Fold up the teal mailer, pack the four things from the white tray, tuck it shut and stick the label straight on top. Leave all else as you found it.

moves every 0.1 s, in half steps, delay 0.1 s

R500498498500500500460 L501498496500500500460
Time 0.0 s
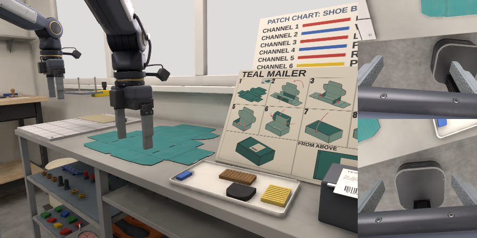C510 R473536385500600500563500423110e462436319 L391515465500600500564500423110e356431400

R508484475502500500460 L518496477500500500460
R522464439502502502460 L545494445498502498460
R534450414504502503500 L565490421
R535448408504502503460 L570490418498502498460
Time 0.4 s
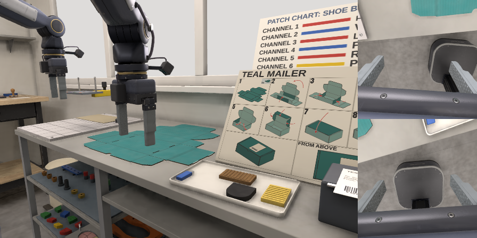C510 R476531377499600501563501422099e462434313 L398514458501600499563499422100e355430398

R535448412504502503470 L568492420498502498469
R535446410502502502500 L568492418496502497500
R535448410502502502500 L568492420
R535448410502504502500 L570492418
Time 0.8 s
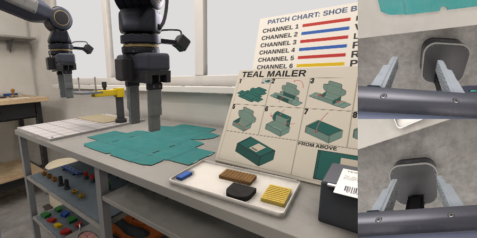C510 R485518356497600504562505421062e459428287 L414513439502600498562497422062e355429394

R531454422502502502500 L570492418496502497500
R522464441502502502500 L565492421
R512478463 L567492422496502497500
L568492420
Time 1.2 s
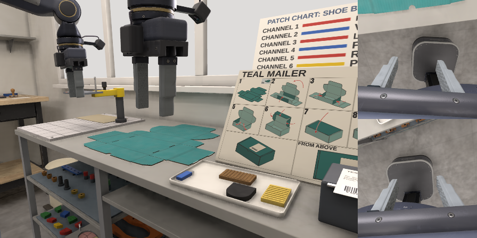C510 R490511344496600506560507420062e456427277 L427511424503600496561496421062e357429395

R500498498 L558494430496502497500
L545494447
L527496468
L508498485
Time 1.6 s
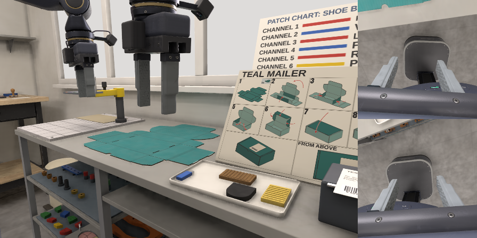C510 R490510343496600506560507420062e455427275 L439510410504600495560494420062e363429396

hold
L498498500
hold
hold
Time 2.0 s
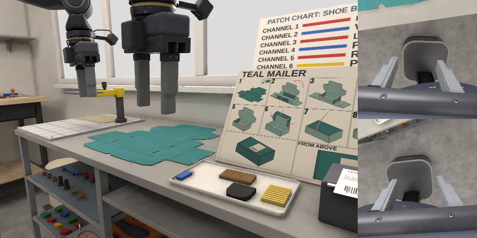C510 R490510343496600506560507420062e455427275 L440510410504600495560493420062e364429396

hold
R498498498 L496498499
hold
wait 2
B503503502
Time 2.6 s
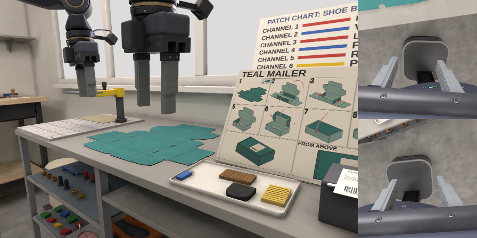C510 R490510343496600506560507420062e455427275 L440510410504600494560493420062e364429396

B509511508
B517522517
L497502506 B525533524
B532541530
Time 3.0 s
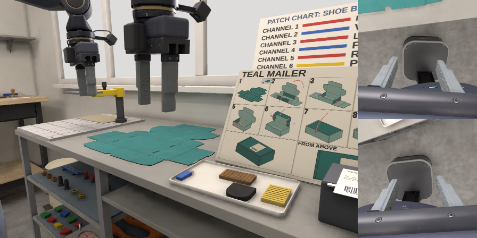C510 R489510354496600506563507423062e456427290 L436510419504600495563494423062e360429406

B535545533
B537549536
B537549536
B533544533
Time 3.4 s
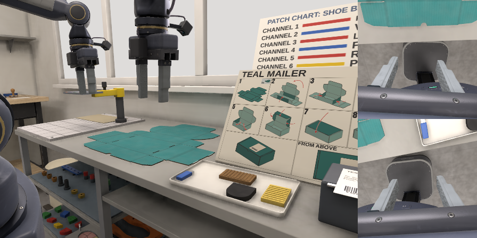C510 R485510386495600505569507428062e458427314 L426510445504600495570493428062e352429423

B529538529
B524531523
B516520515
B507509507
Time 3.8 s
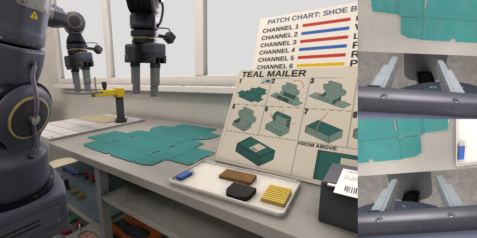C510 R476510415495600505575507435062e456427341 L413510470505600495575493435062e342429441

hold
hold
hold
hold
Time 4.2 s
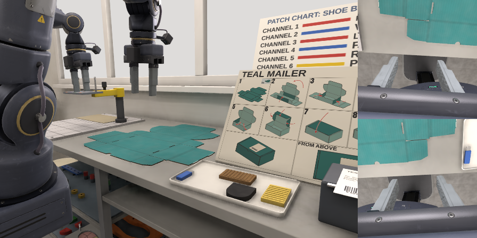C510 R475510418495600505576507436062e456427345 L411510472505600496576493436062e340429443

hold
hold
hold
R498504498 L498504498
R498516498e500518502 L498516498e500518500
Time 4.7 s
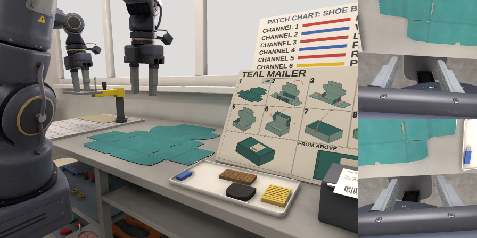C510 R475510419495600505576507436062e456427345 L411510473505600495576493436062e340429443

R500530498e500534500 L498530500e500534500
R498540500e502542500 L500540500e500542500
R498548500e501542504 L500548498e504542503
R498552498e501542504 L498552498e504544503
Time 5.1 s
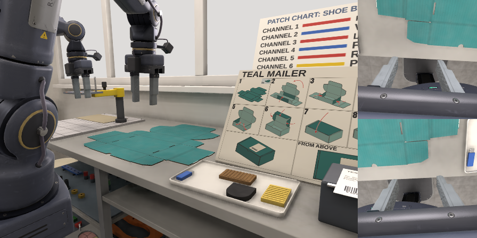C510 R475518419495600505576507436062e456433345 L411518473505600495576493436062e341435443

R500546498e502542502 L498546500e502544502
R500540500e500542500 L498540498e500542502
R498538500e500540502 L500538498e500540500
R498538498e500540500 L498538500e500540500
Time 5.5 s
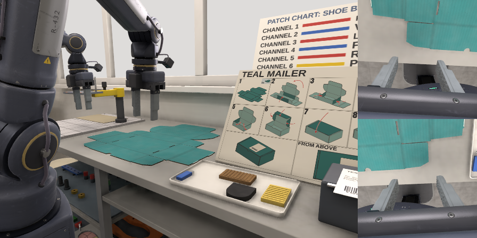C510 R476528419495600505576507436062e456442346 L411528473505600495576493436062e341444444

R498538498e500540500 L498538500e500540500
R498538498e500542500 L498538498e500542500
R498540500e500542502 L500542498e502542500
R500538500e500542500 L500538498e500542500
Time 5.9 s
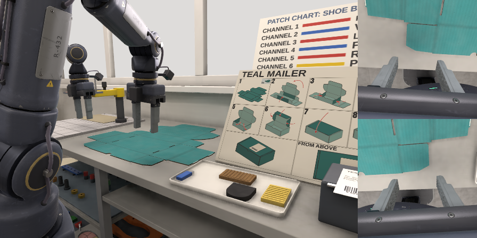C510 R475537419495600505576507436062e456451345 L411537473505600495576493436062e341453444

R500540500e502542500 L498540498e500542500
R498540498e500542500 L498540500e500542500
R498540498e500542500 L498540500e500542500
R498532498e498542498 L500530498e498542500
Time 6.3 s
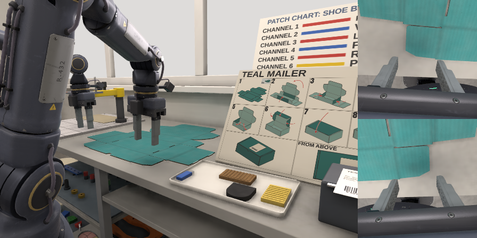C510 R475546419495600505576507436062e456460346 L411546473505600495576493436062e341462443

R500518498e498532498 L500518498e498532498
hold
R498500500
hold
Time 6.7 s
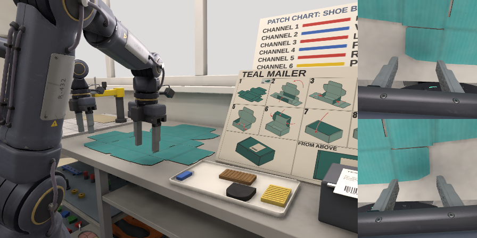C510 R476549419495600505576507436062e456467345 L412549473505600495576493436062e341468443

hold
hold
R514532514 L514534514
R526560529 L528562527
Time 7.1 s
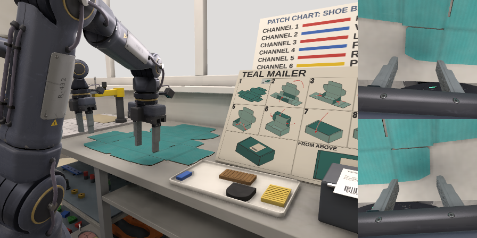C510 R476550419495600505576507436062e456466345 L412550473505600496576493436062e341468443

R520558524 L523560522
R505538507 L507538507
R497522495 L496522497
R498514498500500500500 L498514498
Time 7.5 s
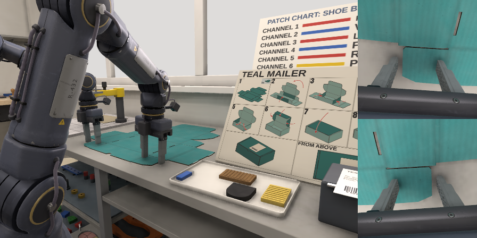C510 R479561423495600505576507436061e459467354 L416561477505600496576493436062e347471449

R498514498 L498514498
hold
hold
R498508498 L499508496
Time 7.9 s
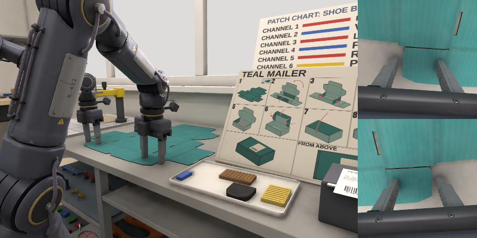C510 R479561423496600504576506436061e459467355 L416561477504600497576495436062e348470450

R494504499 L501504494
R487504504 L508504487
R480504511 L515504482
R480502511 L515502482
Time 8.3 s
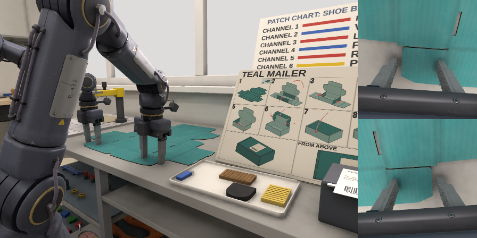C510 R478561424496600503576505436063e459468355 L416561476504600497576495436063e348471449

R487500508 L510500487
R489492506 L508494489
R487484506 L508484489
R485472508 L510472487
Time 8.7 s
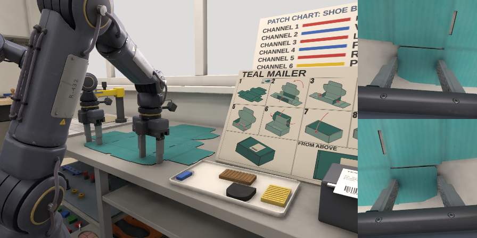C510 R477560424496600503576505435063e459468355 L417560475503600497577495436064e349471449

R482466511 L515464484
R479464515 L519464481
R477466519 L522468479
R479480517 L519480481
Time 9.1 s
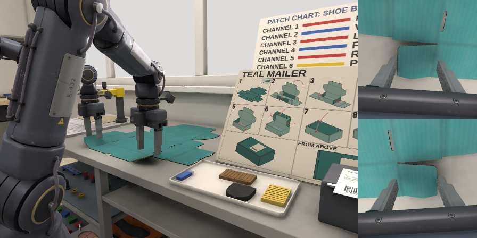C510 R476553425496600503576505435064e458467353 L418553474503600497577496436064e348470448

R484496512
R495516503 L503514494
R505528495505498505476 L493528503495502493476
R517524483509498510500 L479526515491502490500
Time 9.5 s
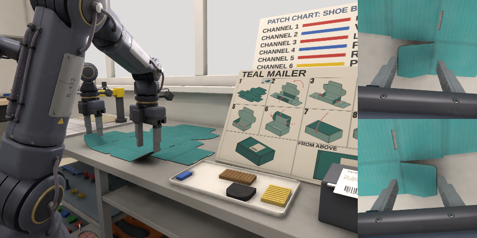C510 R476554425496600503576505435063e458467353 L418554474504600497576495436063e348470448

R527514474510500512500 L470516521490500488500
R522522477507500507500 L475522518493500491500
R508534489504500503500 L489532506
R500528498 L496528499
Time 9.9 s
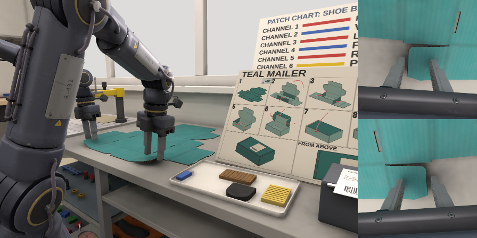C510 R480558422491599507576512436040e459467351 L414558478509599492576488436040e344470448

R500508498
hold
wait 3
R493500505 L505502493
R488498510 L512498488
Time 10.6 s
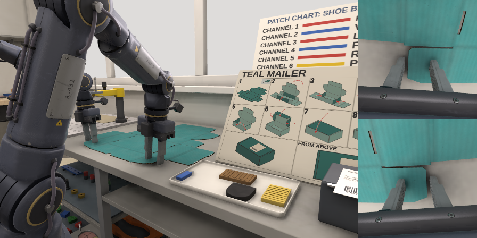C510 R480560422491599508576512436040e460468352 L414560478509599492576488436040e345470449

R486486510 L514488486
R489472506 L510474489
R484462512 L515462484
R477458517 L522456479
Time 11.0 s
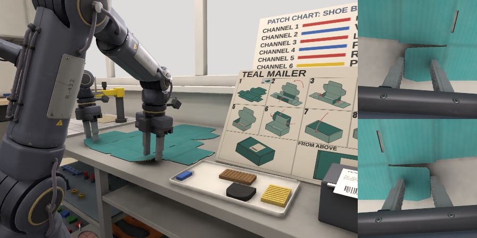C510 R479557423492599507576511436041e459467352 L416557477509599493576489436041e345470448

R470458523 L529456472
R463462528504498503500 L536462467
R458474534507500509500 L540474464493500491500
R453488537514500516500 L545488461486500484500
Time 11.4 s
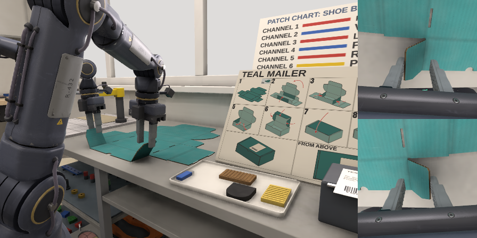C510 R473548428490599508576513436040e458467351 L422548471510599492575487436040e346469447

R453496539517500519500 L545496461483500481500
R456500533517500519500 L540500464483500479500
R458512532514500516500 L536512465486500484500
R463524528509500510500 L534524467491500490500
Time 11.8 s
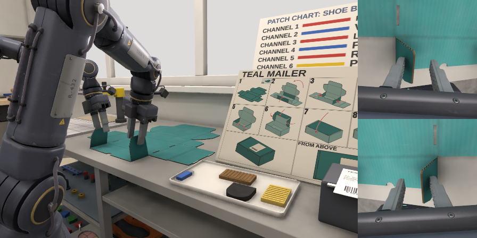C510 R462549437476595520572531439040e458467353 L432549462524595480572468439040e348470449

R470536523505500505500 L529536472
R475542518 L522542479
R484534510 L512534488500500498500
R493522505 L505522493
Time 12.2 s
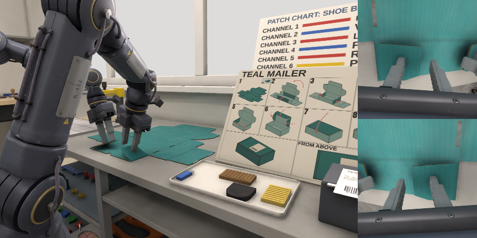C510 R457556441474594522572534439040e459468357 L437556458525594478572466439040e352471451

R498510500 L501510496
hold
hold
R507464495496500497500 L493464505501500504500
R518422489495500495500 L485422518503500507500
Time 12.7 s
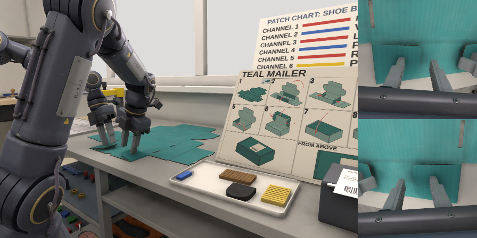C510 R457557441475594522572534439039e460468359 L437557458526594479572467439040e353471451

R539404482495500493500 L476404537505500505500
R560420481493500493500 L473422554507500507500
R584458495493500491500 L481458582507500509500
R598496510493500491522 L494496598507500509522
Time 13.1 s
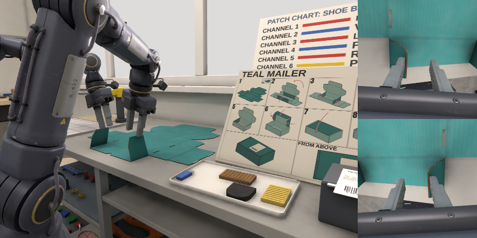C510 R467539438480596517574527438040e459467355 L432539468520596483574473438040e350470449

R601522525491500492500 L509522607507500509500
R597532536491500492500 L520530601507500507500
R592538545493500491500 L529536596509500508500
R585538548494500489500 L534540593509500508500
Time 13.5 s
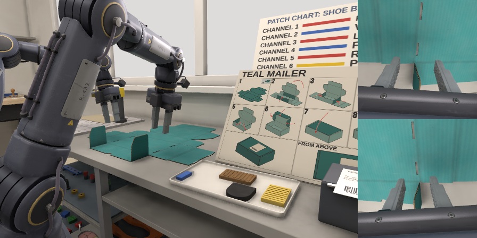C510 R486543444484598512575520437045e464471366 L434543487515598486575480437062e358475457

R583538552493500491500 L540540590509500508500
R584540558493500491500 L544542592509500508500
R575540565495500491500 L551540585509500508500
R564538565495500491500 L555536576507500507500
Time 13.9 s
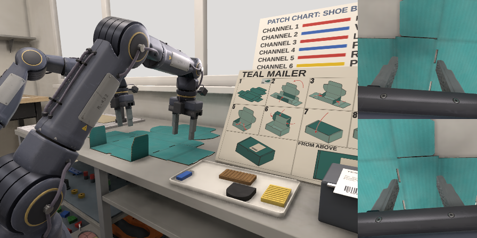C510 R505551455491599507576512436062e471481384 L443552507509599492576488436062e374486466

R538524543497500493500 L537522545505500505500
R512508512 L512508514
hold
hold
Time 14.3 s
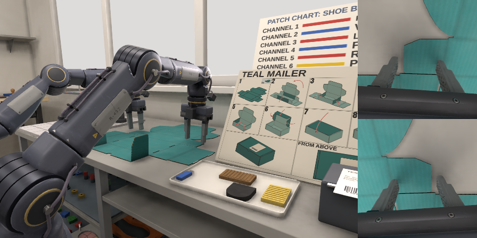C510 R514557464494600504576507436062e475492395 L450557518505600495576493435062e387499471

R500516502 L503516496
R497528506 L505528495500500498500
R486522512 L507522493
R475506518 L506504491
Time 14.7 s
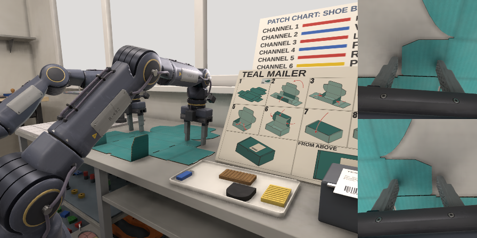C510 R514560465495600504576507436062e475492396 L451560518505600496576493435062e387499471

R475502518 L503502492
R479500515 L500500498
R480492513 L501492496
R482482511 L505482493
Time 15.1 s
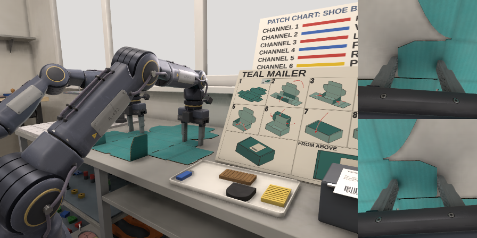C510 R511561467496600503576505435063e474493398 L451561518505600497576494436063e387498471

R482472509 L510472487
R480466513 L515466482
R477464517 L520464479
R475466518 L522468477
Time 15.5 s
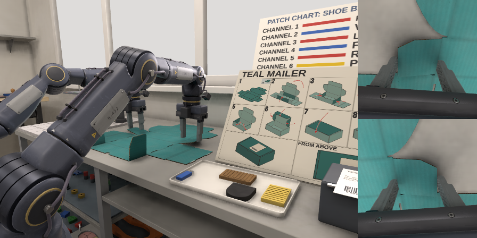C510 R510555468497600503576505435064e472492399 L451555518504600497576495436064e388498470

R477480517 L519482481
hold
R494516501 L503516494
R503528492505500505476 L493528503495502495476
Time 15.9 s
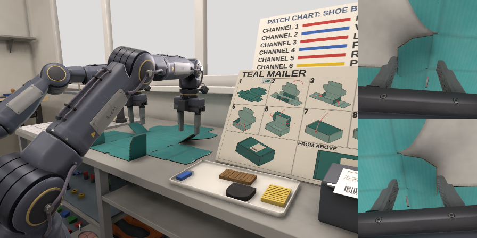C510 R508551469497600503576504435063e471492399 L453551516504600498576495436064e389498469

R517526483507500509500 L480526513491500492500
R525516474510500512500 L470516521490500488500
R522522477 L475522518e470508525
R508530489504500503500 L489532506
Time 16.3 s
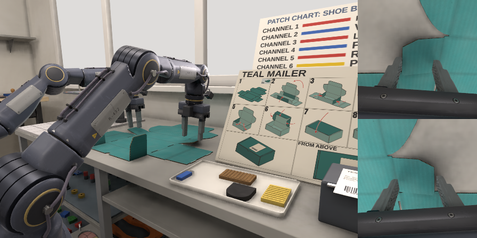C510 R512556466492599507576510435055e475492395 L449556520508599493576490436042e385498472

R500524498 L498526500
hold
R498500498 L498500498
hold
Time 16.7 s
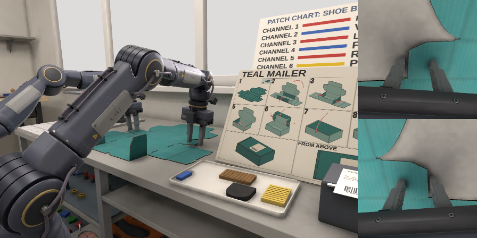C510 R514560465491599508576512436039e477492394 L447560521509599492576488436040e382499474

hold
R493500503 L506500491
R489496508 L512496486
R488486510 L514486486
R489472508 L512472488
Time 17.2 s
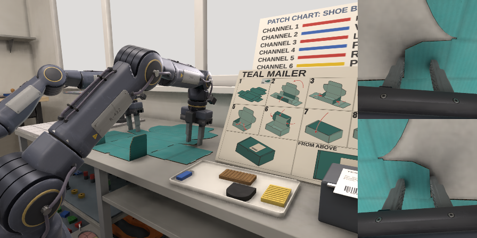C510 R513560466491599508575511435040e476492395 L448560520509599493576489436041e383499474

R482460513 L517462483
R475456518502498502500 L522458477
R468458525 L529458472
R463464530 L536464467497500495500
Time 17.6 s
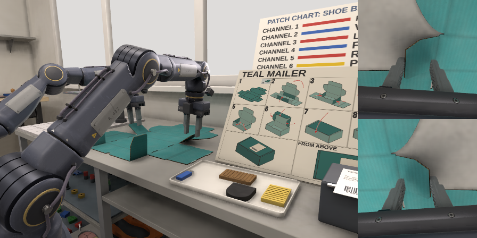C510 R509551469491599507576512436040e474492397 L452551516509599493576489436040e387498471

R456474533507500507500 L540474464491500490500
R451486537514500514500 L545486459486500484500
R453494537517500521500 L545494459485500481500
R456500533517500521500 L541500462485500479500
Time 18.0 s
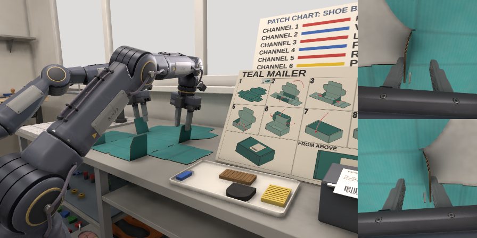C510 R501547475484598514575521437040e472492398 L460548510516598486575479437040e389499470

R460512532514500516500 L538512466486500484500
R463524530511500510500 L534524467490500488500
R468538525505500505500 L531538473
R475542518 L522542479
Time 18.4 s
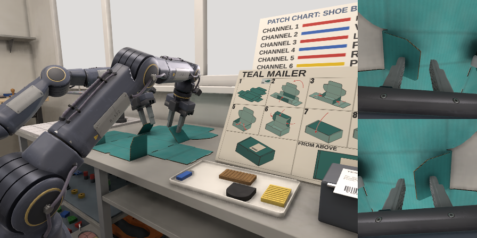C510 R492552483474594522572534439039e473494399 L469552502526594478572466439040e389500471

R484534510 L512534486
R493522503 L505520493
R498508500 L500508498
R498508500 L500508498
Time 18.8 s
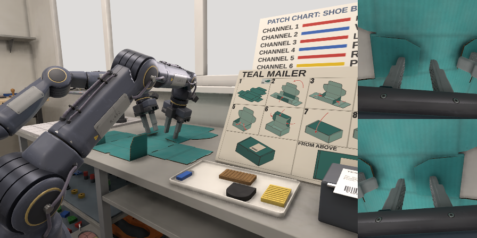C510 R491557484475594522572534439039e473494400 L471557501526594478572466439040e389501471

hold
hold
R508462491496500497500 L491462507503500505500
R517418481493500493540 L477418515507500509540
R527398460494500489540 L454398519509500510540
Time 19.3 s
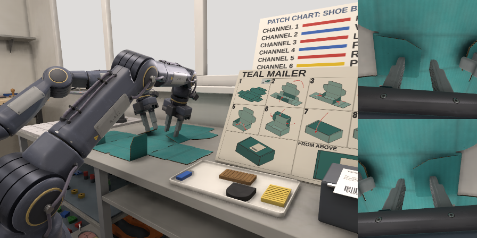C510 R492552484476595520573531439039e473495401 L470552502524595480573469439040e390501470

R528418438492500489540 L434420518509500510540
R528454413491500490540 L411454512509500510540
R521490394489500490540 L392488503508500511540
R518512387489500490540 L385512497508500511531
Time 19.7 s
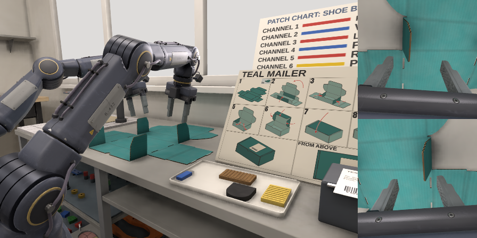C510 R498538469483598514575522437069e471487393 L455538505517598486575478437084e385493467

R520522390491500490531 L389524500509500510500
R527536395492500489500 L393536509509500510500
R530546404490500488500 L399546512508500511500
R530566418489500490500 L415564514508500511500
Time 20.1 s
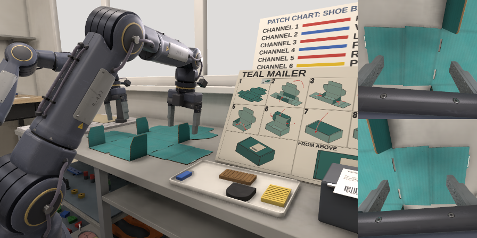C510 R503545446491599508576512436101e469476376 L431545506510599493576488436108e365481463

R524574437491500490500 L433574513508500511500e471500503
R514548466 L464550508505500507500
R504516488498500498500 L488516502
hold
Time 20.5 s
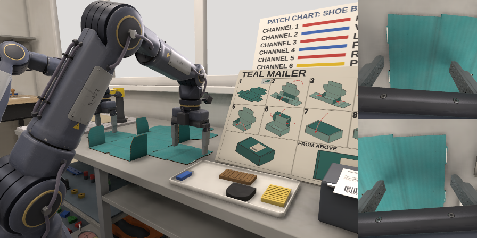C510 R507557435496600503576505436108e469475370 L420557509504600497576495436108e358480463

R498498500
hold
hold
hold
R498498500
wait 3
R498516498 L500516498
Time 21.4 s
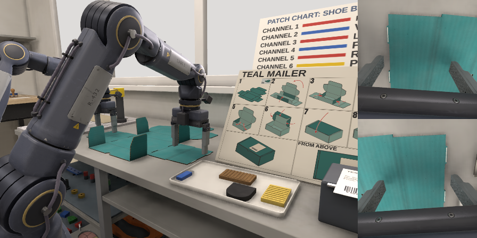C510 R507557436497600503576504435108e469475370 L420557509504600497576495436108e358480463

R494532499 L500530498
R489524504 L507524493
R484506510 L512508486
R484502510 L515502484
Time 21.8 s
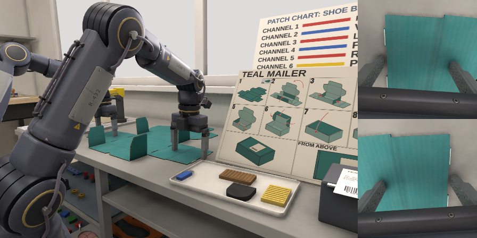C510 R506561436497600503576504435108e469475371 L420561509503600498577496436109e359480464

R489500506 L510500489
R491492507 L508492491
R489482506 L510482489
R484466510 L512466486
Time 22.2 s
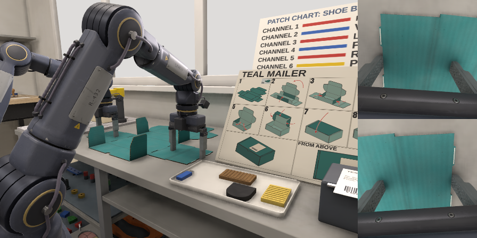C510 R505560437498600502576503435109e469475372 L421561508502600498577497436109e359480463

R479458515 L517458481
R474456520 L524456476
R470462521 L529462474
R474478520 L526478478
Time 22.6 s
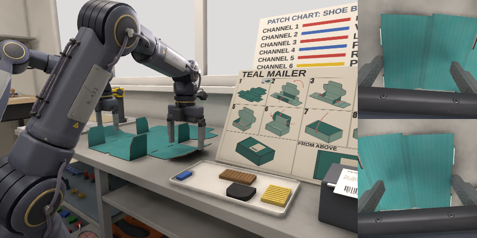C510 R504553438499600501576502435110e467474371 L422553506502600499577498436110e360479461

R482496513 L517496484
R496518501 L503518496
R507530493 L493532505
R514528486 L486528512
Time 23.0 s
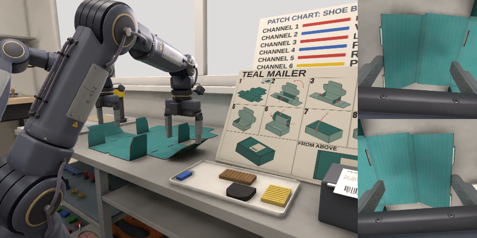C510 R503550439499600501576501435109e466474371 L423550506501600499577499436110e360478461

R515520484 L484520514
R512528486 L485528508
R505538493 L492540501
R501530496 L498530500
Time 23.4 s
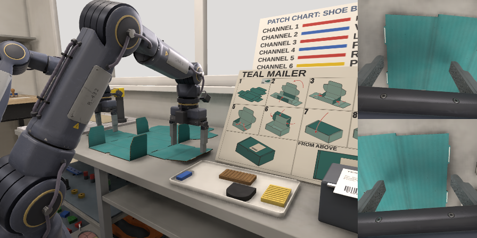C510 R506558436497600503576504436108e469475371 L420558508503600497576496436108e358480463

hold
R498500498
hold
hold
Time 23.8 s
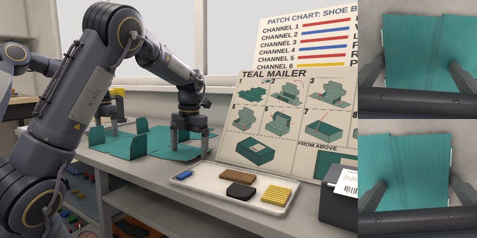C510 R506561436497600503576504435108e469475371 L420561508504600497576495436108e359480464

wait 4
R493500505 L505498495
R486498510 L510496489
R486486512 L510484489
R489472508 L510472491
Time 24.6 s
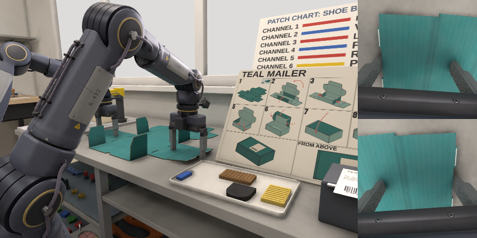C510 R505560437497600502576504435108e469475371 L421560508503600497577496436109e359480463

R484460512 L514462486
R477458517502498500460 L519460481500500498460
R472460522502498502460 L526460476498502498460
R468462525502500502460 L529462472498502498460
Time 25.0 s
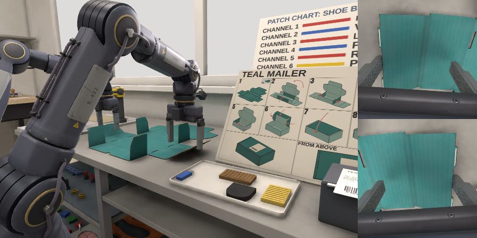C510 R503552439498600502576503436109e467474371 L423552506503600498577497436109e360479461

R472478520502500502460 L524478478
R489494506502500502460
R500500498500500500460 L498500500500500500460
R507500493498500498460 L491500505502500502460
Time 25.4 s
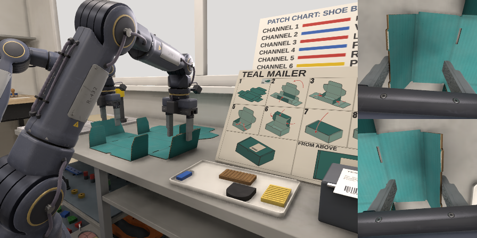C510 R500549441497600502576503435069e466474372 L427548503503600498576496436077e361478460

R510498491499498496460 L489498508503500505460
R510498491499498496460 L489498506503500505460
R505500493498500498466 L493498503502500502460
L498500500500500500460
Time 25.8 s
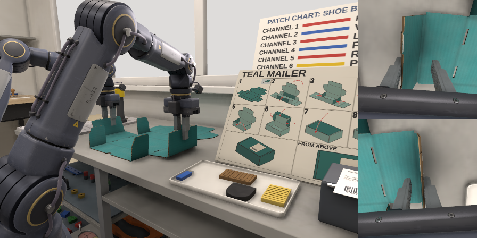C510 R502548440500600500577500436012e466474372 L425548505500600500576500436038e361478460

L500500498500500500469
R498498500
hold
hold
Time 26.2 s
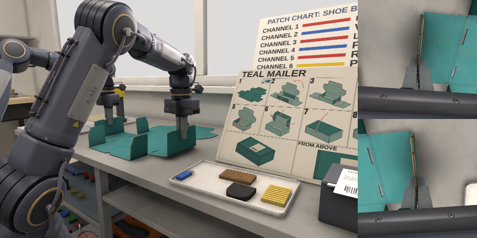C510 R502548440500600500577500436002e466474372 L425548505500600500576500436002e361478460

R494486499 L499486496
R488470498 L498470489
R474450496 L498450475
R462436496 L502438460
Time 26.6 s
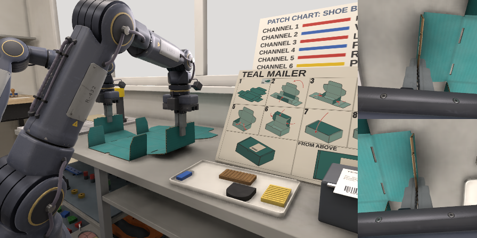C510 R500544439500600500576500436002e465473371 L424544504499600500577501436002e361477459

R445432503 L513434443
R427436510 L524436429
R416454519 L533452420
R418468519 L533468420
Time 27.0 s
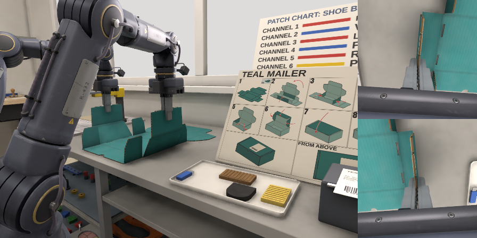C510 R488531441501600500576499435002e460470368 L428531492499600501577501436002e359474454

R453488492 L502488452
R498504461 L461502490
R527518448 L445516517
R536526451500500500538 L447526528500500498538
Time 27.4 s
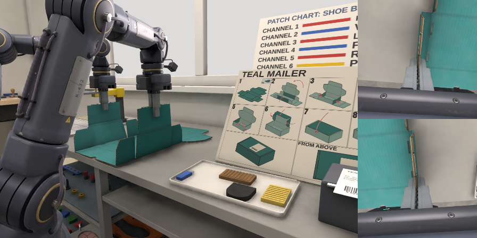C510 R482530437500600500577500436002e457468364 L425530484500600500577500436002e357471449

R525518472 L469518519
L489506506500500500500
hold
L498498500
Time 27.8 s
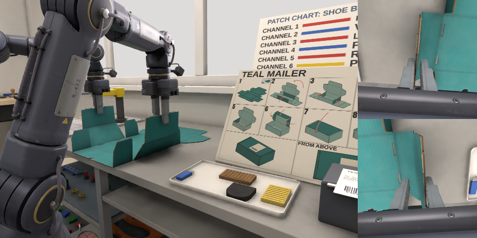C510 R486533432500600500577500436039e458468359 L420533488500600500576500435023e352471449

L498498500
hold
hold
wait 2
R511470522500500502500 L500486500500500500517
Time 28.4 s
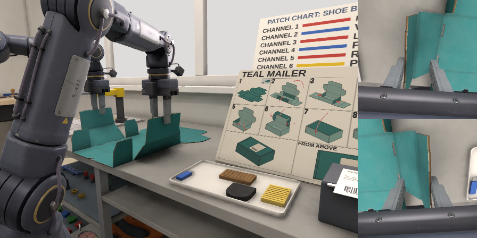C510 R486533432500600500577500436040e458468359 L420533488500600500576500436040e352471449

R522448550498500502494 L502474500500504500500
R524470575498500502500 L504470501500524500500
R520504588497500504500 L509472497500546500500
R518532588497500504500 L515480494500558500500
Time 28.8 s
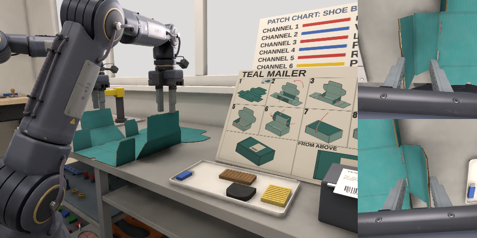C510 R490527444499600498577500436035e460471370 L421528488500600500568500427045e352471449

R515548581498500502500 L524490492500564500500
R509550558 L528498490500566500500
R504542537500500500500 L528504488500566500500
R501522516 L526506488502564500500
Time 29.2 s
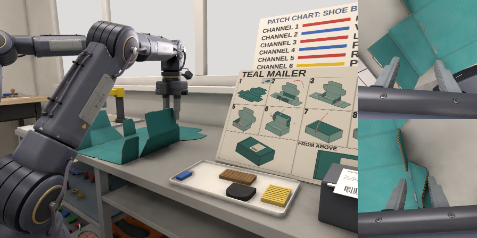C510 R493537460497600496577500436034e464480389 L426527487500600500527500404057e355472451

L526506490502566500500
L524512492500566500500e515514523
L519518493500566500500
L515524494500564500500
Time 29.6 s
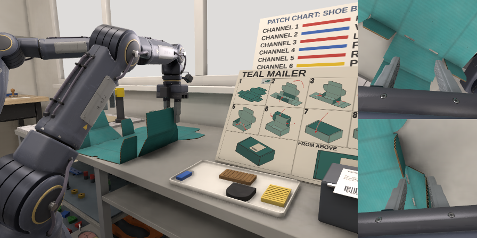C510 R493539461497600496577500436034e464482391 L432529485500600500477500403057e359474455

L511524494500562500500
L507522495500552500500
L503516496500538498500
L500506498500520498500
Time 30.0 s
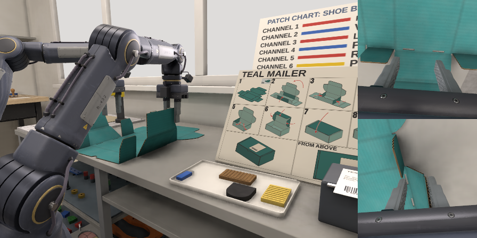C510 R493538461497600496577500436034e464481391 L434534484500600500440500420057e360476458

L500500498
hold
hold
R500520526493494505500
R500540551486490510500
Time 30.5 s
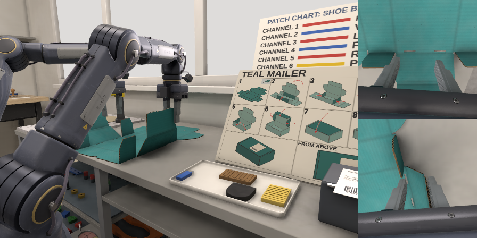C510 R493538461497600496577500436034e464481391 L434535484500600500435500424057e360476458

R499548557486488512500
R498540548489490508500
R502548539489492506466
R502540523
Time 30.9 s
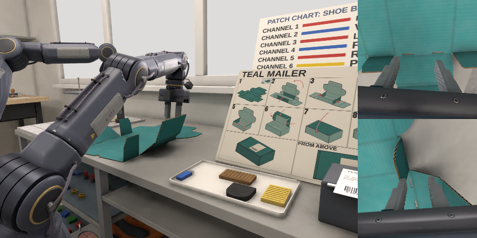C510 R493544472490599488581501442034e467498409 L434534484501600500435501424057e360476458

hold
R497494495
hold
hold
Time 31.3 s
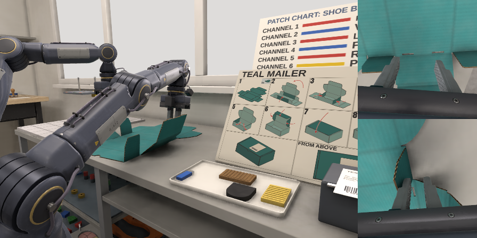C510 R493549475489598484582500443013e467507415 L434535484500600500435501424057e360476458

hold
hold
R498498498502500498500
R496494497507500495500
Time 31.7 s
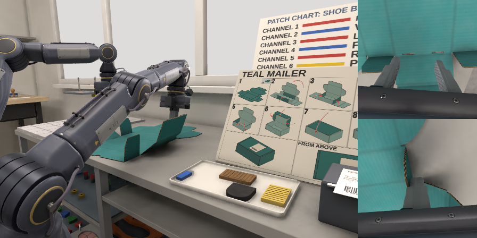C510 R493549475489598484582500443000e467507415 L434535484500600500435500424057e360476458

R491492494514500490500
R488488488523500483500
R489486482532498479500
R487484480538500476500
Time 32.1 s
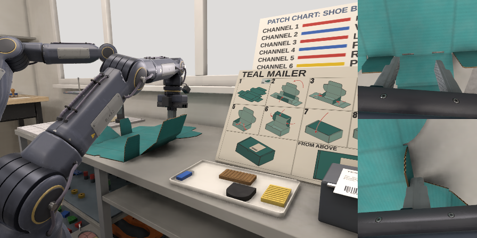C510 R492548474496600494582499443000e465493405 L434535484500600500435500424057e360476458

R485486477541500472500
R484488475543500471500
R482490473546500469500
R480494472546500467500
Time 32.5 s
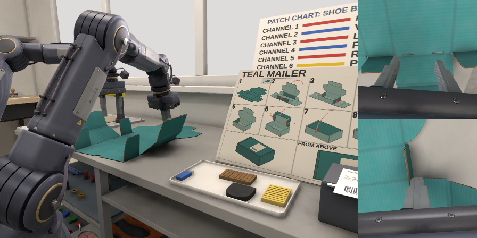C510 R489545469519594528582500443000e457471376 L434535484500600500435500424057e360477458

R480498472544500469500 L498500502500498500500
R484502475541500472500 L487508516500490500500
R485502479538498476500 L479518531500482500500
R484502485527498484500 L479524527500484500500
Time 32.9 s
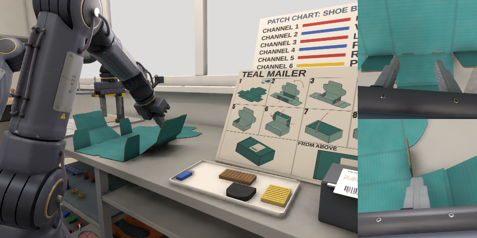C510 R486545464537577552582499443000e450466364 L433535486500600500438500422057e359477459

R489500492 L488522512500492500500
R498500498502500498534 L492516499
L493508491
R484494475 L494502487
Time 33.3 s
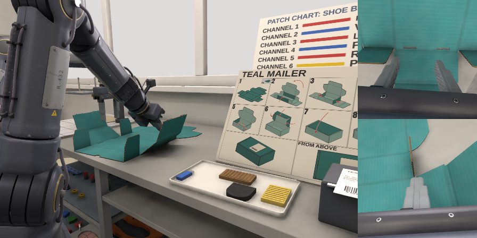C510 R484545462541567561583500444000e445464361 L430540489500600500444500417057e358477460

R458482432 L494500487
R441482401498500500500 L494500489
R434494392498500502500
R434508396
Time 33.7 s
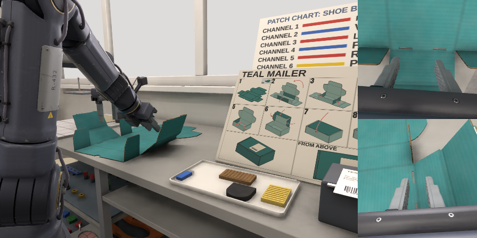C510 R477543450541567561583500444033e447464347 L429541487500600500444500417057e356476458

R436516396496502501500
R440522407
R454528432498500502500
R472526459498500502500
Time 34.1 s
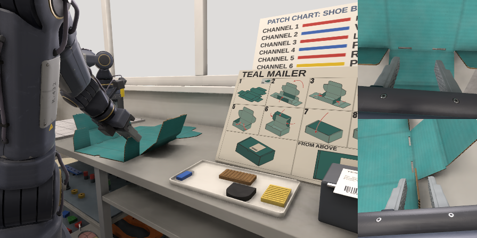C510 R463546429541569560583500444034e455470326 L429541487500600500444500417057e356476458

R489514482
hold
hold
hold
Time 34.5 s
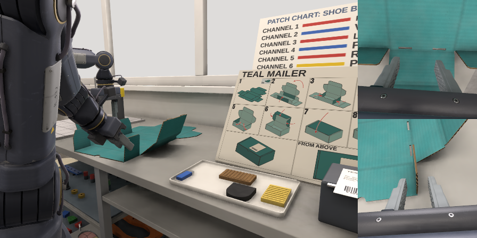C510 R460549424540569559583500444034e456471324 L429541487500600500444500417057e356476459

R510498514500494500500
R518496527500488500466
R513498522
hold
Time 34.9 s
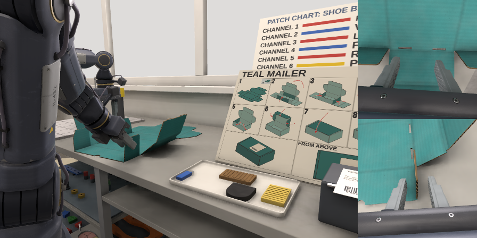C510 R462549427538570561585500447034e455470325 L429541487500600500444500417057e356476458

hold
hold
hold
R499498496
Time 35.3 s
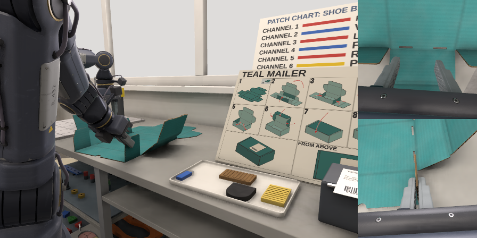C510 R462549428537570561586500448003e455470325 L429541487500600500444500417057e356476458

R490498484500506500500
R482498473500510500500
R479498466500514500500 L503490496500502500500
R479500468500514500500 L507482495500506500500
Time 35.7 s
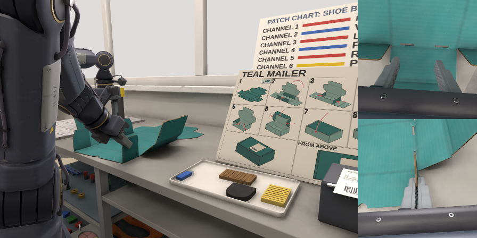C510 R460549425540570560583500445002e456471324 L429541487500600500444500417057e356476458

R482500473500510500500 L509480495500506500500
R489500480500506500532 L509480495500506500500
R494498489500504500500 L509480495500506500500
R500496500 L507480495500506500500
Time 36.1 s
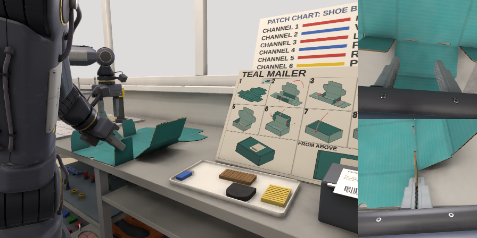C510 R457549420544570557579500438002e457472322 L431537486500600500440500420057e358476458

R520484528 L505488497
R540472555502500498500
R551474571
R553482573
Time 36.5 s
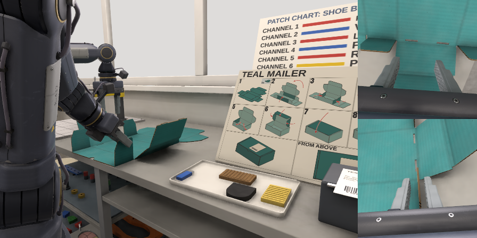C510 R461546425545569556578500438029e455470325 L432535486500600500438500421057e359476458

R553486575502500498500
R555488576 L498498498
R555486572502500498500e472484572
R559484572502500498500
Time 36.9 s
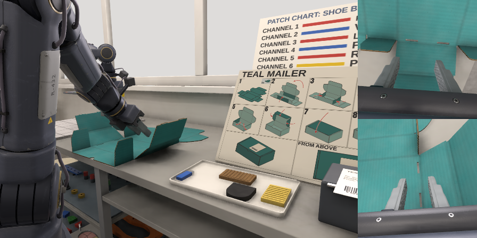C510 R473543442545569557578500438034e449465340 L432535486500600500438500421057e359476458

R557480572
R558482566
R541488545486500510500e522508552
R520492524470500523500e538514543
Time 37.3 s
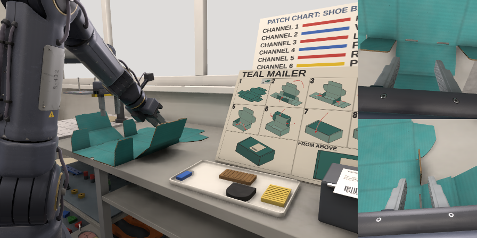C510 R486540457546568557578500437034e446464355 L432535486500600500438500421057e359476458

R510494512462500532500
R506496511458498536500
R508498511455498537500
R508498511455498537500
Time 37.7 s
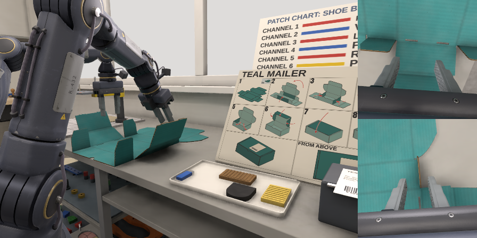C510 R490539461526591532578500438034e455469371 L432535486500600500438500421057e359476458

R508496511455500537500
R510496512456500535500
R507496507465500527500
R504498501482500513500
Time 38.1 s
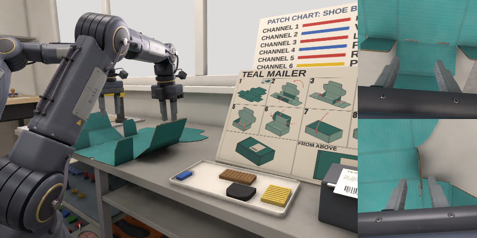C510 R492538464502600504578501438034e461478389 L432535486500600500438500421057e359476458

R500498498
hold
hold
R506520503491500505500
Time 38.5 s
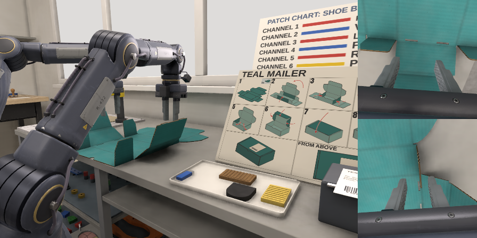C510 R492538464496600496578500438034e463483395 L432535486500600500438500421057e359476458

R511540506484500512500
R515552510479500515500
R513546508481500515466
R506528503489500508500
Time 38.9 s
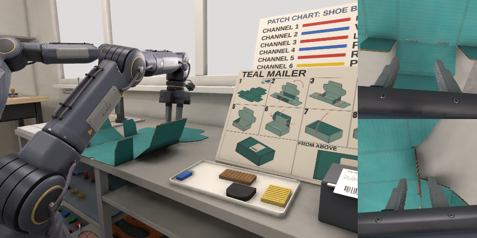C510 R494545466489598486578500438034e466493404 L432535486500600500438500421057e359476458

hold
R499498496500500500500
hold
R500500498
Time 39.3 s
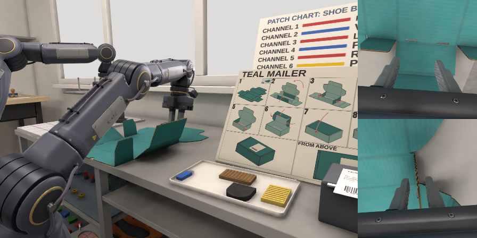C510 R495549467485597481579500438011e468499408 L432535486500600500438500421057e359476458

hold
hold
hold
R496496497507500495500
R490494496514500490500
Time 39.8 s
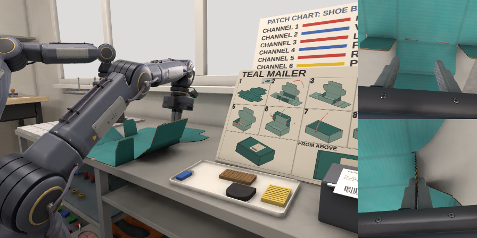C510 R495549467485597481579500438002e468497407 L432535486500600500438500421057e359476458

R487490492521500483500
R486488488528500478500
R485486481537500472500
R483486477542500466500
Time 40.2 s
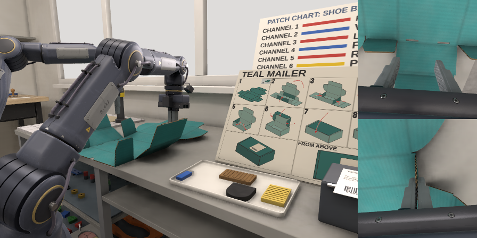C510 R493547465496600495578500438002e464485396 L432535486500600500438500421057e359476458

R482488475545500463500
R482490475547500463500
R482494475544500465500
R480498472544498465500 L500500500
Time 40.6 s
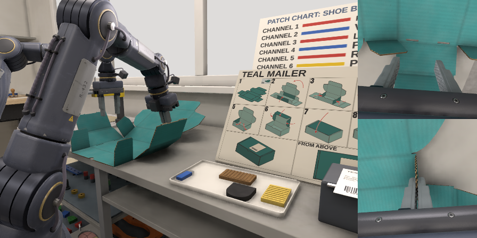C510 R489545460525592530578499437002e453467367 L432535486500600500438500421057e359476458

R482502475540498468500 L502510498
R481504477537498470500 L505520497502500500500
R484504485526498480500 L503524496
R489504492511498492532 L501522496
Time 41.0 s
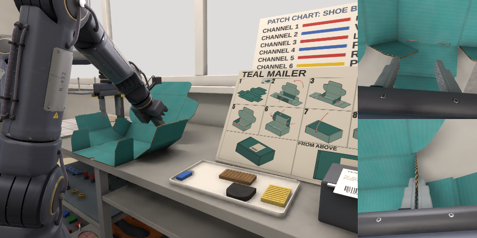C510 R486545455543574553578499438002e448464357 L433537486500600500438500421057e359477459

L497516495
L493508493
R482496475 L491508490
R454482434 L490508488
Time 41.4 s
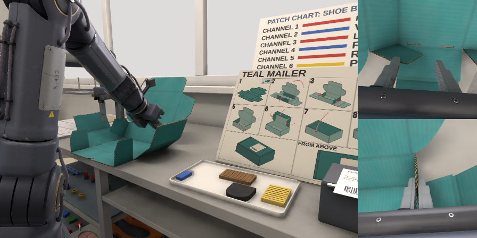C510 R485545454545569557579500438010e446464355 L433540485501600501438501421057e358476459

R434482406 L492508489
R425494399
R425508401
R427516403
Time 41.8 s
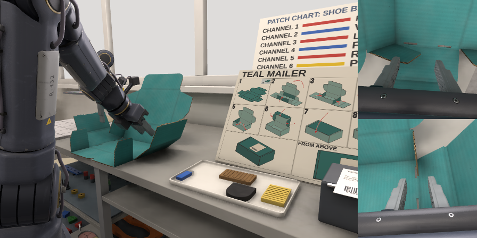C510 R472543437544569557579500439034e451466335 L431540484501600501438501421057e357476458

R436524419 L498506498
R453530440
R473524465
R490510486
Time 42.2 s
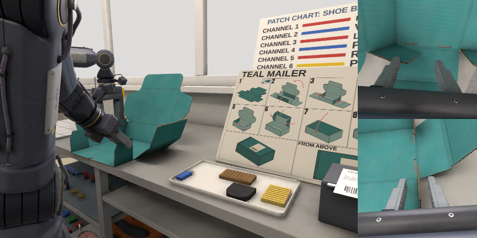C510 R459548420545569557579500439034e458472322 L432540484501600501438501421057e357476458

R497502495
hold
hold
R498498498
R497498493500500500466e513506494
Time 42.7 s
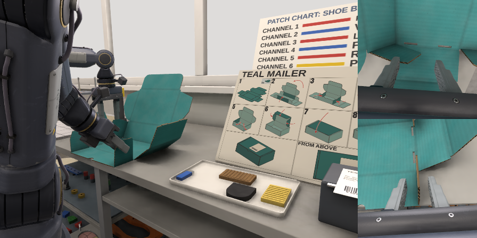C510 R458549419545569557579500438034e458473321 L432540484501600501438501421057e357476458

R497498493500498502500e513508494
hold
R500498498500500500500
hold
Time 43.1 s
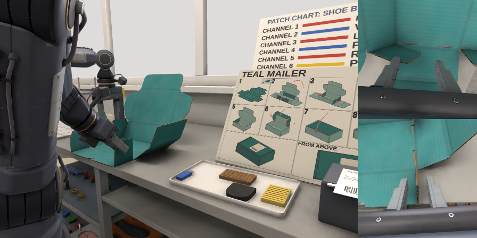C510 R458549418543570557579500439023e460473320 L432540484501600501438501421057e357476458

hold
hold
R498498502496500501500
R497494506491502507500
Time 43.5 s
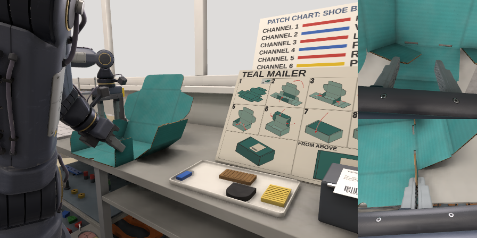C510 R458549418543570557579500439002e460474320 L432540484501600501438501421057e357476458

R500492510482502513500
R506488513475500518500
R512488516470500525500
R515488521463500530500
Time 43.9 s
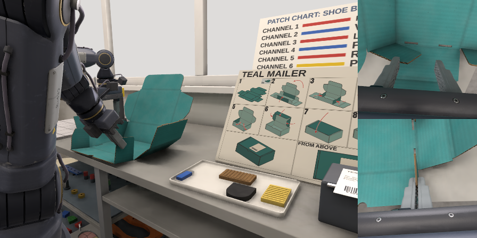C510 R458547420536582545579499439002e458472323 L432540484501600501438501421057e357476458

R518488525456502535500
R518490527453502537500
R520494528453502537500
R520498530455502537500
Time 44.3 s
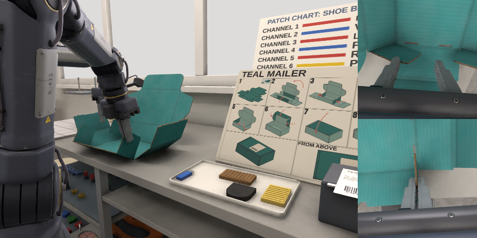C510 R462545425512598513579499439002e448465339 L432540484501600501438502421057e357476458

R520502530456502535500
R518506529456502535500
R516508525458502534500
R515510523463502530500
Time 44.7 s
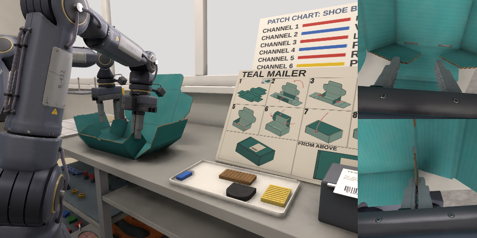C510 R467545431482595476579500439002e445468377 L432540484501600501438502421057e357476458

R511512518467502527500 L494508489
R510512516472502524500 L485510477
R505510509481502515500 L482514475498498502500
R501506504493500507526 L483514477
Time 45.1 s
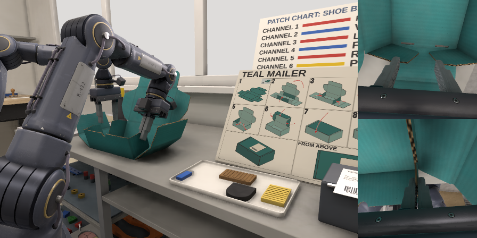C510 R470547434468585458579500439002e450476392 L430541481501600501439502421057e356475457

L486512484498500502500
hold
R498500498500502498500
R498498498
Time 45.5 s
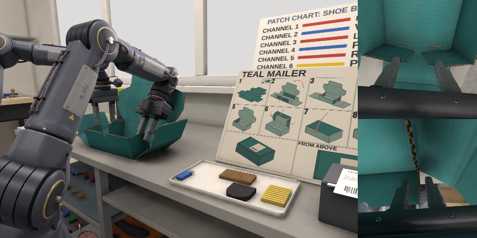C510 R470548435466584457579500439028e451478395 L428542479501600501439501421057e354474455

hold
hold
R500454498512502498500
R507412495525502496482
R533406485535504494500
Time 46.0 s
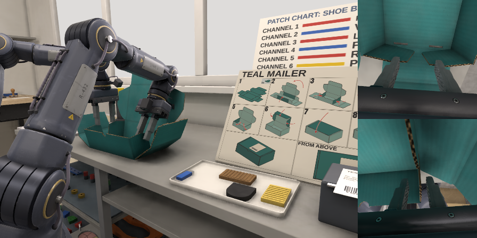C510 R470544435467585460579501438028e450476392 L428542479500600500439501421057e354474455

R561430473544506493500e508466412
R580452458548506492500
R583474449546506491500
R587490441546506491500
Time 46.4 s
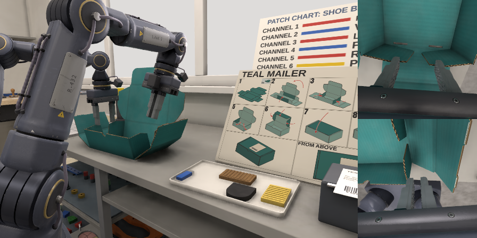C510 R481528429471595489577517438010e452468373 L428542479500600501439501421057e354474455

R583504439547506496500
R565530448544506515500
R539554470537504534500 L498508498
R512572514535506532500 L498512498
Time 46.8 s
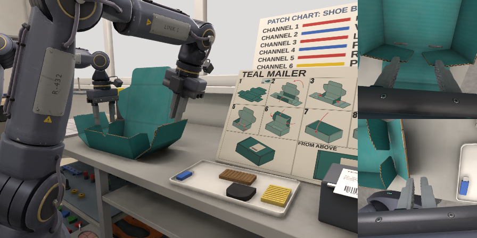C510 R498530417470592523574538444010e456467354 L428542479500600501439501421057e354474456

R486576550535510520500 L498516498500500500491
R468574572528512504500 L497518495
R464558573517512493540 L499520494498500502482
R466524557509508493540 L501520494
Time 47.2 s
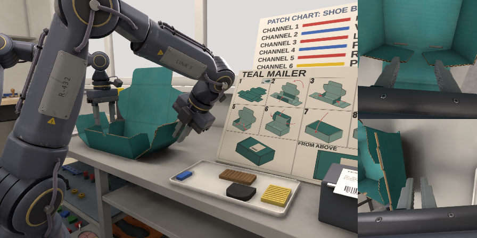C510 R497546426458578546562562452010e462469358 L428542479501600501439501421051e354474455

R472488536503504496540 L501516494500500500491
R473472526500502498540
R470468525500500498531 L501512496
R463460528
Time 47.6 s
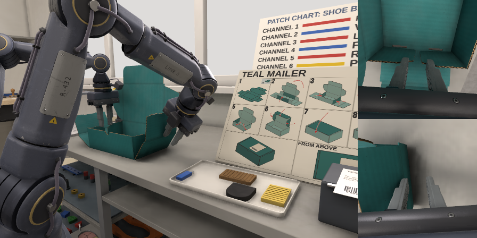C510 R490546435462578550563561452043e459468357 L429544478500600501439501421028e354474456

R460454534 L499512496
R453460539e480492501
R449472540
R454498535500504490500
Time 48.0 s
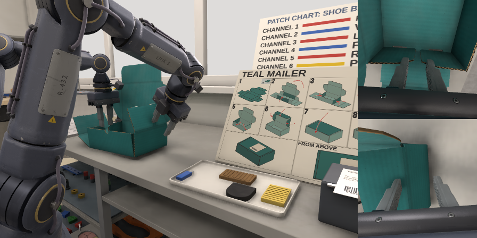C510 R483538442463578550563561452052e456467357 L429544478500600501439501421028e355474456

R463522528498510475500
R475534518493512456500
R484534512491512446500
R493520507494508461500
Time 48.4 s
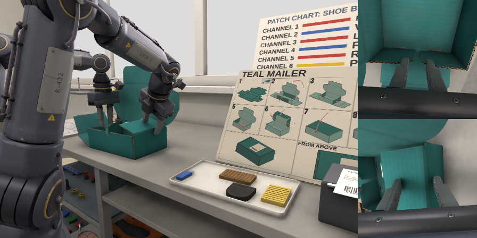C510 R475541448480584550570548447052e451465355 L429544478501600501439501421028e355474456

hold
R498504500
hold
R498506500497500495500
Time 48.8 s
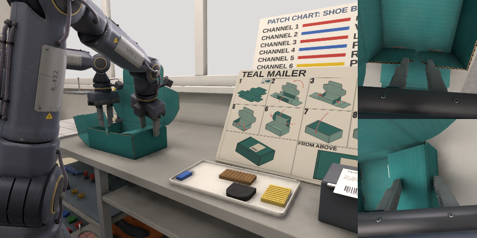C510 R475543449496588548575534443052e448464353 L429544478500600501439501421028e355474456

R498522502492502476500
R497536506487504455500
R497542506488504449500
R498538502491502458460e434496542
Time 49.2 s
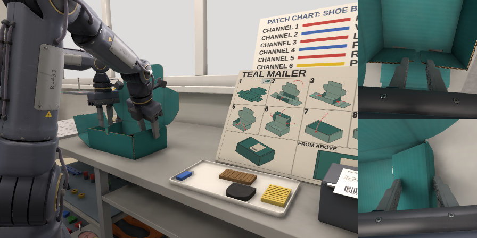C510 R475547450512589543578518441052e444463356 L429544478500600501439501421028e355474456

R510536489496500477490e459500528
R524532480499500492490e494502511
R524524480498500498460
R516514486498500500460
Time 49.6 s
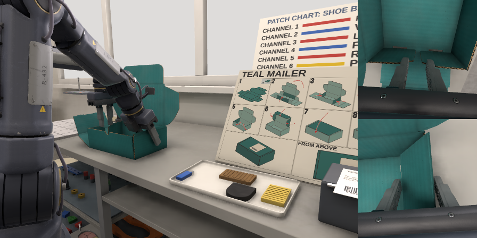C510 R476555448530587540580500440050e436463362 L429544478501600501439501421028e355474456

R510508491500500500460
R507510493500502500468
R503510496
hold
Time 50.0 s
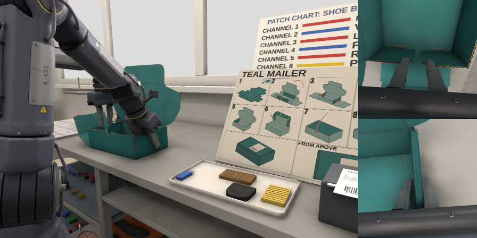C510 R479556446530587540580500439009e437463362 L429544478501600501439501421028e355474456

hold
hold
hold
hold
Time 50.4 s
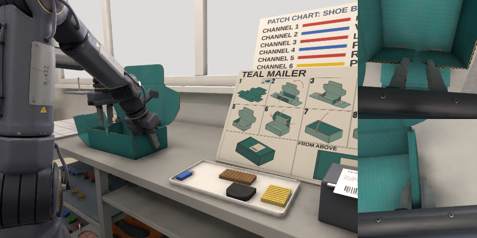C510 R479556446530587540580500440008e437463362 L429544478501600501439501421028e355474456

hold
hold
L496484499496488497500
L494456499493470493482
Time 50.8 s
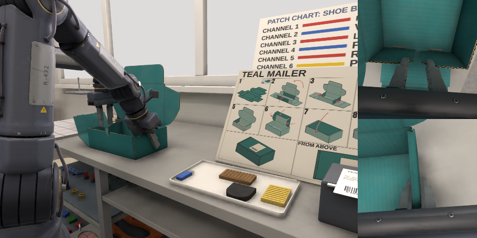C510 R479556446530587539580500440008e437463362 L429544478501600501439501421028e355474456

L488440500490448488500
L477440502486430484500
L461450506485422479500
L448464510485422479500
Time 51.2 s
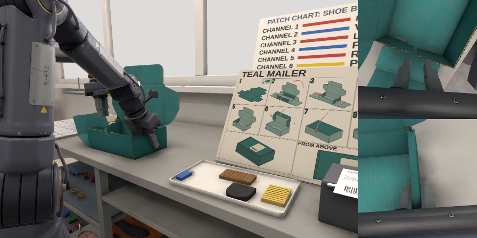C510 R479556447530587540580500440008e437463362 L426534479510599495471498404013e349472452

L441474513485422481500
R498508498500500500500 L440482519485422481500
L441490525485422481500
L443496529485422481500
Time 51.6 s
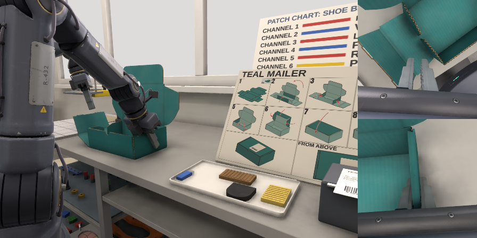C510 R479556447530587540580500440008e437463362 L415528482528596495528487405010e334468440

L446500534487422482500
L449506538483426479500
L458528536474456471500
L469554527468486462500
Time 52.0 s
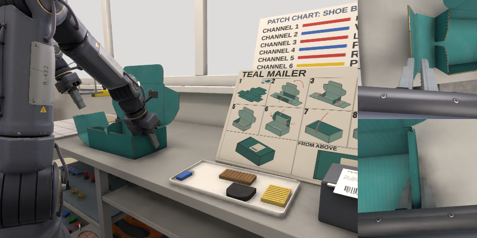C510 R479556447530587540580500440008e437463362 L403528489542591505572470438010e326467429

L504574515472498463500
L538584504479500468500
L560580494490500484500
L563566486497500495540
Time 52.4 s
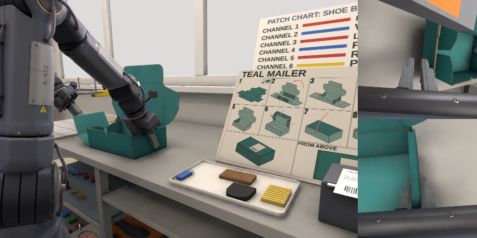C510 R478556447530587540580500440008e437463362 L405545493565575490563439452010e331469439

L552524480500500500540
L540484480502500500540
L534464479502500500540
L541464474500500500537
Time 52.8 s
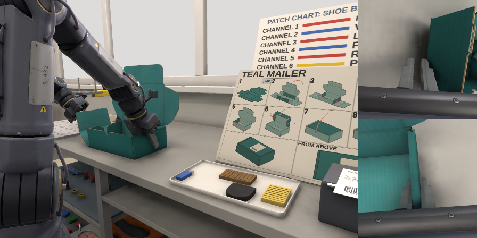C510 R479556447531586540580500439008e437463363 L414548490565575490563439453023e332469441

L545460473
L547452471
L552456468
L554474468
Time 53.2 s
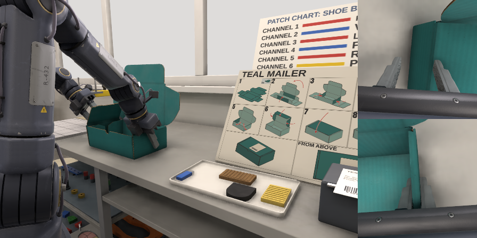C510 R478556447530586540579501439008e437463362 L423540485565575490563439453052e333468440

L551498472505500507500
L542522478514500516500
L529534484528498529500
L516534488537496534500
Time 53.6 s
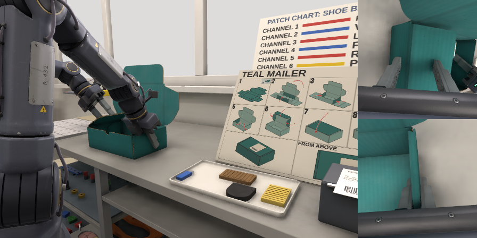C510 R478556447531586540580500439008e436463363 L433539480561579493567445450052e337468442

L507520493527496521500
hold
hold
hold
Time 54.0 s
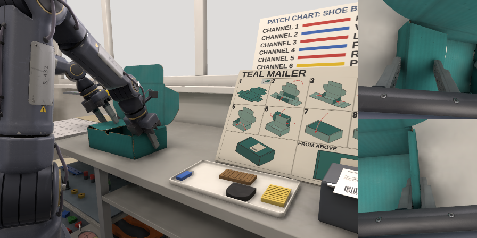C510 R479556447531587540579500439008e437463363 L435543479547588511575466444053e340467441

L506520501520500513500
L509538506540500527500
L508542503544498525500
L502540502540498519460
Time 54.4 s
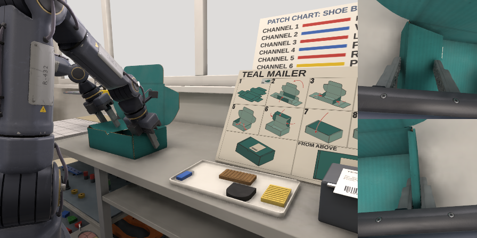C510 R479556447531587540579500439008e436463363 L436548480536589527578487439053e347467440

L488538510523500510490
L475534518508500503460
L475524518500500500460
L482512513500500500460
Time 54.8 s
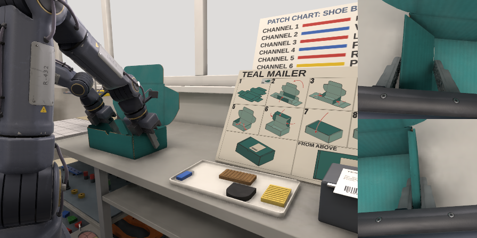C510 R479556447530587540580500439008e436463363 L435555481531586540579500439053e350467440

L487510508500498502460
L489510506500498502461
hold
R505508495498500498510 L498510500502502500500
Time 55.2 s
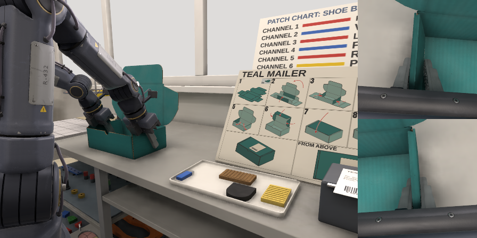C510 R478556447530587540580500440008e436463363 L432556483530587540579500439014e350467440

R507508495494500485507 L498510500513502510506
R509508495488502474500 L496508501523502518500
R509508495490504476500 L496508501522500516500
L496510501
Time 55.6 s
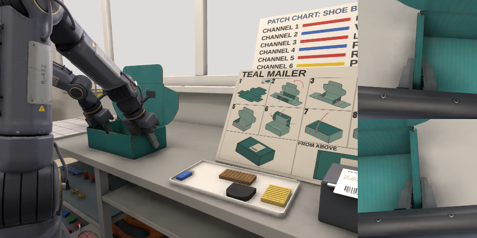C510 R479557447535586537580493440017e433463365 L432556484527586544578507438011e351466440

R505514497 L498516502
R505520497499502494497 L498520500
R505526497 L498526498
R505532497499502494496 L500530498
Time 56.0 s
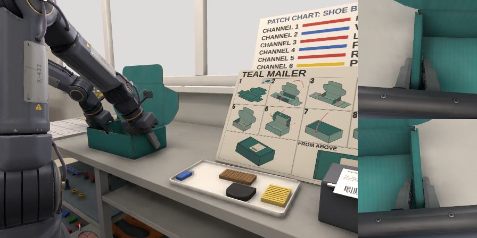C510 R479557447540585535579488440016e430463367 L431557484524585547578512439016e353466440

R505534497499502494509 L500534498
R505536497499502494500 L500534498
R505538497 L500534498
R506538499 L500536500
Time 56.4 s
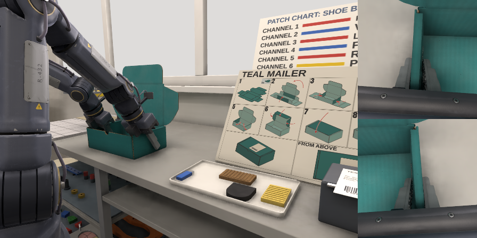C510 R479558447539585535579489440016e431463367 L431558484524586546578512438016e354467440

R506536499 L500538500
R504502501500500500523 L504502501500500500500
hold
R507502505 L505500509509496495500
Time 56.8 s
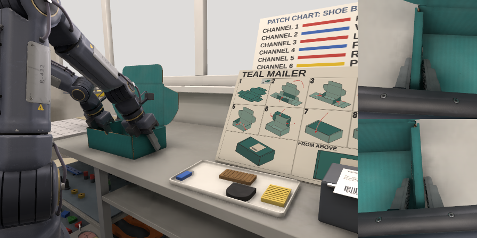C510 R478558446535588531580489441030e433464367 L431558483523588541577509437016e353467441

hold
L498504502506498499500
L496504501506500501525
hold
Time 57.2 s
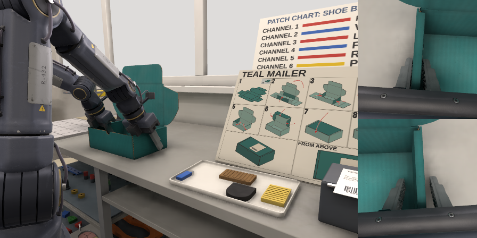C510 R479558447537587533580489441040e432464367 L432558484523587543578510438015e353467441

L496504501504498499500
hold
hold
R500500498 L496500499
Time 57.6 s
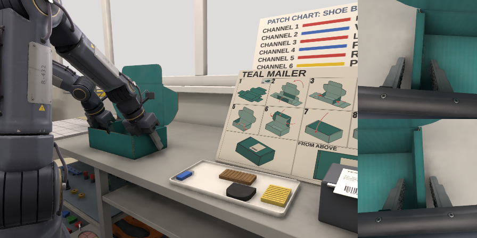C510 R479558447537587533580489441040e432464367 L432558484523587544578510438040e353467440

R500492498 L496492499
R500490498 L498490498
hold
L498498500
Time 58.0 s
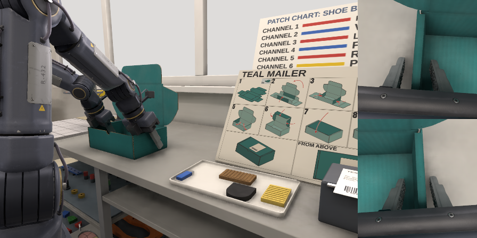C510 R479557447537587533579488440040e432464366 L432557484523587544578511439040e353467440

hold
hold
R498494500e499492504 L500494498e502494502
R498482500e500480502 L500482498e502482502
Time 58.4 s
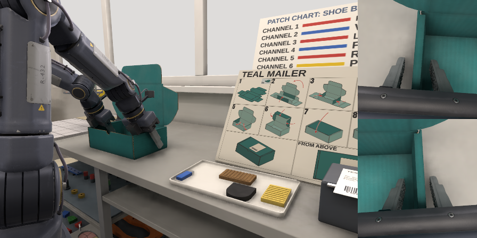C510 R479556447538586533579488440040e432463366 L432556484523586545578511439040e352467440

R498468498e502468502 L498468500e502468500
R500454498e502460498 L498454500e498460500
R500446498e503456496 L500446498e496456499
R498450498e500458498 L500450498e498458500
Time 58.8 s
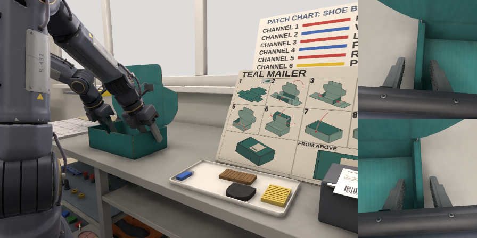C510 R479550447538586533579488440040e432457366 L432550484523586545578511439040e352461440

R498456498e500458502 L500456498e500458500
R500458500e500458502 L498458498e500458500
R500458500e501458504 L498458498e502458500
R498458498e500458502 L498458500e502458500
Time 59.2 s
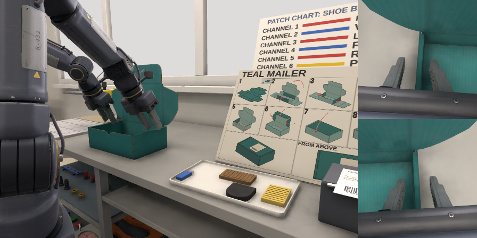C510 R479540447538586533579488440040e432448365 L432540484523586545578511439040e352451440

R498460498e500460502 L498460500e502460500
R500460498e500460502 L500460498e502460500
R500462498e499460504 L500462498e502460502
R498468498e499460508 L500468498e506460503
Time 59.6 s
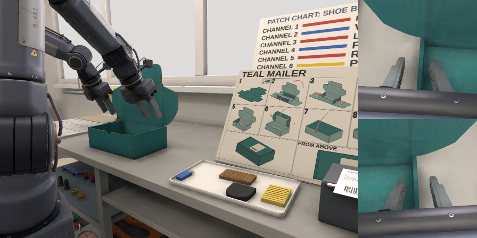C510 R479531447538586533579488440040e432439365 L432531484523586545578511439040e352442440

R498482500e498470510 L498480498e508470503
Re499488506
hold
hold
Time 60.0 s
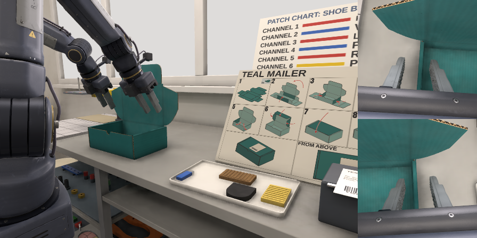C510 R479527447538586533579488440040e432433367 L432526484523586545578511439040e353436440

hold
hold
R517504470 L489494504500500500494
R535510445 L478490509500504500500
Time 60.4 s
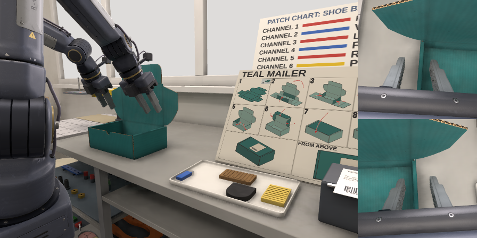C510 R479527447538586533579488440040e432433366 L432526484523586545578511439040e352437440

R543512434 L474486508498518502500
R543512436500502500519 L474486508497534504500
R545512436499516504500 L474488510495546505500
R546510439501530508500 L474488510495554507500
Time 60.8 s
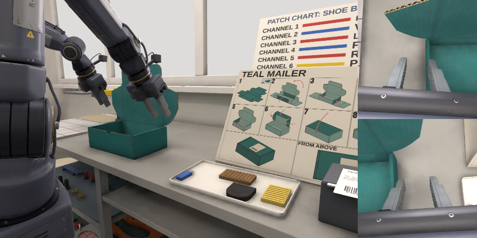C510 R488529434538586533579489440040e438433358 L427524486528587540569511429034e345436440

R548512441502544512500 L476486510495558505500
R552512442502554514500 L476484510495558505500
R554510442501558516500 L480482513495558507500
R554510444501558516500 L484482514495558507500
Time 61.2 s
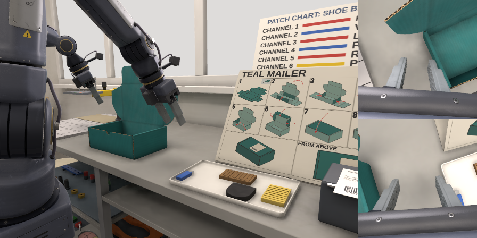C510 R498532422539589523558495419059e440433357 L422521488537590523535510407034e337437440

R555512446502556514500 L487482516495558505500
R556512444502556514500 L491480519497560506500
R556512444501558516500 L497478518497560508500
R553510446503558517500 L503478519495558507500
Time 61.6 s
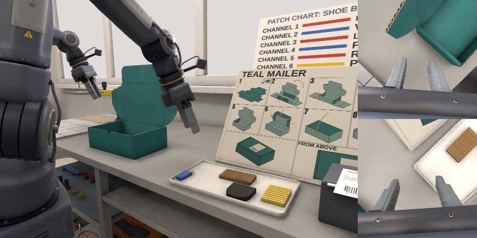C510 R510535410534594508519501402059e443434363 L419518492539592503492507401034e338439444

R556510444504558515500 L505478519495558505500
R556510444502558514500 L503480519495556505500
R556512444501556516500 L502484514497546506500
R551512448502554514500 L500490510497532504500
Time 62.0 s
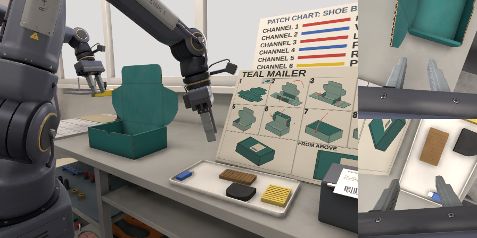C510 R524538397522598496471503404059e453438373 L420513497530594483448501415034e345444456

R542508454502546512500 L502492502498518502500
R529504468501532508500 L500496500
R515502484501516504500
R505500495
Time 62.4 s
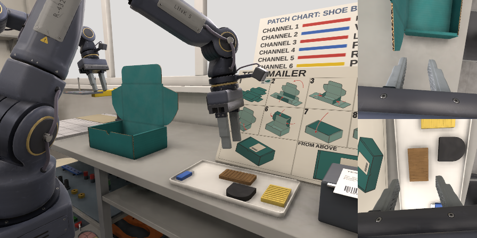C510 R532540389511599492443500417059e460442377 L420512498527594478438500421034e347446458

hold
hold
R505530495
R510564489
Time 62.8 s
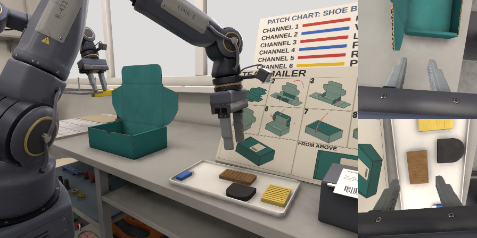C510 R533540389511599492443500418059e460442377 L420512498527594478438500421034e347446458

R508578491
R503576494
R501554496500500498500
R498534498
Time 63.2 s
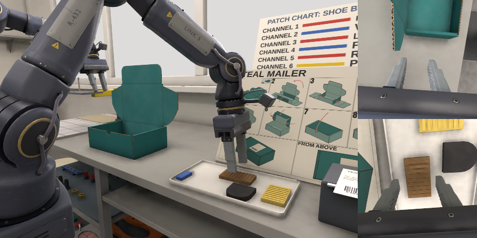C510 R534555387511599492443500418059e467448382 L420512498527594479439500421034e347446458

R498512500
hold
hold
R498498500500500500460
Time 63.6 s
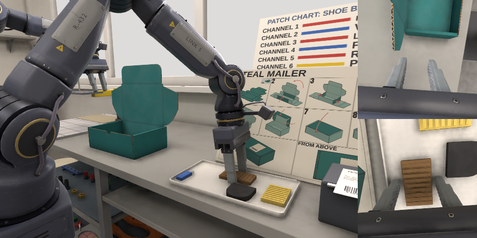C510 R534560387512599492443500418059e469450383 L420512498527594479439500421034e347446458

R498498500500500500460
R500498498500500500460
R500498498500500500460
R498500500500500500490
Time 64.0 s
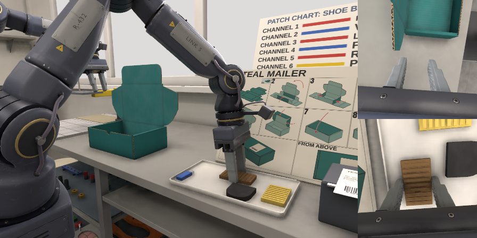C510 R535560387511599492443500418044e469450383 L420512498527594479439500421034e347446458

R498500500500500500490
R498496500500500500490
R498482500500500500490
R498460498
R500432498e470476485
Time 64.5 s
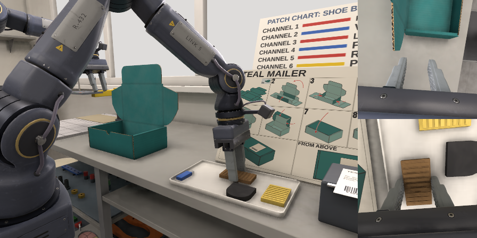C510 R534558387511599492443500418043e469449383 L420512498527594478439500421034e347446458

R500416500
R498440500
hold
hold
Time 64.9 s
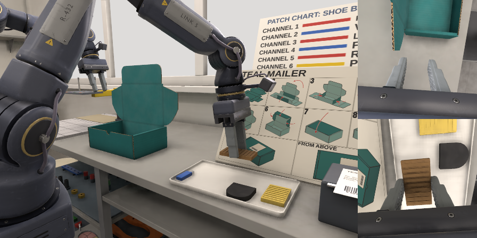C510 R534544387512599492443500418043e463444379 L420512498527594478439500421034e347446458

hold
R470476525500474500500
R441456551500448500500
R427450565500436500500
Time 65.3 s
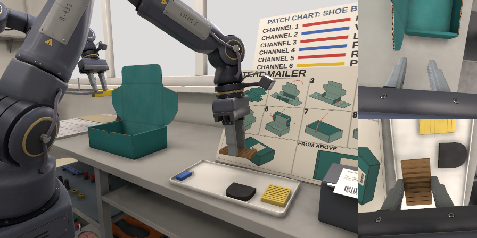C510 R533543389512599493449500414043e461443377 L420512498527594478439500421034e347446458

R425462565500436500500
R425478565500440500500
R422490568500438500500
R422496566500438500500
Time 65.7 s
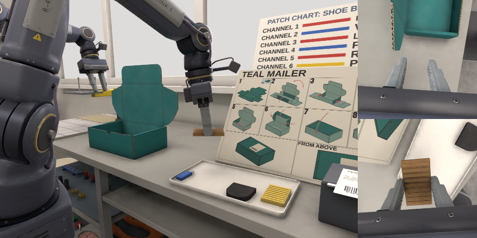C510 R516535404514599499494500400043e451437368 L420512498527594478439500421034e347446458

R420498568500438502500
R418498570500438502500
R420500568500440500500
R420500568502438500500
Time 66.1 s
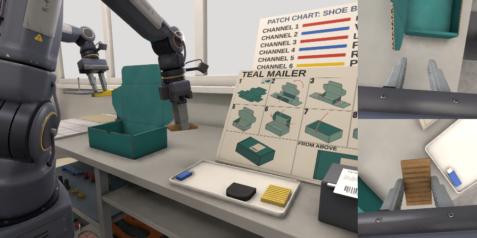C510 R500534419513599505539499408043e448435365 L420512498527594478439500421034e347446458

R420500570502440502500
R422498568500452502500e483502532
R424498571500466500500
R423500573500480500500
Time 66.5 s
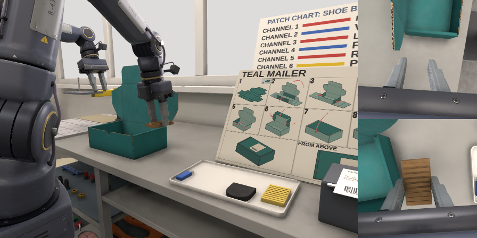C510 R483534434509599510573500432043e445435369 L420512498527594479439500421034e347446458

R427500575
R429500576
R429500576
R431500576502500500500
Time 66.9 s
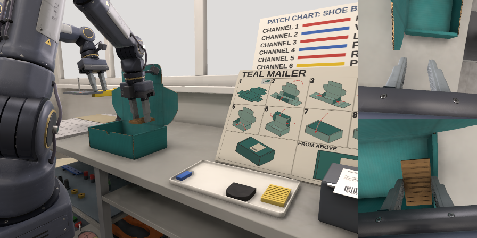C510 R467535450509599510579499439043e439438380 L420512498527594479439500421034e347445458

R429500576
R429502576
R434510572
R449542554
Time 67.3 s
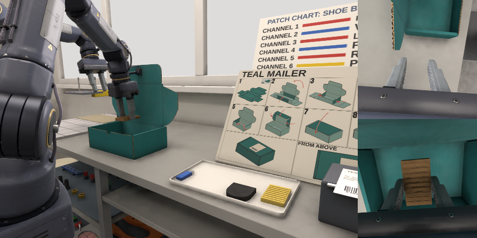C510 R452535467509599510579499439043e431443392 L420512498527594479439500421034e347445458

R471574530
R488596512
R498598502e491536545
R503570496e493528531
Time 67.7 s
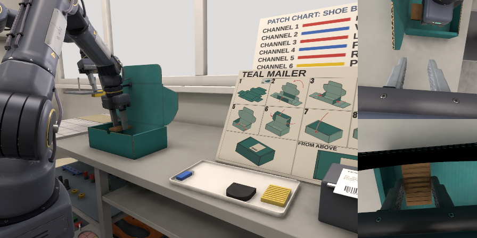C510 R444549476509599510579499439043e427450403 L420512498527594478439500421034e347445458

R503540496502500500510
R501516496502500500509
hold
hold
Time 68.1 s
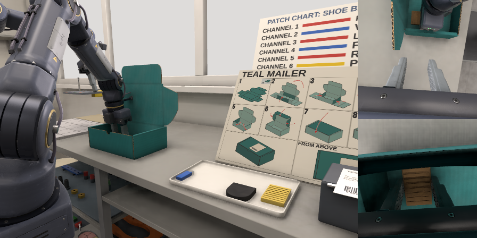C510 R444560476508599511579500439043e426454407 L420512498527594478439500421034e347446458

hold
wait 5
R502498498
hold
hold
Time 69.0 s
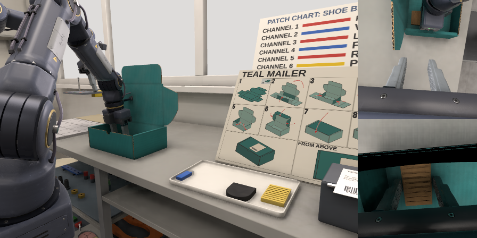C510 R444560475509599511579500439052e426454408 L420512498527594478439500421034e347446458

hold
R501450496
R501404496
R503388492
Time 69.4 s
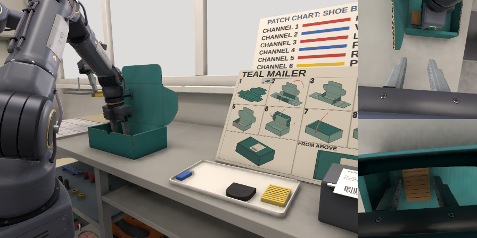C510 R444553475509599512579500439052e426453406 L420512498527594478439500421034e347446458

R513398484
R537430457
R562466433
R574488417
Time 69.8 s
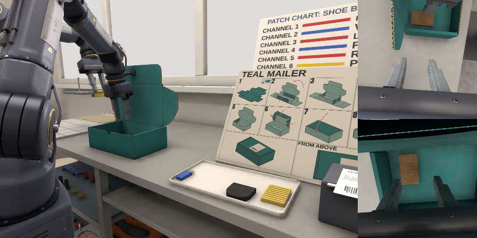C510 R451535467508599511579500439052e431442391 L420512498527594478439500421034e347446458

R575496415498500500513
R573498415
R575498415
R575496415
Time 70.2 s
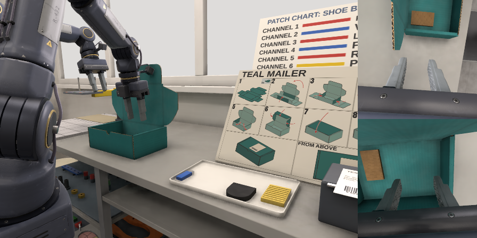C510 R466534451508599511579500439052e438438382 L420512498527594478439500421034e347446458

R574496417
R576498419e528492450
R576500419e526494454
R574500419e528496454
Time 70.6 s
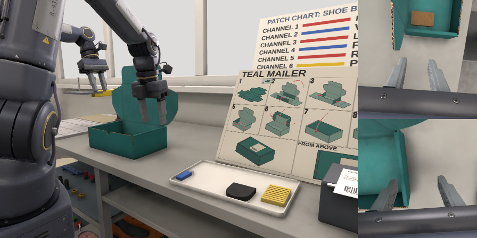C510 R482534434508599511579500439065e446436369 L420512498527594478439500421034e347446458

R573502415500498500500e526498452
R567504410
R559506408
R560506404
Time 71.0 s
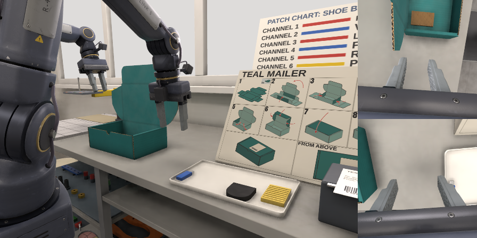C510 R497535415508599511580500440065e451435358 L420512498527594478439500421034e347446458

R558506406
R558508404
R556508404
R558508404
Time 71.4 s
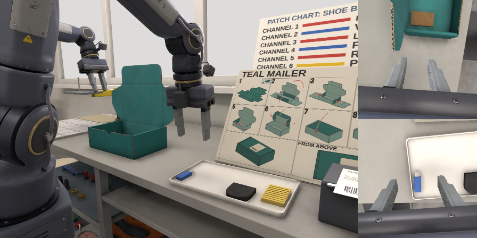C510 R510537395508599511580500440065e454436348 L420512498527594478439500421034e347446458

R558508406
R558508406
R556506408
R544504426
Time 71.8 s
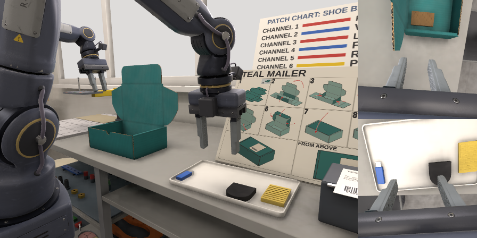C510 R523539375508599511580500440065e457437345 L420512498527594479439500421034e347446458

R531504444
R515502472
hold
R498498498
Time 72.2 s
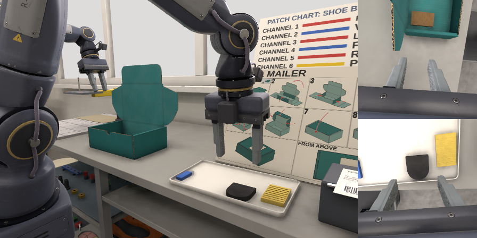C510 R529540365508599511580500440065e460438346 L420512498527594479439500421034e347446458

hold
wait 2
R498498502
hold
hold
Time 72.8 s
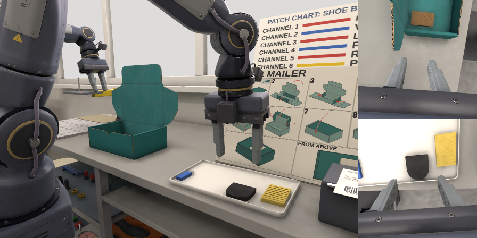C510 R529539366508599511580500440065e460438346 L420512498527594479439500421034e347446458

R498500500
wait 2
R501532504500498500500
R505564509500496500500
R505578507
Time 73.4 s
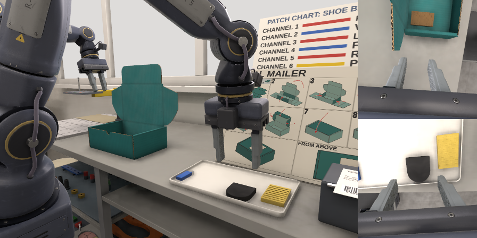C510 R529544366508599511580500441065e462438348 L420512498527594479439500421034e347446458

R502574502e544524544
R500556500
R500532498500500498500
R498514498
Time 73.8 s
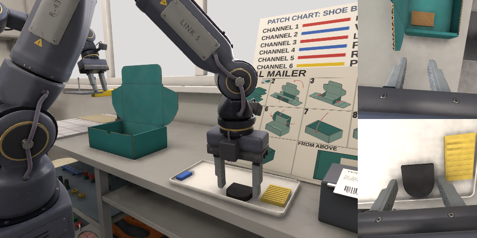C510 R530558367508599511581500441065e471443357 L420512498527594479439500421034e347446458

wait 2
R498498500500500500460
R498498500500500500460
R498498500500500500460
hold
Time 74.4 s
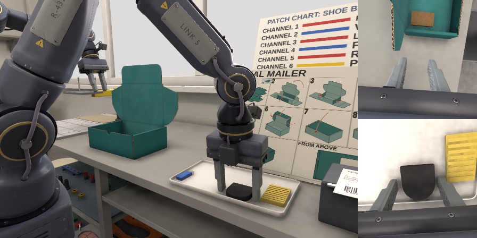C510 R530560367508599511581500441065e472444357 L420512498527594479439500421034e347446458

R498498498500500500460
R498498498500500500490
R498496500500500500490
R500482500500500500490
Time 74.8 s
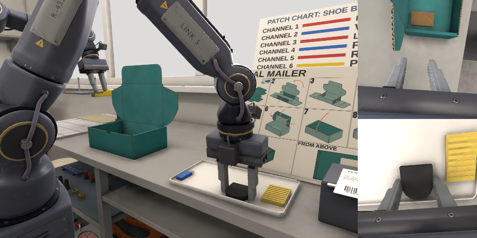C510 R530560367508599511581500441049e472444357 L420512498527594479439500421034e347446458

R500460500
R498430500
R498416500
R498442498
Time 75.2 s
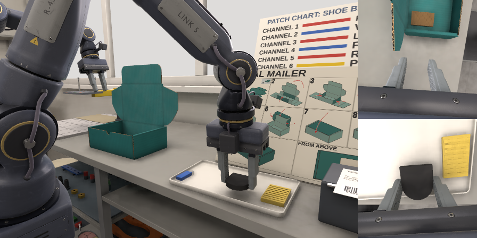C510 R530551367508599511581500441049e467441354 L420512498527594479439500421034e347446458

R498480498
hold
hold
R498498500
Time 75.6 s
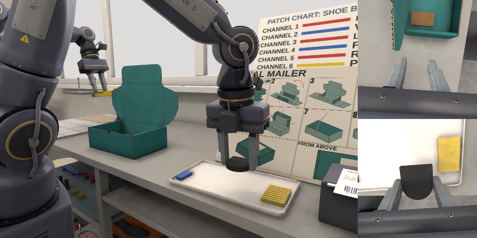C510 R530544367508599511581500441049e463439350 L420512498527594479439500421034e347446458

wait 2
R480478535
R462458573
R451452589500502498500
R445460588
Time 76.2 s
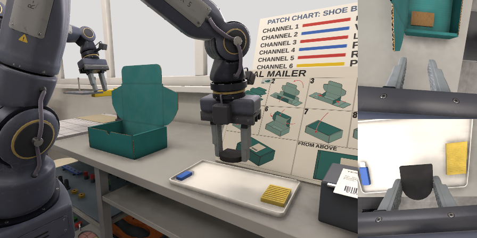C510 R526540375508599511581500441049e459437349 L420512498527594479439500421034e347446458

R436476585
R430488584
R426496581502502502500
R424498581e484494524
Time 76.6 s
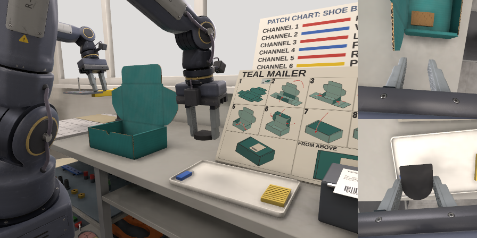C510 R513534393509599511580499440049e454436346 L420512498527594479439500421034e347446458

R424498579500502500500
R422498579
R425500577
R425500577502502500500
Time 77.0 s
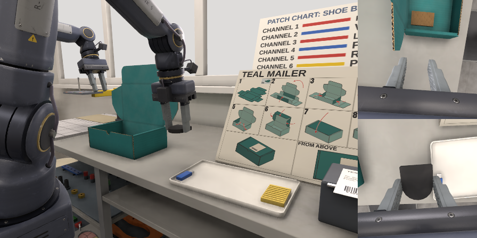C510 R497534411509599510579499439049e451435352 L420512498527594479439500421034e347446458

R424498579
R422498581
R423498577
R419500572e463504555
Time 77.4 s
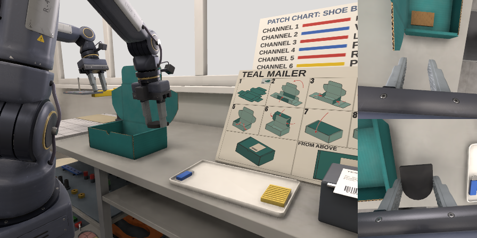C510 R480534428509599511579499438049e446434362 L420512498527594479439500421034e347446458

R416500567e459506554
R414500567e457508550
R414502565e459510550
R417510561e459514552
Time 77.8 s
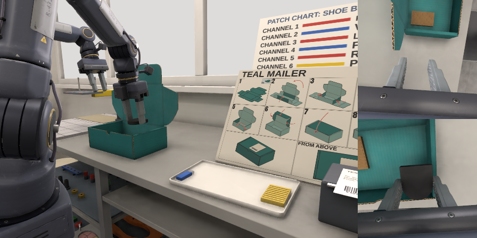C510 R463535444509599511579499438049e437435374 L420512498527594479439500421034e347446458

R436540546e467520555
R459572530e478526563
R482596513e489530565
R496600501e498534562
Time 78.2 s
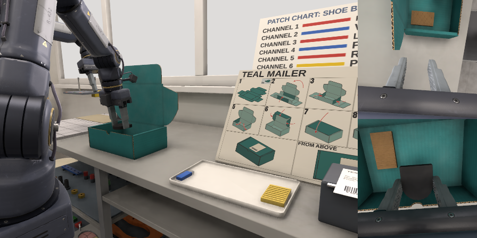C510 R448543455509599511579499438049e429440386 L420512498527594478439500421034e347446458

R501576496e503528545
R503542496502500500510e504516527
R501516496502500500509e502508512
hold
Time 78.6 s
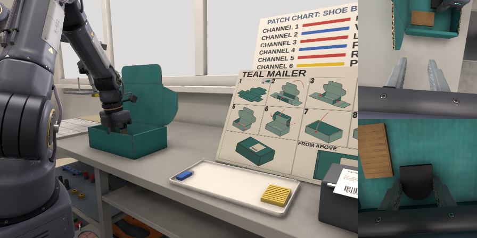C510 R448559456509599511579500438049e429445396 L420512498527594478439500421034e347445458

hold
hold
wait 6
R503498496
hold
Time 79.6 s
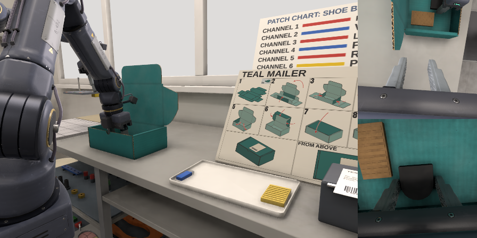C510 R448560455509599511579500438058e429445396 L420512498527594478439500421034e347445458

hold
hold
R498454498
R500410498
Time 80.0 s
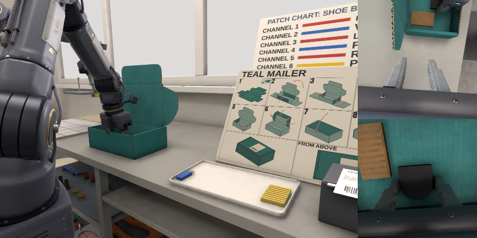C510 R448560455509599511579500438058e429445396 L420512498527594478439500421034e347445458

R505392495
R514400488
R540428468
R568460446
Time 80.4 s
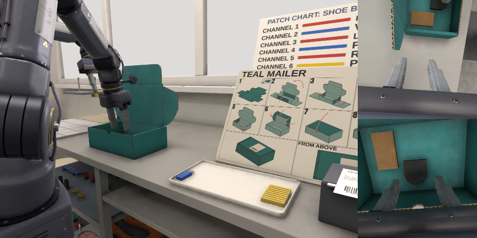C510 R449540454509599512579500438058e430438383 L420512498527594478439500421034e347445458

R582486434498510500500
R584494433498522500530
R586498431500530500500
R586498433500536500500
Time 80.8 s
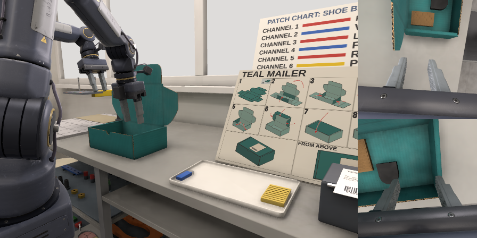C510 R465534442510599510574500432058e438435373 L420512498527594478439500421034e347446458

R587498437500540500500e515498484
R589498439500542500500
R587500439500540500500
R584502435500540500500
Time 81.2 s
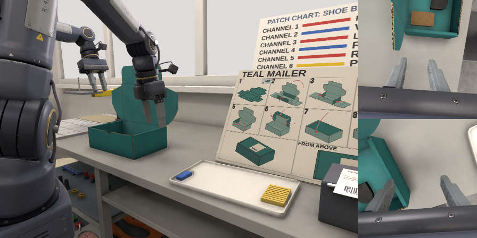C510 R484534429512599508551500414082e442434367 L420512498527594478439500421034e347445458

R579504428498540498500
R577506423498540498500
R574506421500540500500
R574506419500540500500
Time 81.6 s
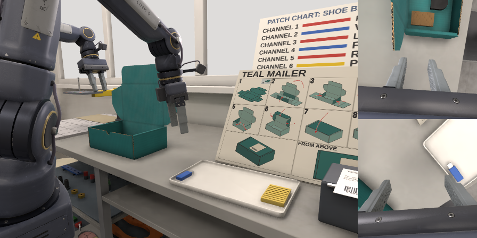C510 R502535414514599503524500403088e447435365 L420512498527594478439500421034e347445458

R569506422500540500500
R572506420500540498500
R574506421500540498500
R571506422500540500500
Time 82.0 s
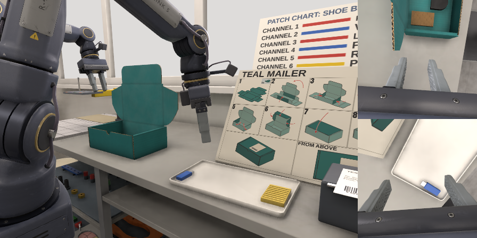C510 R518537397514599499493500400088e452436364 L420512498527594479439500421034e347445458

R572506420498540500500
R574506419498540500500e542524527
R571506422500540500500e546528526
R571506424500538498500e551530521
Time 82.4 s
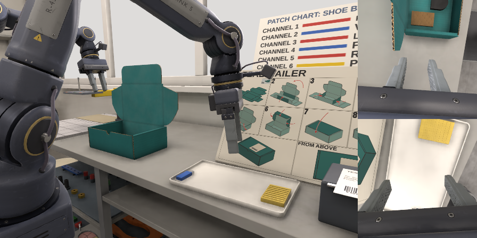C510 R534539380513599495464500407088e461440368 L420512498527594479439500421034e347446458

R557504436500532498500
R540502454500522500500
R520500475500512500500
R505500493
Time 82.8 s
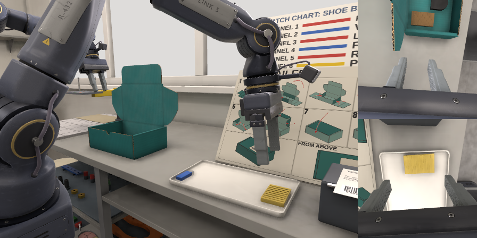C510 R546540366511599492443500418088e470446371 L420512498527594479439500421034e347446458

hold
hold
hold
hold
R498498500
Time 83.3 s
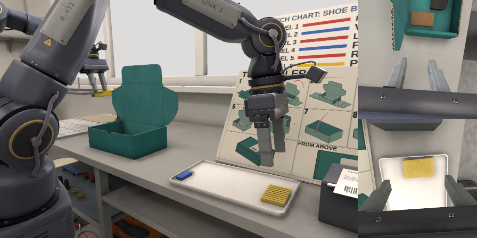C510 R547540366511599492442500419088e471446371 L420512498527594479439500421034e347446458

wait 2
R501532496
R506564491500498498500
R506578491
R503572494500498500500
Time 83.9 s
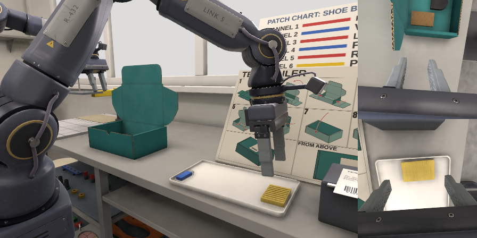C510 R548547365511599492442500418088e474448373 L420512498527594479439500421034e347446458

R498554498
R498532498
R498512498
R498502500
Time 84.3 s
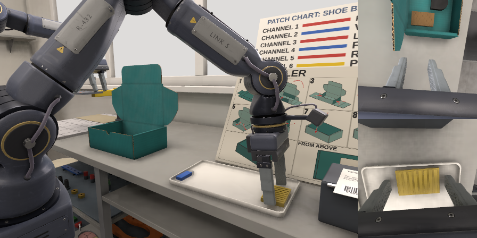C510 R548559364511599492443500418088e480453375 L420512498527594479439500421034e347446458

hold
R498498500500500500460
R498498500500500500460
R500498500500500500460
R500498500500500500460
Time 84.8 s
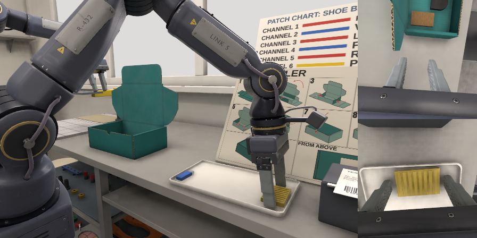C510 R548560364511599492443500418078e480453375 L420512498527594479439500421034e347446458

R498500498500500498490
R498500498500500498490
R498496498500500500490
R498482500
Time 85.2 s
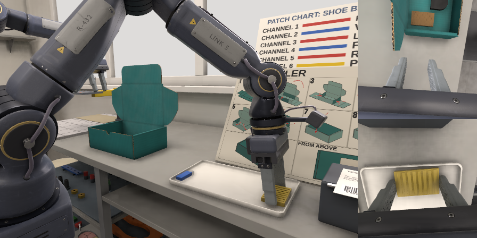C510 R548559364512599492443500418069e480453375 L420512498527594479439500421034e347446458

R498462500
R498432500
R498414498
R498438500
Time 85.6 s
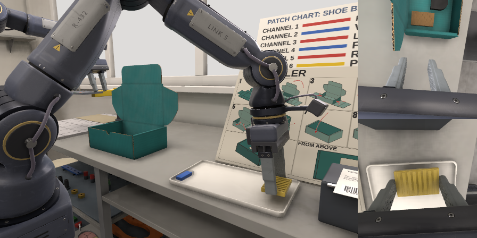C510 R548552364512599492443500418069e476450373 L420512498527594479439500421034e347446458

R498478500
hold
hold
hold
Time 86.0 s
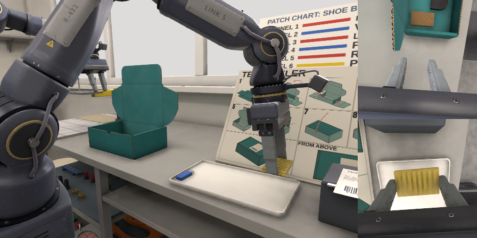C510 R548544365512599492443500418069e473447371 L420512498527594478439500421034e347446458

hold
R475478530500474500500
R452458561500448500500
R439452575500438500500
R437460575500438500500e448468471
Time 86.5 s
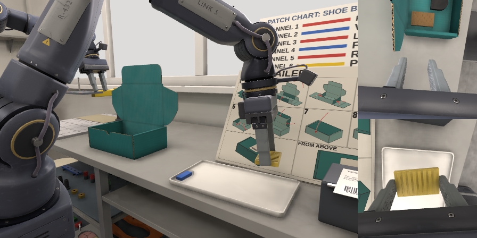C510 R542539373514599495465500406069e464441366 L420512498527594479439500421034e347446458

R433476574500438500500
R427488573500438502500
R425496573500438502500
R425498573500440500500
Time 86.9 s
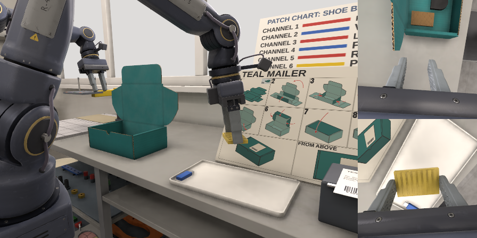C510 R527534389514599501511499401069e456437360 L420512498527594478439500421034e347445458

R424500571502440500500
R424500571502438502500
R426498571500438502500
R424498571500442500500
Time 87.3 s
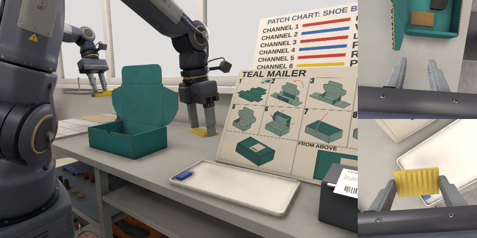C510 R513534403512599507550500413069e454436357 L420512498527594478439500421034e347445458

R424498571500452500500
R423498573502464500500
R423500573502482500500
R426500571e475500544
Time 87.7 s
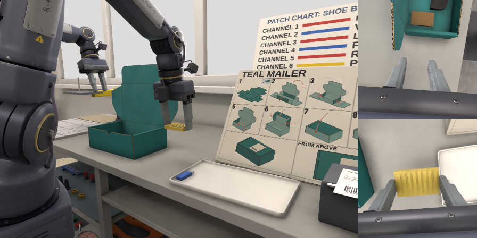C510 R497534419509599511577499437069e452435359 L420512498527594479439500421034e347445458

R426498571500500500500
R427498575
R435500579
R440500583
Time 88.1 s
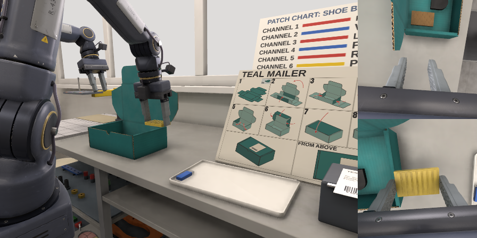C510 R479534437509599511579499438069e444436372 L420512498527594479439500421034e347445458

R445502586
R448512585
R464544561
R478576537
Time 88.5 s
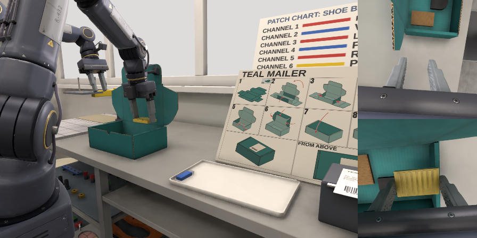C510 R469536454509599510579499438069e440439383 L420512498527594479439500421034e347445458

R492594515
R498598502
R501570496
R501540496502500500510
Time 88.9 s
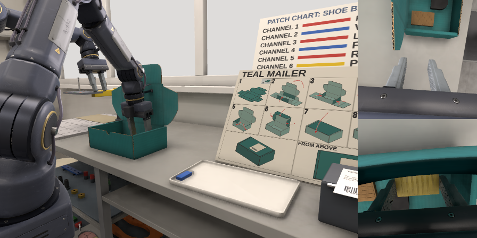C510 R466554459509599511579499438069e440446396 L420512498527594479439500421034e347445458

R500514498500500500509
hold
hold
hold
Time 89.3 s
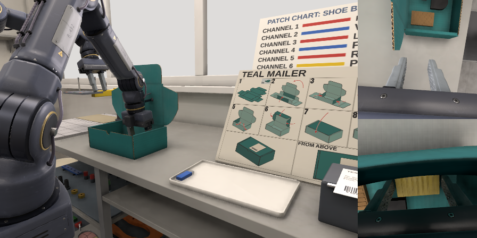C510 R466560459509599511579499438078e440448399 L420512498527594478439500421034e347445458

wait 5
R503500496
hold
hold
hold
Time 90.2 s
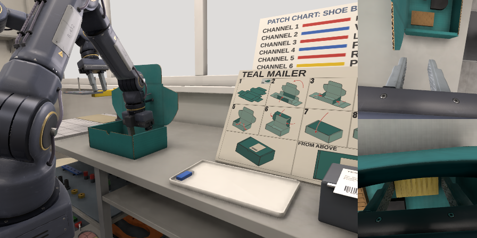C510 R466560459509599511579499438078e441448399 L420512498527594478439500421034e347445458

R498452498e492484476
R501406496e488468451
R503386492502500500500e492462440
R509396481500500500460
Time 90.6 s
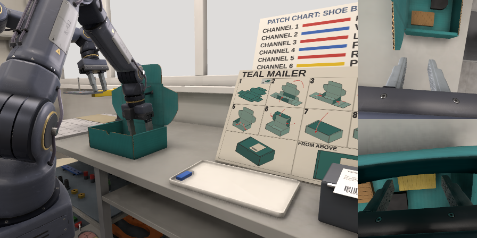C510 R466550459509599511579499438078e439444394 L420512498527594478439500421034e347446458

R528428452500500500460
R547466423500502500460
R558486406
R560494404500502500460
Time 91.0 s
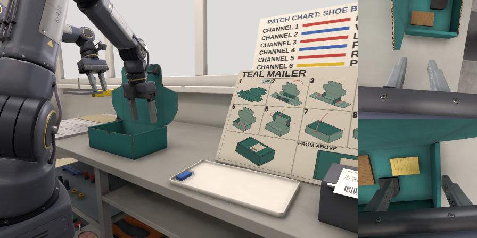C510 R472535449509599511578500438074e441438379 L420512498527594478439500421034e347446458

R565498411498502500468
R571500412
R564504415500502500500
R561506409500504500500
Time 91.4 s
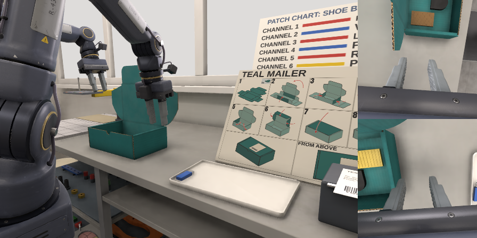C510 R486534430509599511578500437032e448435365 L420512498527594478439500421034e347446458

R550510403
R539514399500502500500
R535516396500502500500
R535516398
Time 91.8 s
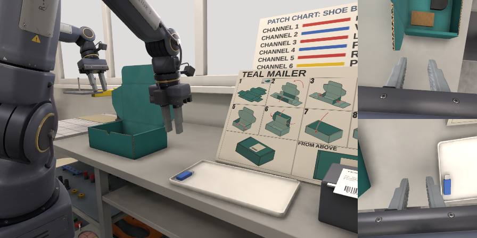C510 R498537407509599511576501436027e453435348 L420512498527594478439500421034e347446458

R528514417498502500500
R518510440
R509504469
hold
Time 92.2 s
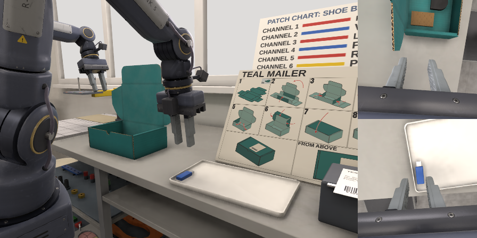C510 R503540392509599511576501435027e453436341 L420512498527594478439500421034e347446458

R500498498500502500500
hold
R498502500500500500473
R499518504
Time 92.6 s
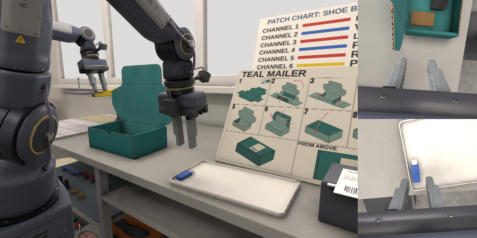C510 R504540391509599511575501434027e453436340 L420512498527594478439500421034e347446458

R499536508500498498500
R499546508
R499544506500498500500e511504557
R499546504
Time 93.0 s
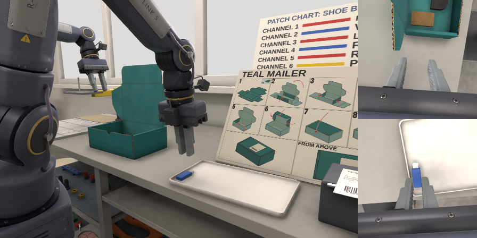C510 R504548392509599511576500435000e455436351 L420512498527594479439500421034e347446458

R498544502
R498538498
R498526498
R498514498
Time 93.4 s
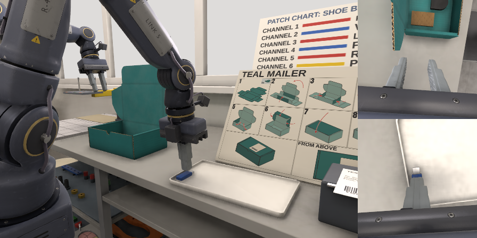C510 R504556393509599510576500436000e458437358 L420512498527594479439500421034e347446458

R500504498
R512504498
R525504496
R533504495
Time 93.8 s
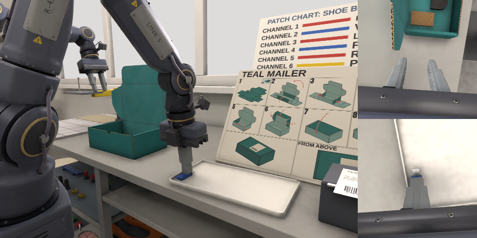C510 R505558393509599511576500436000e460438359 L420512498527594479439500421034e347446458

R532504493
R500500500500500500510
R500500500500500500505
hold
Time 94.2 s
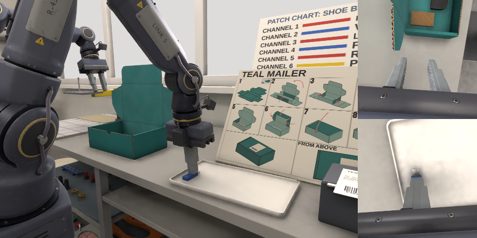C510 R508558392508599510576500435000e461439360 L420512498527594478439500421034e347446458

R498500498
hold
R498498498500500500535
R499490496
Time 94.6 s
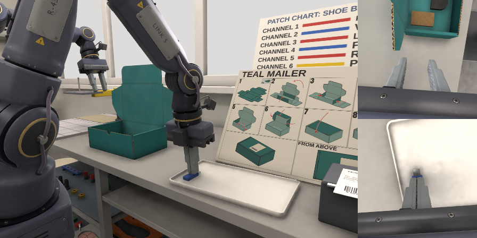C510 R508558393508599510576500436000e461439360 L420512498527594478439500421034e347446458

R499480494500500500530
R499480494
R499486496502500498500
R501494496
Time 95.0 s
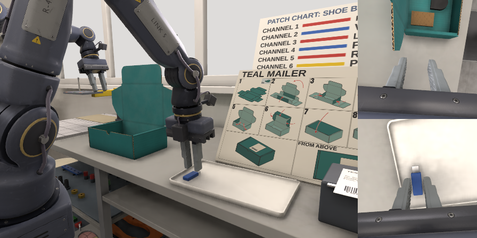C510 R508555392508599510576500436027e459438357 L420512498527594479439500421034e347446458

hold
R498510500
R498522500
R498526498
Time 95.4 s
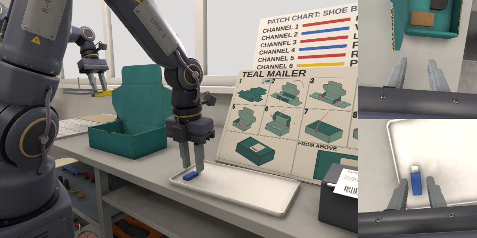C510 R508556391509599511577500436030e459438357 L420512498527594479439500421034e347446458

R498520498
R498512498
hold
hold
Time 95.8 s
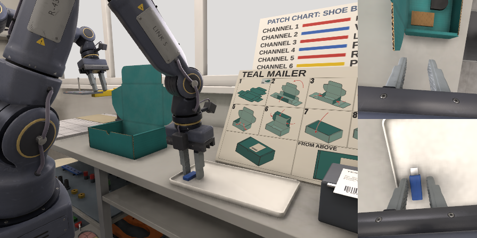C510 R508560391509599511577500436030e462439360 L420512498527594479439500421034e347446458

R498498500500500500470
hold
hold
R500500498
hold
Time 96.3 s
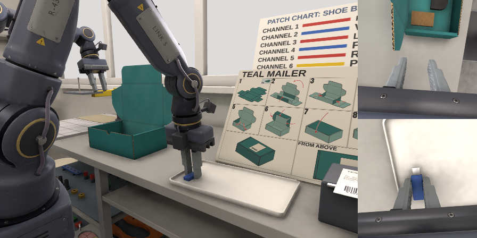C510 R508560391509599511577500436017e462439360 L420512498527594479439500421034e347446458

hold
hold
R498486498
R498466500
R498438500
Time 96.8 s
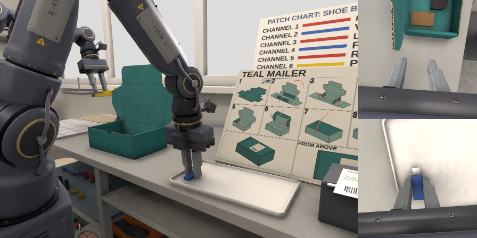C510 R508558391509599511576500436017e460438358 L420512498527594478439500421034e347446458

R500414498
R500434498
R498472498
hold
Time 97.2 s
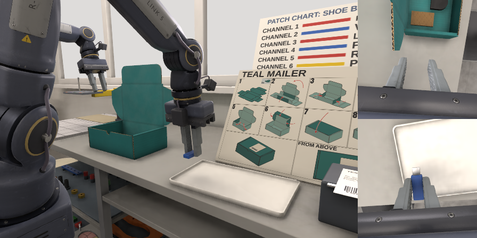C510 R508544391509599511577500436017e455436348 L420512498527594478439500421034e347446458

hold
hold
hold
R498498500
R498498502
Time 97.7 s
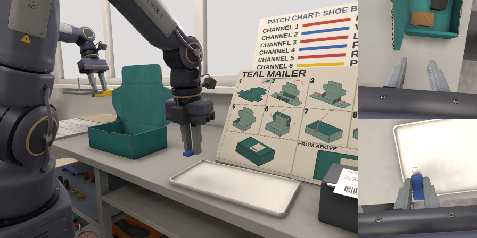C510 R508544391509599511577500436017e455436348 L420512498527594479439500421034e347446458

hold
hold
hold
R476478533500498500500
R455458566
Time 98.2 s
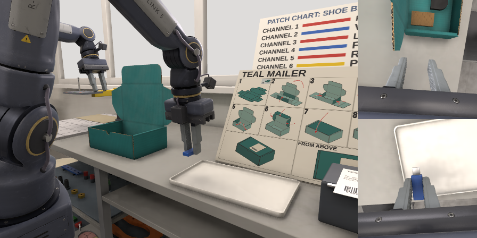C510 R508544392509599511577500436017e455436348 L420512498527594479439500421034e347446458

R442452582500498498500
R442460584500498500500
R438476583500496500500
R432490584e479496553
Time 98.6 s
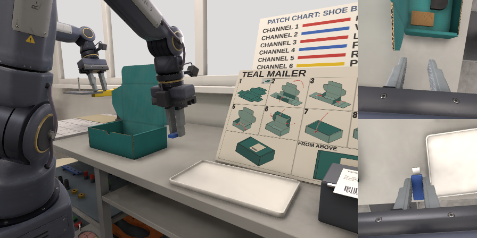C510 R497536407509599511577500437017e452435348 L420512498527594479439500421034e347446458

R428496583
R430498582502498500500
R428500580
R425500577
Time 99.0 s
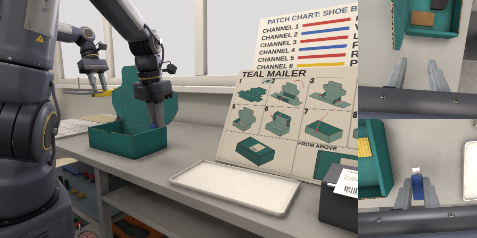C510 R482534426509599511578499438017e447434360 L420512498527594479439500421034e347446458

R419502572
R418510566
R437542549
R461574528
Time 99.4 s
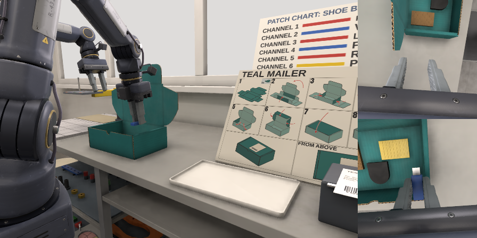C510 R465536442509599511579499438017e440435372 L420512498527594479439500421034e347446458

R484596512
R496600501
R500574498
R501540496500500500510
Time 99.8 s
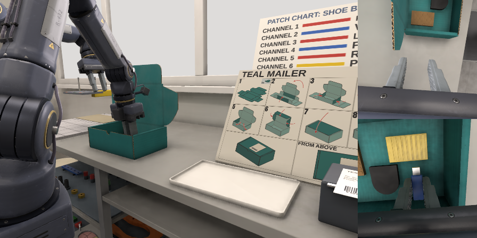C510 R460554446509599511579500438017e438441387 L420512498527594479439500421034e347446458

R501516496500500500509
hold
hold
hold
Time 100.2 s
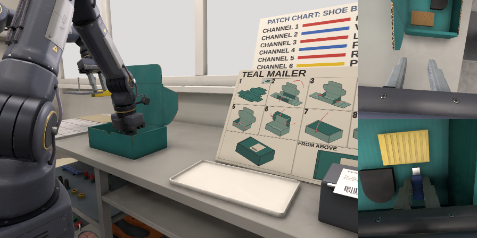C510 R460560446509599511579500438017e439443390 L420512498527594479439500421034e347446458

hold
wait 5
R502498498
hold
hold
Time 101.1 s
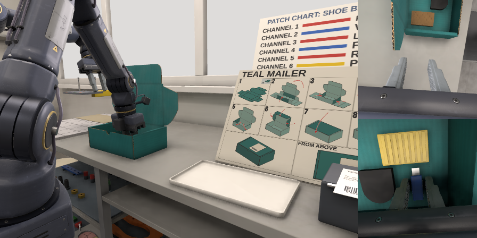C510 R460560446509599511579500438026e439443390 L420512498527594478439500421034e347446458

hold
R498466498
R498432498
R498418498e490474450
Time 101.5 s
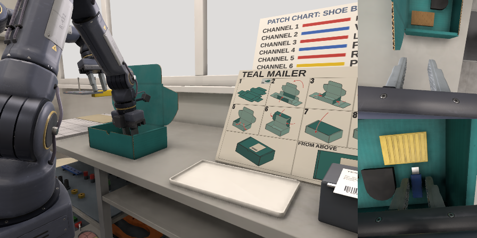C510 R461555446509599511579500438026e439442389 L420512498527594478439500421034e347446458

R503420496500498500508e494480452
R507422495502482500500
R516424490506464501500
R531430481508448501500
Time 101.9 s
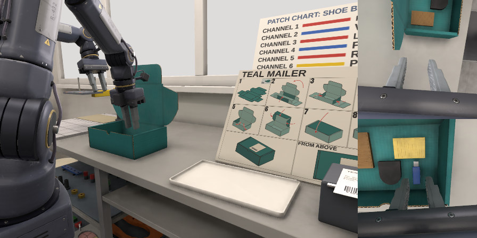C510 R461538445508599513584501446028e439437376 L420512498527594478439500421034e347446458

R543438475508438501500
R552444470510432502500
R554450468510432502500
R558454467510432500500
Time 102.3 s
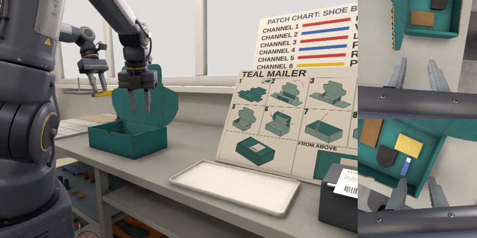C510 R472524439497597522600504495034e451435358 L420512498527594478439500421034e347446458

R558456467510432500500
R562458470510432502500
R565462476510430502500 L504500503
R565472498510430500500 L526500525
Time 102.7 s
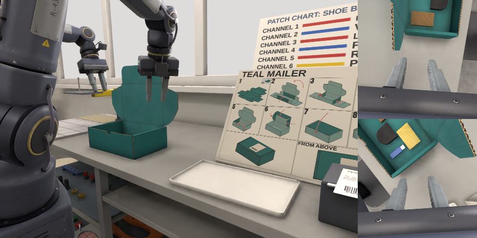C510 R486515433484596525589504545034e457437354 L421512499527594479439500421034e347446459

R563480524510434500500 L548502544
R559490548508444501500 L539504537
R548496556506460501500e539534583
R533498548504476499500 L498496498
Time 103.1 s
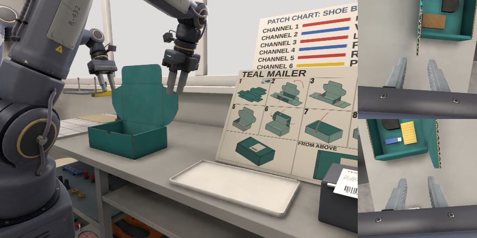C510 R498512440474594522566501575034e464441364 L428513505527594478439499421034e354450464

R521500536
R511500520
hold
hold
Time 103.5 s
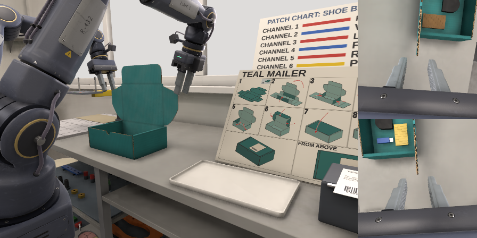C510 R502512447473594521561500579034e468445375 L427512505527594479439500421034e354450464

hold
hold
R482508511 L514508486
R468518525 L529518474502500500500
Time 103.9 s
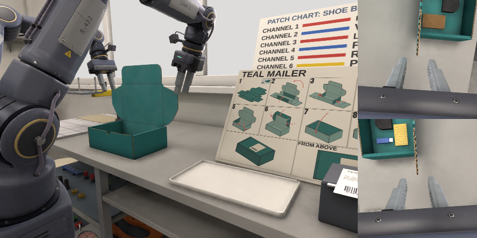C510 R501512447473594521561500579034e468445375 L428512505527594479439500421034e354450464

R461522530 L535522471
R463520528500500500466 L533520473500500500466
R477512517 L519512483
hold
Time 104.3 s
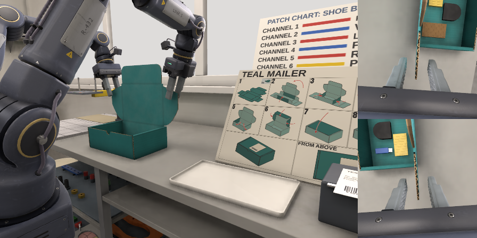C510 R494517454473594521561500579034e466446378 L435517499527594479439500421034e357450464

L499498496
R498498498
hold
hold
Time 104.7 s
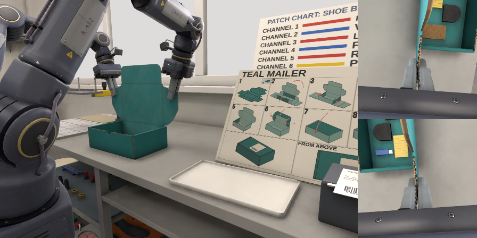C510 R493517454473594521561500579002e466446378 L435517499527594479439500421002e357450464

hold
R498498498500502500500 L498498498500498500500
R497498495500514500500 L497498495500486500500
R493498493500528500500 L493498491500472500500
R488498488500544500500 L492498487502456500500
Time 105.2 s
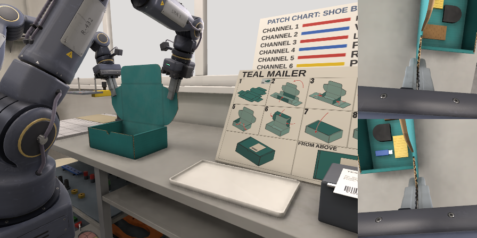C510 R493517454474594522564500577002e465445377 L435517499528594480442500419002e357450464

R484498487500556500500 L493498481500444500500
R480498487500566500500 L494498477500434500500
R476498488500576500500 L494498473500424500500
R471498491500582500500e448476471 L499498471500418500500
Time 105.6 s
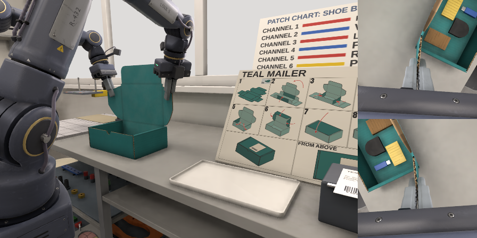C510 R490517451484594531589500546002e459440369 L433517495534594492478500403002e351444455

R470498495498584500500 L503498472500416502500
R472498499498582500500 L506498473500418502500
R473498504500582500500 L510500473500418500500
R474498508500578500500 L514500476500422500500
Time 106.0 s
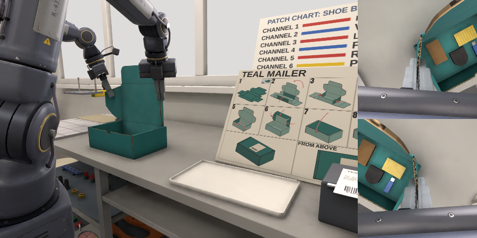C510 R485517450505594534599500485002e449435364 L434517490531594513539500408002e350439445

R476498510500572500500 L515500480500426500500
R482498511500564500500e441500541 L515498484500436500500
R486498510500550500540 L512498488500452500540
R491498505500528500540 L507500493500472500540
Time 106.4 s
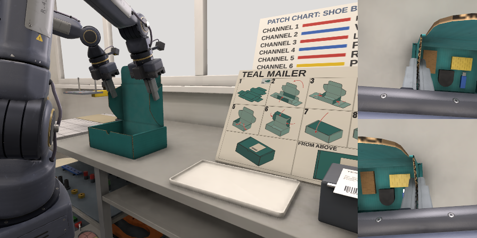C510 R480517452522594527577500436002e437434370 L437517486520594528581500441002e357437440

R496498499500510500540 L503500496500490500540
R498498498500500500540 L500500498500500500540
R498498500500498500535 L498498498500500500536
hold
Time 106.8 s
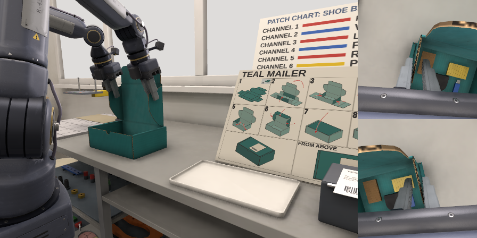C510 R479517453525594523568500427023e433435373 L438517485516594530588500452022e360437439

hold
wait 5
L501498496
hold
hold
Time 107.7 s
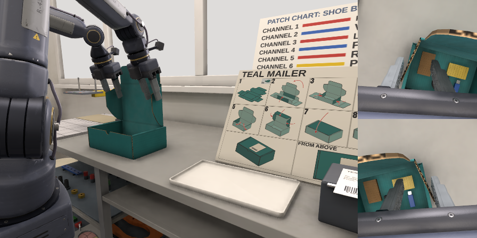C510 R479517453525594524569500427044e433435373 L438517485516594530588500452044e359437439

hold
R510496485500502500500 L482494509500502500500
R522488475 L468488523500504500500
R529474472500498500500 L465474529500506500500
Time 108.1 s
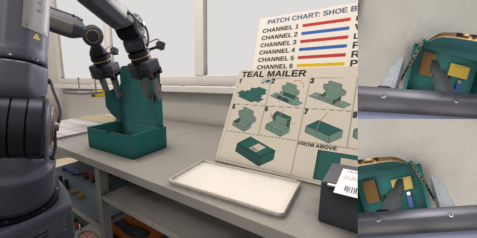C510 R481517452525594523568500427044e433435372 L436516486516594530587500451044e358437439

R532460477 L469460527
R529450472500510500500 L466450523500490500500
R524452467499528504492 L463452516496470499492
R523472471498548522500 L467470517478452496500
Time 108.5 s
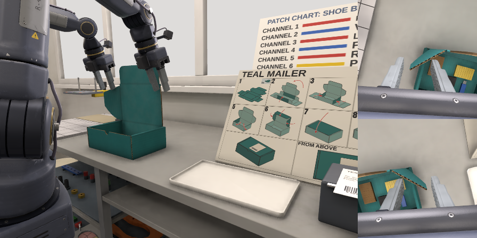C510 R487507445526594521562501422044e436433365 L428507492515594530591499458044e351436439

R528494480499560540500 L474494520459440491500
R529508486500564551500 L482510525451436488500
R526512488502566553500 L482512523449434488500
R521516495502564553500 L491516517450436486500
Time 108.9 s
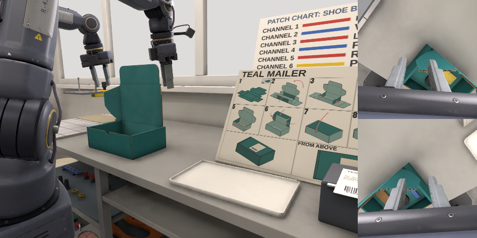C510 R493507442504599515523513404036e441435372 L424507497513599507599487500036e355438443

R516520503502562553500 L500520514450436486500
R511526510502564553500 L508524513450436486500
R508526513502564553500 L513526510450436486500
R506526515502562551500e542528531 L513526508449438488500
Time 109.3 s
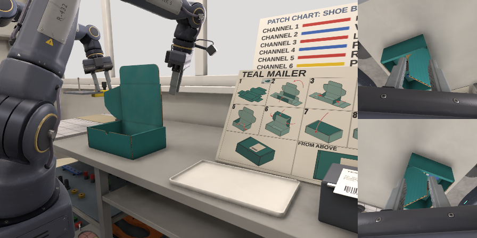C510 R496512444474594521471513405036e451441381 L424512500526594480585487551036e359442451

R501524516502560551500e539526525 L515524507450440486500
R482520523507538542500e528518513 L528520490462462482500
R463514530516514529500 L539516470475486480500
R454512533519502521500 L545512461483500479500
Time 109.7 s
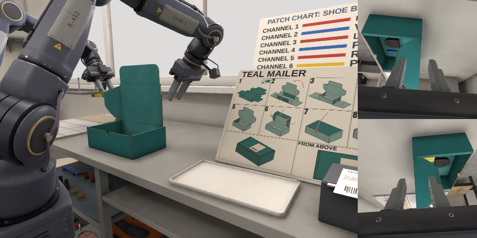C510 R494517449453580536438499422036e459446386 L430517500547581464562500579036e360446458

R454512535519500521500 L545512461483502477500
R454512535517500519500 L545512463483500479500
R452514535514498516500 L547512463487500482500
R452514535508498511500 L545514461494500489500
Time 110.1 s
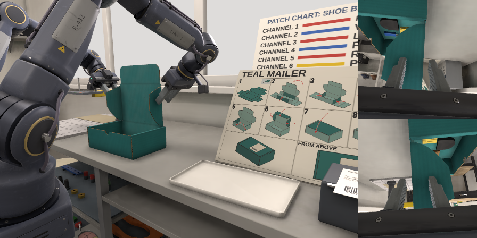C510 R485520456442567546438500422036e461447386 L439520492558567454562501579036e361449461

R453514537503500505464 L545514461497500495464
R469508527 L534508477
R489502516 L519502495
R502498511 L512498504
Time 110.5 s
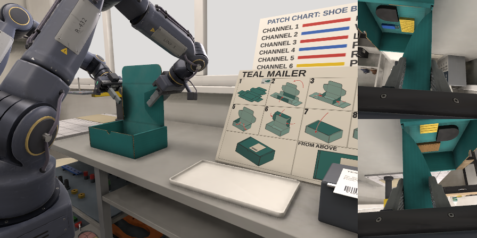C510 R477522463440564548438500422026e460448389 L447522487560564452562501578036e364450463

R502498511 L509498506
L506498503
R500498502502500498500 L502498498502500498500
R506498499507502495500 L503498496507500495500
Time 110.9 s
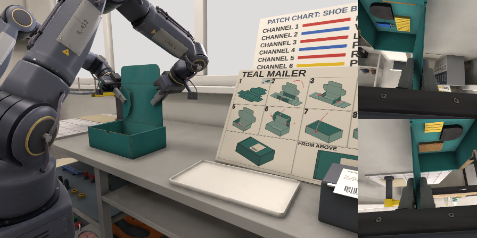C510 R478522465440564547439500421007e460449391 L449522488560564452563500578008e365451463

R510500500512502490500e495494495 L508500499514498490500
R516500501521504483500e494490489 L514502500521498483500
R520502503528504478500 L518502503528498478500
R524506504532504475500 L524506504532498475500
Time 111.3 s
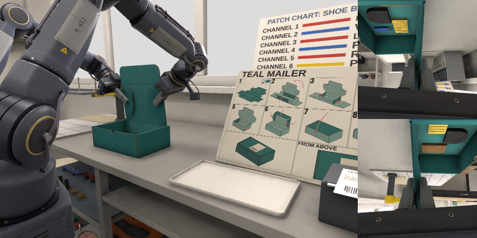C510 R480523465445564554440515422007e460448389 L451522488565564459562485577007e364450462

R528508504535504473500 L528508504535496471500
R532512505539502470500 L532512505540496468500
R531516507542502468500 L531516507540496466500
R529518509541504470500 L531518509538498468500
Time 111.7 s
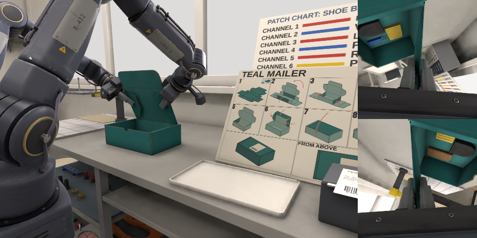C510 R487525466458557570447547430007e462446384 L458525489579557476556453568007e360449462

R529518509537504474500 L529518509535498471500
R527518508532502477500 L529518509531498473500
R523516508528502480500e523518510 L523516508526498478500
R512508504518502489500 L513508504514498486500
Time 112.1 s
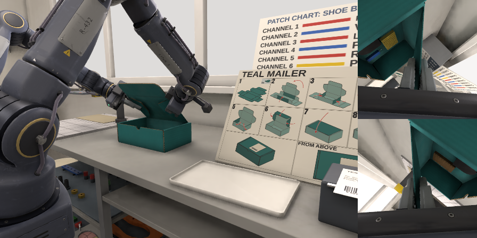C510 R493529468469545584459573446007e468448382 L464529491589545489543427553007e356454469

hold
hold
hold
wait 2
R496496499
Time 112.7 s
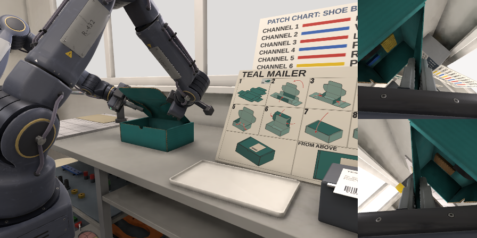C510 R494530469470542586461577449007e469449382 L465530491590542491541423549007e355457472

hold
L500498500
hold
hold
L500498500498498498523
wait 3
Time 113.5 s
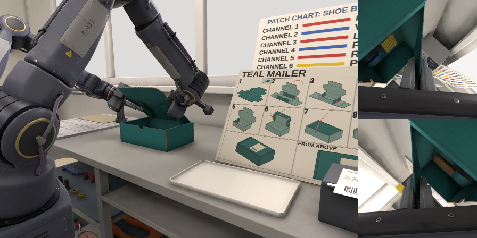C510 R494530469471542586461577449007e469449382 L465530491590542490541424550007e355457472

hold
hold
hold
hold
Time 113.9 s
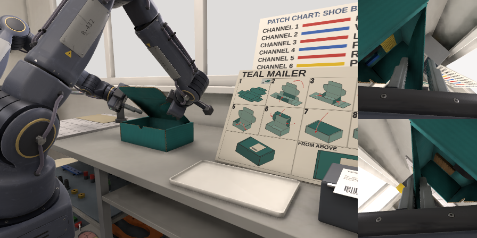C510 R494530469471542586461577449007e469449382 L465530492590542491540424550030e355457472

L478488500
L441472503
L412460506
L401456508
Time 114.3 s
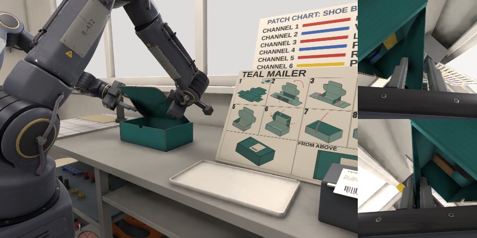C510 R493530469471542586461577449007e469449382 L454525493591541491540423550030e347452467

L423450512504502503500
L463436516509506508500
L498428510521514518470
L517428495536524528500
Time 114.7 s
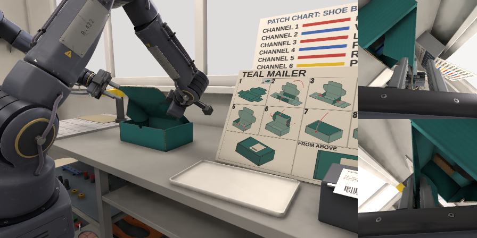C510 R493530469471542586461577449007e469449382 L444514495589545490544423545030e342446459

L529444472545528536500
L538464452548530538500
L544480440549530536500
L547488435548532538500
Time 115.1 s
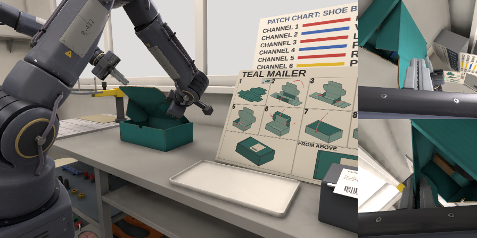C510 R493530469471542586461577449007e469449382 L451504488572569492570429508000e347441450

L547490433550530539500
L549494435550530539500
L553498436548532538500
L554506440548530538500
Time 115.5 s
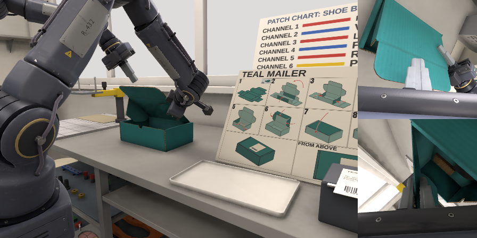C510 R493530469471542586461577449007e469449382 L463503473546588509584460464000e363438442

L556512442549530536500
L558516445549532536500
L540516454538524528500
L508518465518510513500
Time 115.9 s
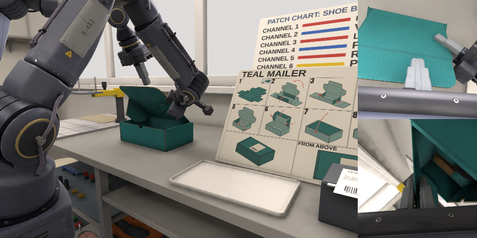C510 R493530469471542586461577450007e469449382 L474505463529591530580494440000e378440435

L486520475506502503500
L482518485
L488516488
L491516490
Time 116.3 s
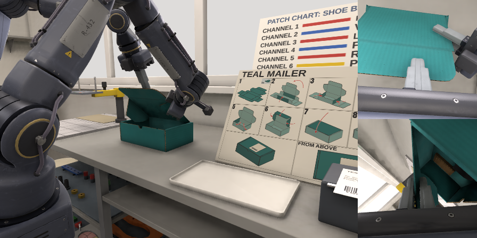C510 R493530469471542586461577449007e469449382 L473509458526590534579500438000e381440430

L491518490
L489522490
L491528492
L493534495
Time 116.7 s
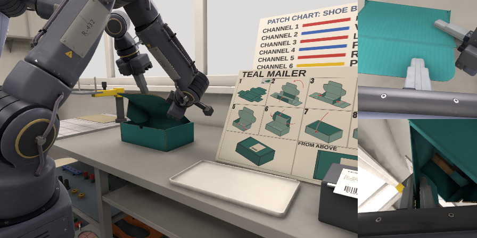C510 R493530468471542586462577449007e469449382 L472513456527590534579500438000e380440430

L495536495
L495540495
L495542495
L495542495
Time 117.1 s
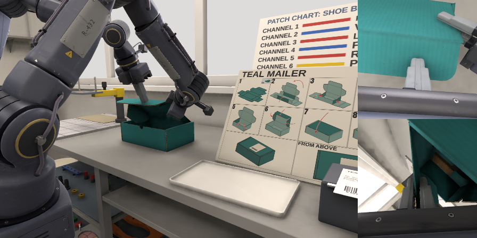C510 R494530469471542586462577450007e469449382 L471520456527590534579500438000e382440430

L496542499
L501538504
L506532511
L508526515
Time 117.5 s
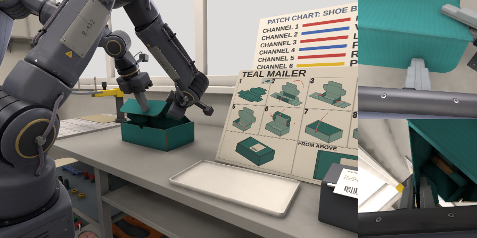C510 R494530469471542586462577449007e469449382 L472527456527590534579500438000e384441430

R496496499 L509520518
L509514518
L510510516
L506508511
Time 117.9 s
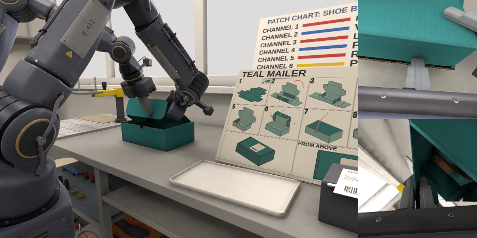C510 R494530469471542586461577450007e469449382 L474531459526590534579500438000e388443431

L505504509
hold
hold
hold
R491506494507498495500 L501510506500506500500
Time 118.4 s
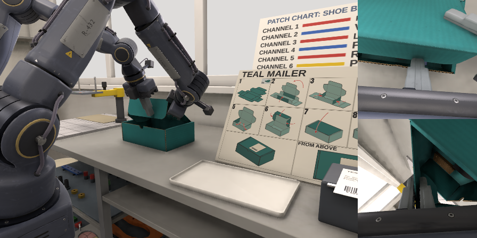C510 R494529469472541586460577450007e469449382 L475532460526591533579500438000e389444432

R489512490514498488500 L501520508500510500500
R488516488516496486500 L501526508
R486516488516496486500 L501524504
R484518489517496484500 L500522502
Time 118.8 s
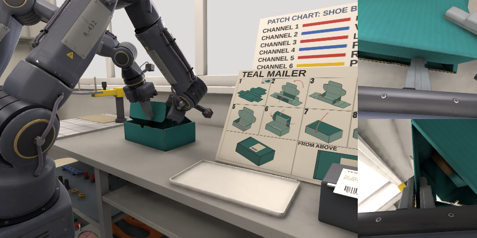C510 R494531468475536590466584457007e471450382 L475535461527591532576501435000e390445433

R484518489517496484500 L500516502
R485518490514494486500 L500510500
R487520492512496488500 L498506500
R489520492512496488500 L496502497
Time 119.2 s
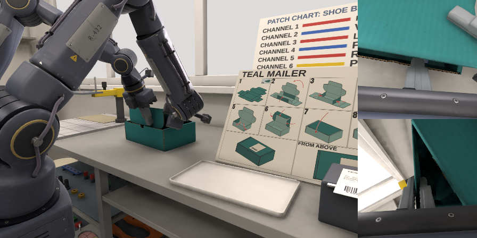C510 R493534467478526594475592469007e474453383 L474540460526591532576501435000e392446433

R491516492510498489500 L493496495
L491474492498500502500
R493504495500498498500 L489448492493500503500
L489436506491500505500
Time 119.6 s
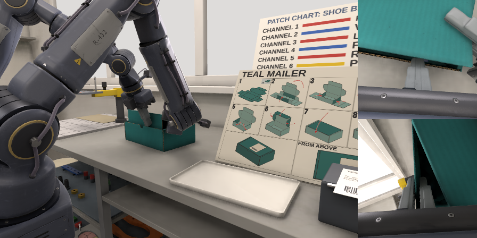C510 R492536467480521596481595475007e476455384 L473539459526591531576501435000e390445432

L491442521491500507500
L496462540490500509500
L500482553490500509500
L502510551491500507500
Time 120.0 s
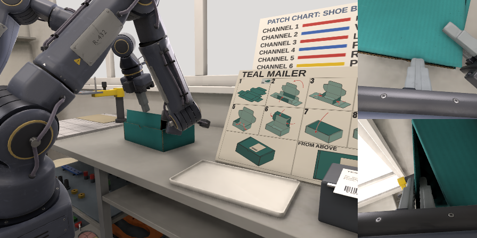C510 R491536466479521595482595475007e476455384 L471528463521594525576500435000e386444437

R498504498500500500517 L504526537493500507500
L503520521
hold
L496502501500500500500
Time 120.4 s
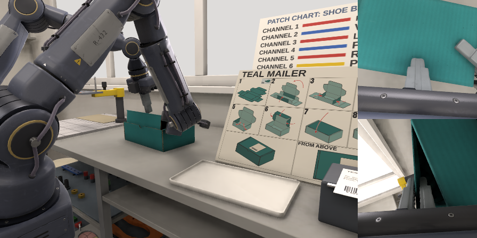C510 R491537466479520596482595476007e477456385 L472531471517597520576500435000e390449443

hold
R498498500 L498500500
R499498496 L498500500
R503490468
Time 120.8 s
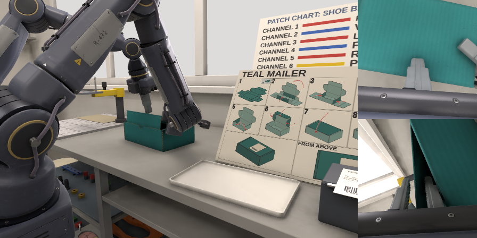C510 R491537466479521595482595475024e477455384 L472531471517597520576500435000e390449443

R512482437
R517476420
R514474423500498500500 L498502498
R508476437 L495514495
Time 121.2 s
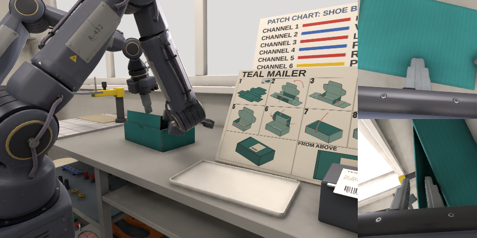C510 R494534455479521596482595475024e477452378 L472531471517597520576500435000e390449443

R504480452 L493526493
R499482459500500500500e489486478 L493530493
R498482463 L495528495
R496480463 L494524497
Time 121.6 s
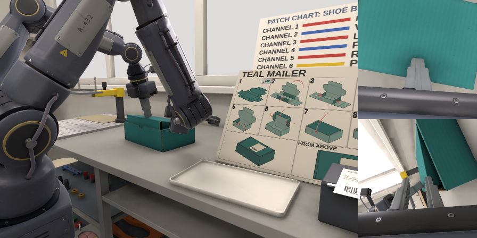C510 R495529443478521595482595475024e475448369 L471536470517597520576501435000e391449443

R500480462 L494520497
R498482461 L496514497
R498482463 L496512497
R498488477 L498508500
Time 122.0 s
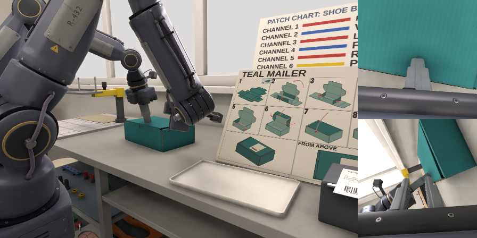C510 R495526435478521595482595475024e473445364 L471540470517597520576501435000e392450443

L498512500
L498514500
L498516500
L498518500
hold
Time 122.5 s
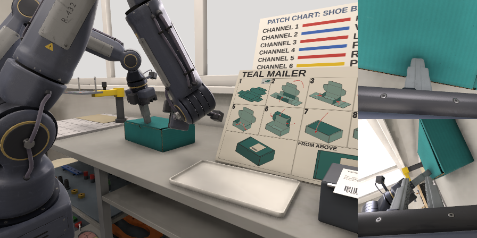C510 R495525433478521595482595475024e472444362 L471540470517596520576500435000e392450443

hold
hold
hold
R500498500
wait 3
L498502500
L500488500
L502476500
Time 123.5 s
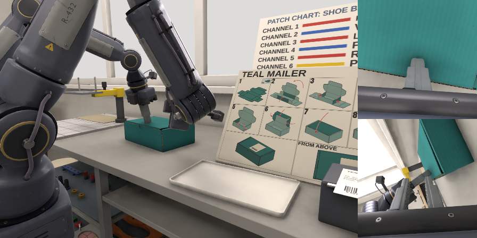C510 R496525433478521595482595475024e472445362 L471540470517597520576501435000e392450443

L502468500
L502468502
L501470504
L503472505
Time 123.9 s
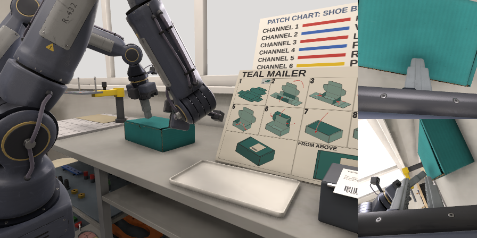C510 R496525433478521595482595475024e472444361 L472535470516597520576500435000e391449443

L503476505
L501484504
hold
hold
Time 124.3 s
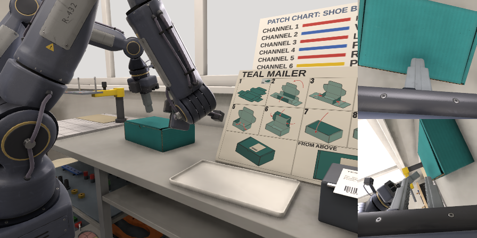C510 R496525433478521595482595475024e472444361 L473530471516597520576501435000e390449443

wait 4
L496500501
hold
hold
hold
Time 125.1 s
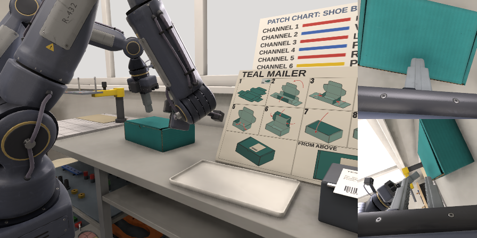C510 R496525433478521595482595475024e472444361 L473530472517597520576500435000e390449443

R489502516480488487540 L484504510494504501540
R483504532460476471540 L470510521487506504540
R479502539453470466540 L463514530483506505540
R482504538453470466540 L463514528483508505540
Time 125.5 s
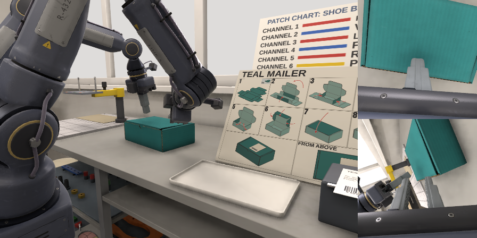C510 R493526437472541587498590456025e468442361 L469532475515598514574498433000e388449446

R484508536453472466538e460488534 L463512528483508505540
R482510536453472464500 L463512528483508505540
R480514533453470464500 L465512529483508505540
R483518532453472466500 L465512527485508506540
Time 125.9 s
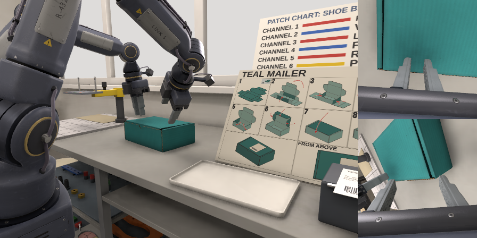C510 R490528446471578556535562430070e457439370 L461535482511599498569491429035e384453456

R481524529453472466500 L470510521487506504535
R481526527453470466500 L477508515491504503500
R482526525455472468500e444528594 L489504506496502501500
R482526523462476472500
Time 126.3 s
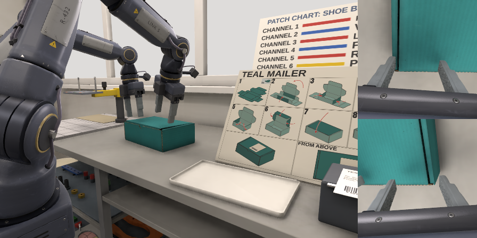C510 R487533452483595524559530425070e450441383 L456537485509599491567488427070e383455459

R485522520477486482500
R492514511 L498498498
R495508503
hold
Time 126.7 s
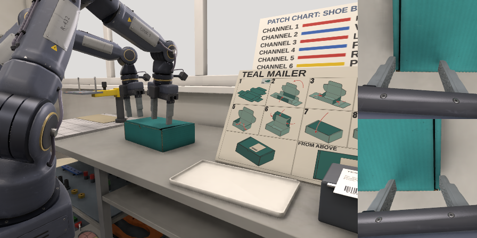C510 R484537455492599509567512427070e442446395 L456537485509599491567488427070e383455460

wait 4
R500498498 L500498498
hold
hold
hold
R497510495 L498510498
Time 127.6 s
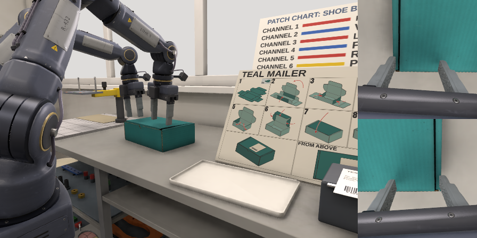C510 R484537455492599509567512427070e442446395 L456537485508599491567488427070e383455460

R497520495 L496518497
R497520495 L498518498
R498512500 L501512496
R493504503 L503506492
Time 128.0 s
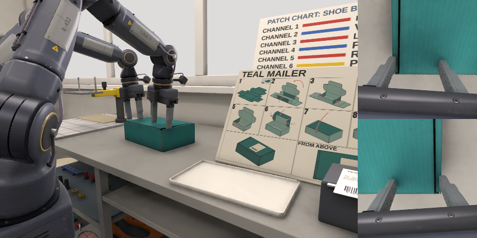C510 R484541455492599509567512427070e443447396 L456541485508599491567488427070e384456460

R490504509 L506504489
R488504510 L508504487
R488502510502498502500 L508502485496500497500
R489498508512498512500 L508498487486500488500
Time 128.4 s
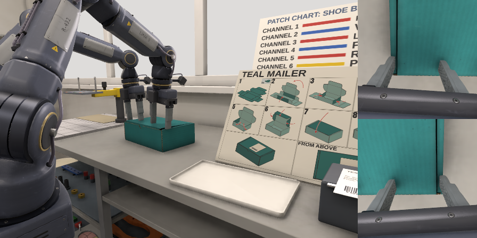C510 R483541456493599508567511427071e442447397 L457541485508599493567489427071e384456460

R493492503525500522500 L503492492475500478500
R496488501530500527500 L503488494470500473500
R496488501530500529500 L501488494468500473500
R496488501530500527500 L501488494470500473500
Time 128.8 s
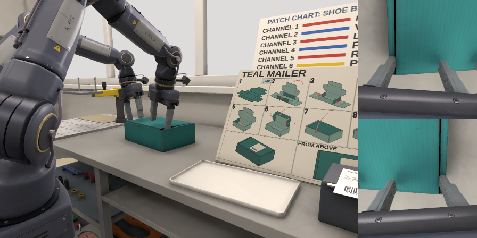C510 R483539456481596521565528429071e449445392 L457539484519596480565472430071e379457464

R496490501526500525500 L501488494474500475500
R494490501518500515500 L503488492482500485500
R493488503 L503488492491500492500
R493490503 L503490492
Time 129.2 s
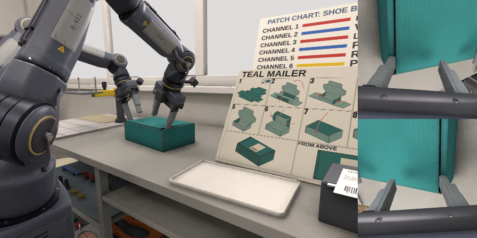C510 R483537456468588535559548435071e457445385 L456537485533588465560452436071e372459470

R496496501502500502500
R498498498
hold
R498498498498500498500 L496498497502500502500
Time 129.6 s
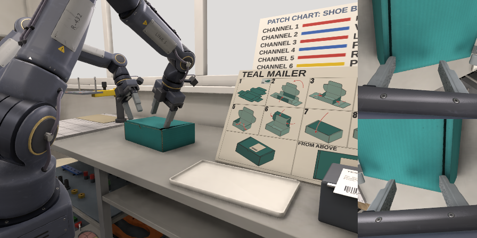C510 R483536456466587537559550436070e457444384 L457535484534587464559450436070e371459470

R497506491482500485500e468498523 L490506496516500515500
R496514485466498470500e441500541 L486514498534500530500
R496520487461498463500 L488520498541500537500
R501524494461500463500 L494524499539500537500
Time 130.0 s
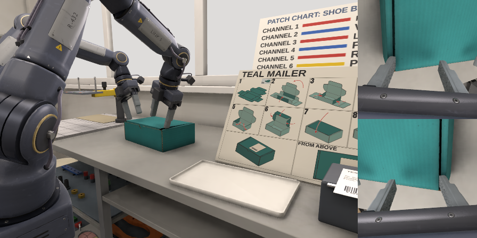C510 R482537455476594525564535431070e451444388 L455537484524594474564465431070e375456466

R502520498476500476500 L498520502526500525500
R500514500491500490500 L500514500
R496508501 L503508494
R491506507 L508506487
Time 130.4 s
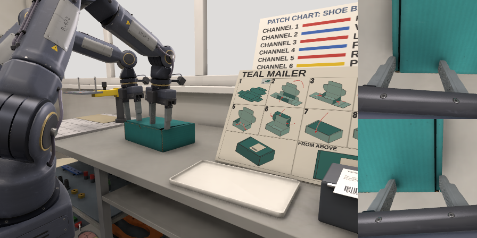C510 R483541454493599508568510427070e442446396 L455541484507599493568490427070e383455459

R486506510 L511506484
R484506514 L513504480
L513504482
R486506510
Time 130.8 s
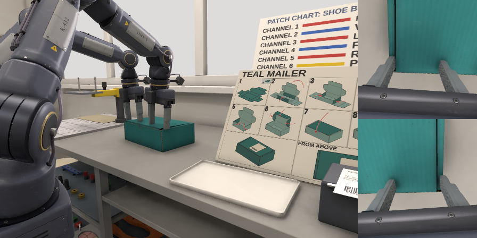C510 R482541455495600506568508427072e441447397 L456541483506600494568492427071e385455458

hold
hold
R491502507 L506500489
R491498505 L506498489
R491494505 L506494489
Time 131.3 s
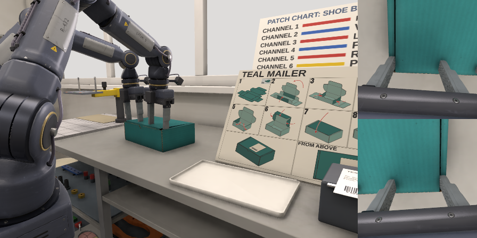C510 R481541456495600505568508427071e440447398 L456541483505600494568492427071e385455458

R491490505 L506490489
R491488505 L506488489
R491488505 L506488491
hold
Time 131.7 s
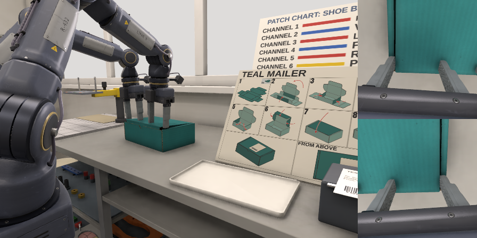C510 R481540455494600506568509427072e441447397 L456540483505600494568492427071e384455458

hold
hold
R500496498505500505500 L498496500495502493500
R510494491511500510532 L492494509489502490533
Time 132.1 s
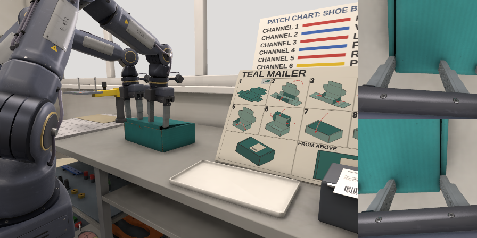C510 R481539455493599507567510427070e441446396 L456539483507599493568490427070e383454458

R516492486523500520500 L489492516477500480500
R518490487532500527500 L489490518470498471500
R511490494535504520500 L496492512477494466500
R504494501533510511500 L503496505487490467500
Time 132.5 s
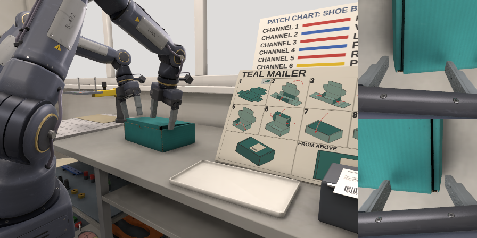C510 R485538453479595524564532430096e450444389 L454538487522595478565469431100e377456464

R499498506531512507500 L506496499491488470500
R501500506530512505500 L506498499492490472500
R502498502518506501500 L502500500497494481500
R500500500507504497500 L500500500501496492500
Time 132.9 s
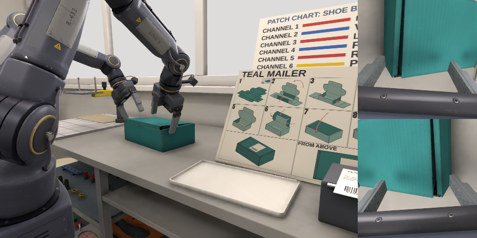C510 R485537455478586546557550434103e456442379 L456537487544586474561450438104e366456468

R500508502510514487500e485492492 L502510498512486490500
R499518504518524477500 L504518499522474479500
R500522502523530471500 L502522498528470476500
R500522502521530471500 L502522500528470476500
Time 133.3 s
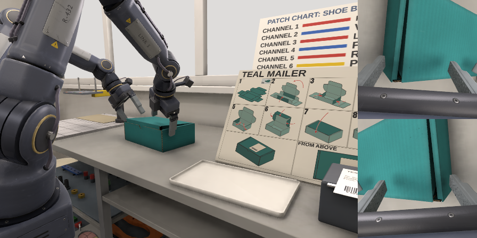C510 R485540456494583555555549432103e454440376 L456540487555583490564450441104e363453466

R498514502513520482500 L507512495517482484500
R495502505 L507502493505494495500
R492500509 L508498491
R491498507 L506498491
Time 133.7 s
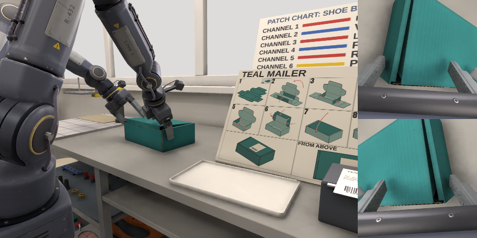C510 R485543457510578562552549430104e456439372 L458543486562578504566451443104e362450463

R491498505500500500500 L503498492500500500500
L503498492
hold
hold
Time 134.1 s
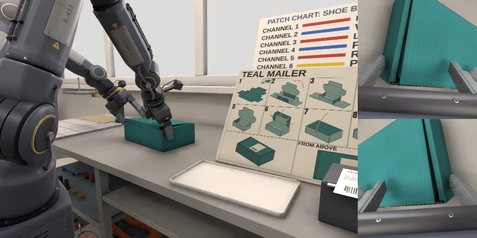C510 R485543457511579561552548429104e454439373 L458543486562578506566452443105e363449462

R495492507501496504500 L505490493496500499500
R499484508499496508500 L507484495493498503500
R504472513494494509500 L511474498491496507500
R508464515492494513500 L512466498489496508500
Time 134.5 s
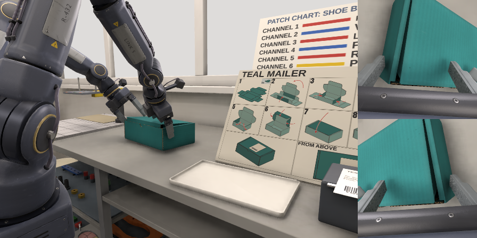C510 R485541458508580560552548429104e453439374 L458541486560580505568452445105e363449461

R513460520490492515500 L516460503486494510500
R516460525487492516500 L519460505484492512500
R518460527487490516500 L523460510482492513500
R518462529487490516500 L522462512482492511500
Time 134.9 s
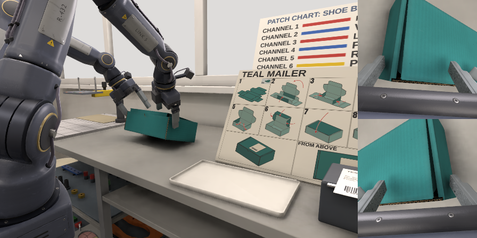C510 R490533462498586552551546427105e448440380 L461533489552585500575454453105e367447458

R517466531487492516500 L522466512484492510500
R519470531488494514500 L524468514484494510500
R517474531490496515500 L526474516484496510500
R515478531490498513500 L527478519485498508500
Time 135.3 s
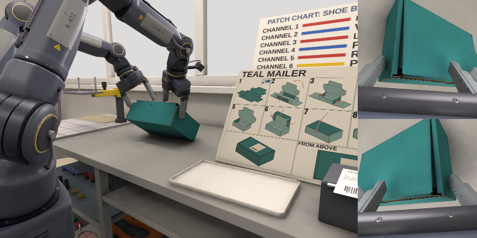C510 R495527467487590542551543425104e451445389 L465527493544590494582457462105e374450458

R516482529490500513500 L527482519487500508500
R514486529492500511500 L525486518487500506500
R514488527492500511500 L526488516489500506500
R510490524494500509500 L524490514489500504500
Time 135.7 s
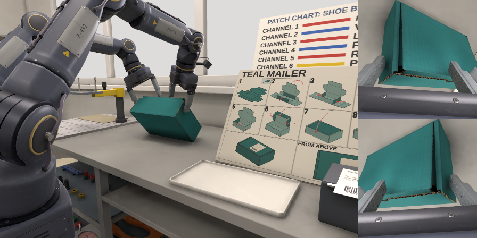C510 R500524473480592535548540422104e456452398 L470524499537592486585460466105e382457462

R504494515497500508500 L515494505
L509496497
hold
hold
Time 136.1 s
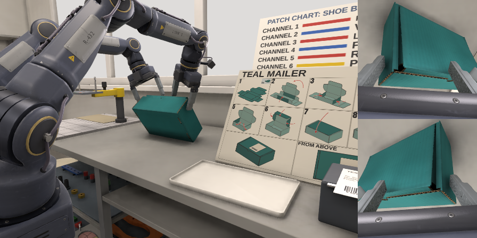C510 R502523475478592532547539421104e460457402 L472523501535592484586461467105e388462464

R483502493506500499500e483486493 L495502481501500494500
R475506482511500494500 L485506469506500489500
R466512472515500492500 L478512460510500487500
R463516468516500490500 L475516457512500486500
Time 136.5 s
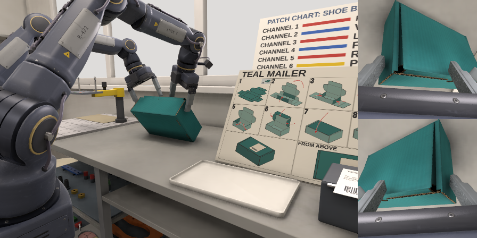C510 R499524472482591537549541423104e455451397 L468524497539591488584459465105e381455461

R459522465516500488500 L473522455515500484500
R459526465518500487500 L471526455515500482500
R461532465518500487500 L473530455515500482500
R463534468518500489500 L476532458515500484500
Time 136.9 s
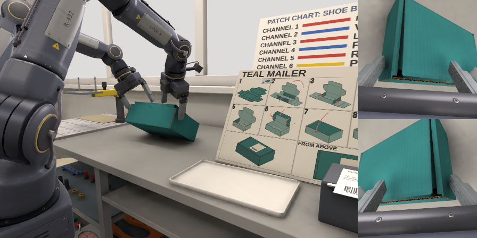C510 R493530465490588547553544428104e450444388 L462530490548588498580455460105e372448457

R466536472518500489500 L480536462514500486500
R470536475518500491500 L481536465512502486500
R475532482513500492500 L486532471510502485500
R478528486511500494500 L492528476508500487500
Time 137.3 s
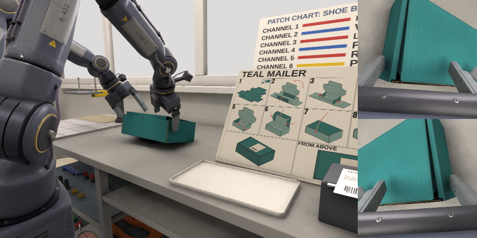C510 R488538459499582557558547433104e451439378 L457538484556583508575453454105e366445454

R483522491511498496500 L495520481506500491500
R485516493509498497500 L499516484505500493500
R488508498 L502508488
R490504498504500501500 L501504492
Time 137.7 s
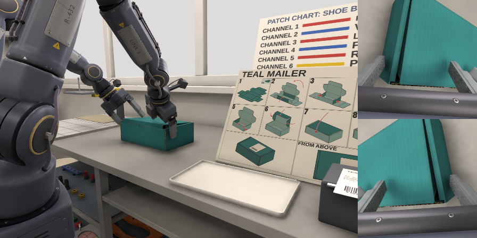C510 R486542456503579561560548436104e457440373 L456542482560579513573452452105e365444454

R496502497 L496502497
R501502494 L494502501
R505508493 L493508505
R503516494 L493518503500500498500
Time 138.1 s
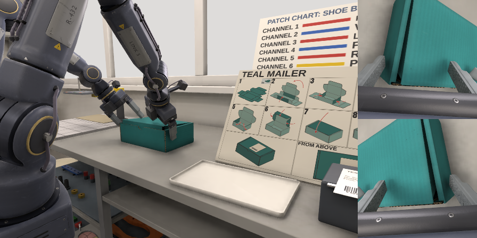C510 R486543456503578562560549437103e458440372 L455543482561578513573451452104e364445455

R503518496e513508510 L496520499
R500516498 L498516498
R500514498 L498512500
R498510498 L498508500
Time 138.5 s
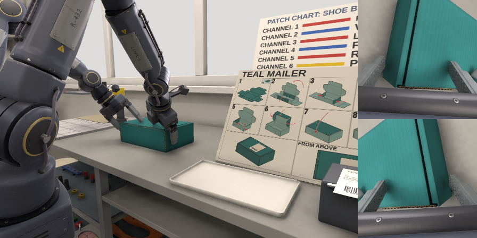C510 R487547455502578563560549437104e461441373 L454547482561578513572451451104e365447457

L498504500
hold
hold
R502480490 L492480499
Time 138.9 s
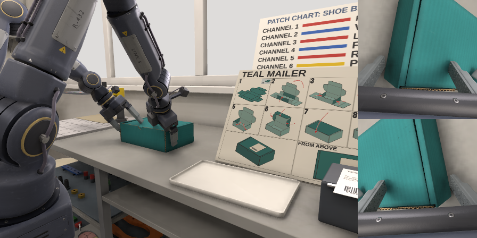C510 R487548455502578563560549437104e462442373 L454548483561578513572451451104e365447458

R507458481 L486456500
R520434465 L485426504
R534428451502502500460 L489414506502504502460
R546446430519514509460 L496428512509522510460
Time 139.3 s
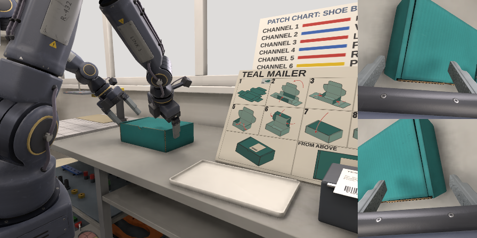C510 R491536448503578563559550437103e456437364 L452534484561578512572452451104e357442452

R546476414536528518460 L506460515516544517460
R552488403543536523500e522504416 L511476520521554520500
R553486397547540524460e509504445 L510476524523558520500
R555484398549542522460 L512478524523558522460
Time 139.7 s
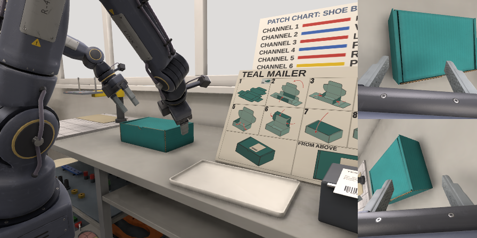C510 R500532431508560580538572442072e460438349 L453528487554584504557467425084e357444455

R555484398549542522471 L516486527523558522460
R557486396551542522500 L520492528523560522460
R555486396549540522500 L520498528523558522500
R552490395543536521500 L520500528523558522500
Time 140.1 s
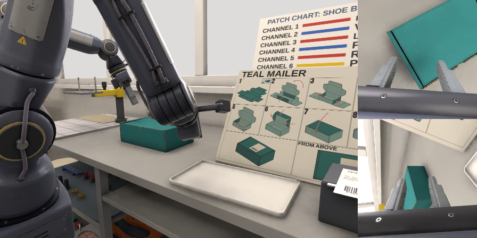C510 R513529409527531591509594466036e464439345 L457525493539592498522488403057e364449461

R548492394535534520500 L518500527523558522500
R546496392520528515500 L518502529523560522500
R544498394503518509500 L520500528523558520500
R542500391493516505500 L520500528525558520500
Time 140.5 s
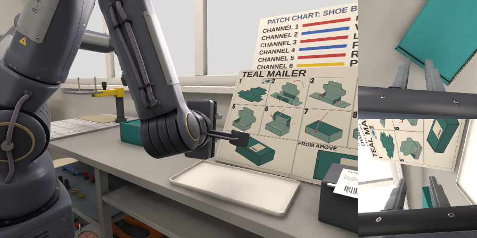C510 R523528386546517587492599485036e472444344 L461526499523597500478505402024e376456465

R542500391491516505500 L518500527525558522500
R542500391491516507500 L514502525519550519500
R540502391491516507500 L511502518514536512500
R542504393491516505500 L504500511509520508500
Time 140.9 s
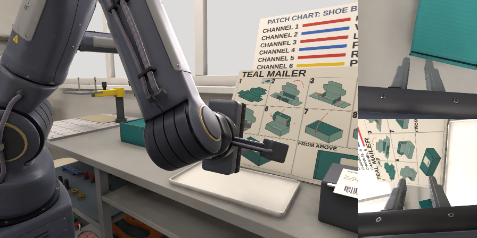C510 R534528359555526579485597479036e474445340 L466526505509599509439513422024e389464466

R544508394491514505500
R550516395496512501500e562548494
R553524401505506495500
R558532406510504491500
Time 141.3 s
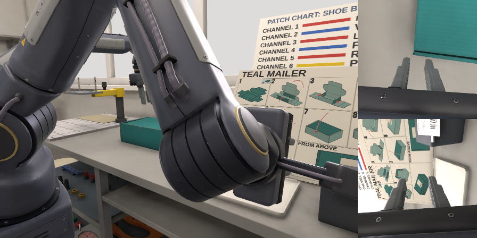C510 R543531339561529574482596478036e482451339 L466526506508599511437514424024e390465465

R557534410512502490500
R549530423510502489500
R536524443508502491500e526560450
R519512471505502495500e505528466
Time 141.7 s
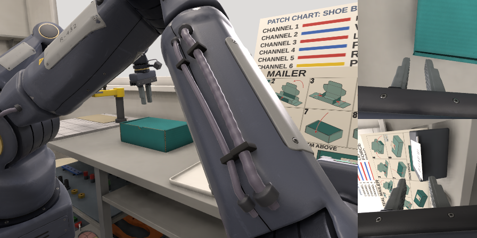C510 R555538321563519575488598485036e497470330 L466526506508599511437514424024e390465465

hold
R500498500
hold
hold
hold
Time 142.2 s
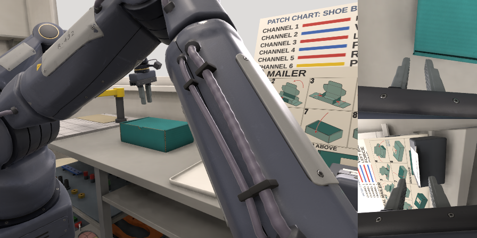C510 R557539319564517575489599487036e497474325 L466526506508599511437514424024e390465465

hold
R496496501 L496498499
hold
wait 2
R523508530509500493500
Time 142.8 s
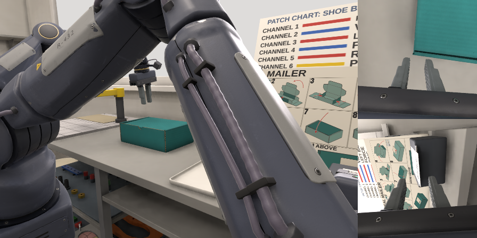C510 R557539319564517575489598487036e497473325 L466526506508599511437514424024e390465465

R547518560516500486500
R547516560514500490500
R532506540
R519500523
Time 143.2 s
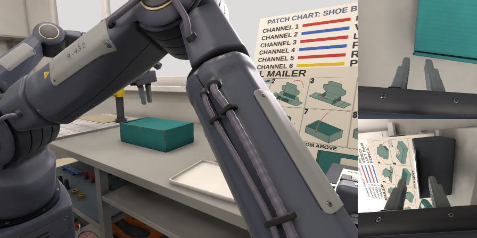C510 R565542329564507576495600495036e500478327 L466526506508599511437514424024e390465465

R510498516
R505496509
hold
hold
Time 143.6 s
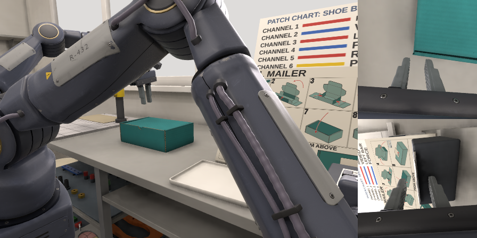C510 R568543332564507576495600495036e501478328 L466526506508599511437514424024e390465465

R498498500500500500464
hold
hold
hold
hold
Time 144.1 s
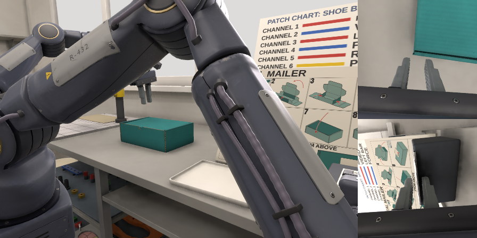C510 R568543332564507576495600495007e501478328 L466526506508599511437514424024e390465465

hold
R496500497
R493492495495500503500
R488480488489500508500
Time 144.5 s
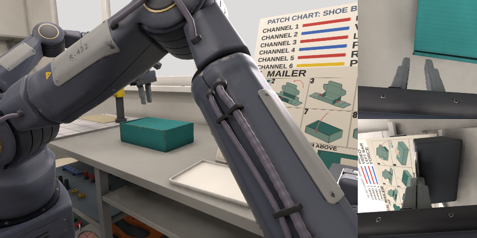C510 R568542332564507576495600495000e501478328 L466526506508599511437514424024e390465465

R479458478484500514500
R474440473481500517500
R478428476477500519500e455428525
R483430481477500519500
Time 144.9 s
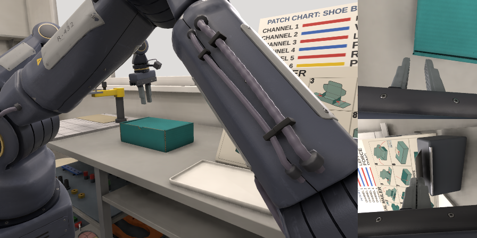C510 R564533327563523574485597482000e495468331 L466526506508599511437514424024e390465465

R489456490486500512500
R495484495
L498498500
hold
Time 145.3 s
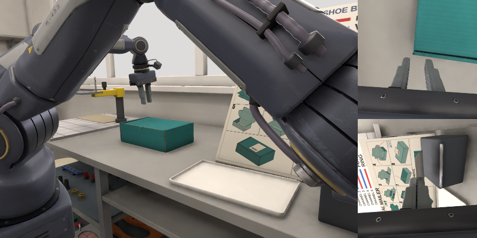C510 R562525326561534572478594474000e489459334 L466526506508599511437514424024e390465465

R494494509498496502500
R480482545484484512500
R466468586469470519500
R455466604464466521500
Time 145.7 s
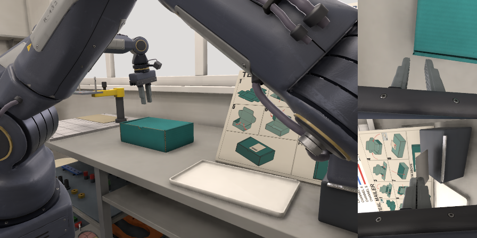C510 R559522335549547573475588461000e483452339 L466526506508599511437514424024e390465465

R453472604467468519500
R455482604473472514500
R452488608480474509500
R450496605485476506500
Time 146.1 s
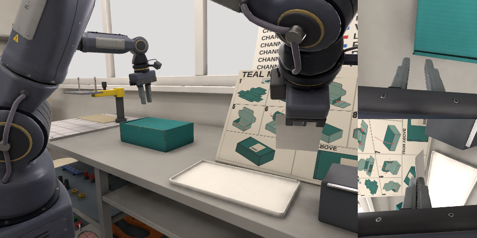C510 R551518355530565570476576440000e472444343 L466526506508599511437514424024e390465465

R450496605485474504500
R450496607485474504500
R450496609483476503500
R450496605483476503500
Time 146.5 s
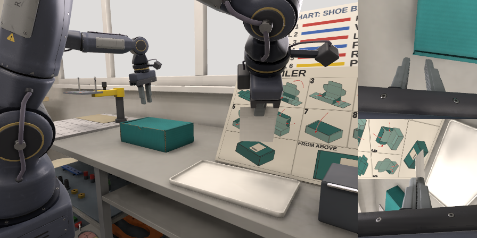C510 R539518381514574566487567427000e461439342 L466526506508599511437514424024e390465465

R446496607485476504500
R443494604489484502500
R437494599494494501500
R432492594502506500500
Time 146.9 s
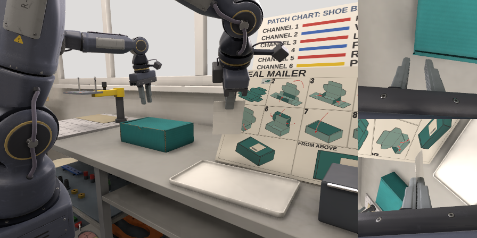C510 R529517401505580560495560420000e459438343 L466526506508599511437514424024e390465465

R428492596508516499500
R425494589508522499500
R422494591508522499500
R422492591511522498500
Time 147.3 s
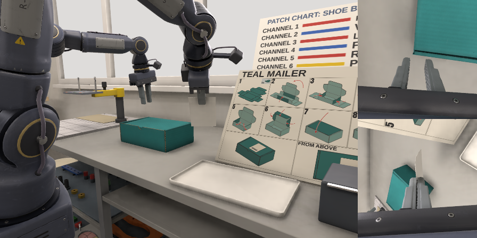C510 R514517421512577562486564424000e454436339 L466526506508599511437514424024e390465465

R422494593511522498500
R428496592509522497500e485492542
R432500594508524499500e468486574
R431500600508528499500e439482603
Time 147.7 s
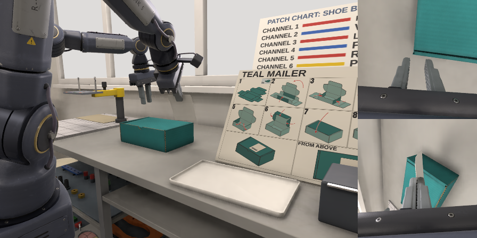C510 R499516441524573564476568431000e452436342 L466526506508599511437514424024e390465465

R435500599509530497500
R442500598507530495500
R445504599507530497500
R453504588507526497500
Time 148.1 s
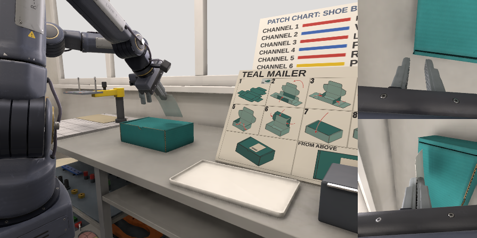C510 R486517463539569561463572441000e434433366 L466526506508599511437514424024e390465465

R466504561505520497500
R481500531502510498500
R493500507
R500500498
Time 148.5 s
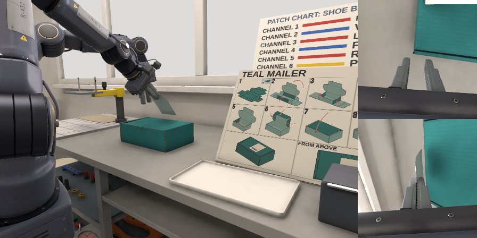C510 R480518475547567557458574448000e414440384 L465526506508599511437514424024e390465465

hold
hold
hold
R501498496
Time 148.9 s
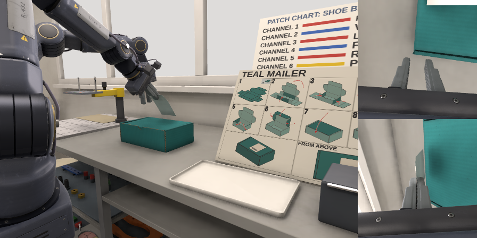C510 R480518475547567557458574448000e414440384 L465526506508599511437514424024e390465465

hold
R501498496
hold
hold
hold
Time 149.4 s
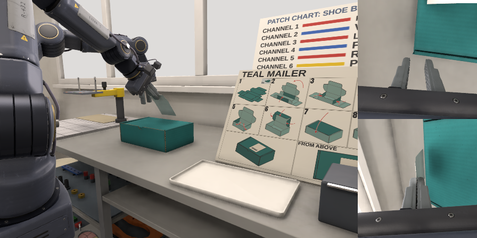C510 R481518474547567557458574448000e415440383 L465526506508599511437514424024e390465465

R500512498
R503526496500502500500
R501528496
R497524493 L503500494
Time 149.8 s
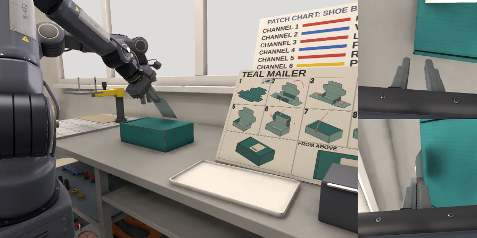C510 R481521474548567557457574448000e415441385 L466526506508599511437514424024e390465465

R490526486 L521506473498500502500
R485530479 L543512448495500503500
R482536475 L553514438493500505500
R481542477 L555516436493500507500
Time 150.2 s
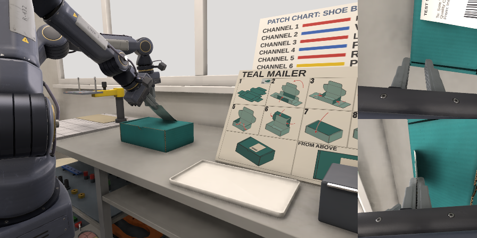C510 R479528471548567557457574448000e413442387 L472528499507599508437511423024e394467464

R483544479 L553518438493500507500
R487542482 L548522439493500505500
R492524489 L538534441493500505500
R495508495 L527546446493500505500
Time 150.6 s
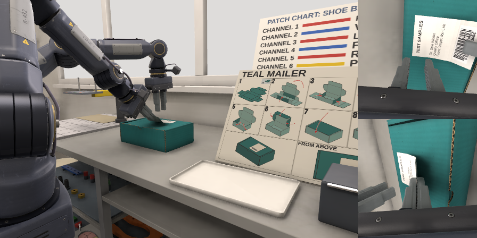C510 R476537467548567557457574448000e410444390 L483533486502600503436503423024e407475458

L513542468
L504532487
L498518498
R498498500500500500514 L498512498
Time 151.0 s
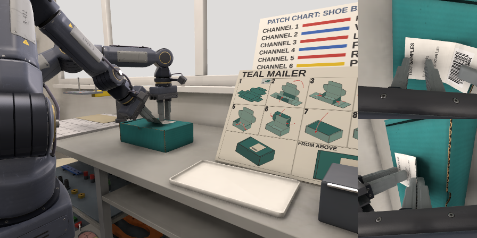C510 R475537467548567557457574448000e410444390 L486541480500600500436500423024e411479456

L498506500
hold
hold
hold
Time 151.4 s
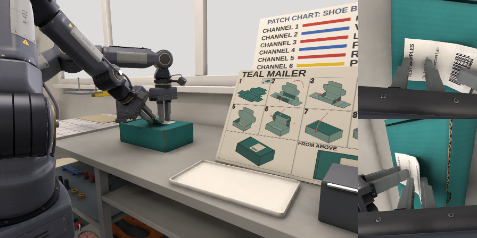C510 R475537467548567557457574448014e410444390 L486542480500600500436500423024e411479456

hold
hold
hold
hold
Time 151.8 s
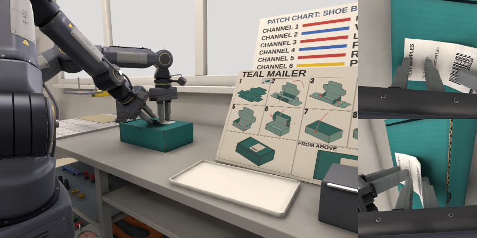C510 R475537467548567557457574448014e410444390 L486542480500600500436500423024e411479456

hold
R486486484497494495500
R473474469492486489500
R466480460480470476500
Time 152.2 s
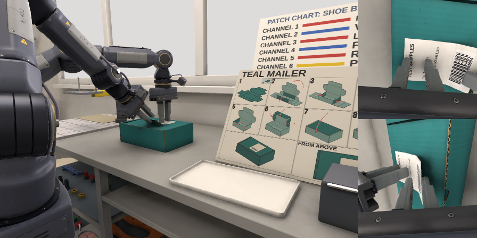C510 R473536465547567557461574446014e409444389 L486542480500600500436500423024e411479456

R464498458467456466500
R466514458464450462500
R472524463462448459500
R481538479462448457500
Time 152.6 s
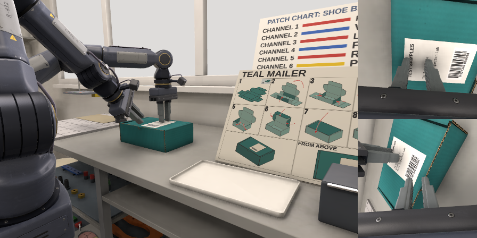C510 R466536456546569557500564423014e404441380 L486542480500600500436501423024e411479456

R493550493462446457500
R505552507462448459500
R512542514465452464500 L496504497
R509524510478470476500 L488504486
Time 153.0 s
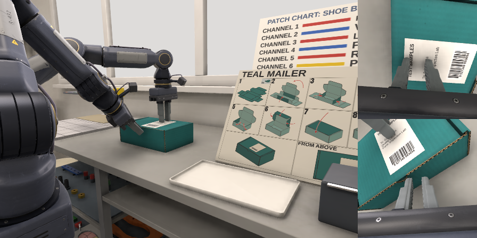C510 R466546456545570555548533419014e400446387 L486542480500600500436501423024e411479456

R502508502 L476504474
R500502500 L469504465
R500500500500500502500 L471504465
L471506465
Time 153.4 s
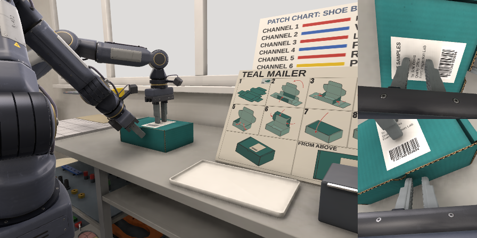C510 R466548457545571554557524421014e399449391 L482542476501600501436501423025e407473457

L470504463
L470504463e477480504
Re493506505 L473504465
L481504479
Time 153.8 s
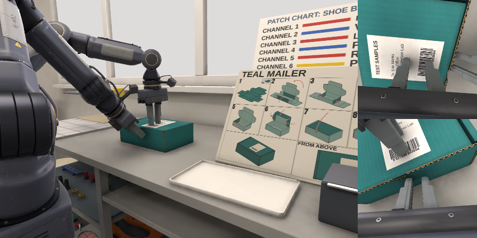C510 R466548457545571554557524422014e401448391 L476542469501600501436501423025e401466457

L490504488
hold
hold
R500474465492494501500 L483462505
R505452432481488503540 L465424515498500502535
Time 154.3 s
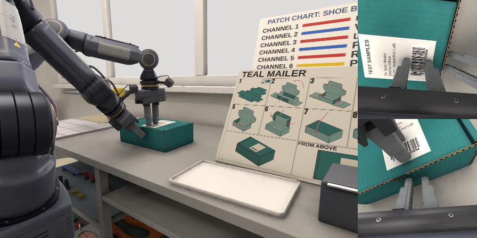C510 R466548457545571554557524422014e399448391 L475542467501600501436501423025e399464457

R529442422479484505540 L440418531
R556444428477484504540 L418446543
R574448433477484504538e663472370 L408458552
R582446434477484502500e634496376 L404458553
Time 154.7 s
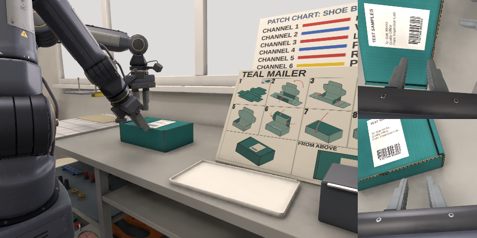C510 R472538442537580548565514425037e426433367 L463529474501600500436500423038e387456458

R584448433475482502500e597510400 L402456553
R585454439475484504500 L406458552
R571466451481486503500 L422464542
R554474464486490502500 L440474533
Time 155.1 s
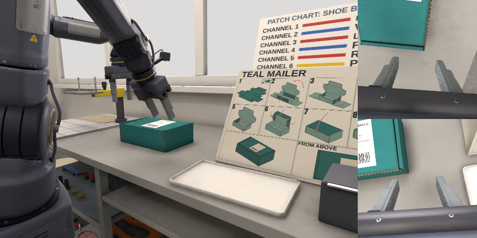C510 R490527429530588537574504432060e448434345 L443520485501600500436500423060e369449459

R528486480492494501500 L467486515
R509494493
hold
hold
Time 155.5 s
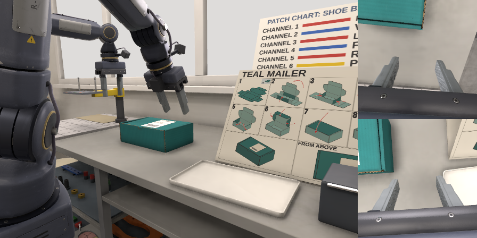C510 R498524424527591533577500436060e450435343 L435516489500600500436500423060e363447459

hold
hold
R498500500
L500498498
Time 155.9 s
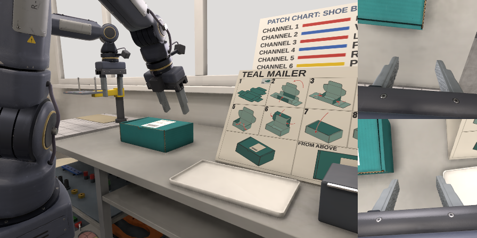C510 R498524424527591533577500436060e450435343 L435516489500600500436500423060e363447459

hold
hold
hold
hold
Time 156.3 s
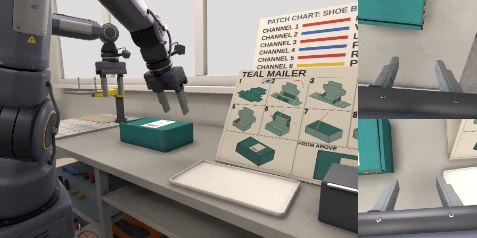C510 R498524424527591533577500436060e450435343 L435516489500600500436500423060e364447459

done
